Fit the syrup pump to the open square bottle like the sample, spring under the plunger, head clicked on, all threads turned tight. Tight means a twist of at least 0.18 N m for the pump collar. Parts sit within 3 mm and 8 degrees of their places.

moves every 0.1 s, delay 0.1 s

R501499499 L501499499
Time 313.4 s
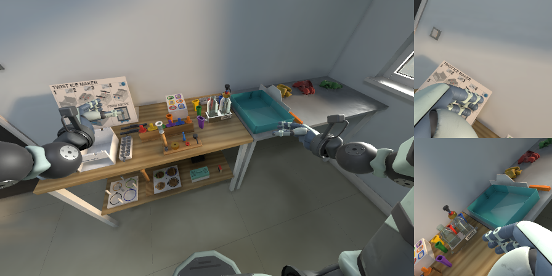C547 R563584341417527549556531577081t513490603i518589604m503590605r489590602e568511272 L430565343546518587588503453081t513510603i518411604m503411605r489410602e382549246

B500499502
B502495509
R500500499 B503489518
B505483528
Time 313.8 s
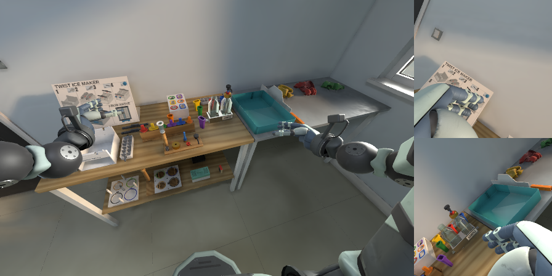C547 R563584341417527549556531577081t513490603i518589604m503590605r489590602e568511272 L430565343546518587588502453081t513510603i518411604m503411605r489410602e383549246

B507478536
B509474544
R502500499 B510469551
B512466558
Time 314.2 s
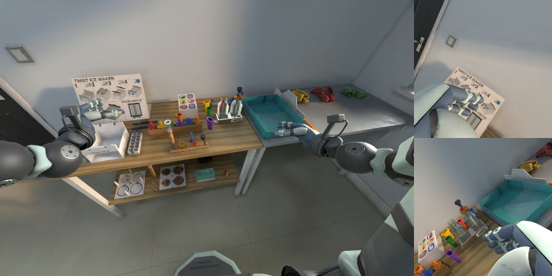C547 R563584341417527549556531577081t513490603i518589604m503590605r489590602e567511271 L430565343546518587588503453081t513510603i518411604m503411605r489410602e382549248

B513462565
B515459570
B516456575
L502499499 B517454578
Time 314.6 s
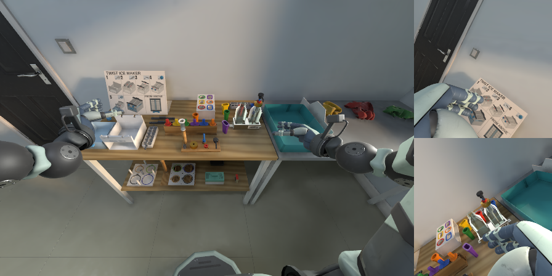C547 R563584341417527549556531577081t513490603i518589604m503590605r489590602e567511270 L430565343546518587588502453081t513510603i518411604m503411605r489410602e381549249

B517453581
B518451584
B518451585
B518451584
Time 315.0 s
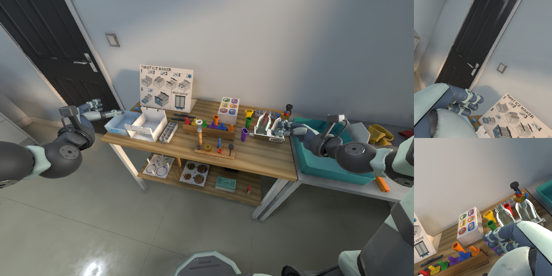C547 R563584341417527549556531577081t513490603i518589604m503590605r489590602e567511273 L430565343546518587588503453081t513510603i518411604m503411605r489410602e382549246

B518452581
B517453580
B516456576
B515458572
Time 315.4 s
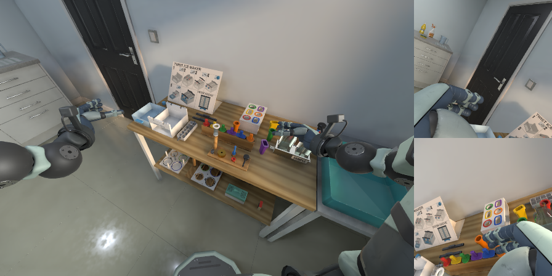C547 R562584341417527549556531577081t513490603i518589604m503590605r489590602e567511272 L429565343546518587588503453081t513510603i518411604m503411605r489410602e382549246

B514461567
B513464562
B511468554
B509472547
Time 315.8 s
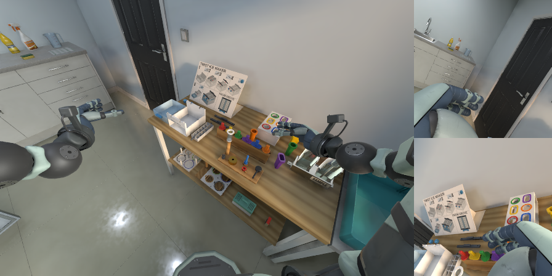C547 R562584341417527549556531577081t513490603i518589604m503590605r489590602e566511270 L429565343546518587588503453081t513510603i518411604m503411605r489410602e381549248

B507477539
B506482530
B504488521
B502493512
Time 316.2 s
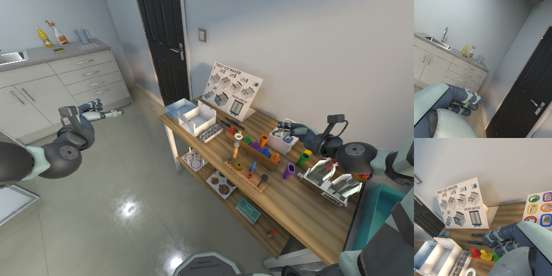C547 R562584341417527549556531577081t513490603i518589604m503590605r489590602e567511272 L429565343546518587588503453081t513510603i518411604m503411605r489410602e382549246

hold
hold
hold
hold
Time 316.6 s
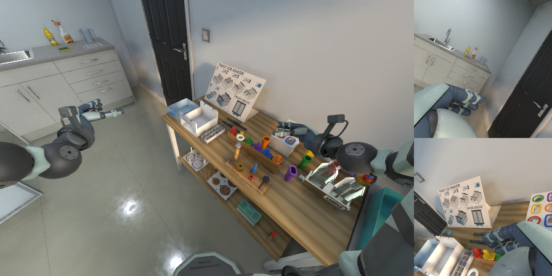C547 R563584341417527549556531577081t513490603i518589604m503590605r489590602e567511272 L430565343546518587588503453081t513510603i518411604m503411605r489410602e382549246

hold
hold
Rm500497500
Ri498500500m500480498r500487501
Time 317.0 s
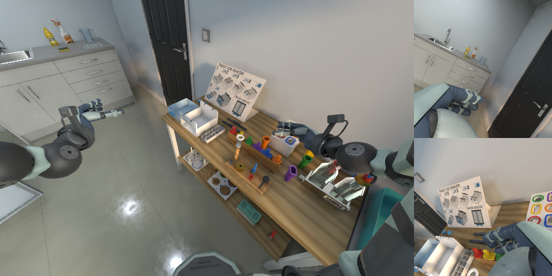C547 R563584341417527549556531577081t513490603i518589604m503590605r489590602e567511272 L430565343546518587588503453081t513510603i518411604m503411605r489410602e382549246

Ri496500500m501457483r500463494
Ri496500500m502453463r502448471
Ri497500500m501471463r502459456
Rm501489477r502483464
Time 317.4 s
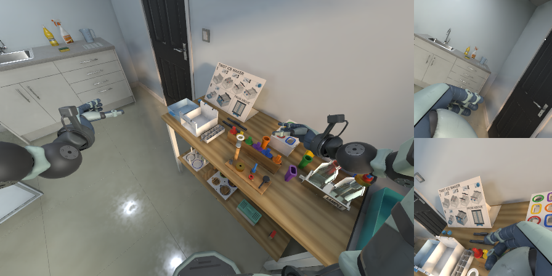C547 R563584341417527549556531577063t513490603i514589604m504541579r490542586e568511272 L430565343546518587588503453081t513510603i518411604m503411605r489410602e382549246

Rr501497483
Rm500499496r500499494
Rm500500497r500500496
R500501499
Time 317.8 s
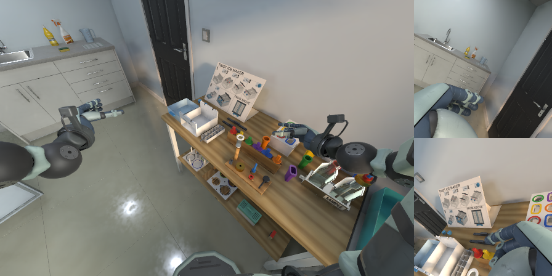C547 R563584341417527549556531577060t513489603i513589604m505536565r492533559e567511272 L430565343546518587588503453081t513510603i518411604m503411605r489410602e382549246

R500505501498502501500e503501501
R500512505496504503500e508502501
R498517508495506504500e513503501
R497521510494508504500e516504501
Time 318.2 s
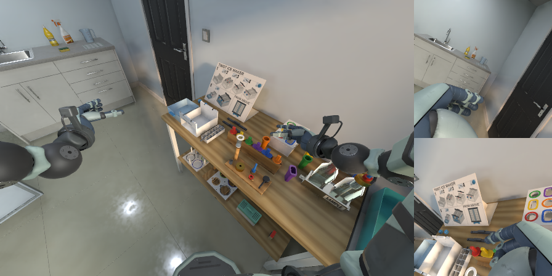C547 R562588343418527551558535574061t513489603i513589604m505537563r491534556e569511272 L430565343546518587588503453081t513510603i518411604m503411605r489410602e383549246

R495521511494509504500e518505500
R493519512495509504500e519507500
R491514512497509504500e520507500
R491506512500509503500e519507499
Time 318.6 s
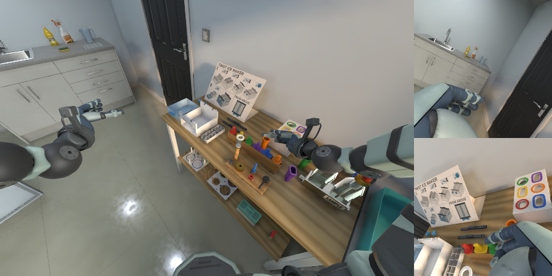C547 R560596348423526559564544563061t513489603i513589604m505537563r491534556e577513272 L430565343546518587588503453081t513510603i518411604m503411605r489410602e382549246

R491499512502509502500e518507499
R492494510504508502500e516507498
R494491508504506502500e513506499
R497491506504505501500e509505499
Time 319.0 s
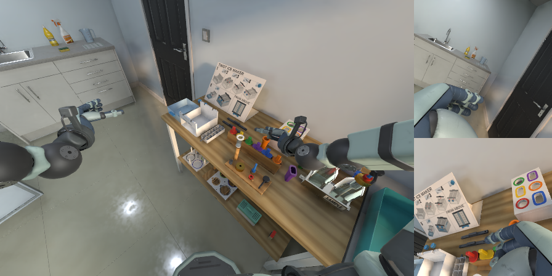C547 R556595353430521568569545557061t513489603i513589604m505537563r491534556e585516271 L430565343546518587588503453081t513510603i518411604m503411605r489410602e382549246

R498493504e506503500
R499497501501501500500
hold
hold
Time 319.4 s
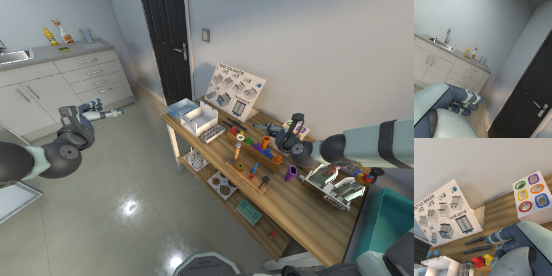C547 R555593355432518571571543556061t513489603i513589604m505537563r491534556e588518271 L430565343546518587588503453081t513510603i518411604m503411605r489410602e382549246

hold
hold
R501499498
R501499497
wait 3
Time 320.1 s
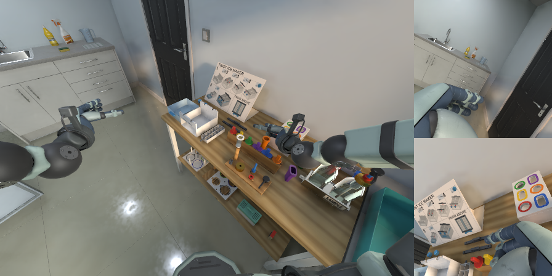C547 R555593355432518571571543556061t513489603i513589604m505537563r491534556e588518270 L430565343546518587588503453081t513510603i518411604m503411605r489410602e382549246

R500501500499500498500t500502501i500498501
R499504501498500495500t500506501i500495501
R496507502496499490500t500509501i500492501
R494510504494499486500t500505501i500495501
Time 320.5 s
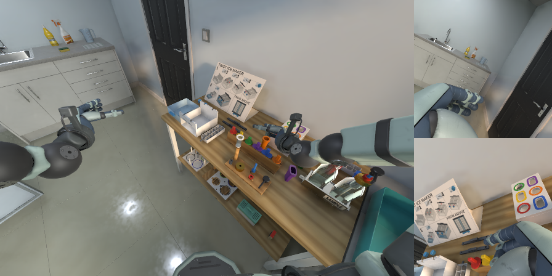C547 R555594355433523571573541555055t513492604i513584605m505537563r491534556e586517271 L429565343546518587588503453081t513510603i518411604m503411605r489410602e382549246

R492512504492498484500i500499499
R492512504491498483500
R493511504491499482500i500503498
R494511504492499482500t500502499i500503498
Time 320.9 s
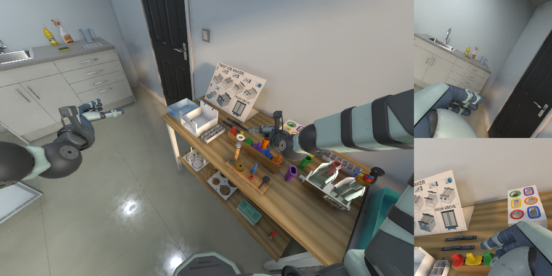C547 R552600357440546565579529553047t513497605i513577607m505537563r491534556e571513275 L430565343546518587588502453081t513510603i518411604m503411605r489410602e383549246

R493512504492498482500i500503498
R493512504492498482500t499500500i500506499
R493513505491498482500t500513501i500491500m500500498r500500499
R492515506492499483500t500501500i500506498m500500499r500499500
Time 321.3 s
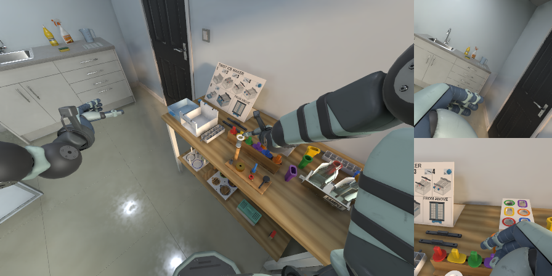C547 R549606359454568557584514553047t513498605i513579607m505537563r491534556e554513278 L430565343546518587588503453081t513510603i518411604m503411605r489410602e383549246

R492515506493499486500i499504498
R493514506494499488500t500495499m500500501
R496511504496499492500i500504498
R498507502498499495500r500501500
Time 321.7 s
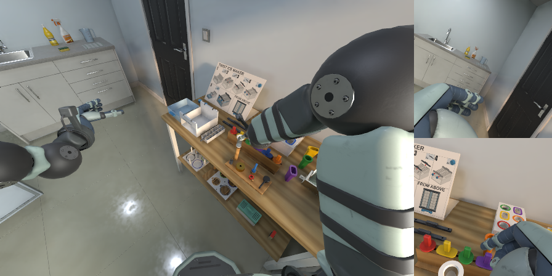C547 R546612362468581548585502553044t513500605i512577607m505536562r491533556e541518283 L430565343546518587588502453081t513510603i518411604m503411605r489410602e383549246

R500503501i500503498
Rt500504500i500502499
R501500499500500500500t501527499i501481501m500500498r500500498
Rt500499500i500508498m501500500r500499500
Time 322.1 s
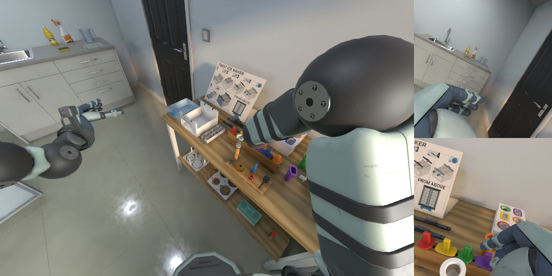C547 R546614363470583547584500554041t513502605i513576607m505536562r491534556e538520284 L430565343546518587588503453081t513510603i518411604m503411605r489410602e383549246

Rt500495500i500509498m500500501
R501503501t499492499i499514497m500500501r500500501
R500507503t500500499i500506498
R500510505i500504498
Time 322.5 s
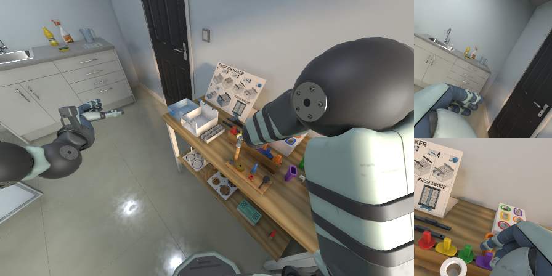C547 R546615363470583547584500554039t513505605i513577607m505536563r491533556e538520285 L430565343546518587588503453081t513510603i518411604m503411605r489410602e383549246

R499511506t500505500i500504498
R499511506t500505500i500504498
R498511506t500505500i500504498e503510512
R498511506t500504500i500508498e506510513
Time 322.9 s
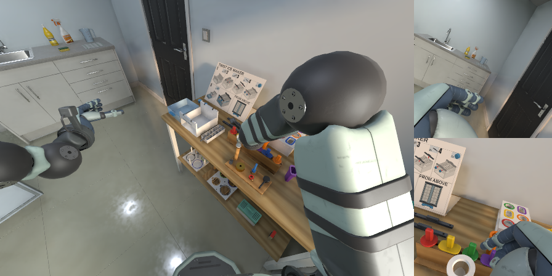C547 R545620366470583547584500554034t513510604i513577607m505536562r491534556e537524289 L430565343546518587588502453081t513510603i518411604m503411605r489410602e383549246

R498511505499500500500t500504500e505510512
R498509505e502509510
R498507504t500503500
R499504501
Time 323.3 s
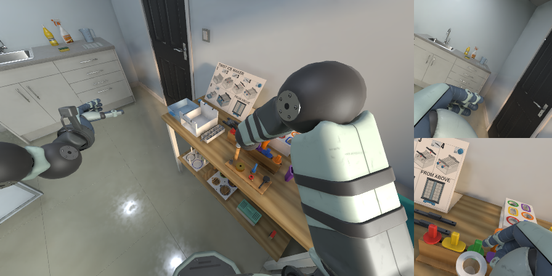C547 R544624369470584546584500554033t513514604i513583606m505536562r491534556e539528293 L430565343546518587588503453081t513510603i518411604m503411605r489410602e383549246

Rt500502500
Rt500502500
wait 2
Rt500501500
Rt500501500
hold
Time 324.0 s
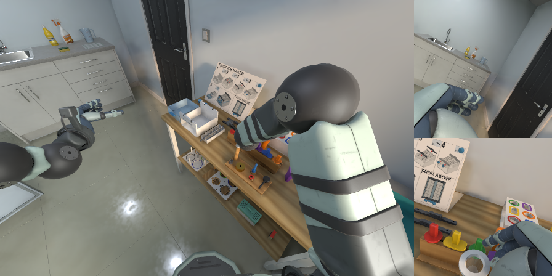C547 R543625369470584546584500554030t513517604i513583606m505536562r491534556e538529294 L430565343546518587588503453081t513510603i518411604m503411605r489410602e383549246

Rt500501500
R501499499t500502500
R501492499t500498500
R502483499t500503499i500495501m500500499r500500499
R502467499t500507499i500491502m500500497r500500497
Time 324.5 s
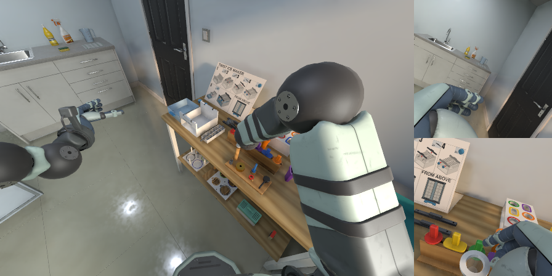C547 R543623369470584546584500554030t513517604i513583606m505537562r491534556e539528293 L430565342546518587588502453081t513510603i518411604m503411605r489410602e383549245

R501454499t500509498i500490501
R501449498t500496501i500507498m500500501r500500501
R502449498500501500500t500497501i500506498
R507456497500503500500t500499501i500503498
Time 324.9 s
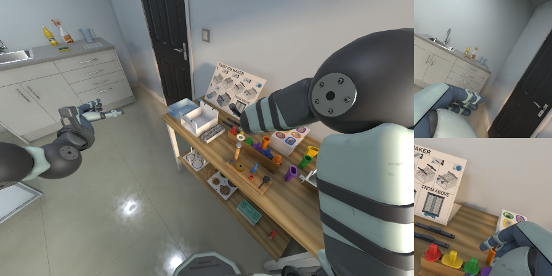C547 R543607369470583546584500554020t513523603i513575607m505536560r491534554e541519284 L430565342546518587588503453081t513510603i518411604m503411605r489410602e383549246

R514463495500505500500
R526470489500508500500t500503500i500496500
R537474484501510500500t500503500i500495500
R546477479501513500500i500495500
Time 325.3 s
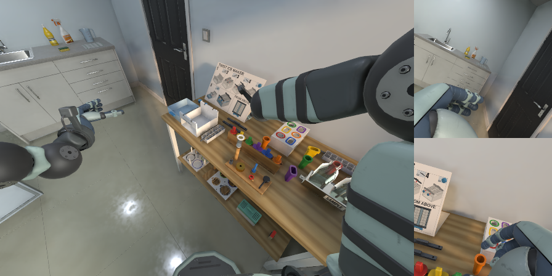C547 R551590366475583549589500546022t513522604i513577605m505537562r491534555e545512274 L430565343546518587588502453081t513510603i518411604m503411605r489410602e383549246

R550481477500515500500t499502500i499496500
R550484477500518500500t499502500i499495500e502494484
R550486478500519500500i500495500e498496488
R549487478500520500500t500502500i500496500e501498493
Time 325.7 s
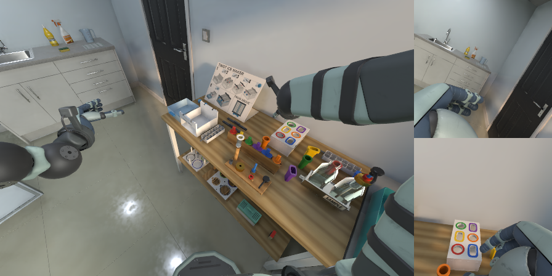C547 R571582357486583554597500524016t513525604i512570605m505537562r491534555e549507266 L430565343546518587588503453081t513510603i518411604m503411605r489410602e382549246

R549489478500520500500t500502500i500495500
R549491478500520500500t500503500i500495500
R551492478500520500500t500503500i500495500
R552494478500519499500t500503500i500495500
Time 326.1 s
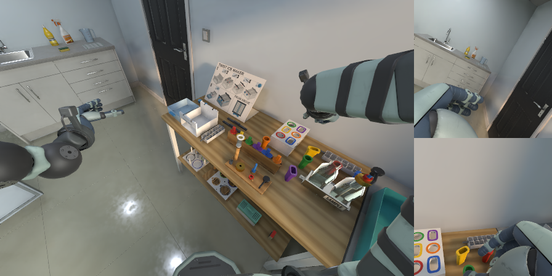C547 R590578349500583556600501499011t513527604i512565605m505537562r491534555e551506262 L430565343546518587588502453081t513510603i518411604m503411605r489410602e383549246

R553495477500518499500t500503500i500494500
R552497477500516500500t500503500i500494500
R551499477500514500500t500503500i500494500
R545502481500510500500t500503500i500494500
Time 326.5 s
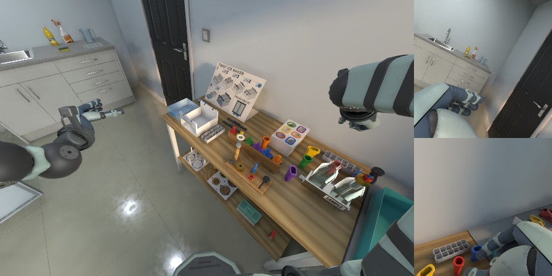C547 R612576340515583553596500473004t513531604i512559606m505537562r491534555e557506263 L430565343546518587588502453081t513510603i518411604m503411605r489410602e383549246

R537505484500508500500t500504500i501494500
R524506489t500504500i501494500
R513506493t500504500i501494500
R505503496i500494500
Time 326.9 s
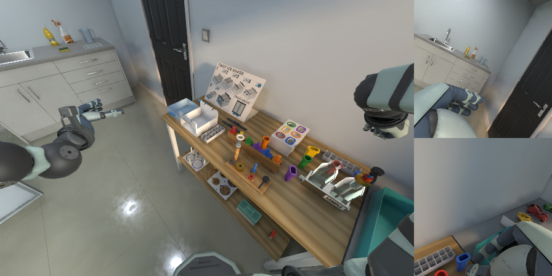C547 R628578333521583551592500462000t513535604i513551606m505537562r491534555e563507265 L429565343546518587588503453081t513510603i518411604m503411605r489410602e382549246

Ri500494500
Ri501494499
R500500499t500504499
R500501500t500506498i501494498m500500499r500500499
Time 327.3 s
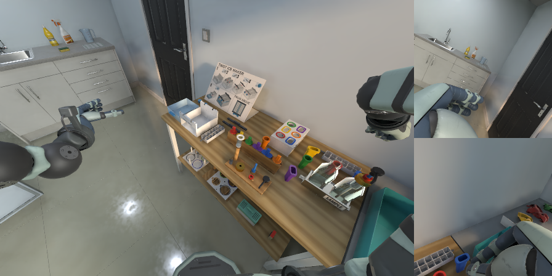C547 R629579333521583551592500462000t513536605i514546606m505537562r491534555e564507265 L430565343546518587588503453081t513510603i518411604m503411605r489410602e383549246

R495503501500498500500t500497500i500503500
R487505504500496500500t500477501i499520501m499500500r501500500
R474510508500491500500t500465500i499531500m500500501r500500501
R463515512500487500500t500469499i499528499
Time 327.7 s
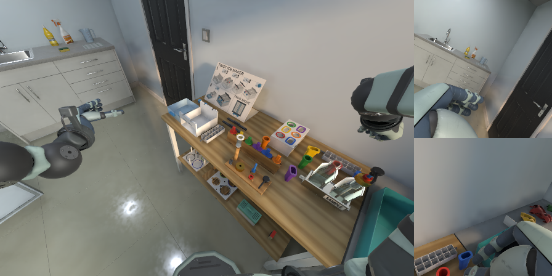C547 R625581334519583552594500466009t513525606i513556607m505537562r492534555e563507265 L430565343546518587588503453081t513510603i518411604m503411605r489410602e382549246

R456517514500484500500
R452518514500483500500
R451517514500482500500
R450515514500482500500
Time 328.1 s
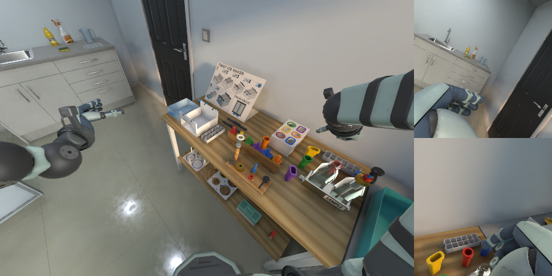C547 R606588341507583555599500488044t513501604i513578605m505537562r491534556e559507265 L430565343546518587588503453081t513510603i518411604m503411605r489410602e383549246

R449514514500481501500
R449514514500481501500
R450514513500481500500
R451516514500481500500
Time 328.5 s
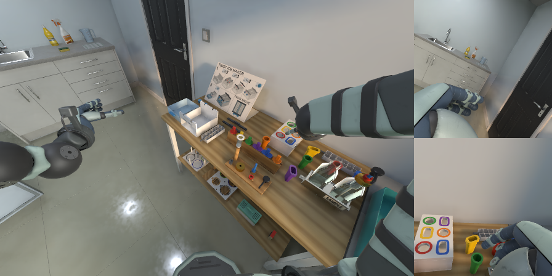C547 R586593346493583555599500512045t513500604i513578605m505537562r491534556e554508266 L430565343546518587588503453081t513510603i518411604m503411605r489410602e383549246

R453519516500483501500
R454522518500484501500
R456525519500485500500
R461527519500487500500
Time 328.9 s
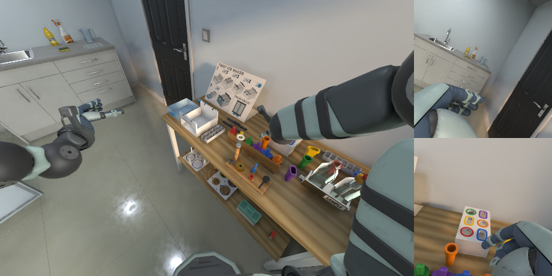C547 R563603355478583551592500540045t513500604i513578605m505537562r491534556e549511273 L430565343546518587588503453081t513510603i518411604m503411605r489410602e383549246

R468525517500490501500
R476521514500493501500
R484515509501495500500
R491509505501497500500
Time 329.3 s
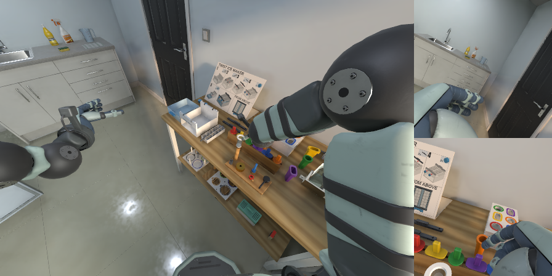C547 R549613362471583547585500552045t513500604i513578605m505537562r491534556e544517283 L430565343546518587588502453081t513510603i518411604m503411605r489410602e383549246

R497503502
hold
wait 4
R502499499
hold
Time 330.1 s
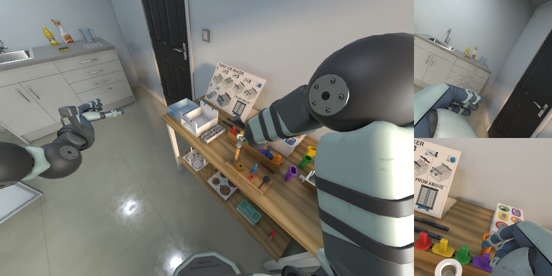C547 R548614363471583547585500553045t513500604i513578605m505537562r491534556e542520285 L430565343546518587588502453081t513510603i518411604m503411605r489410602e383549246

R502499499
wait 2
R499504502t500504500i500497500
R497509504t500506500i500495500
R496513507i500495500
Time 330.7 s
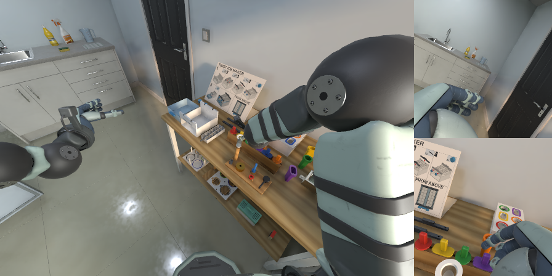C547 R547615364471583547585500553042t513502604i513577605m505537562r491534556e542520286 L430565343546518587588503453081t513510603i518411604m503411605r489410602e383549246

R495515508t500505500i500495500
R494516509t500504500i500495500
R494515508t500504500i500496500m500500499r500500499
R496512506t500499500i500499500m499500500r500500499
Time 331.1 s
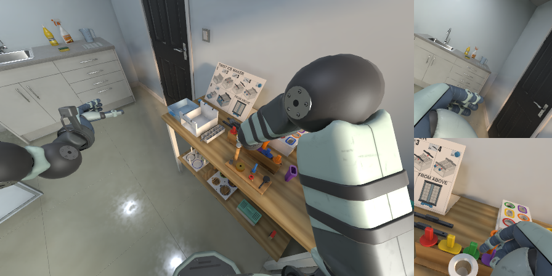C547 R545622367471583547585500553033t513508604i513570605m505537562r491534556e540525291 L430565343546518587588502453081t513510603i518411604m503411605r489410602e383549246

R498509504t500500501i500499500m500500501r501500500
R500504502t500501500i500501500m500500501r500500501
Ri499500500
R501499499i500501500
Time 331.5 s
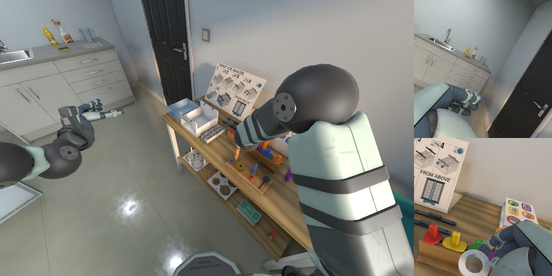C547 R544625369471583547585500553032t513508605i513570605m505537563r492534556e538529294 L430565342546518587588502453081t513510603i518411604m503411605r489410602e383549245

Ri500499500
Ri501500500
hold
Rt500503500i500497500
Rt500505500i500495500
hold
Rt500504500i500495500
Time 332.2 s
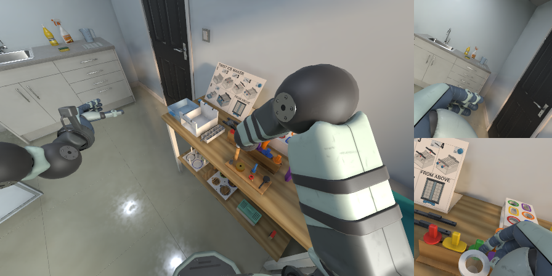C547 R544625369471583547585500553028t513512604i513567605m505537563r492534556e538529294 L430565343546518587588502453081t513510603i518411604m503411605r489410602e383549246

Rt500504500i500495500
Rt500504500i500495500
Rt500504500i500495500
Rt500504500i500495500
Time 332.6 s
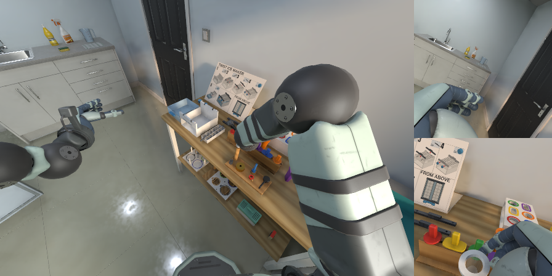C547 R544625369471583547585500553020t513516604i513561605m505537563r492534556e538529294 L430565343546518587588502453081t513510603i518411604m503411605r489410602e383549246

Rt500504500i500495500
Rt500504500i500495500
Rt500502499i500497499m500500499r500500499
Rt500506499i501493498m500500497r500500498
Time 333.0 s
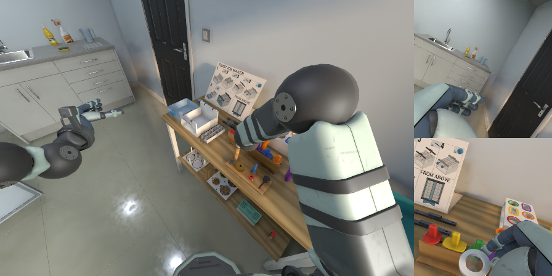C547 R544625369471583547585500553015t513519605i513557606m505537563r492534556e538529294 L430565343546518587588502453081t513510603i518411604m503411605r489410602e383549246

R501496499t500508498i501493498r500500497
R501489499t501509498i501492498m500500497
R501475499m500500497r500500498
R501460499r500500498
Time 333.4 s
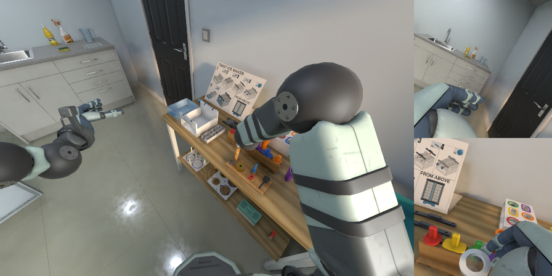C547 R544623369471583547585500553013t513521604i513556605m505537560r492534553e539528293 L430565342546518587588502453081t513510603i518411604m503411605r489410602e383549245

R501451498499499500500m500500497r500500498
R501447498r500500498
R504451498500501500500m500500497r500500498
R510460496500504500500
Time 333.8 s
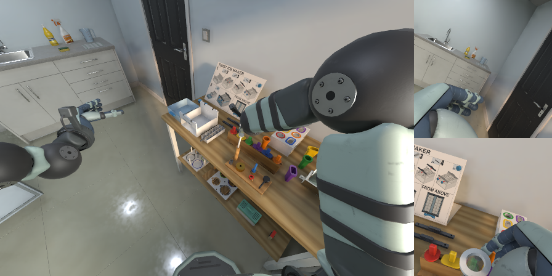C547 R544604369470584546584500554012t513521604i513556605m505537556r492534551e542517282 L430565342546518587588503453081t513510603i518411604m503411605r489410602e383549246

R520468492500507500500m500500498r500501498
R532472487500509500500
R541475481500511501500
R548478478500514501500m500501499r500501498
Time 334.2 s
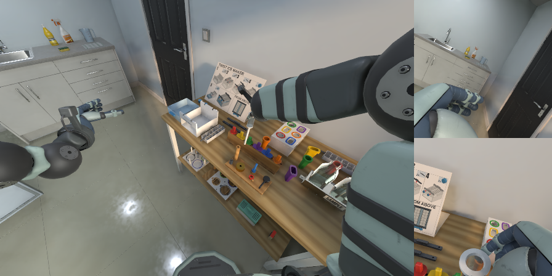C547 R551590366475584549589500546012t513521604i513556605m505537554r492535549e546511273 L430565343546518587588502453081t513510603i518411604m503411605r489410602e383549246

R551482477500517500500
R550485478500519499500
R549487479500520500500
R548488479500520500500
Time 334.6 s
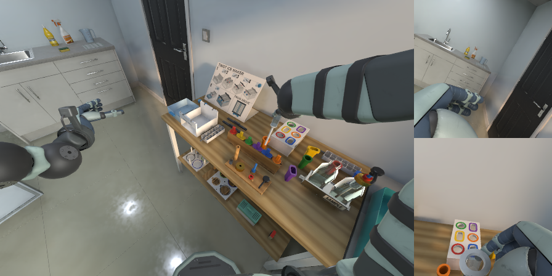C547 R572582357486583553597500524013t513521604i513556605m505538553r491536547e550507265 L430565343546518587588503453081t513510603i518411604m503411605r489410602e382549246

R549490478500520500500e502499497
R550491478500520500500
R551492478500519500500
R552494477500518499500
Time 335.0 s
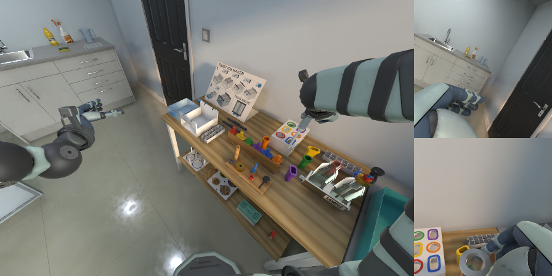C547 R593578349502583555600501495013t513521604i513556605m505538553r491536547e553506263 L430565343546518587588502453081t513510603i518411604m503411605r489410602e383549246

R553496477500517499500
R553498477500515500500
R549501479500512500500
R541504482500509500500
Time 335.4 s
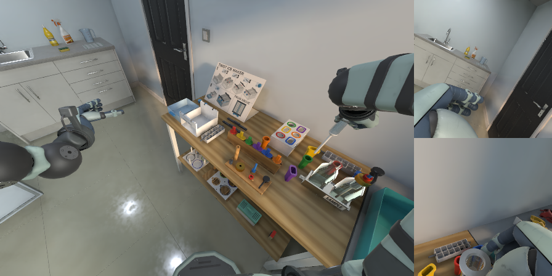C547 R615576339515584553596501471013t513521604i513556605m505538553r491536547e559507263 L430565343546518587588503453081t513510603i518411604m503411605r489410602e383549246

R529505487500506500500
R519506491
R509505495
R503502497
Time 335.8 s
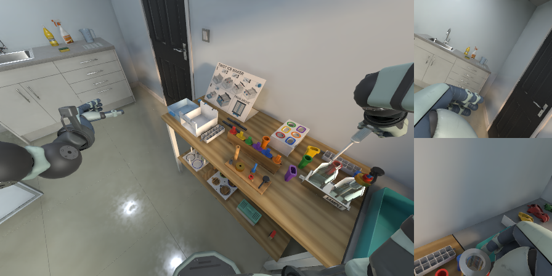C547 R628578334520584551593501462013t513521604i513556605m505538553r491536547e565508265 L430565343546518587588503453081t513510603i518411604m503411605r489410602e382549246

hold
R500499499
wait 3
R499500499
hold
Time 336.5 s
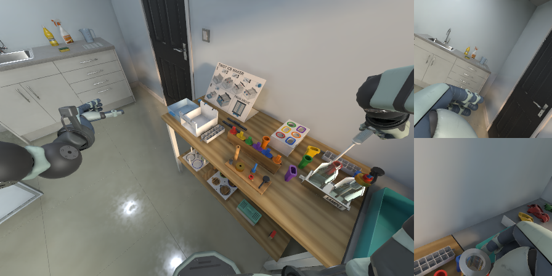C547 R629579333520584551593501462013t513521604i513556605m505538553r491536547e566508265 L430565343546518587588503453081t513510603i518411604m503411605r489410602e382549246

hold
hold
R506502498501500498500
R512508497502500497500
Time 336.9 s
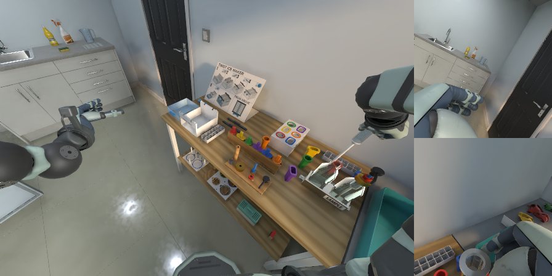C547 R629579333520584551593501462013t513521604i513556605m505538553r491536547e565508265 L430565343546518587588503453081t513510603i518411604m503411605r489410602e382549246

R511524497501500497500
R506539498501500498500
R502547499
R501547499501500499500
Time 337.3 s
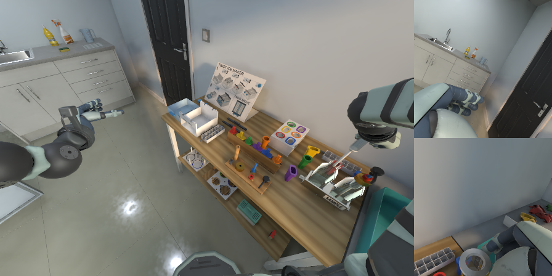C547 R632591333524582552593497462013t513521604i513556605m505538553r491536547e569510270 L430565343546518587588503453081t513510603i518411604m503411605r489410602e382549246

R500540499
R500533498
R500529498
R500528498
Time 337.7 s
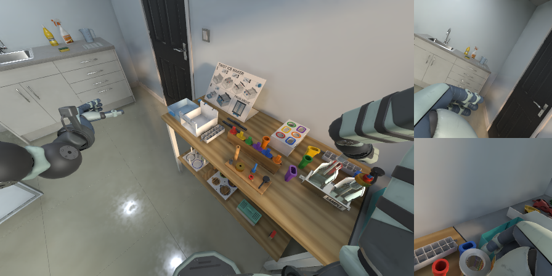C547 R633607332524581553593497462013t513521604i513556605m505538553r491536547e573517280 L430565343546518587588503453081t513510603i518411604m503411605r489410602e382549246

R500527499
R501526499
R501520499
R500513499
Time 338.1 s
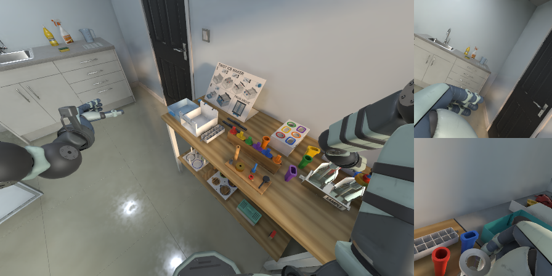C547 R633619332525581553593497462013t513521604i513556605m505538553r491536547e575523288 L430565343546518587588503453081t513510603i518411604m503411605r489410602e382549246

R500505499
hold
R500499499
hold
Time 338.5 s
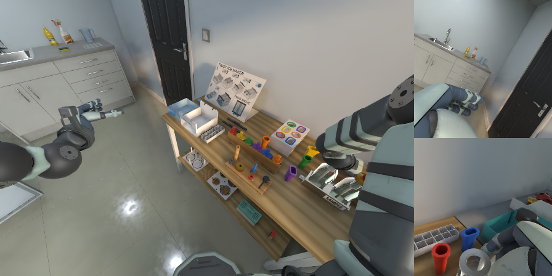C547 R633621332524581553593497462013t513521604i513556605m505538553r491536547e576526290 L430565343546518587588503453081t513510603i518411604m503411605r489410602e382549246

Rt500505499i500494498
R500500499t500502500i500498500
R500501499t500499500i500501500
hold
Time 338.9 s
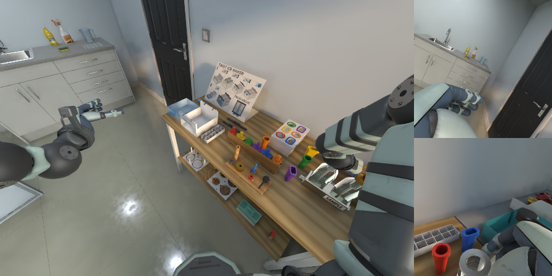C547 R633621332524581553593497462014t513521604i513557605m505538553r491536547e576526290 L430565343546518587588503453081t513510603i518411604m503411605r489410602e382549246

R500501499t500499500i500501500
hold
R500500498t500497500i500503500
R499495495t500493500i500508500m500499503r500499502
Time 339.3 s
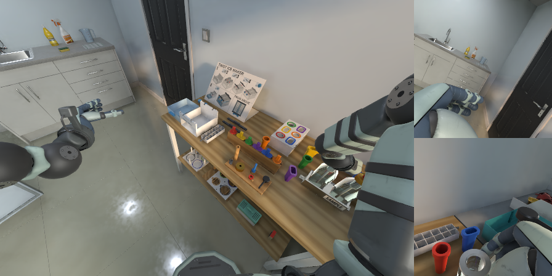C547 R632622332524581553593497462016t513519604i513558605m505538553r491536547e576526291 L430565343546518587588503453081t513510603i518411604m503411605r489410602e382549246

R496490493t500490500i500510500m500499506r500499504
R489487492i500508500m500499506r500500505
R480487492499499501500m500500505r500499505
R467491497498497501500i500502500m500500504r500499504
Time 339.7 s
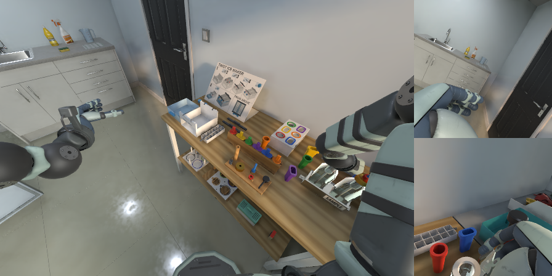C547 R629618330524581553593497463030t513510604i513568605m505536559r492535551e574523288 L430565343546518587588503453081t513510603i518411604m503411605r489410602e382549246

R456496502498495500500r500499503
R450501505498494500500r500500502
R448503507497494501500
R449505509497494501500
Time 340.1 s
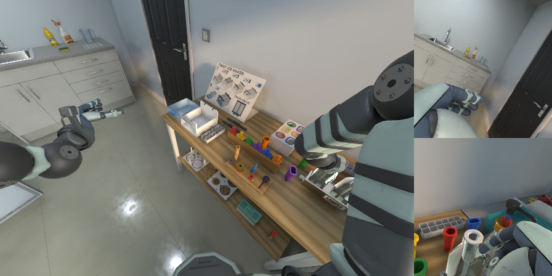C547 R610617332520583552595496470031t513509604i513569605m505536562r492534555e563520287 L430565343546518587588503453081t513510603i518411604m503411605r489410602e383549246

R449508510497493501500
R450510510497491502500
R450511511497490502500
R451512512497490502500
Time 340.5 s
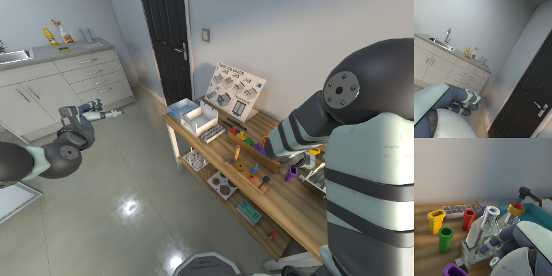C547 R588620336512586550598497481031t513509604i513569605m505536562r492534555e550521289 L430565343546518587588502453081t513510603i518411604m503411605r489410602e383549246

R451513513497491501500
R451515514496491501500
R453516515496491501500
R454519516497491502500e489518513
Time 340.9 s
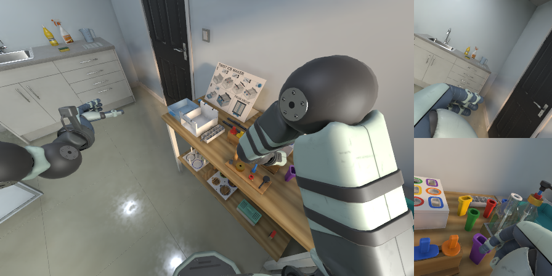C547 R567626342505588547600497494031t513509604i513569605m505536562r492534555e538525291 L430565343546518587588502453081t513510603i518411604m503411605r489410602e383549246

R456521516498492502500e493521516
R459523516498493502500e494526519
R462524516498493501500e494529520
R469525516498495501500e495531519
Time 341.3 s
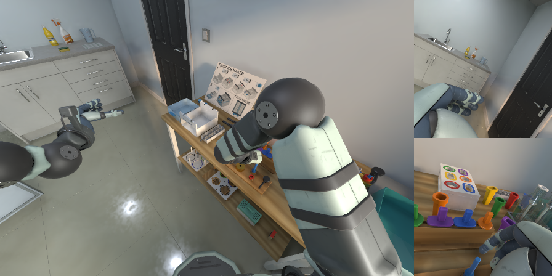C547 R548636350498590544600499506031t513509604i513569605m505536562r492534555e533534297 L430565343546518587588503453081t513510603i518411604m503411605r489410602e383549246

R475526515499496501500e492532516
R482526514499496501500e496532515
R487524512e498529513
R494518509e498523509
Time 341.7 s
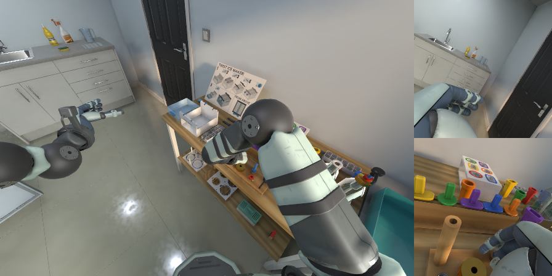C547 R538647356495591541599500512031t513509604i513569605m505536562r492534555e531547304 L430565342546518587588502453081t513510603i518411604m503411605r489410602e383549246

R498512505500499500500
R500505502
hold
R501499499
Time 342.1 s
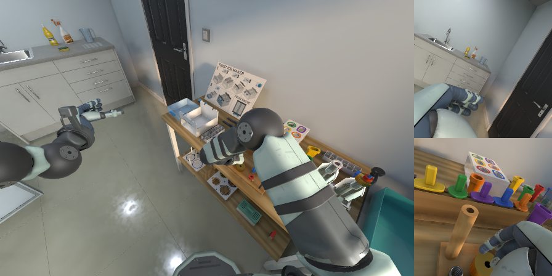C547 R536651358495591541599500512031t513509604i513569605m505536562r492534555e530553306 L430565342546518587588503453081t513510603i518411604m503411605r489410602e383549245

hold
hold
hold
R502499499
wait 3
R501504501t500504500i500496500
R501509502t500506500i500495500
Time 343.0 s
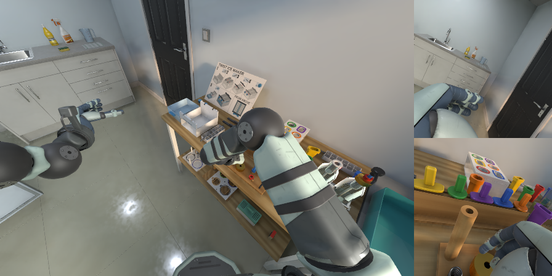C547 R537651358495591541599500512031t513509604i513569605m505536562r492534555e530553306 L430565342546518587588503453081t513510603i518411604m503411605r489410602e383549246

R501511503501500500500i500495500
R501512503t500504500i500495500
R501512504t500504500i500495500
R500513504t500504500i500495500
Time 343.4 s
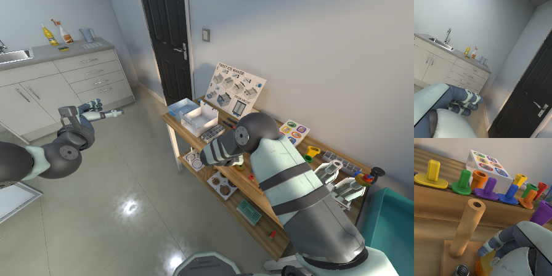C547 R537655360495591542599500512024t513514604i513564605m505536562r492534555e530557307 L430565342546518587588502453081t513510603i518411604m503411605r489410602e383549246

R500511503i500495500
R501509502t500503500i500495500
R501504502501499501500t500503500i500495500
Rt500504500i500495500
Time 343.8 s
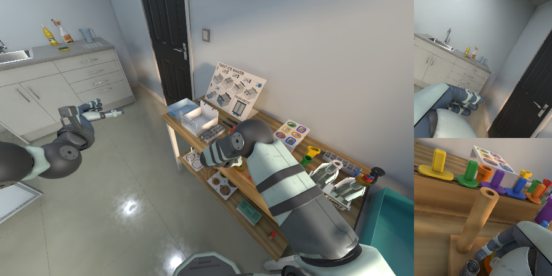C547 R537660362495591541599500512016t513518604i513558605m505536562r492534555e529563308 L430565342546518587588502453081t513510603i518411604m503411605r489410602e383549246

R501499499i500495500
Rt499504500i500495500
Ri501495500
Rt500504500i501494500
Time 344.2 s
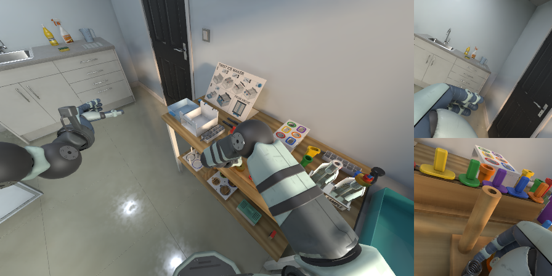C547 R536661362494590542599500513010t513522604i513552606m505536562r492534555e529563308 L430565342546518587588503453081t513510603i518411604m503411605r489410602e383549246

Rt500502500i500497499
R501498499t501506498i501494497m500500499r500500499
R501493499t501511497i501490496m500500497r500500497
R502485499500501500500i502490496
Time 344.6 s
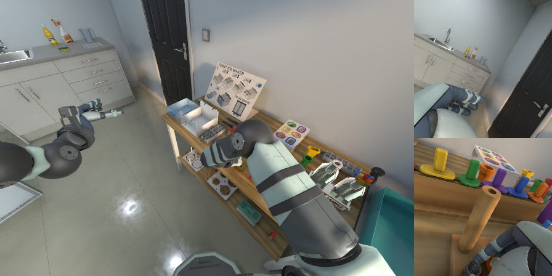C547 R537661362494590542599500513008t512522605i513550606m505536562r492534555e529562308 L430565342546518587588502453081t513510603i518411604m503411605r489410602e383549246

R503474499t501511497m500500497
R506466498500501500500i502490496m500500497r500500498
R512464496500502500500i501490497r500500498
R519466494500503500500m500500497r500500498
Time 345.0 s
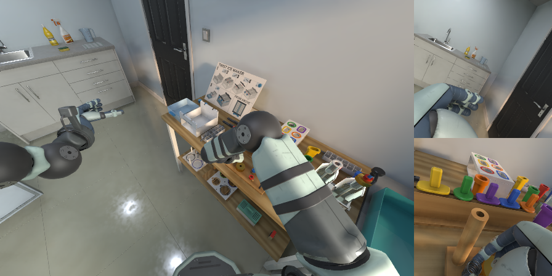C547 R537651362494591542599500512007t513524604i514549605m505537558r492534552e531554306 L430565342546518587588502453081t513510603i518411604m503411605r489410602e383549245

R527467491500503500500
R534467489500503500500m500500498r500501498
R541469487500504500500m500500498
R545472486500505500500
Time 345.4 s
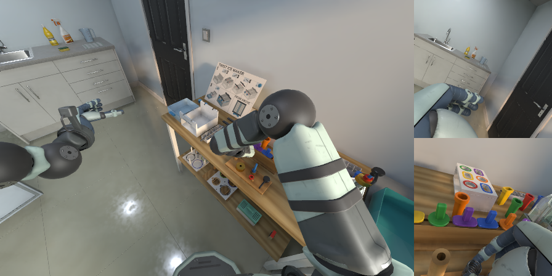C547 R548637359496590543600500508007t513524604i513549605m505537555r492534550e540540303 L430565342546518587588502453081t513510603i518411604m503411605r489410602e383549245

R548474485500506500500m500501498r500501498
R549477485500506500500
R551479485500506500500
R552480484500506500500
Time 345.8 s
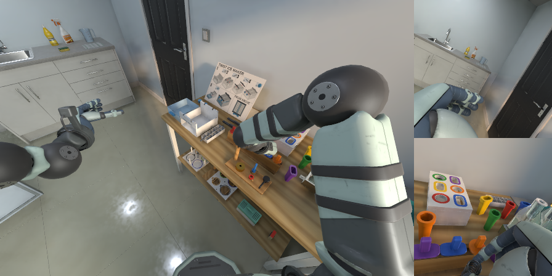C547 R564627354499590543600501501007t513524604i513549605m505537553r492535548e554530298 L430565342546518587588503453081t513510603i518411604m503411605r489410602e383549246

R552482484500507499500
R552484483500507499500
R552486484500506500500
R553488484500506500500
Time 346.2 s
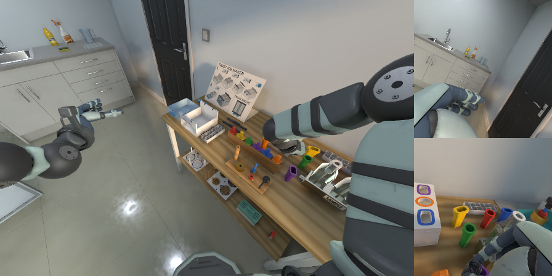C547 R589618346504591542600500491007t513524604i513549605m505538553r492536547e568523290 L430565343546518587588503453081t513510603i518411604m503411605r489410602e382549246

R553490483500506500500
R554491483500505500500
R553493483500504499500
R550495484500503499500
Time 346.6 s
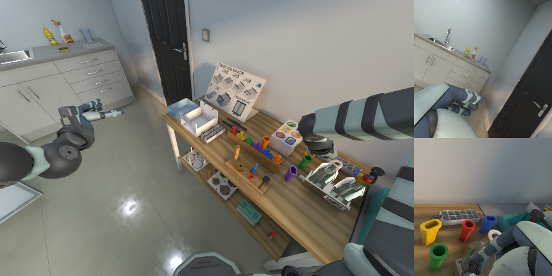C547 R611614339507591542598501483007t513524604i513549605m505538553r492536547e582521281 L430565343546518587588503453081t513510603i518411604m503411605r489410602e382549246

R544499486500503500500
R535502489501503500500
R523504492
R513504496
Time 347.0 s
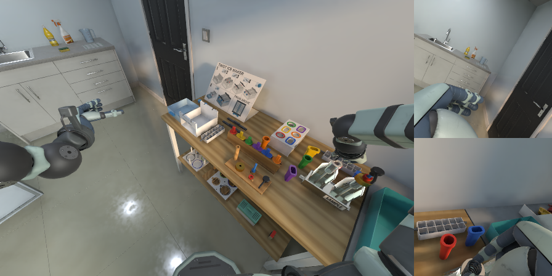C547 R630614334509591541598501478007t513524604i513549605m505538553r492536547e592522275 L429565343546518587588503453081t513510603i518411604m503411605r489410602e382549246

R505503498
R501501498
hold
hold
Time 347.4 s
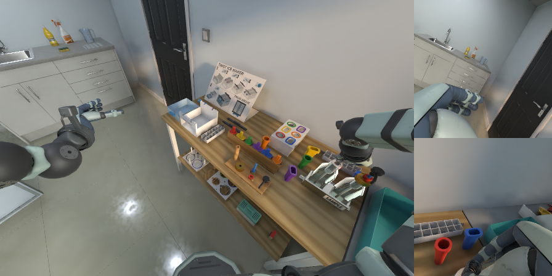C547 R633616333509591541598500478007t513524604i513549605m505538553r492536547e594523274 L429565343546518587588503453081t513510603i518411604m503411605r489410602e382549246

hold
hold
R499499499
hold
R499499499
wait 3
R500504497
R500508496
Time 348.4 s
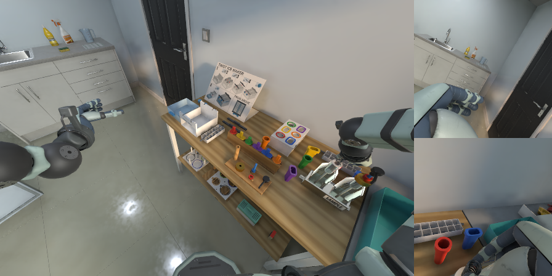C547 R633615333509591542598500478007t513524604i513549605m505538553r492536547e594523274 L430565343546518587588503453081t513510603i518411604m503411605r489410602e382549246

R500510497
R500509498
R500506499
hold
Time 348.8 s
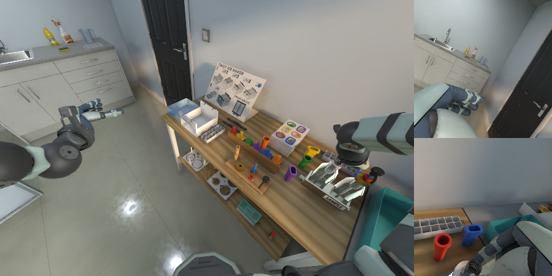C547 R633619332509591541598500478007t513524604i513549605m505538553r492536547e595525276 L430565343546518587588503453081t513510603i518411604m503411605r489410602e382549246

hold
hold
Rt501505499i501495498
R500500499t501500500i500499500
R500501499t500499500i500501500
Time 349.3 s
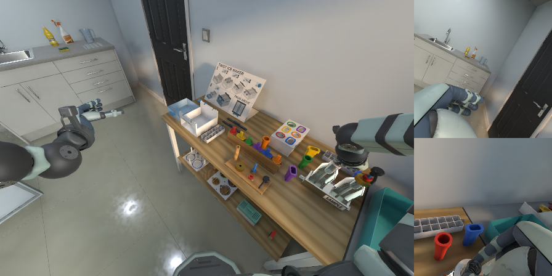C547 R633620332509591542598500478007t513524604i513549605m505538553r492536547e595525276 L430565343546518587588503453081t513510603i518411604m503411605r489410602e382549246

hold
R499495496t500499500i500501500
R498488493t500499500i500501500
R491485491500498500500t499495500i499505500m500500501
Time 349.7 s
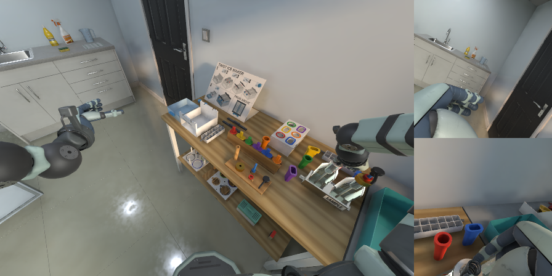C547 R632619331509591541598500478010t513522604i513551606m505538553r492536547e595525276 L429565343546518587588503453081t513510603i518411604m503411605r489410602e382549246

R482487492500496500500t500492500i500511500m500501503r500499504
R468494495501494500500t500491500i500512500m500499505r500498505
R457502498501493500500t500494500m500499503r500498506e487494506
R451510501501490500500t500498500m500499506r500499505
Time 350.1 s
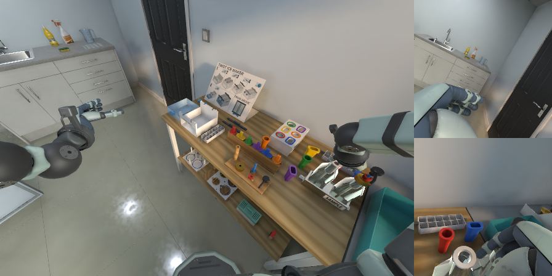C547 R622615329506590543599501485023t513514604i513562606m505537557r492534551e592521272 L430565343546518587588503453081t513510603i518411604m503411605r489410602e382549246

R450515503502488500500t500501500
R451518504502486501500
R452520504503485501500m500500502
R453522505503485501500
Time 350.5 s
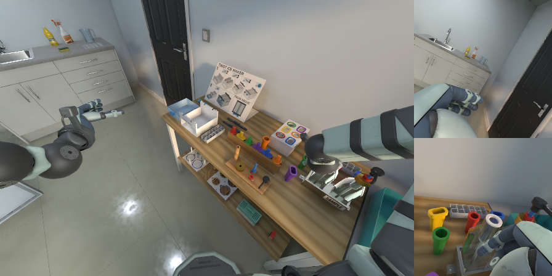C547 R604621331499589545600501500024t513514604i513564606m505537561r492534555e585521279 L430565343546518587588503453081t513510603i518411604m503411605r489410602e382549246

R454523507503485500500
R454526509502485500500
R456528510502486501500
R460530512502488501500
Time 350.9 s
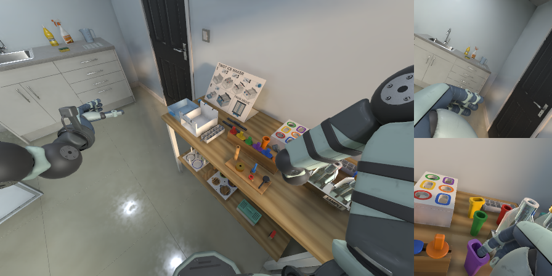C547 R581632335488587547597500525024t513514604i513564606m505537562r492534555e572527292 L430565343546518587588503453081t513510603i518411604m503411605r489410602e383549246

R465530513502491501500
R473529513502493501500e479531523
R482524511501495500500e488527517
R490518508501497500500
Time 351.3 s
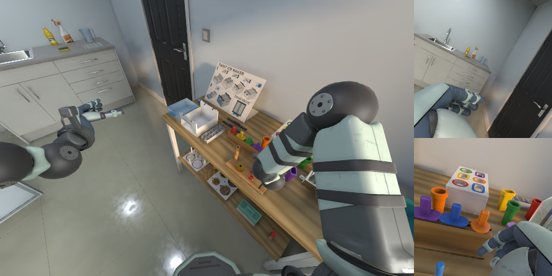C547 R568645340481586548593500536024t513514604i513564606m505537562r492534555e561539304 L430565343546518587588502453081t513510603i518411604m503411605r489410602e383549246

R495511505
R499505502
hold
hold
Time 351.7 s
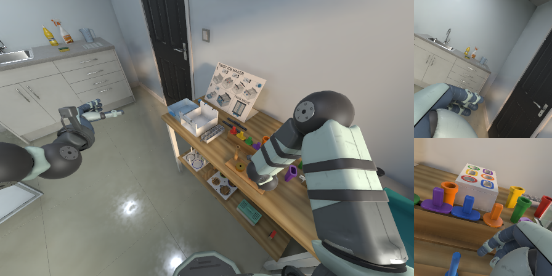C547 R565649343480586548592500538024t513514604i513564606m505537562r492534555e558545307 L430565342546518587588503453081t513510603i518411604m503411605r489410602e383549246

hold
hold
hold
R502500499
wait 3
R500503501t500503500i500496499
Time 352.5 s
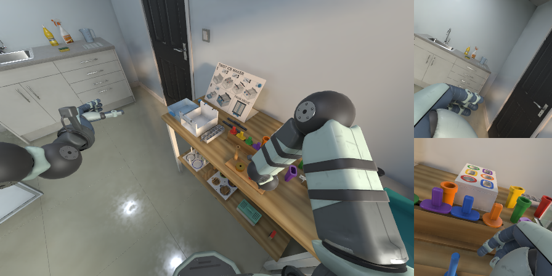C547 R566649343480586548592500538024t513514604i513564606m505537562r492534555e558545307 L430565343546518587588503453081t513510603i518411604m503411605r489410602e383549246

R499508504t500505500i500494499
R498511506i500495500
R497512507t500504500i500496500
R497512506t500504500i500497500
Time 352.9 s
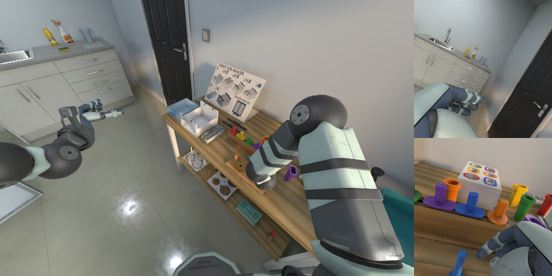C547 R565653345480586548592500538017t513518604i513559605m506537562r492534555e558548309 L430565343546518587588503453081t513510603i518411604m503411605r489410602e383549246

R497512506i500496500
R498511505t500504500i500496500
R498509504t500504500i500496500
R500505502t500504500i500496500
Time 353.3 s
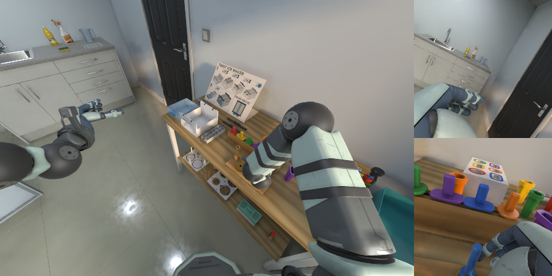C547 R564657348480586548592500538012t513522604i513555605m506537562r492534555e556553311 L430565343546518587588503453081t513510603i518411604m503411605r489410602e383549246

Rt500504500i500496500
Rt499504500i500496500
Rt499504500i500496500
Rt500504500i501496500
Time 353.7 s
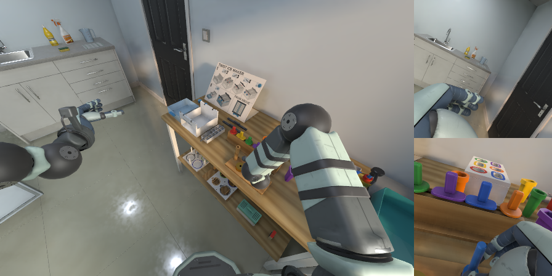C547 R564659348480586548592500538005t513526604i513551605m506537562r492534555e556554311 L430565342546518587588503453081t513510603i518411604m503411605r489410602e383549246

Rt500504500i500495500
Rt500501500i500498500
Rt501505498i501495498m500500499
Rt501510497i502491496m500500497r500500498
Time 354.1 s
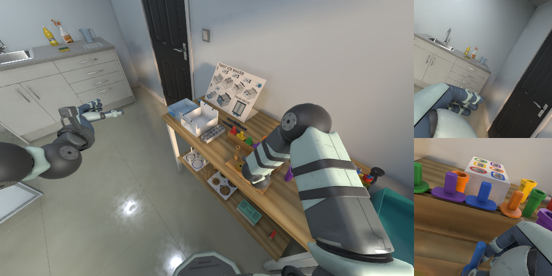C547 R564658348480586548592500538001t512528605i513548606m506537562r492534555e556554311 L430565343546518587588503453081t513510603i518411604m503411605r489410602e383549246

R500499499t501511496i502490496
R500493499t501512496i502489496m500500497r500500497
R501486499m500500497
R503475499500502500500t501511497r500500498
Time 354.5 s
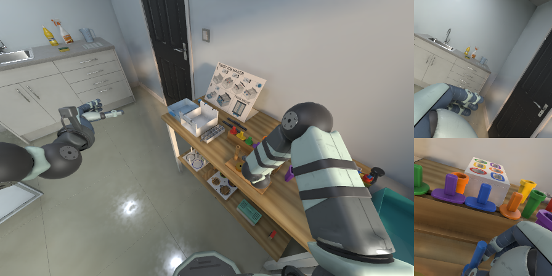C547 R563657348480586548592500538000t513530604i514547605m506537559r492534552e556553311 L430565342546518587588502453081t513510603i518411604m503411605r489410602e383549245

R505467498500503500500m500500497r500500498
R511462496500505500500
R517461495500506500500m500500498r500500498
R525462494500508500500m500500498r500501498
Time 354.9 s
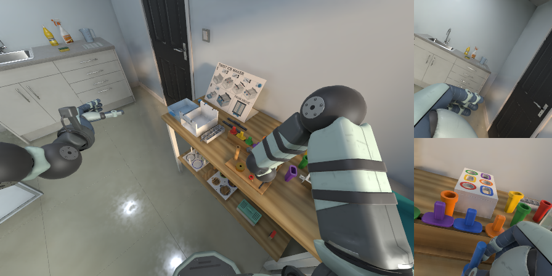C547 R567643347483586549594500533000t512530604i515547605m506537556r492534550e559541306 L430565342546518587588503453081t513510603i518411604m503411605r489410602e383549246

R531462492500509500500
R536465491500511500500
R540467490500513500500t502511496m500501498r500501499
R543470489500513500500
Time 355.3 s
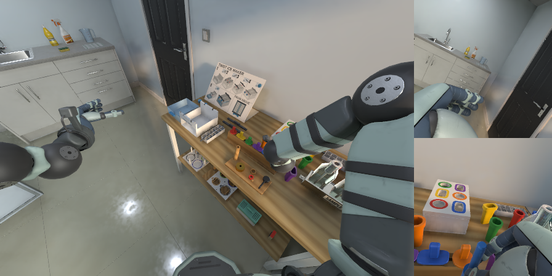C547 R580628344490586551598500519000t512530604i515547605m506537554r492535549e568528295 L430565343546518587588503453081t513510603i518411604m503411605r489410602e382549246

R545473489500514500500
R547476488500514500500r500501499
R548478488500513500500
R549481488500512499500
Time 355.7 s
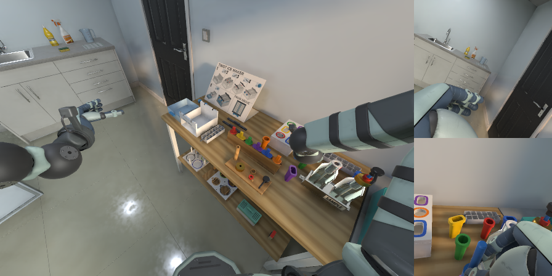C547 R596618341499586552600501502000t513530604i515547605m506538553r492536548e579521284 L430565343546518587588503453081t513510603i518411604m503411605r489410602e382549246

R549484488500511499500e524500480
R549488488501510500500
R548492488501508500500
R541497489500506499500
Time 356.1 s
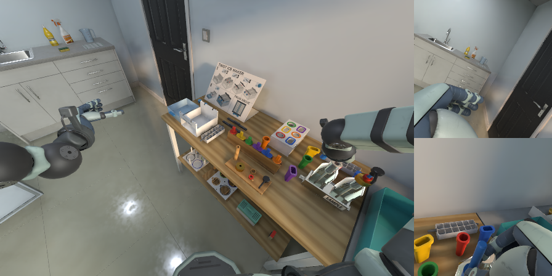C547 R617611336507586551599501485000t513530604i515547605m506538553r492536547e590520274 L430565343546518587588503453081t513510603i518411604m503411605r489410602e382549246

R532501491500504499500
R521504495500503500500
R512505497
hold
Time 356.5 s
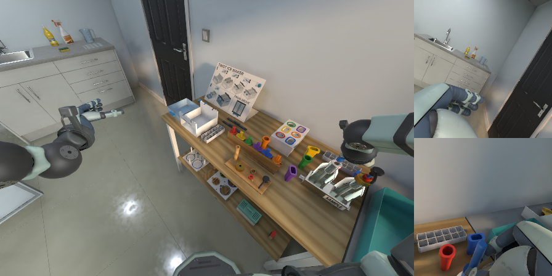C547 R632612332511586550598501478000t513530604i515547605m506538553r492536547e596522270 L429565343546518587588503453081t513510603i518411604m503411605r489410602e382549246

R501500498
Rt503510497
hold
hold
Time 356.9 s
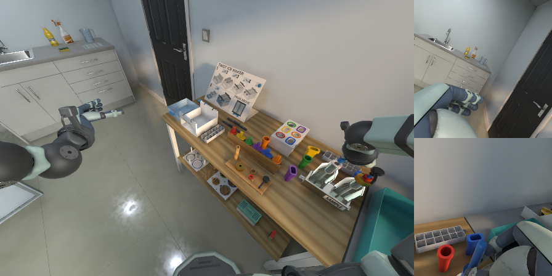C547 R633613332511586550598500478000t513530604i515547605m506538553r492536547e597523270 L430565343546518587588503453081t513510603i518411604m503411605r489410602e382549246

hold
R499500500
hold
R499499499
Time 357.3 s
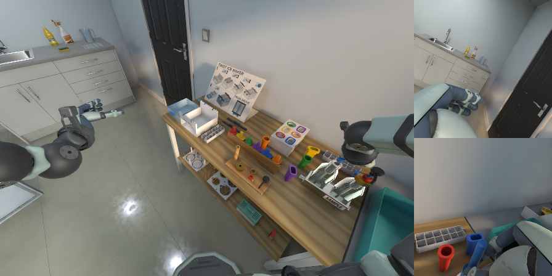C547 R632613332511586550598500478000t514530604i515547605m506538553r492536547e597523270 L430565343546518587588503453081t513510603i518411604m503411605r489410602e382549246

hold
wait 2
R499504498499500499500
R498508498498500498500
R499510498
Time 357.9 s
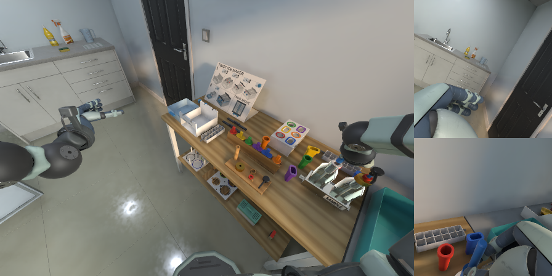C547 R632614332512586549598499478000t514530604i515547605m506538553r492536547e596523271 L430565343546518587588503453081t513510603i518411604m503411605r489410602e382549246

R500510499
R500510499
R500510498
R500513498
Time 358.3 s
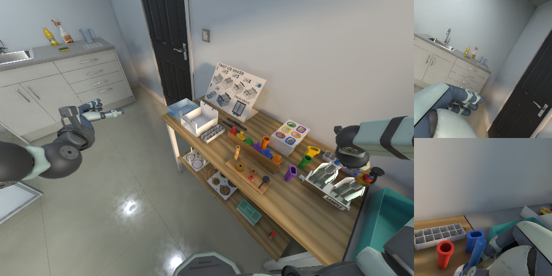C547 R632617332513586549598498478000t515530604i515547605m506538553r492536547e596525274 L430565343546518587588503453081t513510603i518411604m503411605r489410602e383549246

R500514500t500510496
R499514500
R499513500
R499510500
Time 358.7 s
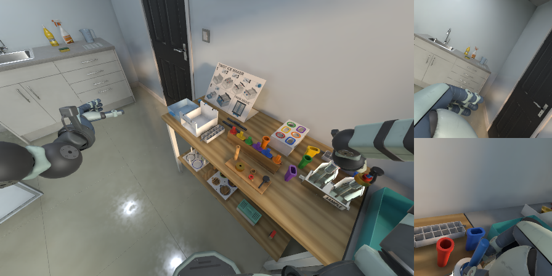C547 R632620332513586549598497478000t515530604i515547605m506538553r492536547e597527277 L430565343546518587588503453081t513510603i518411604m503411605r489410602e383549246

hold
Rt499510497
R500505499
hold
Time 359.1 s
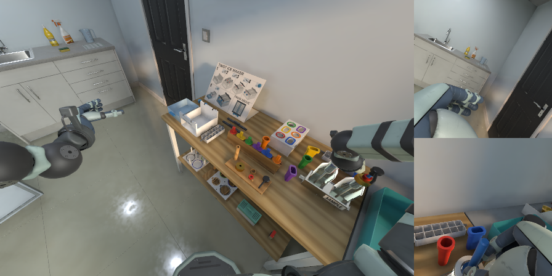C547 R632622332513586549598497478000t515530604i515547605m506538553r492536547e597527278 L430565343546518587588503453081t513510603i518411604m503411605r489410602e383549246

hold
hold
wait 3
Rt498510497
hold
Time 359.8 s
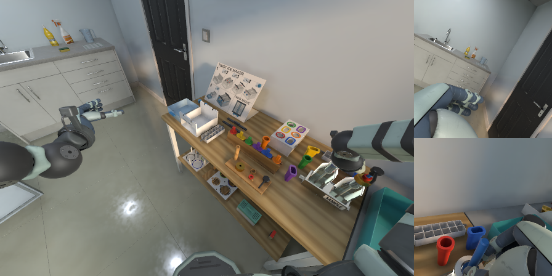C547 R632622332513586549598497478000t515530604i515547605m506538553r492536547e597527277 L430565343546518587588503453081t513510603i518411604m503411605r489410602e383549246

hold
hold
hold
hold
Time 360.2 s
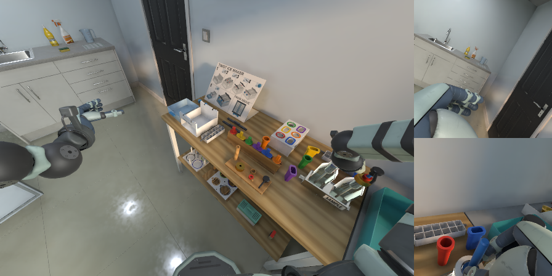C547 R632622332513586549598497478000t515530604i515547605m506538553r492536547e597527277 L430565343546518587588503453081t513510603i518411604m503411605r489410602e383549246

hold
hold
hold
Rt497509497
hold
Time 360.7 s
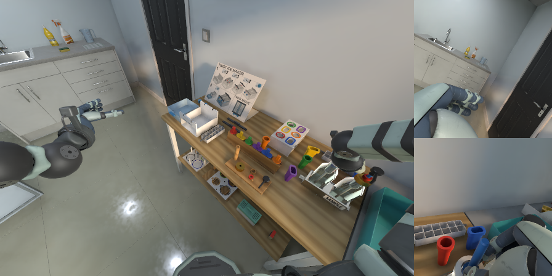C547 R632622332513586549598497478000t515531604i515547605m506538553r492536547e597527277 L430565343546518587588503453081t513510603i518411604m503411605r489410602e383549246

hold
hold
hold
hold
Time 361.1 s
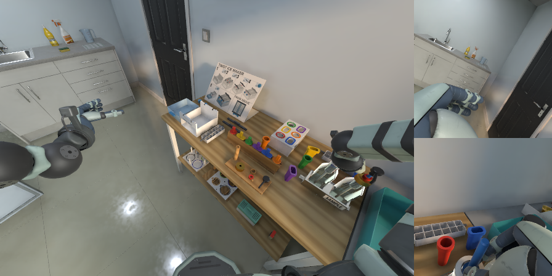C547 R632622332513586549598497478000t515531604i515547605m506538553r492536547e597527277 L430565343546518587588503453081t513510603i518411604m503411605r489410602e383549246

hold
hold
hold
hold
hold
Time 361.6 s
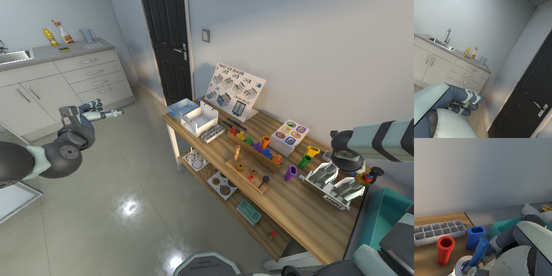C547 R632622332513586549598498478000t515531604i515547605m506538553r492536547e597527277 L430565343546518587588503453081t513510603i518411604m503411605r489410602e383549246

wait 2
R499504499t498505499i500493498
R500503499t500501500i500499500
R500502499t500499500i500501500
R500501499
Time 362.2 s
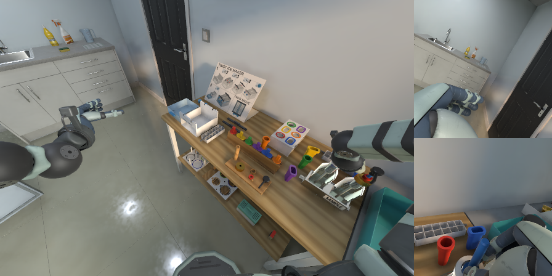C547 R632622332513586549598498478000t515531604i514548606m506538552r492536547e597527277 L430565343546518587588503453081t513510603i518411604m503411605r489410602e383549246

R500500499t499498500i500501500
R501498499i500501500
R500492499t500494500i500505500
R500485499t498489500i499511499m500499504r500499504
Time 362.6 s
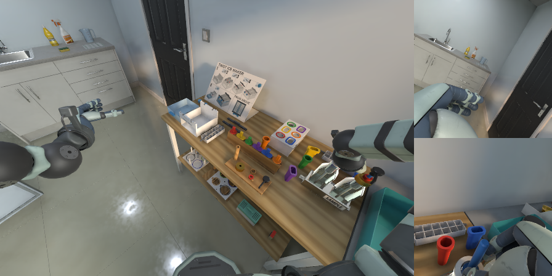C547 R632621331513586549598498478003t515528604i514550606m506538552r492536547e597527276 L430565343546518587588503453081t513510603i518411604m503411605r489410602e382549246

R500475498t499489500i499511499m500498506r500498505
R499469498t499494500i499507500m500499507r500498506
R493471500t499498500m500500505r500499504
R488479501m500500504r500500503
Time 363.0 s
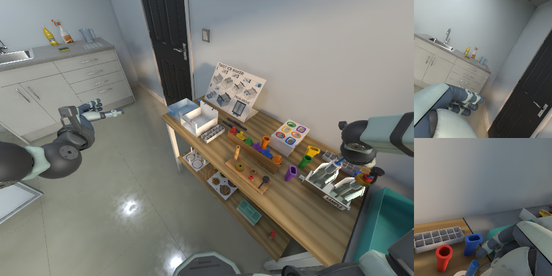C547 R632611332512586549598498478017t514518604i513560605m506536559r492534553e595522271 L430565343546518587588503453081t513510603i518411604m503411605r489410602e382549246

R488490502i499500500r500500502
R491499502
R495502501
hold
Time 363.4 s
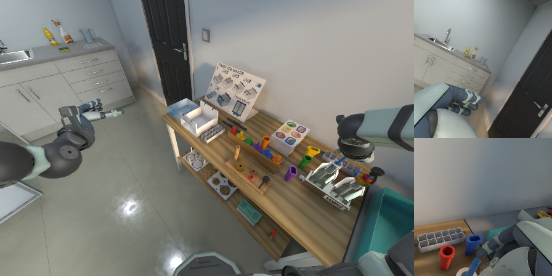C547 R627607333513586549598498478018t513518604i513561605m506536562r492534555e591519270 L430565343546518587588503453081t513510603i518411604m503411605r489410602e383549246

hold
hold
R500501499
R499503500
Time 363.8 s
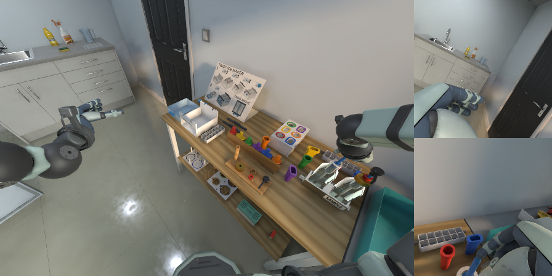C547 R627607333513586549598498478018t513518604i513561605m506536562r492534555e591519270 L430565343546518587588503453081t513510603i518411604m503411605r489410602e382549246

R499506500e504505504
R500508499
R500510498
R500513499
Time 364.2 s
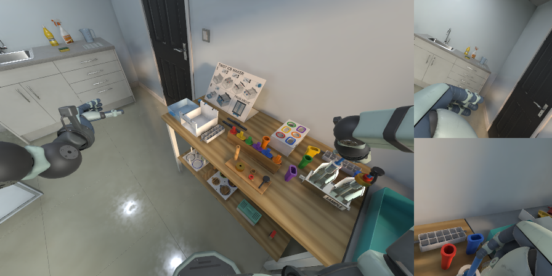C547 R627609333513586549598497478017t513518604i513559605m506536562r492534555e592520271 L430565343546518587588503453081t513510603i518411604m503411605r489410602e383549246

R500515500
R501516500i499502501
hold
R501511498i498504501
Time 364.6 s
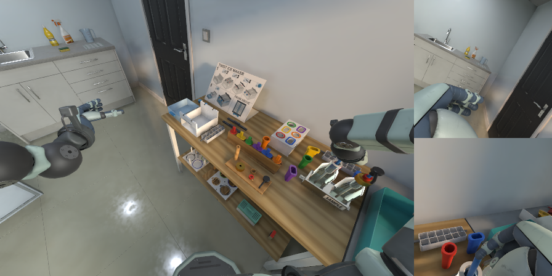C547 R627611334514586550597496478016t513518604i514558604m506536562r492534555e593521274 L430565343546518587588502453081t513510603i518411604m503411605r489410602e383549246

hold
Ri497505501
R501510499t500498500i497509501
R501504499t500494500i496514501
R500498499t500491500i496519500
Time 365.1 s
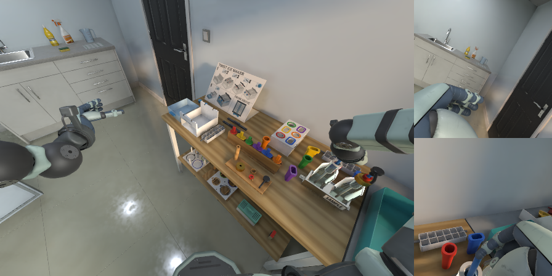C547 R627611334515585550598496478017t513518604i514558604m506536562r492534555e593522274 L430565343546518587588502453081t513510603i518411604m503411605r489410602e383549247

R495492500498498502500t500489500i496522499
R486487503498495501500t500488500i498519498
R471489506497492499500t500488500i502507500
R458497510495490499500t500490500
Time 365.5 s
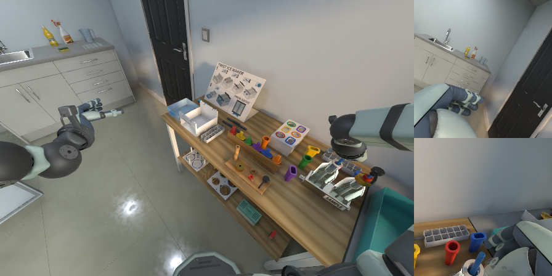C547 R623608334511587548598498482040t513506604i510582604m506536562r492534555e589519271 L429565343546518587588503453081t513510603i518411604m503411605r489410602e382549246

R451505513493487498500i502497501
R451511514492485498500
R455513513492484498500
R458513511492484498500
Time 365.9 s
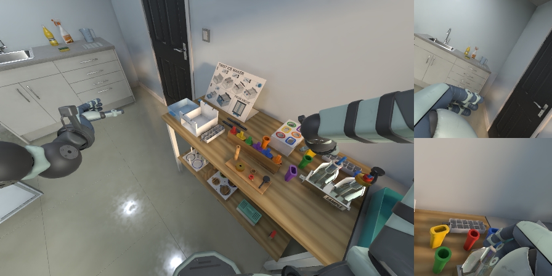C547 R603610340505592540600493503050t513496604i512582605m506536562r492534555e580517278 L430565343546518587588502453081t513510603i518411604m503411605r489410602e383549246

R461513510492483498500
R463514510491483498500
R465514510491483498500
R465515510492483498500
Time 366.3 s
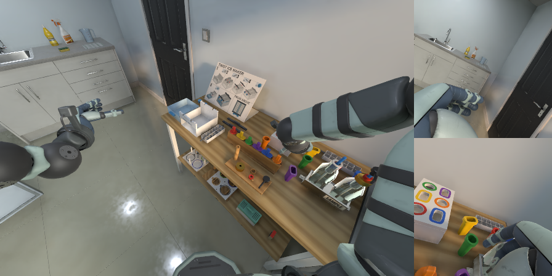C547 R588615344500595530597492525050t513496604i512582605m506536562r492534555e570519284 L430565343546518587588503453081t513510603i518411604m503411605r489410602e383549246

R467516510492484498500
R467518510492484498500e487512517
R465520510492483498500
R464522510492483498500
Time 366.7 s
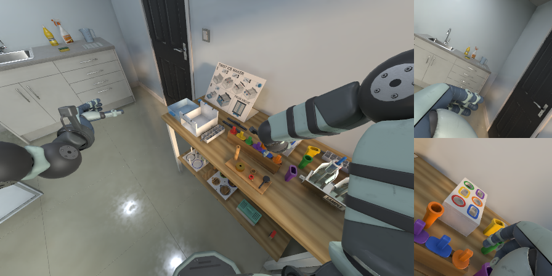C547 R573622348498598518587493548050t513496604i512582605m506536562r492534555e563523290 L430565343546518587588503453081t513510603i518411604m503411605r489410602e383549246

R462526510492483498500
R462530510492485498500
R465533510493486499500
R471534508494488499500
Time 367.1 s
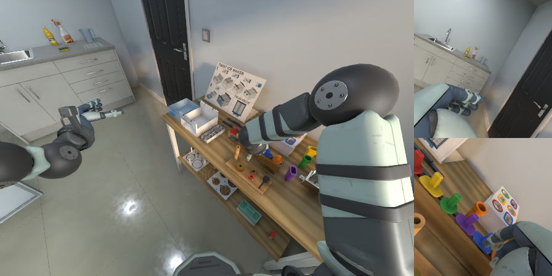C547 R555635353499600504571498570050t513496604i512582605m506536562r492534555e554530298 L430565343546518587588502453081t513510603i518411604m503411605r489410602e383549246

R479533505496491499500
R487530503497493500500
R494522501498496500500
R499513500
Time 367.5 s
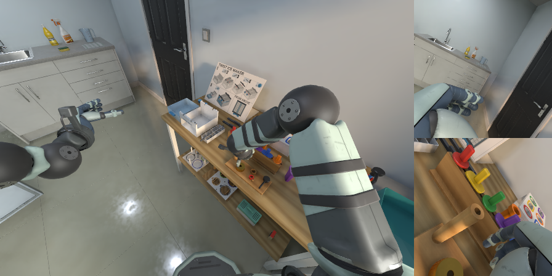C547 R547649355500600497562502578050t513496604i512582605m506536562r492534555e548541305 L430565342546518587588502453081t513510603i518411604m503411605r489410602e383549245

R501506499
hold
hold
R501499499
hold
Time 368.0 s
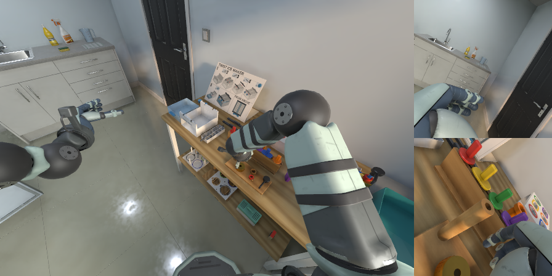C547 R546651355500600497562502579050t513496604i512582605m506536562r492534555e546544306 L430565342546518587588502453081t513510603i518411604m503411605r489410602e383549245

hold
hold
R502499499
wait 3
Ri501500500m500500501
Rt500498500i502502500m499501510
Rt500496500i505505500m498512529
Rt500494499i506506499m499531539
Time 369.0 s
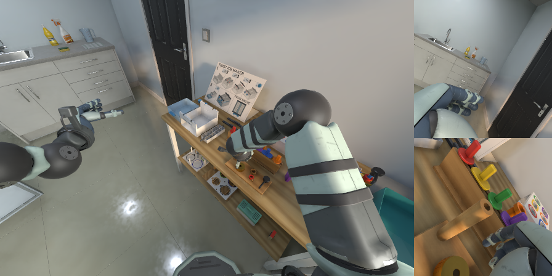C547 R547651355500600497562502579052t513495604i514583605m505536569r492534555e547544306 L430565342546518587588502453081t513510603i518411604m503411605r489410602e383549245

Ri505504499m500549531
Rt500497499m501542514
Rm501526502
hold
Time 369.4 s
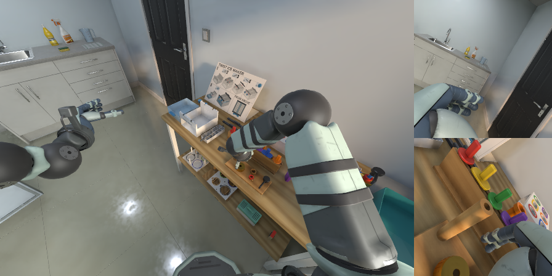C547 R547651355500600497562502579081t513490603i519585605m505584606r492534555e547544306 L430565342546518587588502453081t513510603i518411604m503411605r489410602e383549245

Ri501504499
hold
hold
hold
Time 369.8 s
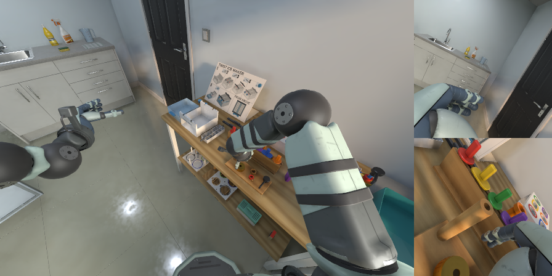C547 R547651355500600497562502579081t513489603i520588605m505590605r492534555e547544306 L430565342546518587588502453081t513510603i518411604m503411605r489410602e383549245

R501504499t500508501i500496501m500497500
R501507499501500500500t500510501i500495501m500495500
R501510498i500495500
R501510498502499501500t500506500i500499499m501495500
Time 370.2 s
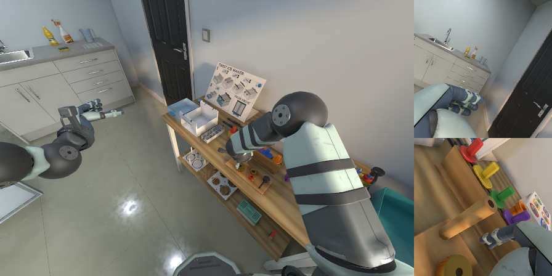C547 R547653355500600498562502579074t513497604i520582607m505586605r492534555e546545307 L430565342546518587588502453081t513510603i518411604m503411605r489410602e383549246

R501511498t500507500i500502498m501495500
R502511498t500507500i500503498m500495500
R502512498501500500500t500507500i500503498m500495500
R501511499t500507500i501503498m500495500
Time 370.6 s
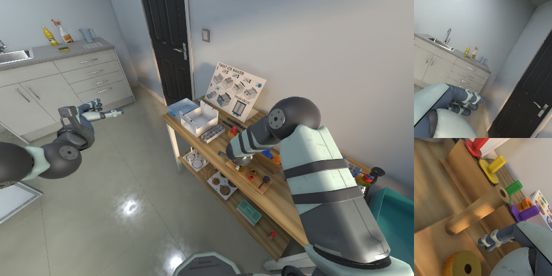C547 R547658355500600499561501579062t513505604i519579607m505581605r492534555e546549308 L430565342546518587588502453081t513510603i518411604m503411605r489410602e383549246

R501510499501500500500t500506500i501508498m500495500
R501508499t500505500m500495500
R501505499t500504500i500507498m500495500
Rt500503500m500495500
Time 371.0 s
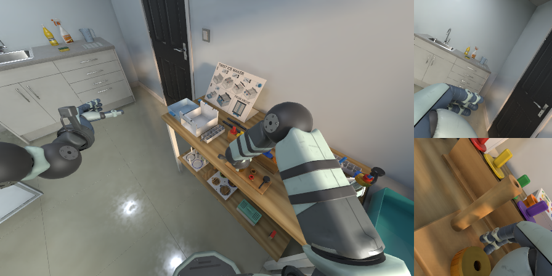C547 R547662355500600500561500579056t513512604i520586606m505574605r492534555e545552310 L430565342546518587588502453081t513510603i518411604m503411605r489410602e383549245

Rt500503500m500495500
Rt500503500m500495500
Rm500495500
Rt500503500i500498501m500498500
Rt500509499i500495502m500496499r500500498
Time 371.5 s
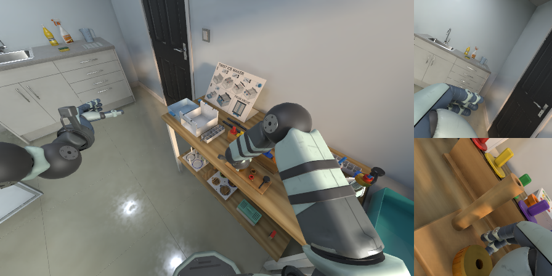C547 R547663355500600500561500579052t513514604i520587605m505569605r492534555e545553310 L430565342546518587588503453081t513510603i518411604m503411605r489410602e383549245

R501498499t501515497i500492502m500494498
R501492499m500493498r500500497
R501484499500499500500i500496500m500490498
R503472499500497500500t500510498m500488498r500500498
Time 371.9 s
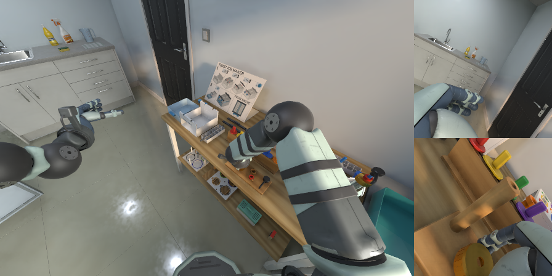C547 R547660355500600500561500579043t514518604i520577608m505572605r492534553e545552309 L430565342546518587588502453081t513510603i518411604m503411605r489410602e383549245

R505461498500494500500r500500498
R510456496500491500500t499511498r500500498
R515456495500490500500
R521457495500489500500r500500498
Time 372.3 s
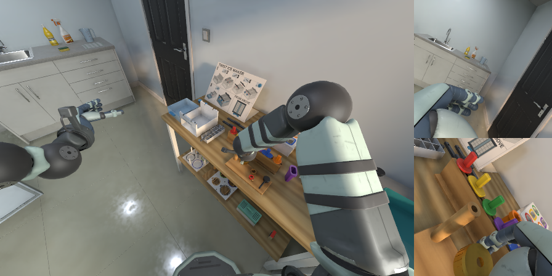C547 R550644354500600500553500585042t514517604i519574608m505571605r492534550e550539304 L430565342546518587588502453081t513510603i518411604m503411605r489410602e383549245

R526458494500487500500
R532457492500485500500
R537458490500483500500r500501499
R540461489500481500500
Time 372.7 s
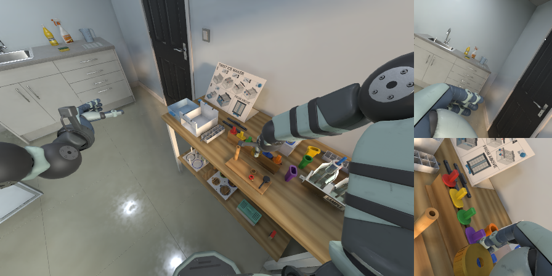C547 R561626351500600500535500594042t513517604i519574608m505571605r492534549e565524291 L430565342546518587588502453081t513510603i518411604m503411605r489410602e383549245

R540466489500481500500
R541469489500480500500
R540473489500480500500r500501499
R537478490500482500500
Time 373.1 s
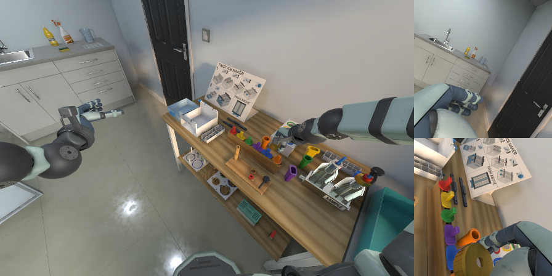C547 R577613347499600500507500600042t513517604i519574608m505571605r492535548e587518273 L430565343546518587588503453081t513510603i518411604m503411605r489410602e382549246

R533482491500485500500e507496480
R533482491500486499500e484487492
R540479489500484499500e482488497
R546478487500482499500e495497499
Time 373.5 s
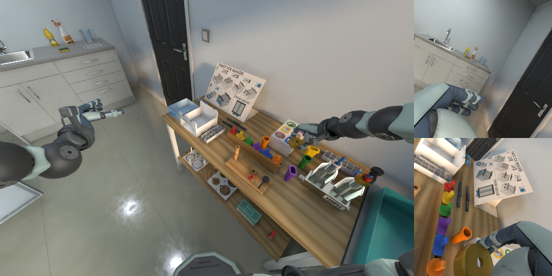C547 R590606344499600500487500599042t513517604i519574608m505571605r492536547e591516262 L429565343546518587588503453081t513510603i518411604m503411605r489410602e382549246

R552480485500483500500e505504502
R554483485500485500500e512510507
R553488485500486500500e517515511
R550491486500488500500e522519511
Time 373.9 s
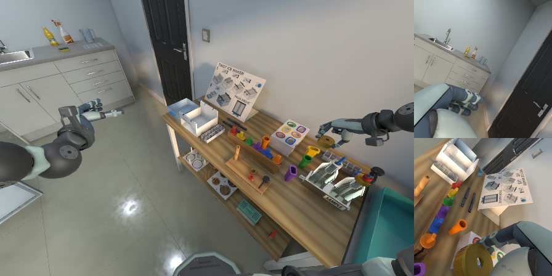C547 R613597338500600500461500592043t513517604i519575608m505571605r492536547e592516262 L430565343546518587588503453081t513510603i518411604m503411605r489410602e382549246

R542496488500490500500e524522510
R532500490500493500500e521521508
R521503493e514515507
R511503496
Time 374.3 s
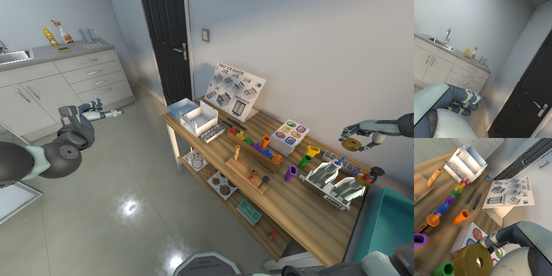C547 R630596333500600500450500586043t513517604i519575608m505571605r492536547e601525266 L429565343546518587588503453081t513510603i518411604m503411605r489410602e382549246

R503502498
hold
hold
R499499499
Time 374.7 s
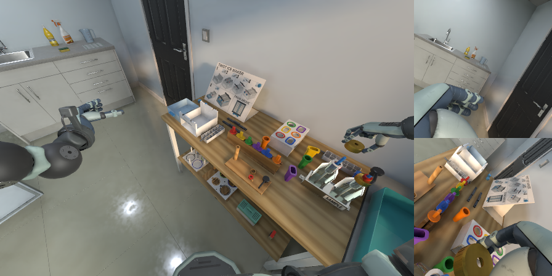C547 R632597333500600500450500586043t513517604i519575608m505571605r492536547e603527267 L429565343546518587588503453081t513510603i518411604m503411605r489410602e382549246

hold
Rt498511498i500502499
R498499498
hold
hold
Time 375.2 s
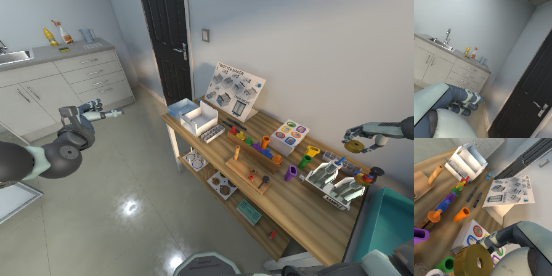C547 R632597333500600500450500587042t512517604i519574608m505571605r492536547e603527267 L429565343546518587588503453081t513510603i518411604m503411605r489410602e382549246

hold
R501503497t501512498
R503509496
R503520496500500501500
R503528497
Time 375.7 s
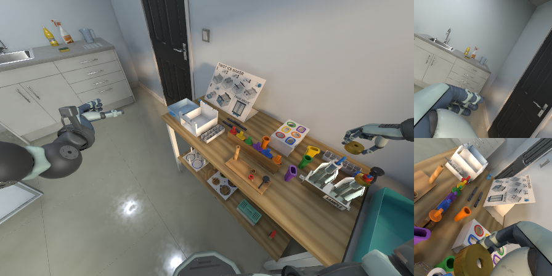C547 R632599332500600500450500587042t512517604i519574608m505571605r492536547e603527267 L430565343546518587588503453081t513510603i518411604m503411605r489410602e382549246

R501529497
R500524498
R499517499
R499511499
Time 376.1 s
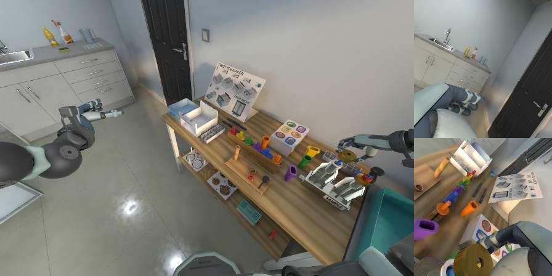C547 R633611331499600500450500587042t512517604i519574608m505571605r492536547e605531270 L429565343546518587588503453081t513510603i518411604m503411605r489410602e382549246

R499507499
R499505499
R499503499
hold
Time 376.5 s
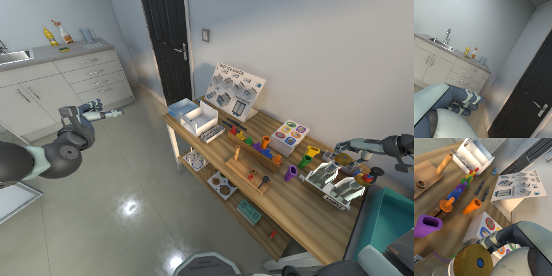C547 R633615332499600500450500587042t512517604i519574608m505571605r492536547e606533272 L429565343546518587588503453081t513510603i518411604m503411605r489410602e382549246

hold
hold
R499504499
R499510499
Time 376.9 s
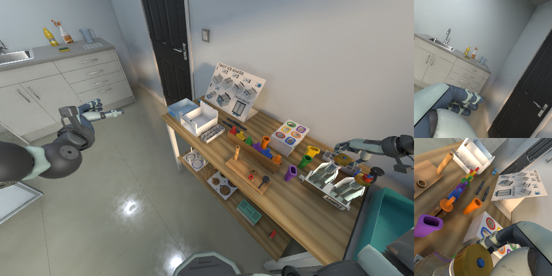C547 R633615332499600500450500587042t512517604i519574608m505571605r492536547e606533272 L429565343546518587588503453081t513510603i518411604m503411605r489410602e382549246

R499514500
R500515500
R500512500
R499508499500503500500
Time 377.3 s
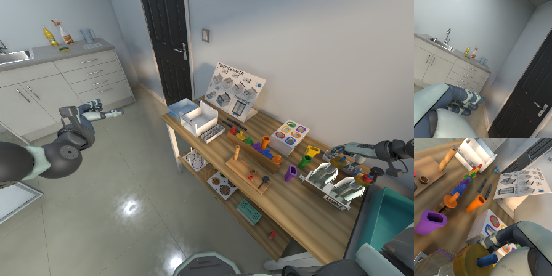C547 R633621332499600500450500587042t512517604i519574608m505571605r492536547e607536274 L429565343546518587588503453081t513510603i518411604m503411605r489410602e382549246

R498503499500522500500
R497501499500543500500
R497501499499555500500t502512497i500502499
R497501499499558500500
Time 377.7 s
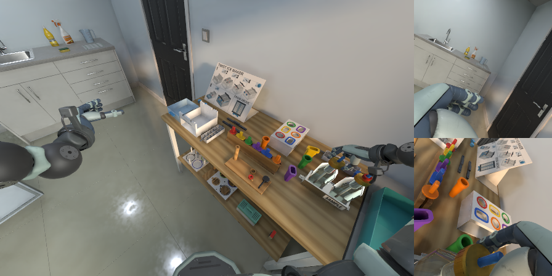C547 R632623332499600500488500599043t512517604i519574608m506571605r492536547e602531275 L429565343546518587588503453081t513510603i518411604m503411605r489410602e382549246

R497501500499558500500
R498502500499557500500
R498502500499558500500
R499502500499559499500
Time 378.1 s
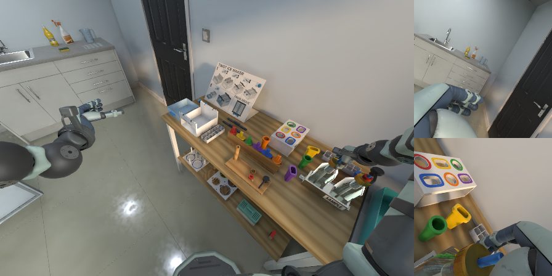C547 R632623332498600500557501582042t513517604i519574608m506570605r492536547e585522281 L430565343546518587588503453081t513510603i518411604m503411605r489410602e382549246

R499502501499559499500
R500502501499557500500
R501502501499558500500
R501502501499558500500
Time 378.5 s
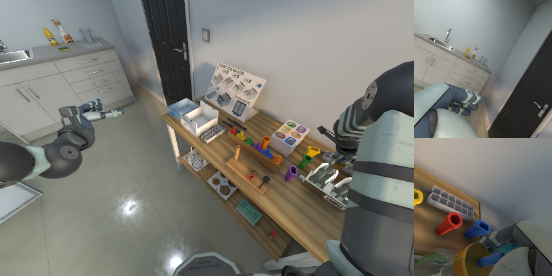C547 R632623333499600500599501513042t514517604i519574608m506570605r492536547e570526293 L430565343546518587588502453081t513510603i518411604m503411605r489410602e383549246

R501503500499559500500
R502503500499559500500t499512498
R502502500499557500500
R501502499499552500500
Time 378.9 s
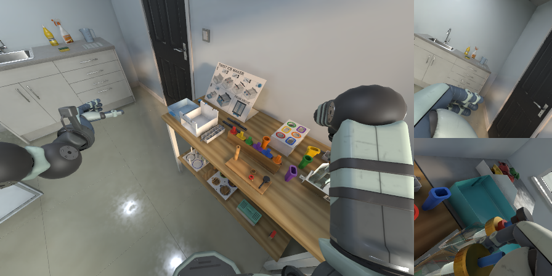C547 R633623334499600499569500427042t513517604i519574608m506570605r492536547e571540303 L430565343546518587588502453081t513510603i518411604m503411605r489410602e383549246

R501502499500534500500
R500502498
hold
R499502498
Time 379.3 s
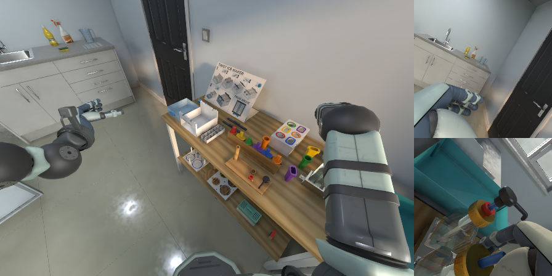C547 R633623334500600500535500406043t512517604i519574608m506570605r492536547e575553308 L430565342546518587588503453081t513510603i518411604m503411605r489410602e382549245

hold
Rt502512498m499490499
Rt501506500i500501500m500495500
R500501498t499500500i500501500m501500500
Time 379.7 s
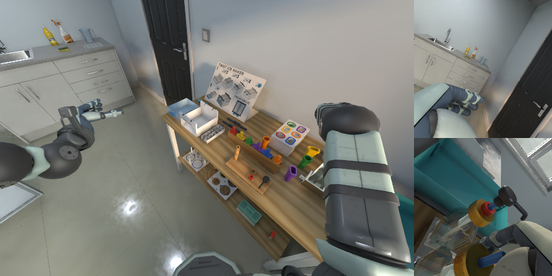C547 R633623334500600500535500406043t513516604i519574608m505570605r492536547e575553308 L430565342546518587588503453081t513510603i518411604m503411605r489410602e382549246

Rt499500500m500501500
R500500499t499500500i500501500
R500499499500490500500t499500500i500501500m500501500
R500499499500473500500t499499500m500502500
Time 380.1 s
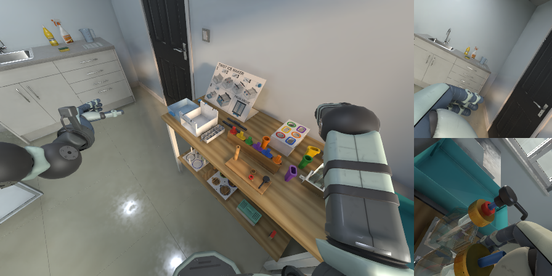C547 R633623334499600499536500407046t512515604i519575608m506571605r492536547e575553308 L430565342546518587588503453081t513510603i518411604m503411605r489410602e382549245

R499498498500458500500t500494500i500502500m500506500r500500501
R499497498500448500500t500487500i500508498m500507500r500499504e483459482
R500497499501444500500t500486500i500510498
R500499499501443500500t500491500i501511497r500499505
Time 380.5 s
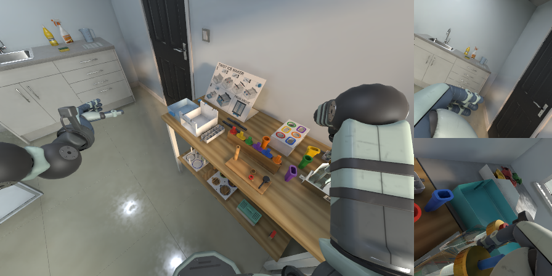C547 R633622334499600499585500447059t512506605i519578607m506578605r492535549e570539303 L430565342546518587588503453081t513510603i518411604m503411605r489410602e382549245

R501499499501443500500i501509498r500499504
R501499499500443500500r500499504e506477478
R501499499500444500500i500504499
R501499499501444501500
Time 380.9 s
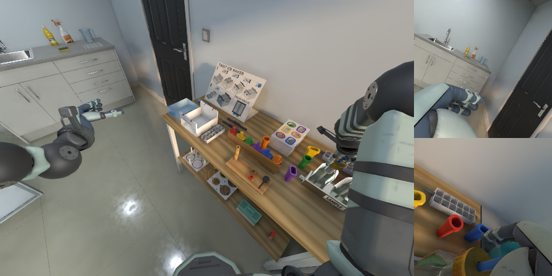C547 R632622334500600498596500528071t512500605i520587605m506579605r492534555e569526293 L430565343546518587588503453081t513510603i518411604m503411605r489410602e382549246

R501498500501443501500
R501498499501442500500i500499500
R502498499501442500500i500499500
R501499500501442500500i500499500
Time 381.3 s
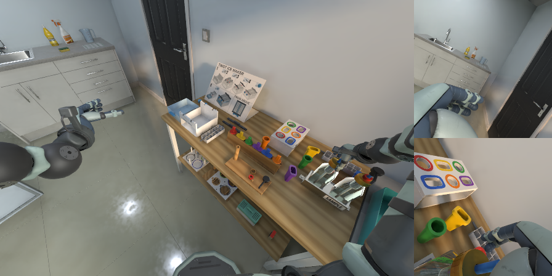C547 R632622334500600499554501584071t512500605i520587605m506579605r492534555e585522281 L430565343546518587588503453081t513510603i518411604m503411605r489410602e382549246

R500499500500443500500i501500500
R500499499500443500500i500501499
R500499498501446500500i500500499
R500499498501452500500i500500499
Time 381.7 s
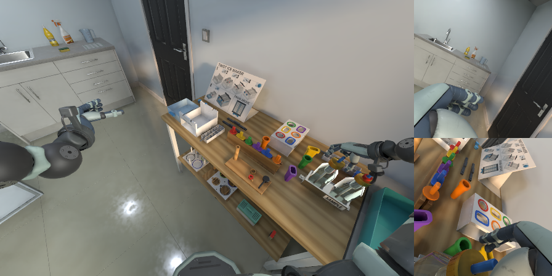C547 R632622334500600499465501594068t512500605i520582606m506579605r492534555e602531276 L429565343546518587588503453081t513510603i518411604m503411605r489410602e382549246

R500498498500467500500i500500499
R500499498500486500500i500501498
R498498499500497500500i501503498
R498498499i501501498
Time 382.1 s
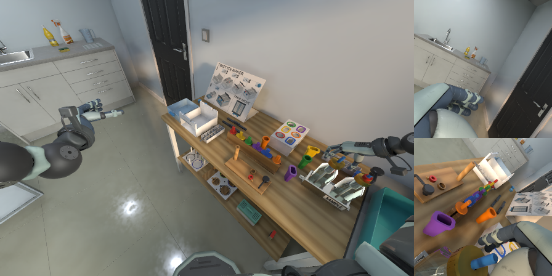C547 R632622334500600500431500573067t512500605i519580607m506579605r492534555e611542275 L429565343546518587588503453081t513510603i518411604m503411605r489410602e382549246

Rm500499500
R499500498t501503500i500498500m500496500
Rt501505500i500495500m500495500
R499500498i500494500m500495500
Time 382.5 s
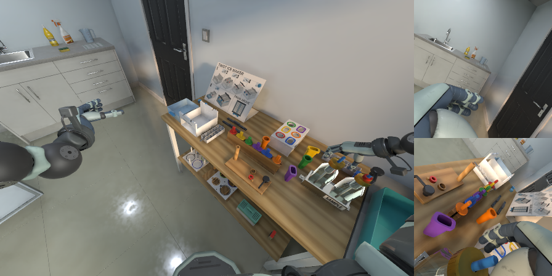C547 R632622334500600500431500573064t512501605i520580605m506577605r492534555e611542275 L429565343546518587588503453081t513510603i518411604m503411605r489410602e382549246

R499500498t500505500i500495500m500495500
R499501498t500505500i500494500m500495500
R499501498i500494500m500495500
R498500498500511500500t500504500i500495500m500495500
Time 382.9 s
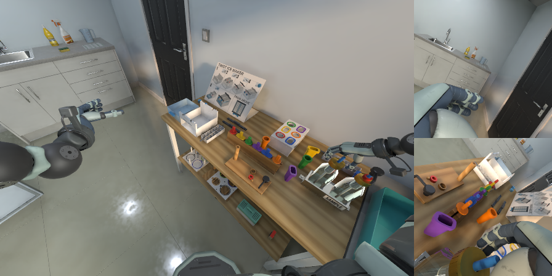C547 R632622333500600500432500573053t513506605i520573605m506571605r492534555e611542275 L429565343546518587588503453081t513510603i518411604m503411605r489410602e382549246

R498500499500528500500t500504500i500495500m500495500
R498499499500542500500t500504500i500495500m500495500
R499498498500552500500t500499500i500495500m500495500
R499498499500556500500i500495500m499500500
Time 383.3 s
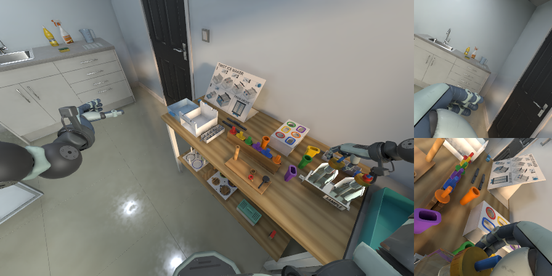C547 R632623333500600500470500595044t512510605i520566605m506566605r492534555e604534276 L429565343546518587588503453081t513510603i518411604m503411605r489410602e382549246

R500499499500557499500t501504500i500499500m499498499
R500500499500557499500t501511499i499497499m499495498r500500498
R500501498500557500500t501516498i499495499m500492498
R500501499500557500500t501515498i499493499m500491498r500500497
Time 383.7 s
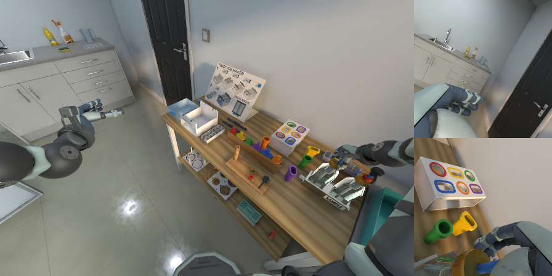C547 R632623333500600499550500586041t513511604i520564605m505566605r492534554e588523279 L430565343546518587588503453081t513510603i518411604m503411605r489410602e382549246

R500501499500557500500t501515498i499492499m500489498
R500501498500558500500r500500498
R500501498500558500500i499492499r500500498
R500501498500558500500r500500498
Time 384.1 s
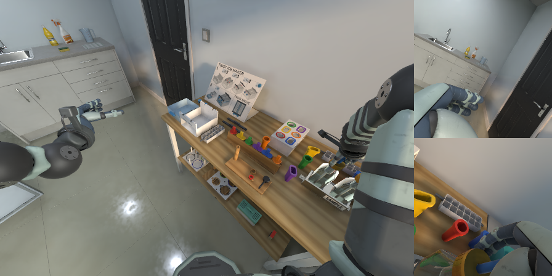C547 R632623333500600500598500521040t513512604i520563605m505565605r492534552e571524290 L430565343546518587588502453081t513510603i518411604m503411605r489410602e383549246

R500501498500557500500
R500501499500557500500t500516498m500490498r500500498
R500501499500557501500
R500502499500554501500
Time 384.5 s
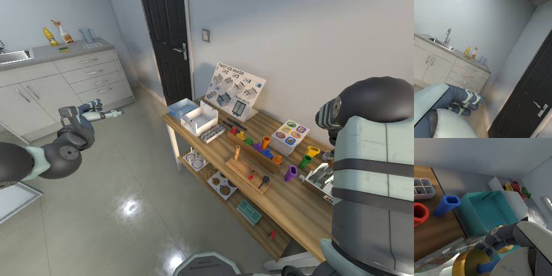C547 R632622333501600500581499442040t513512605i520563605m505565605r492534549e569535301 L430565342546518587588503453081t513510603i518411604m503411605r489410602e382549246

R500502499500548501500r500501499
R499501499500533501500
R499501499500515501500
Rr500501499
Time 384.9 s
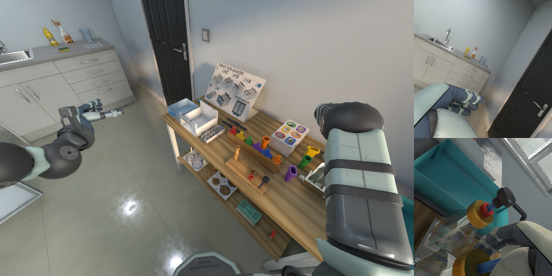C547 R632623333501600500537500407040t512512605i520563605m506565605r492535548e574551307 L429565342546518587588503453081t513510603i518411604m503411605r489410602e382549245

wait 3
Rt500509499i500496500m500494499
R500500499t500502500i500499500m500499500
Rt500499500i500501500m500501500
R501500500500496501500
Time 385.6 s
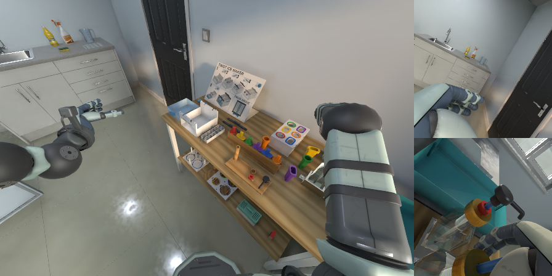C547 R632622333501600500534500406042t513511605i521564605m506566606r492536547e575551308 L430565343546518587588503453081t513510603i518411604m503411605r489410602e382549246

R501499499500482501500t500499500i500501500m500501500
R500499499500465500500t500499500
R499498499500452500500t500496500i499504500m500504500
R499498499500446500500t500494500i499508500m500507500r500499503e483462482
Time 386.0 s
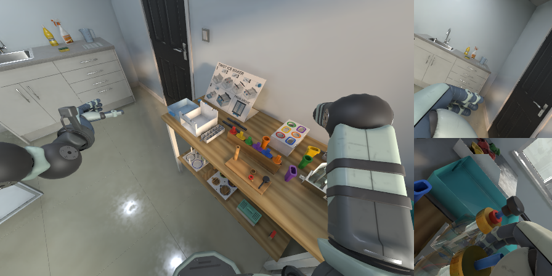C547 R632623333500600499556499417045t513510605i521566605m506567606r492536547e572545305 L429565342546518587588503453081t513510603i518411604m503411605r489410602e382549245

R500498499500444500500t500496500i499509500m500506500r500498505
R501499499500443500500i500505500r500498505
R501499499500443500500i500501500r500499505
R501499499500444500500i500498500
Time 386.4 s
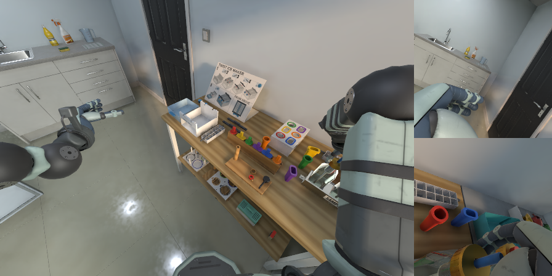C547 R632622333500600498599499484057t513505605i520575606m506574606r492534552e568530297 L430565342546518587588503453081t513510603i518411604m503411605r489410602e383549246

R501499499500443500500
R501499499500443500500i500499500
R502499499500443500500
R502499500500443500500
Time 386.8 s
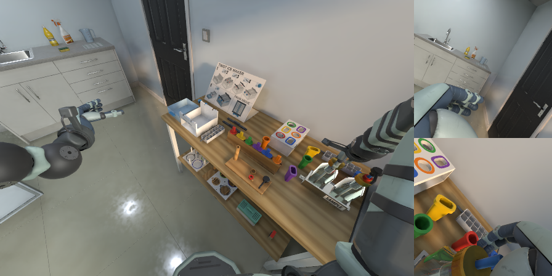C547 R632622333501600498572500570056t513505605i520574605m506574606r492533555e577522286 L430565343546518587588503453081t513510603i518411604m503411605r489410602e382549246

R501499500500442500500
R500499499500443500500
R500499499500442500500r500500501
R500499499500443500500
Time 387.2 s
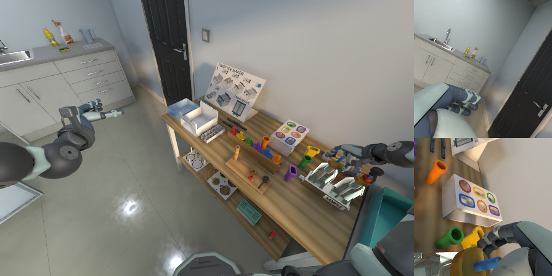C547 R632622333502600499497501600056t513505605i520574605m506574606r492533555e595526276 L429565343546518587588503453081t513510603i518411604m503411605r489410602e382549246

R500499498499448500500
R500499498499456500500
R500499498500474500500
R499499498500491500500
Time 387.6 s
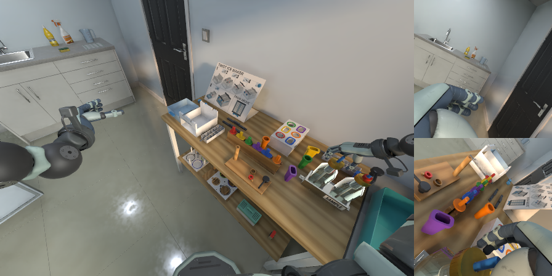C547 R632622333502600500433501574056t513505605i520574605m506574606r492533556e608539275 L429565343546518587588503453081t513510603i518411604m503411605r489410602e382549246

hold
hold
hold
hold
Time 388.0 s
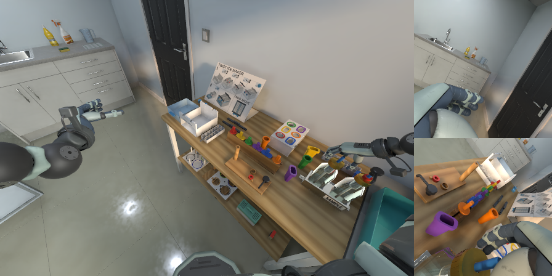C547 R632622333502600500431501572056t513505605i520574605m506574606r492533556e610541276 L430565343546518587588503453081t513510603i518411604m503411605r489410602e382549246

R500500500t500503500i500497500m500497500
R500501500t500504500i500496500m500495500
Rt500504500i500496500m500495500
R500500499t500504500i500496500m500495500
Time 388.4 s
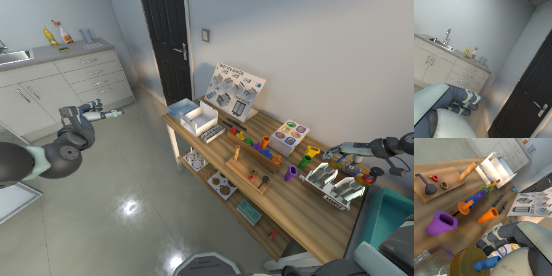C547 R632623333502600500431501572052t513507605i520571605m506572606r492533556e610542276 L429565343546518587588503453081t513510603i518411604m503411605r489410602e382549246

R500500499t500504500i500495500m500494500
R500501500500503500500t500504500i500495500m500494500
R499501500501518500500t500504500i500495500m500500499
R499500499501535500500i500499500m500498499
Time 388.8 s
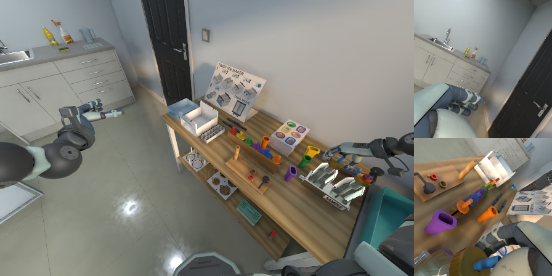C547 R632623334502600500434501575043t513510605i520566606m506566606r492533556e610542276 L429565343546518587588503453081t513510603i518411604m503411605r489410602e382549246

R499499499501547500500t501510499i500497500m499496499r500500498
R499499499501554500500t502516498i499494499m499492499
R499499499501556499500i499493499r500500497
R499500500501557499500t503517497i499491498m500491498
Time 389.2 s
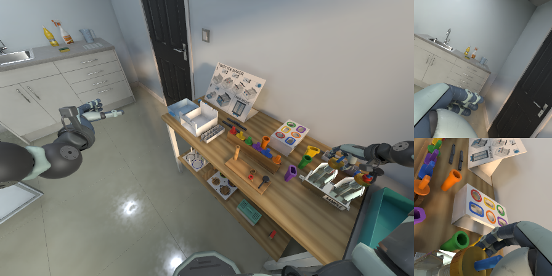C547 R632623334502600500499500600041t512512605i520566606m505565605r492533554e599529276 L429565343546518587588503453081t513510603i518411604m503411605r489410602e382549246

R499500500501557499500r500500498
R499500500501557500500r500500498
R499500500501557500500i499491499r500500498
R499501501501557499500
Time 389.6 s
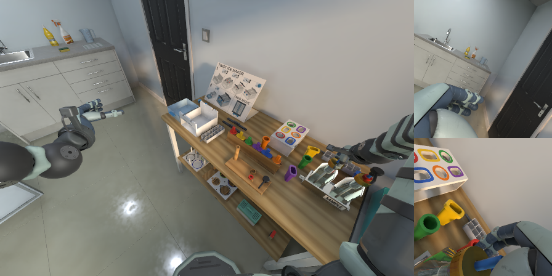C547 R633623333502600499573499569040t512512604i520565605m505565605r492533551e582522283 L430565343546518587588503453081t513510603i518411604m503411605r489410602e382549246

R499501501501557499500r500500498
R499501501502557500500
R499501501502558500500
R500501501501558500500r500501498
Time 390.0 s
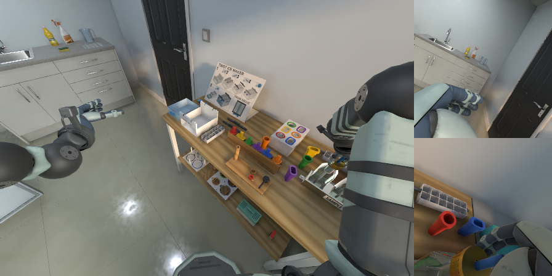C547 R633623333502600500600498493040t512512604i520565605m505565605r492533549e569528295 L430565343546518587588502453081t513510603i518411604m503411605r489410602e383549246

R500501501501558500500
R499501501501557500500
R498502501501552501500
R499502500501544501500r500501499
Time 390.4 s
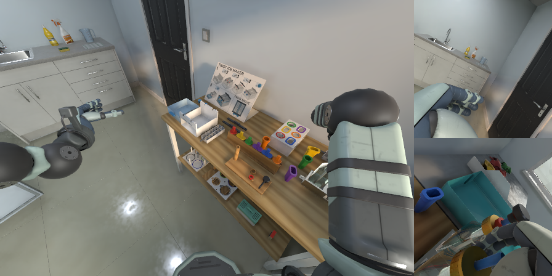C547 R633623333503600499563498422040t512512604i520565605m505565605r492534548e571542304 L430565343546518587588503453081t513510603i518411604m503411605r489410602e382549246

R499501500501527501500
hold
hold
hold
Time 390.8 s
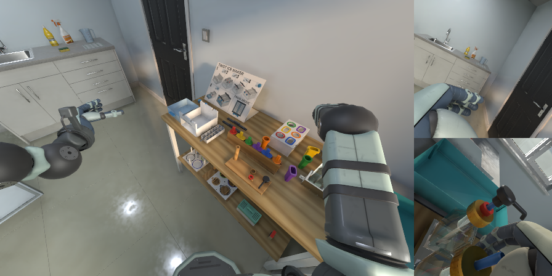C547 R633623333503600500534499406040t512512604i520565605m505565605r492535547e575553308 L430565342546518587588503453081t513510603i518411604m503411605r489410602e382549246

Rt501508499i499495499m500495499
R500500500t499500500i500500501m500499500
Rt500499500i500501500m500501500
R500499499500497500500
R500499499499483500500t500499500i500501500m500501500
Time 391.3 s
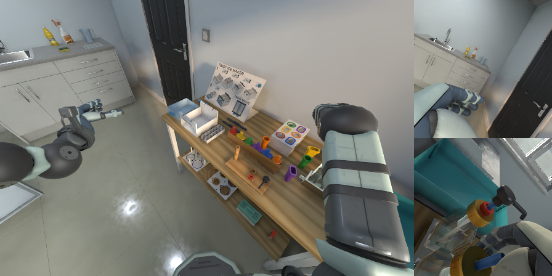C547 R632623334502600500535499406043t512511604i520567606m505566606r492535547e575553308 L430565343546518587588503453081t513510603i518411604m503411605r489410602e382549246

R500499499499467500500t500499500i500501500m500501500
R500498499499454500500t500495500i500504500m500505500
R500498499499446500500t500494500i500506500m500508500r500499504e484460481
R500499499499443500500r500498505
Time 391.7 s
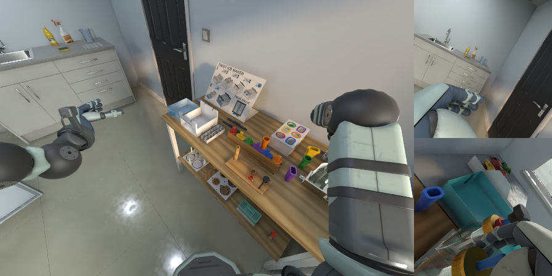C547 R633623333502600498577497436049t512508604i520570606m505570606r492535547e571542304 L430565342546518587588503453081t513510603i518411604m503411605r489410602e382549245

R500499499499443501500i500502500m500503500r500498505
R501499499499444501500r500500505
R501499499500444500500m500499500
R501500499500443500500
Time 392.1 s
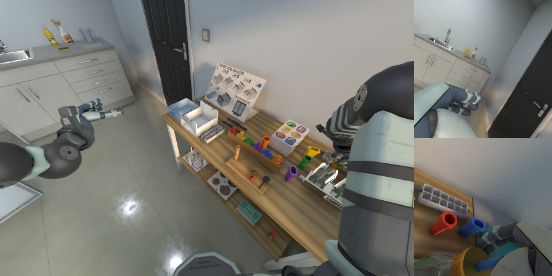C547 R632623333502600498599498514057t512505604i520574606m505575606r492534553e569528295 L430565343546518587588503453081t513510603i518411604m503411605r489410602e383549246

R501499499499443500500r500500501
R502499499499444500500
R501499499499443500500
R501499500499442500500
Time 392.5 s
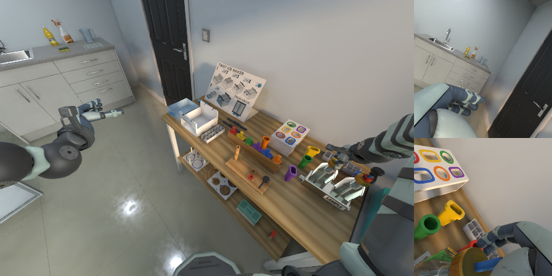C547 R632623333503600499556499583057t512504604i520574606m505574606r492534555e582522283 L430565343546518587588503453081t513510603i518411604m503411605r489410602e382549246

R501499500499442500500
R500499499499442500500
R500499499499444500500
R500499498499449500500
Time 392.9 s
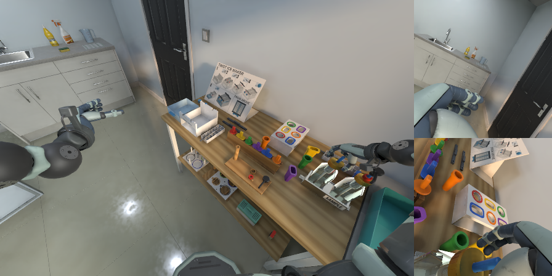C547 R632623334503600500476501597057t512504604i520574606m505574606r492534555e599528276 L429565343546518587588503453081t513510603i518411604m503411605r489410602e382549246

R500499498499457500500
R500499498499474500500
hold
R498498499500499500500
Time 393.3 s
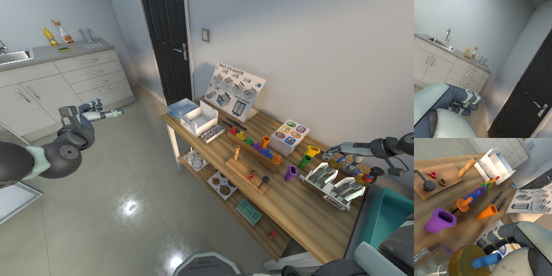C547 R632623334503600500432502573057t512504604i520574606m505574606r492534555e609541276 L429565343546518587588503453081t513510603i518411604m503411605r489410602e382549246

hold
Rt500502500m500498500
R499500499t500505500i500497500m500495500
Rm500495500
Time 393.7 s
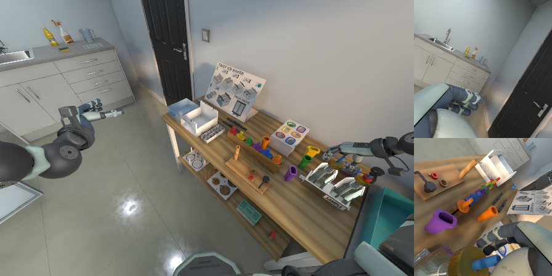C547 R632623334503600500432502573055t512505604i520574606m505573606r492534555e610541276 L430565343546518587588503453081t513510603i518411604m503411605r489410602e382549246

R498501498t500505500i500497500m500495500
Rt500505500i500496500m500495500
R498500498t500505500m500495500
R498500499500503500500t500499500i500496500m500494500
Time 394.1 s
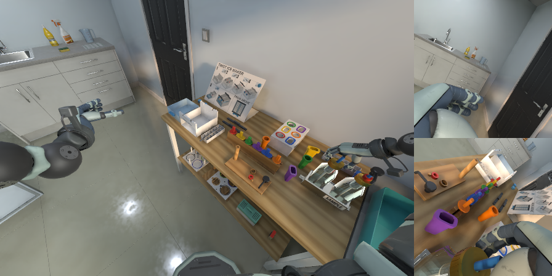C547 R632623334503600500432502573045t512511604i520569606m505567606r492534555e609541276 L429565343546518587588503453081t513510603i518411604m503411605r489410602e382549246

R498500499501517500500i500495500m500500499
R499500499501534500500i500494499
R499499499502547500500i500494499
R499499499502554500500t501503500i500498500m500498500
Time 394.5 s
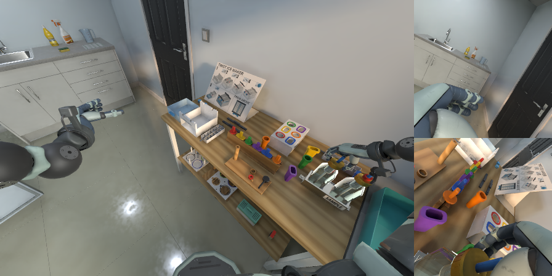C547 R631624334503600500459502591044t512509604i520564605m505566605r492534555e605535276 L429565343546518587588503453081t513510603i518411604m503411605r489410602e382549246

R500499499502557500500t501510499i499497499m500495499r500500499
R500500499502556499500t502516498i499494499m500492499r500500497
R500500499502557499500t501516498i499493499m500492498
R500500499502557500500t501516498i499492499m500490498
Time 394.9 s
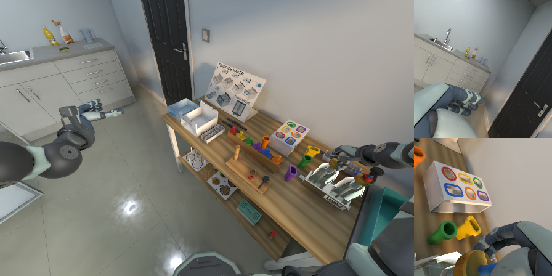C547 R632624334503600500539499592040t512512604i520563605m505566605r492534553e591524278 L429565343546518587588503453081t513510603i518411604m503411605r489410602e382549246

R500500499502557500500t501514498m500491498r500500498
R500501499502554500500t501515498m500490498r500500498
R500501498501543499500r500500498
R501501498501529500500r500500498
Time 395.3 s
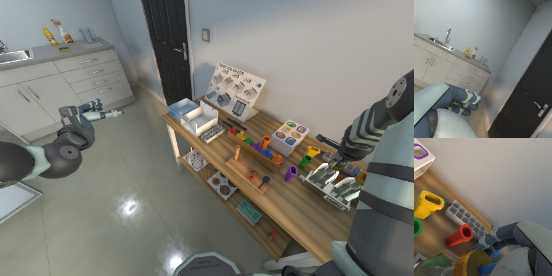C547 R632623334504600500593497537039t512512604i520562605m505565605r492534551e573524289 L430565343546518587588502453081t513510603i518411604m503411605r489410602e383549246

R501501498501521500500r500500498
R501501498501520500500
R500501498501519500500
R500501499500519501500r500501499
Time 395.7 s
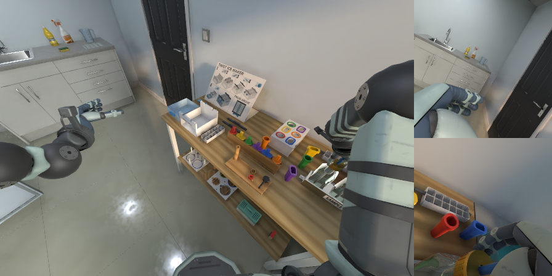C547 R632623333504600500600496506039t512512604i520562605m505565605r492534549e568527294 L430565342546518587588503453081t513510603i518411604m503411605r489410602e382549246

R500501499500519501500
R500501499501519501500
R500501499501518500500
R500501499501519500500t502516498r500501499
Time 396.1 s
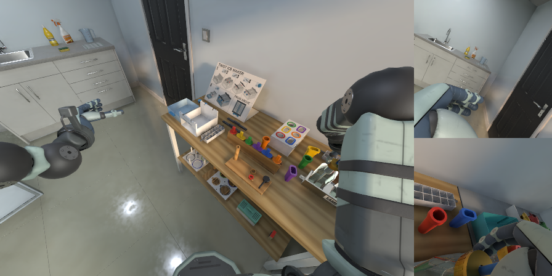C547 R632623333504600500597496478039t512512604i520562605m505565605r492535548e567531297 L430565343546518587588503453081t513510603i518411604m503411605r489410602e382549246

R500501499501519501500
R500502499501521501500
R501502499501534501500
R501502499501548501500
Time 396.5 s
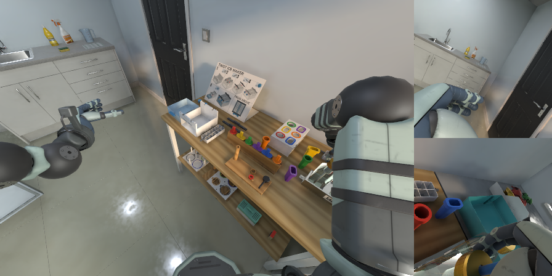C547 R632623333504600500589496454039t512512604i520562605m505565605r492536547e568535301 L430565343546518587588503453081t513510603i518411604m503411605r489410602e382549246

R500502500501549501500
R500502500501542501500
R500502499501526501500
hold
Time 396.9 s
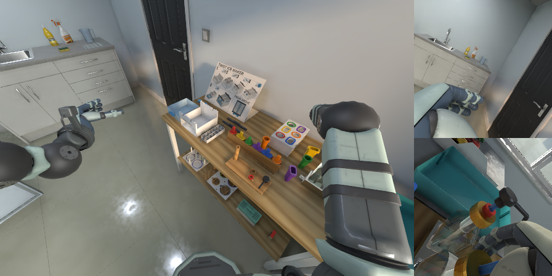C547 R632623333504600499537498407039t512512604i521562605m505565605r492536547e573550308 L430565343546518587588503453081t513510603i518411604m503411605r489410602e382549245

hold
hold
hold
Rt500514498m500491498
R500501499t500506499i499497499m500496499
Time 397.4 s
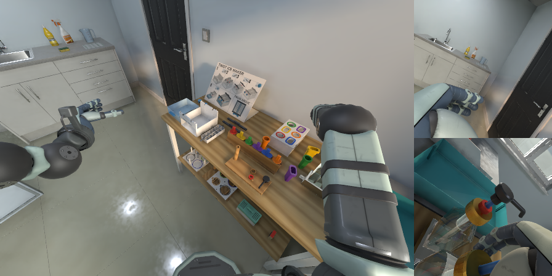C547 R632623333504600499534498406039t513512604i521562605m505565605r492536547e574553308 L430565343546518587588503453081t513510603i518411604m503411605r489410602e382549246

R500500499t500499500i500501500m500500501
R500500500500496501500m500501500
R501499500500477501500i500501500m500501500
R501499499499457501500t500499500
R500498498498446500500t500498500i500501500m500502500e483457482
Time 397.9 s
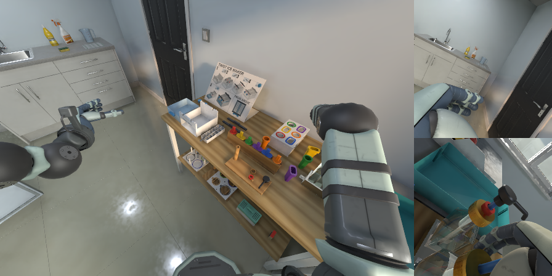C547 R632623333503600499545498411043t513510604i521564605m505567605r492536547e573549307 L429565342546518587588503453081t513510603i518411604m503411605r489410602e382549245

R500497498498444500500t499495500i500505500m500505500r500499501
R499497499499444501500t499493500i499510500m500507500r500499504
R500499500499448501500t500496500i499510500m500505500r500498506
R500499500499467500500t500499500r500499506
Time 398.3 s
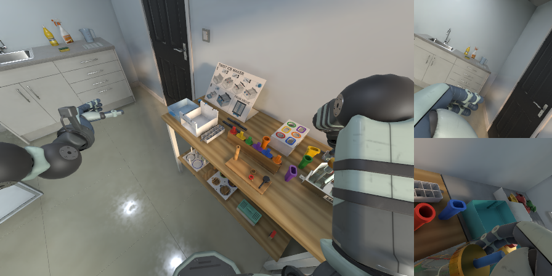C547 R632623333503600498596497471053t513506605i521571605m505571605r492535548e568532299 L430565342546518587588503453081t513510603i518411604m503411605r489410602e383549246

Ri499500500
R501500500t500501500i500497500r500500503
R501500500501500500500
hold
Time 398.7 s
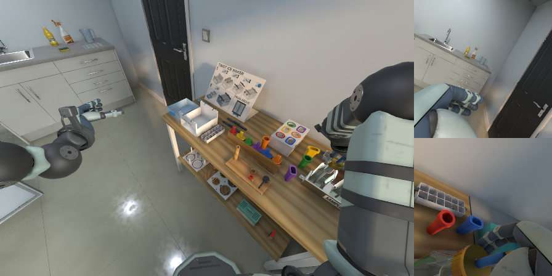C547 R632623333504600498600496500057t512504604i520575605m505574605r492534554e568528295 L430565343546518587588503453081t513510603i518411604m503411605r489410602e382549246

hold
hold
hold
R501500499
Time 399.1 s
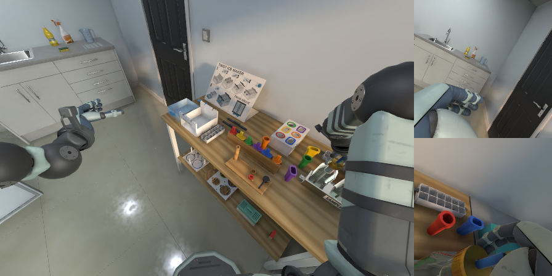C547 R632623333503600499600497500056t512505604i520574605m505574605r492534555e568528295 L430565343546518587588503453081t513510603i518411604m503411605r489410602e382549246

hold
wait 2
R501500498t500503500i500497500m500496500
Rt500505500i500495500m500495500
R501501499t500505500i500495500m500495500
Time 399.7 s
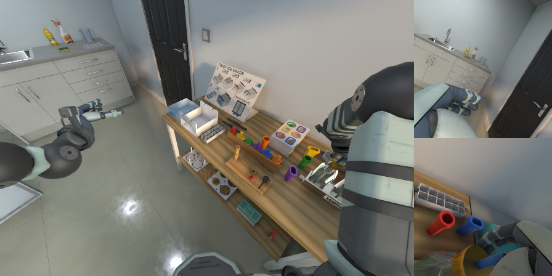C547 R632623333504600499600496500055t513505604i520573605m505573605r492534555e568528295 L430565343546518587588503453081t513510603i518411604m503411605r489410602e382549246

R501501499t500505500i500495500m500495500
R502501499t500504500i500495500m500495500
R501501499500504500500t500504500i500495500m500500499
R501501499500523500500t500499500i500495500m500501500
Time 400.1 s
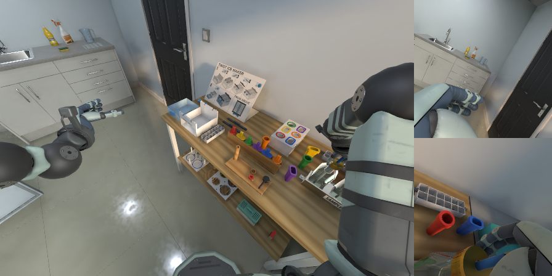C547 R633624333504600499600496500044t513511605i520567605m505567605r492534555e569529295 L430565343546518587588503453081t513510603i518411604m503411605r489410602e382549246

R500501499501543500500t500505500i500498500m500497500
R500501499502553499500t501512499i499496499m500493499r500500498
R500501499502555499500t502517497i499494499m500491498
R500501498502555500500r500500497
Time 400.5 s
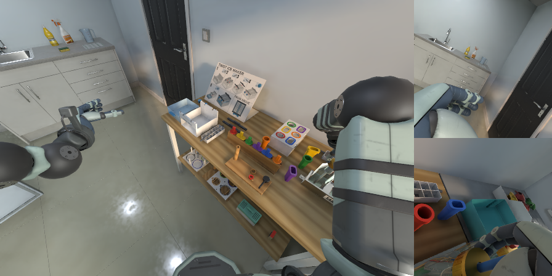C547 R633624333504600499587496450042t511512605i521565605m505567605r492534555e569537302 L430565343546518587588503453081t513510603i518411604m503411605r489410602e383549246

R499501497502552500500t505516497i499492499m499490498
R498500497501534500500i498492499m499489498r500500498
Rt510516498r500500498
R499499498500500500500t513516498r500500498
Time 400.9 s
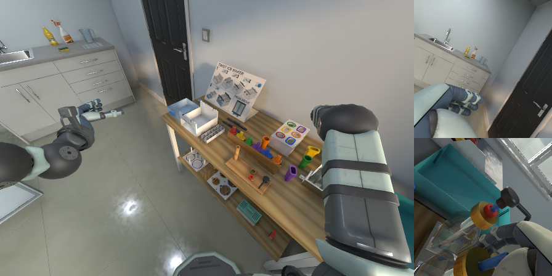C547 R633624333504600499536498407039t505514604i522564605m506567605r492534552e574553308 L429565342546518587588503453081t513510603i518411604m503411605r489410602e382549245

hold
Rt514516498r500500498
hold
hold
Rm498491498r500501499
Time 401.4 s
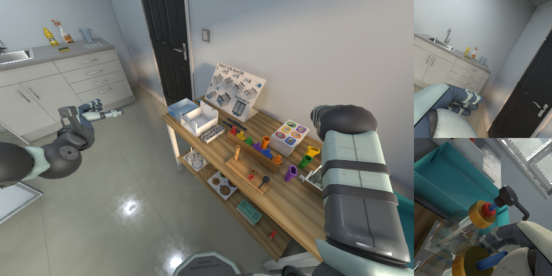C547 R633624333504600499537498407040t508513604i521565605m506566605r492534549e574553308 L430565343546518587588503453081t513510603i518411604m503411605r489410602e382549246

Rt506508499i499496499m499496499
R500498499t499500500i500501500m501500500r500500501
R500497499t500499500m501501500r500499501
R500496499
R500491499t501499500i500501500m500501500
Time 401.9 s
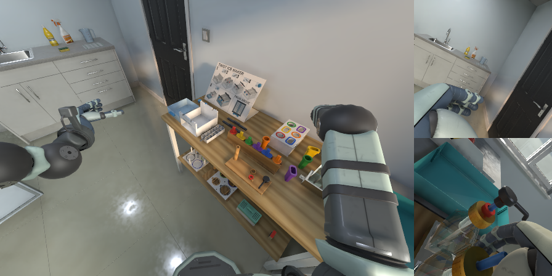C547 R633623333504600499537498407043t507512604i521567605m507568606r492534549e574553308 L429565342546518587588503453081t513510603i518411604m503411605r489410602e382549245

R499485499t501498500m500501500
R498476499t501495500i500505500m500505500
R497472499t502494500i499507500m499506500r500500503
R489478497501497499500t503495501i499505500r500500504
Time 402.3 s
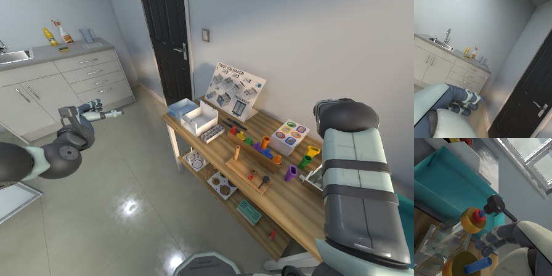C547 R633618333504600499536498407047t508510604i521568605m507570606r492534549e573550308 L430565342546518587588503453081t513510603i518411604m503411605r489410602e382549245

R479490496502493499500t503497501m499502500r500500504
R466501495504489498500r500500503
R456508494505485497500t502500500r500500502
R454512494505483497500
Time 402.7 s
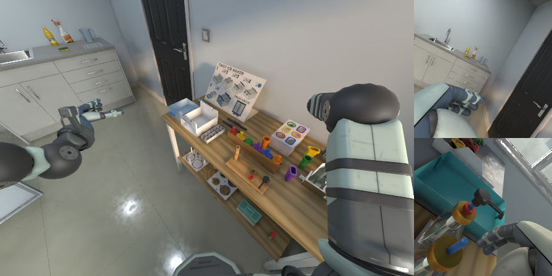C547 R622613332506600504547501412057t511504605i520573605m505574606r492533554e568539303 L430565342546518587588503453081t513510603i518411604m503411605r489410602e382549245

R458513494505482497500
R463514495505482498500r500500501
R467514496506482498500
R470514497506482498500
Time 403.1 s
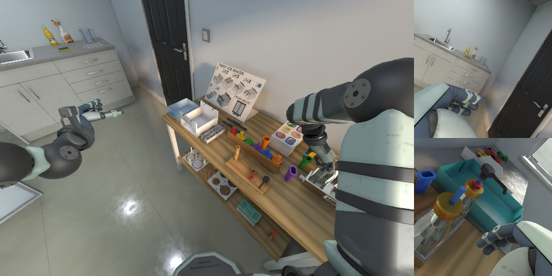C547 R605619331508599514569504428056t512505605i520573605m505574606r492533555e564527295 L430565343546518587588503453081t513510603i518411604m503411605r489410602e383549246

R471513497506482497500e486493494
R472514497505482497500e484495497
R473514497505483498500
R473515497505483498500
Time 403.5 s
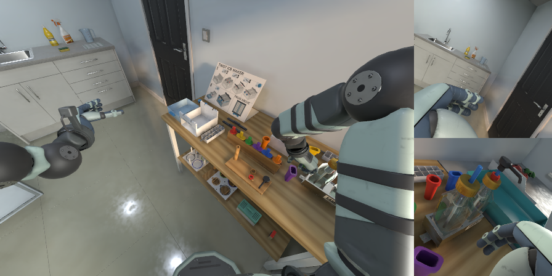C547 R592625331507597524586506449056t512505605i520573605m505574606r492533556e559523292 L430565343546518587588503453081t513510603i518411604m503411605r489410602e383549246

R474516497506482497500
R474517498506482497500
R472518499506482498500
R470521500505482498500
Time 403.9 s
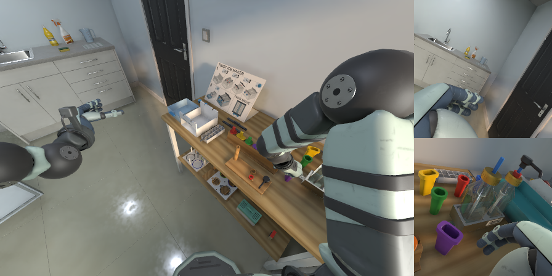C547 R580632331504594534596505474056t512505605i520573605m505574606r492533556e552524293 L430565343546518587588503453081t513510603i518411604m503411605r489410602e383549246

R470524501505483497500
R469529503505483497500
R469533505505484498500
R475532507505486499500e484536519
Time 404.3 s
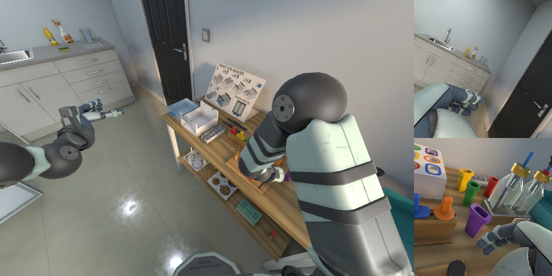C547 R567643332498591540600502500056t513505605i520573605m505574606r492533556e540533298 L430565343546518587588502453081t513510603i518411604m503411605r489410602e383549246

R484528507504490499500e494533518
R493521506502494500500
R498513505
R500506502
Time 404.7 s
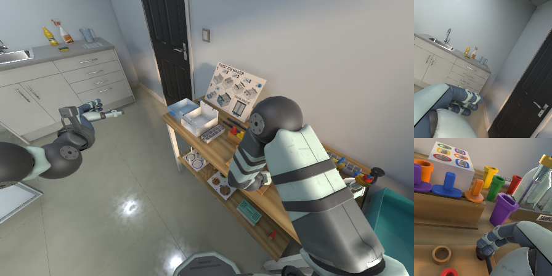C547 R560653335494590544599501512056t513505605i520573605m505574606r492533556e535546305 L430565343546518587588502453081t513510603i518411604m503411605r489410602e383549246

hold
hold
hold
hold
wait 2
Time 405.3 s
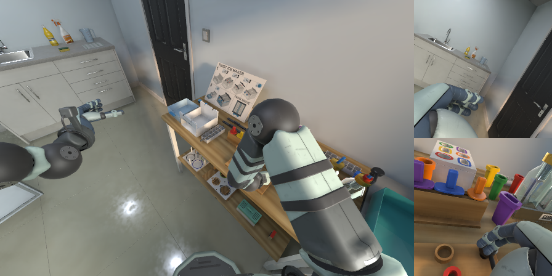C547 R560655336494590544599501513056t513505605i520573605m505574606r492533556e535548306 L430565343546518587588502453081t513510603i518411604m503411605r489410602e383549246

R502499500
hold
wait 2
Ri499501500m500499499
Rt500497500i498505500m499488496
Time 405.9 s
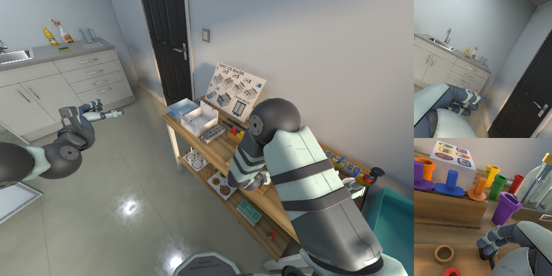C547 R560654336494590544599501513056t513505605i520573605m505574606r492533556e535548306 L430565343546518587588502453081t513510603i518411604m503411605r489410602e383549246

Rt500491500i496510500m499471483
Rt500487499i494513499m500467468
Rt500488498i495510498m500477466
hold
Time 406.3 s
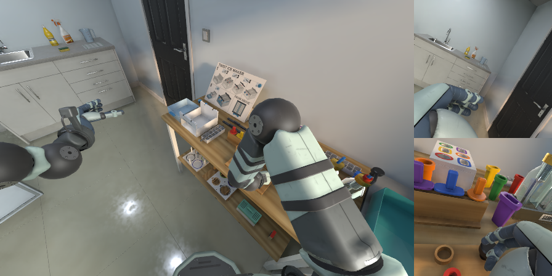C547 R560654336494590544599501512057t512494604i515586605m504541581r492533556e535548306 L430565343546518587588502453081t513510603i518411604m503411605r489410602e383549246

hold
Rm501499495
Rm501500496
hold
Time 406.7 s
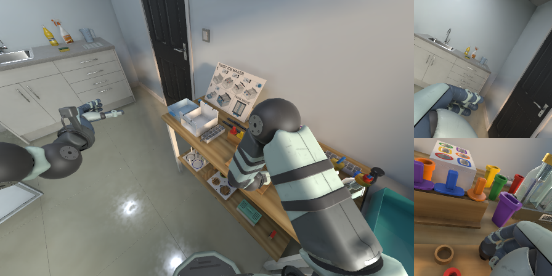C547 R560654336494590544599501512060t512490603i513589604m505537565r492533556e535548306 L430565343546518587588502453081t513510603i518411604m503411605r489410602e383549246

hold
R501500499t500502501i499498501
R500502500t500509502i499491502
R499504501t500510501
R499506501t500507501
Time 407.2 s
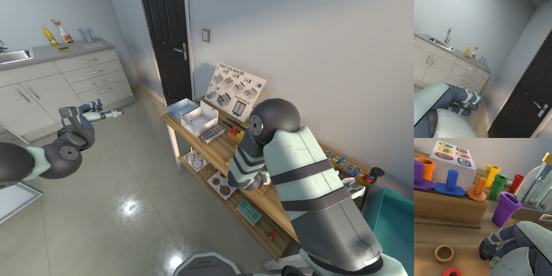C547 R560655336494590544599501512057t512492604i512586605m506537563r492533556e535548306 L430565343546518587588503453081t513510603i518411604m503411605r489410602e383549246

R500506502500500499500t500504500i500496500
R500506503t500504500
R500506502i500497500
R500507502t500504500i500497500
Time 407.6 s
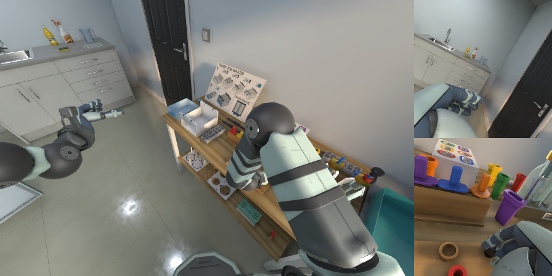C547 R560657338495590544599500512044t512500605i512578606m506537563r492533556e534551307 L430565343546518587588502453081t513510603i518411604m503411605r489410602e383549246

R500507502t500504500i500497500
R499507502t500504500i500497500
R499506502t500503500i500497500
R500506503t500503500i500497500
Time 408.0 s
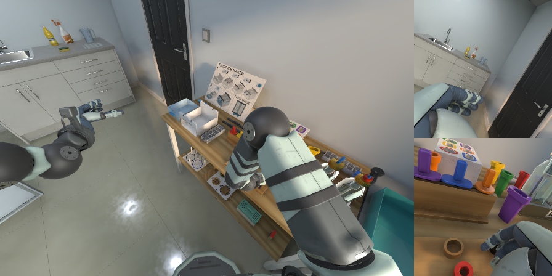C547 R559661339495590544599500512038t512505605i512574606m506537563r492533556e534554308 L430565343546518587588502453081t513510603i518411604m503411605r489410602e383549246

R501506503t500503500i500497500
R501506502t500503500i500497500
R501505501t500503500i500497500
Rt500503500i500497500
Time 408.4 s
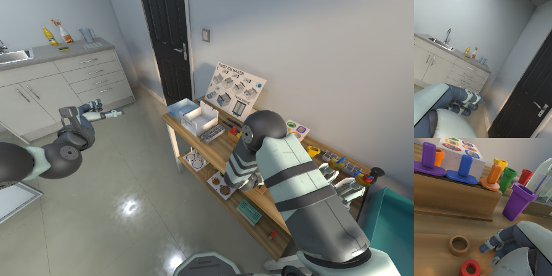C547 R559663340495590544599500512033t512508605i512571606m506537563r492533556e534557308 L430565343546518587588502453081t513510603i518411604m503411605r489410602e383549246

Rt500504500i500496500
Rt500504500i500496500
Rt500504500i500495500
Rt500504500i500494500
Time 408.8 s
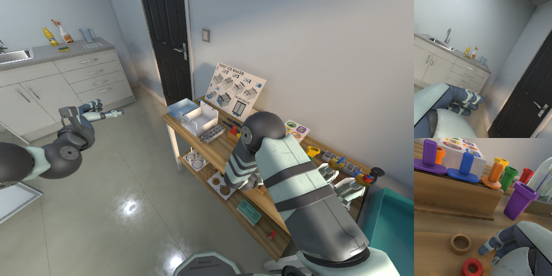C547 R559664340495590544599500512027t512512605i512566606m506537563r492533556e534557309 L430565343546518587588503453081t513510603i518411604m503411605r489410602e383549246

Rt500504500i500494500
Rt500504500i500493500
Rt500504500i500493500
Rt500504500i500493500
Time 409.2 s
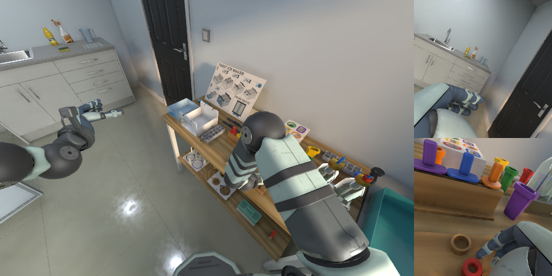C547 R559664340495590544599500512020t512516605i512560606m506537563r492533556e534557309 L430565343546518587588502453081t513510603i518411604m503411605r489410602e383549246

R501499500t500505500i501493500
R501493500t500505500i501493500
R501484499t500503499i500496498
R503471498500501500500t501507498i501492497m500500498r500500498
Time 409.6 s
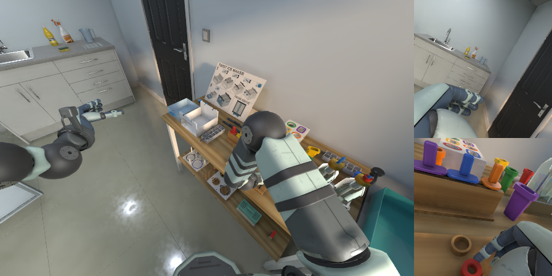C547 R559664341495590544599500513012t513520605i513553606m506537563r492533556e534556308 L430565343546518587588502453081t513510603i518411604m503411605r489410602e383549246

R507461498501502500500t501512497i502489496m500500497
R513456497501503500500t501513497i502489496r500500497
R519456495500504500500i502488496m500500497
R525457495500505500500r500500498
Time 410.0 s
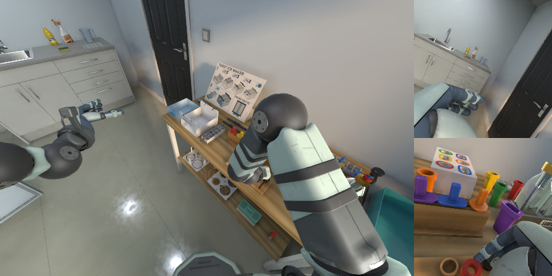C547 R561650340495589545599500511011t513521604i513552605m506537561r492534554e537542303 L430565342546518587588502453081t513510603i518411604m503411605r489410602e383549246

R530457494500506500500m500500497r500500498
R536459493500506500500
R541461492500507500500m500500497r500500498
R544465491500507500500
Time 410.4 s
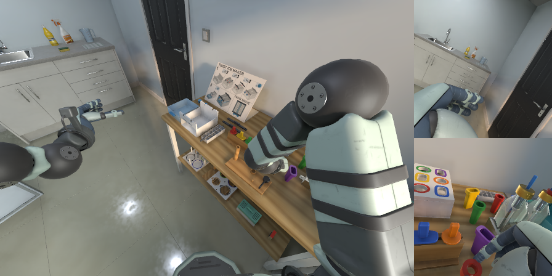C547 R574630338499589545600500502011t513521604i513551605m506537557r492534551e548526294 L430565343546518587588503453081t513510603i518411604m503411605r489410602e383549246

R546468490500507500500m500500498r500500498
R548471490500508500500m500500498r500501498
R550474490500508499500
R552477490500507499500
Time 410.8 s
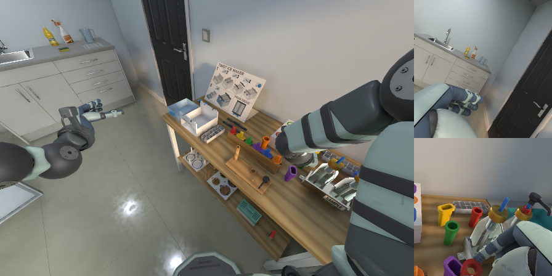C547 R592617334504590544600500491011t513521604i513551605m506537554r492534549e562516282 L430565343546518587588503453081t513510603i518411604m503411605r489410602e382549246

R552479489500506500500
R552483489500505500500m500501499r500501499
R552487489501504500500
R546494490501504499500
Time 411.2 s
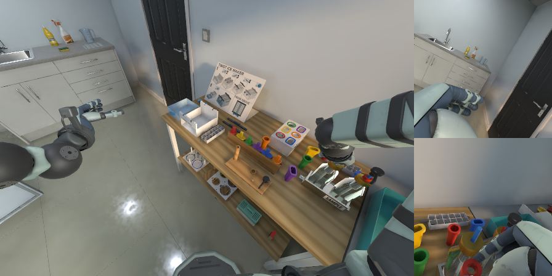C547 R614608330508590543598500482011t513521604i513551605m506537553r492535548e575513273 L430565343546518587588503453081t513510603i518411604m503411605r489410602e382549246

R537499492500503499500
R524503495
R513504497
R505503498
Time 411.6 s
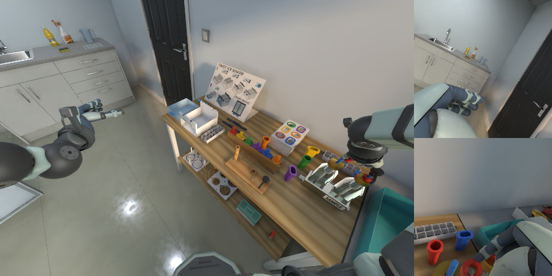C547 R629607327510590543598500478012t513521604i513551605m506538553r492535547e583514269 L429565343546518587588503453081t513510603i518411604m503411605r489410602e382549246

hold
hold
hold
hold
hold
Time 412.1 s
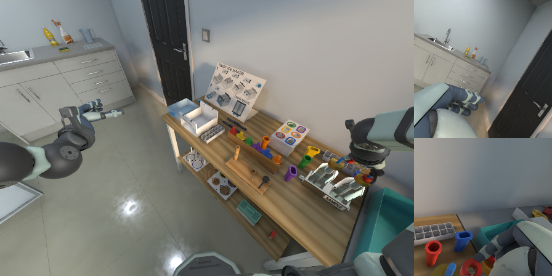C547 R632608326510590543598499478012t513521604i513551605m506538553r492535547e584515269 L430565343546518587588503453081t513510603i518411604m503411605r489410602e382549246

R499499499
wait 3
R501500504
R503501509501500501500
R503504512
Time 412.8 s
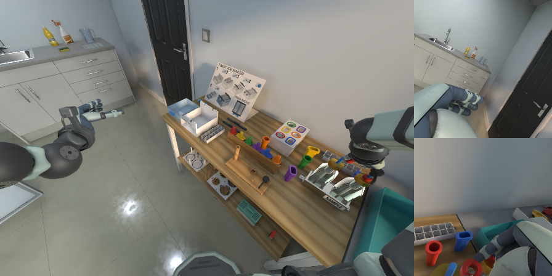C547 R631608326510590543598499478012t513521604i513551605m506538553r492535547e584515270 L430565343546518587588503453081t513510603i518411604m503411605r489410602e382549246

R503506512t502513497i502489497r499501499
R502509508
R501512502
R501516499
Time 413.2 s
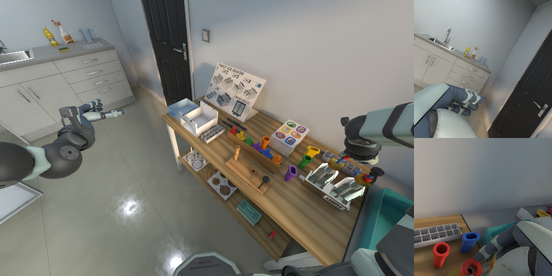C547 R633611332509590544598500478011t513521604i513552606m506538553r491536547e585518274 L430565343546518587588503453081t513510603i518411604m503411605r489410602e382549246

R500518499e508511510
R500516499
R501511499
R500506499
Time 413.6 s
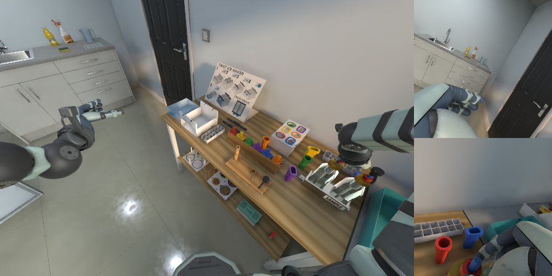C547 R633618332509589544598500478011t514521604i514552606m506538553r491536546e588522278 L430565343546518587588503453081t513510603i518411604m503411605r489410602e382549246

R500501499
hold
hold
Rt501509498i501491497
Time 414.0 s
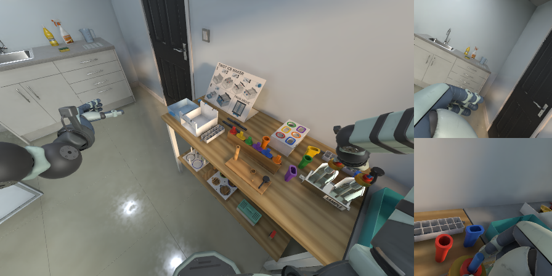C547 R633619332510589544598500478011t514521604i514552606m506538553r491536546e588523279 L430565343546518587588503453081t513510603i518411604m503411605r489410602e382549246

R500500499t500503499i500497499
R500501499t500499500i500501500
R500500499
R499494496t500499500i500501500
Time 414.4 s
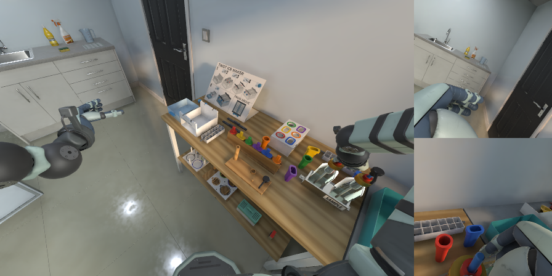C547 R633620332510589544598500478013t513520604i513554606m506538553r491536546e588523279 L430565343546518587588503453081t513510603i518411604m503411605r489410602e382549246

R497487492
R491482489499500500500t500497500i500503500
R483483487499499500500t500494500i500508500m500499503r500499503
R470491489498498501500t500491500i500511500m500499506r500499504
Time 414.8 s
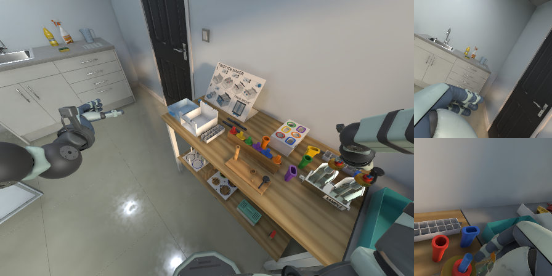C547 R631615329509590543598500478015t513519604i513555606m506538553r491536546e586519275 L429565343546518587588503453081t513510603i518411604m503411605r489410602e382549246

R460502492497497501500t499490500i499512499m500498506r500499504
R452512496497497500500t499489500i499511499m499499506r500499505
R449519499496496500500t500490500i500510500
R449525500495495501500t500494500i500507500r501499504
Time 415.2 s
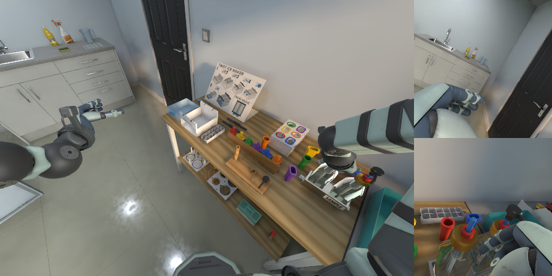C547 R612616327507591540598500483034t513506605i513570605m505536560r491535552e578516276 L430565343546518587588503453081t513510603i518411604m503411605r489410602e382549246

R450528501495495501500t500498500m500501501
R452531502495495501500t500501500
R454534503495495501500m500500501
R458536505496496501500
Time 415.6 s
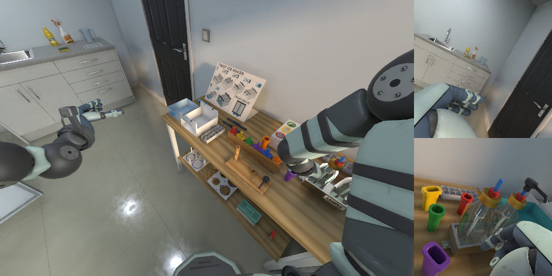C547 R592629327504594534599500490041t513503605i513575605m505537562r492534555e564521289 L430565343546518587588503453081t513510603i518411604m503411605r489410602e383549246

R463538506497497501500
R472537508498497501500
R481533507498497501500
R490524505
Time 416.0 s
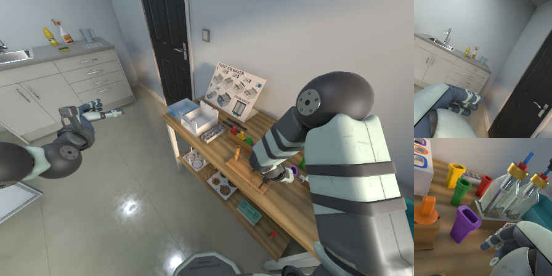C547 R577644330502595530600500495040t513503605i513575605m505536563r492534555e552534301 L430565343546518587588502453081t513510603i518411604m503411605r489410602e383549246

R497514503
R501506501
hold
hold
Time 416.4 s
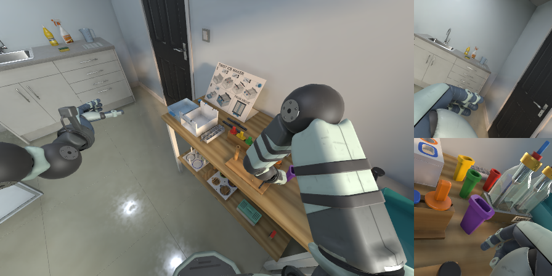C547 R575650332501596529600500496040t513503605i513575605m505536563r492534555e549540305 L430565342546518587588503453081t513510603i518411604m503411605r489410602e383549246

hold
hold
R501500500
R502500500
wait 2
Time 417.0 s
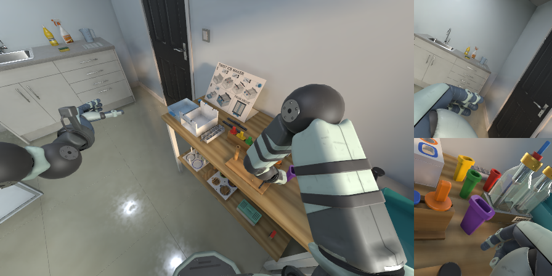C547 R576650332501596529600500496040t513503605i513575605m505536563r492534555e549540305 L430565343546518587588502453081t513510603i518411604m503411605r489410602e383549246

hold
R500504501t500502500i500496500
R500509503501499500500t500504500i500495500
R500512504501498500500i500495500
R500513504500498500500t500503500i500495500
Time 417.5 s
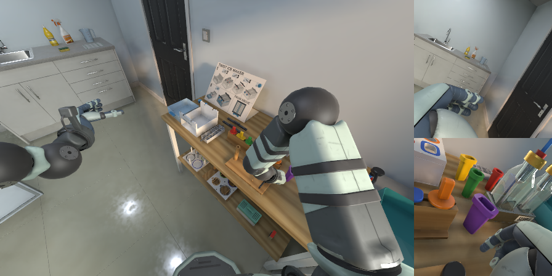C547 R576652333501595530600500497035t513506605i513571605m505536563r492534555e549542306 L430565343546518587588503453081t513510603i518411604m503411605r489410602e383549246

R500513504500498500500t500503500i500495500
R500513504500498500500t500503500i500495500
R500512503t500504500i500495500
R501510502t500504500i500495500
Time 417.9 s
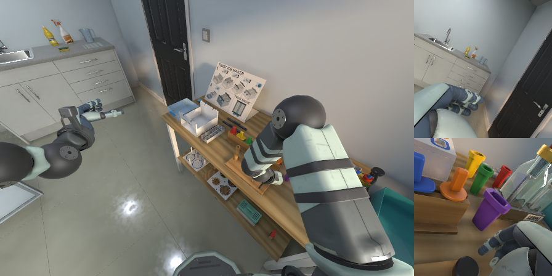C547 R575658335500596529600500499029t513509605i513566605m505536563r492534555e548548308 L430565343546518587588503453081t513510603i518411604m503411605r489410602e383549246

R501506501t500504500i500495500
R501502499t500504500i500495500
Rt500504500i500495500
Rt500504500i500495500
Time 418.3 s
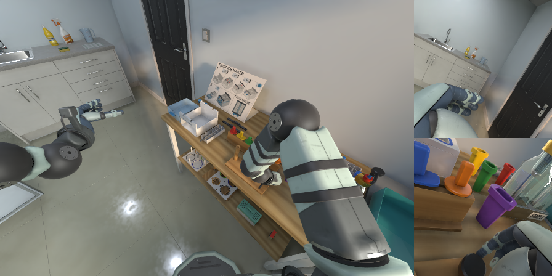C547 R575660336500596529600500499022t513514605i513560605m505536562r492534555e548551309 L430565342546518587588503453081t513510603i518411604m503411605r489410602e383549245

Rt500505500i500495500
Rt500501500i500499500
Rt501513497i502487496m500500499r500500499
Rt502526492i504475490m500500497r500500497
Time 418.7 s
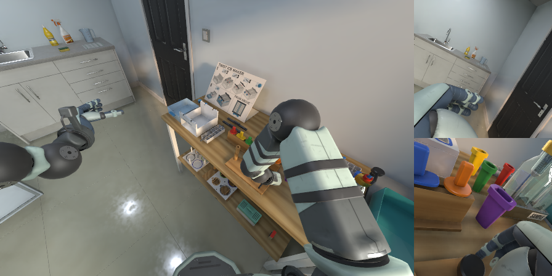C547 R575660336500596529600500499018t513516605i513558606m505536562r492534555e548550309 L430565343546518587588503453081t513510603i518411604m503411605r489410602e383549246

Rt503534487i505468484
R501498499i504468484m500500497
R501493499t505533487i503467483m500500497r500500498
R501485499r500500498
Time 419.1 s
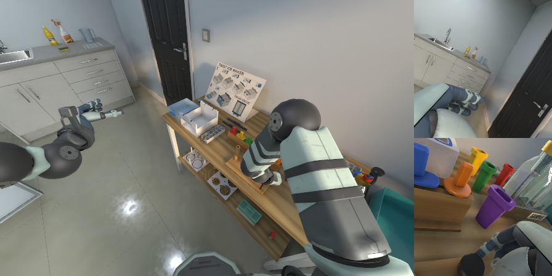C547 R575660336500596529600500499015t511519604i515556605m505536559r492534552e548550309 L430565343546518587588503453081t513510603i518411604m503411605r489410602e383549246

R503471499m500500497r500500498
R505459499
R510453498i506468484m500500497r500500498
R516451498500501500500
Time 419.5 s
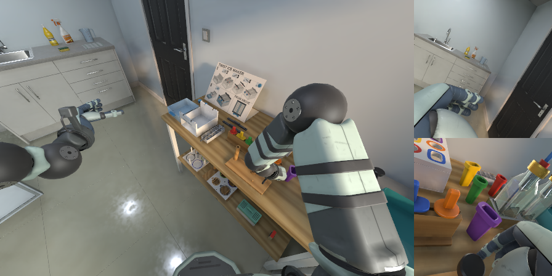C547 R576647335500596529600500499015t513519604i512556605m505536556r492534550e550540304 L430565342546518587588503453081t513510603i518411604m503411605r489410602e383549245

R522453498
R527455499500502500500m500501499r500501499
R533458498
R537460498501501500500
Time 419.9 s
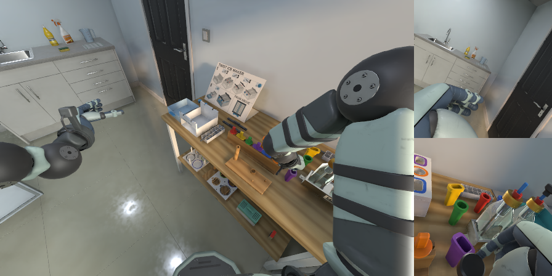C547 R586627335501596529600500497015t513519604i513556605m505537554r492535548e557524292 L430565343546518587588503453081t513510603i518411604m503411605r489410602e383549246

R541462497501502500500m500501499r499501499
R544465497500502500500e529486472
R547469497
R549473496500501500500
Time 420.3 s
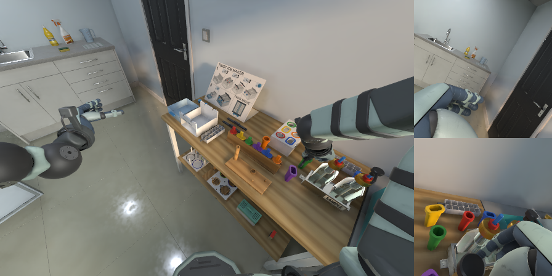C547 R603612334501596530600501495016t513519604i513556605m505538553r491536547e569515279 L430565343546518587588503453081t513510603i518411604m503411605r489410602e383549246

R551477496
R549482496500501499500
R544490497
R536497497501501500500
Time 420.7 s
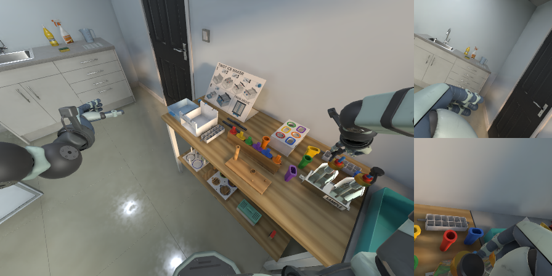C547 R621604333501596529600501494016t513519604i513556605m505538553r491536547e579513271 L430565343546518587588503453081t513510603i518411604m503411605r489410602e382549246

R524503498501501500500
R514504498
R505503499
hold
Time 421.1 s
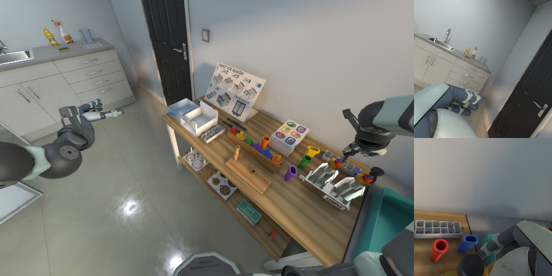C547 R633604332502596530600501493016t513519604i513556605m505538553r491536547e585516270 L429565343546518587588503453081t513510603i518411604m503411605r489410602e382549246

hold
hold
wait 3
R499500498
hold
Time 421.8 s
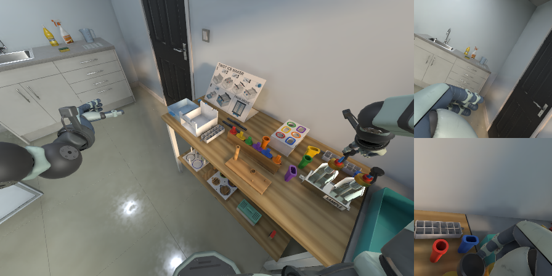C547 R633605332502595530600500493016t513519604i513556605m505538553r491536547e585516270 L430565343546518587588503453081t513510603i518411604m503411605r489410602e382549246

hold
hold
R500502498500500499500
R499506498501501499500
R499509498501501499500
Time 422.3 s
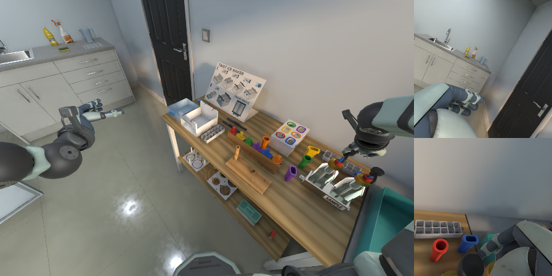C547 R633605332502595530600500493016t513519604i513556605m505538553r491536547e585516270 L430565343546518587588503453081t513510603i518411604m503411605r489410602e382549246

R500511498
R500511499
R500513498
R500515499
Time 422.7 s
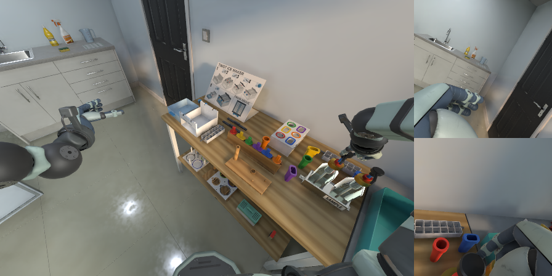C547 R633608332504595531600498492016t514519604i513556605m505538553r491536547e586517273 L430565343546518587588503453081t513510603i518411604m503411605r489410602e383549246

R501514499
R501513500
hold
hold
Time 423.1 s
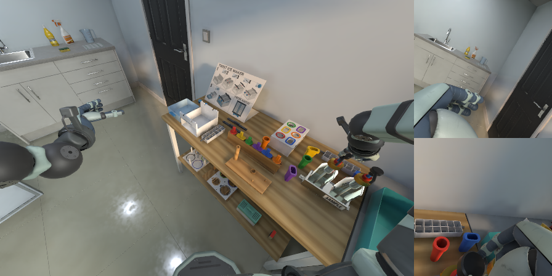C546 R633610333505595532600498492016t515519604i513556605m505538553r491536547e587518275 L430565343546518587588502453081t513510603i518411604m503411605r489410602e383549247

hold
hold
R501505499499498501500t501531488i505470486
R501502499499497501500t500527491i504473489
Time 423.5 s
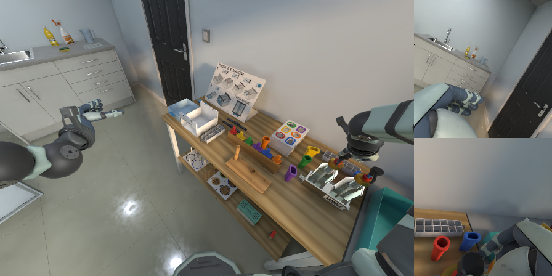C547 R633611333504595532600498492015t516519604i513556605m505538553r491536547e587518275 L430565343546518587588502453081t513510603i518411604m503411605r489410602e383549247

R501500499499497501500t500524492i504476490
R501498499t499522493i504478492
R500498499500498500500t499520494i504479493
R500498499500499500500i503480493
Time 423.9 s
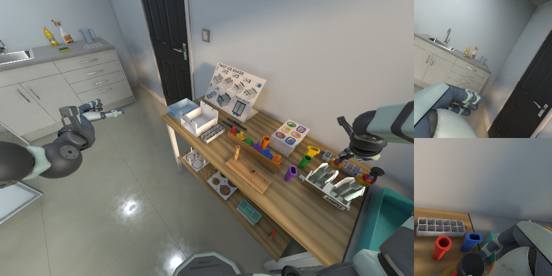C547 R633610332502595531600499495016t515518604i512556605m505538552r491536547e587518272 L429565343546518587588503453081t513510603i518411604m503411605r489410602e382549246

Rt501519495i501481493
Rt502518496i502481494
Ri503482494
Rt501510498i502490497
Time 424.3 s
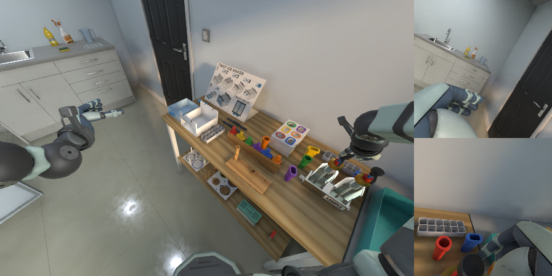C547 R633610332502595531600499496017t513518604i512556605m505538552r491536547e587517272 L430565343546518587588503453081t513510603i518411604m503411605r489410602e382549246

R500500499t500501500i500499500
Rt499500500i500501500
hold
Rt500500499i500501500
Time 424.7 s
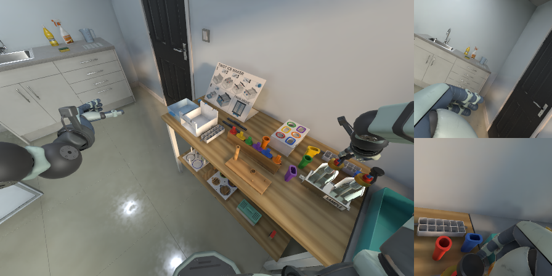C547 R633610332502595531600499496018t514517605i513557605m505538552r491536547e587517272 L430565343546518587588503453081t513510603i518411604m503411605r489410602e382549246

Rt500499500
R500497497t500496500i500504500
R500490495t500493500i500509500m500499504r500499504
R499479491t500492500i500511500m500498506e490489487
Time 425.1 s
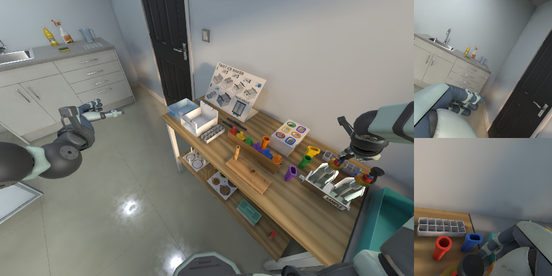C547 R633610332502595531600499496021t513515605i512560605m505538552r491536547e587517271 L430565343546518587588503453081t513510603i518411604m503411605r489410602e382549246

R499467483t500491500i500511500m500499507r500499505e475481481
R498461477t500491500i500510500m500500505r501499504e464478479
R498463475t500494500m500500504r501499504e458480482
R498472478e460487490
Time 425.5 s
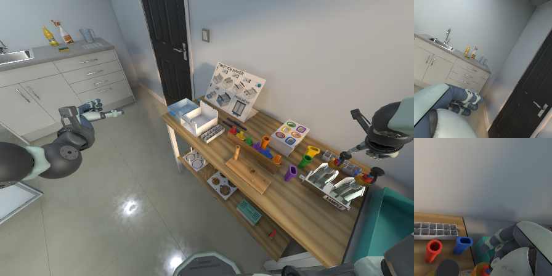C547 R632600327502595531600499496035t513506605i512572606m505536559r491534552e577510263 L429565343546518587588503453081t513510603i518411604m503411605r489410602e382549246

R500483484e470493496
R501491490e482497499
hold
hold
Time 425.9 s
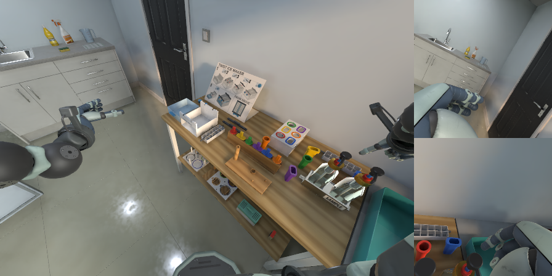C547 R632589319502595531600499496042t513502605i512576606m505536562r492534555e565506260 L430565343546518587588502453081t513510603i518411604m503411605r489410602e383549246

hold
hold
hold
hold
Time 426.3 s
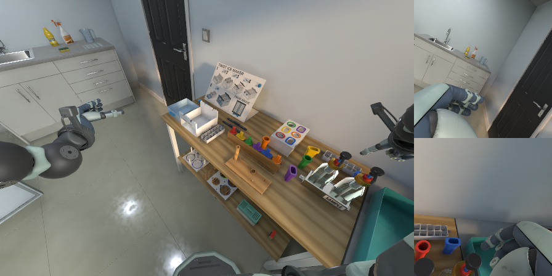C547 R632589319502595531600499496042t513502605i512576606m505536562r492534555e564506260 L430565343546518587588503453081t513510603i518411604m503411605r489410602e382549246

hold
hold
hold
hold
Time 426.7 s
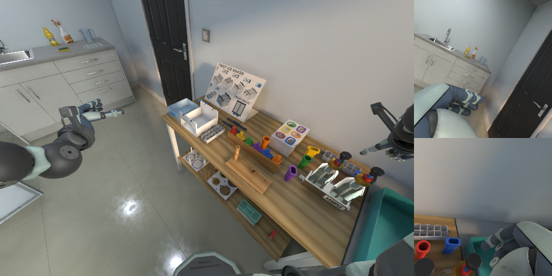C547 R632589319502595531600499496042t513502605i512576606m505536562r492534555e565506260 L430565343546518587588503453081t513510603i518411604m503411605r489410602e382549246

hold
hold
hold
hold
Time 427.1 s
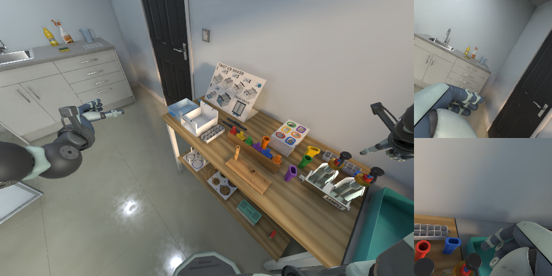C547 R632589319502595531600499496042t513502605i512576606m505536562r492534555e565506260 L430565343546518587588503453081t513510603i518411604m503411605r489410602e382549246

done
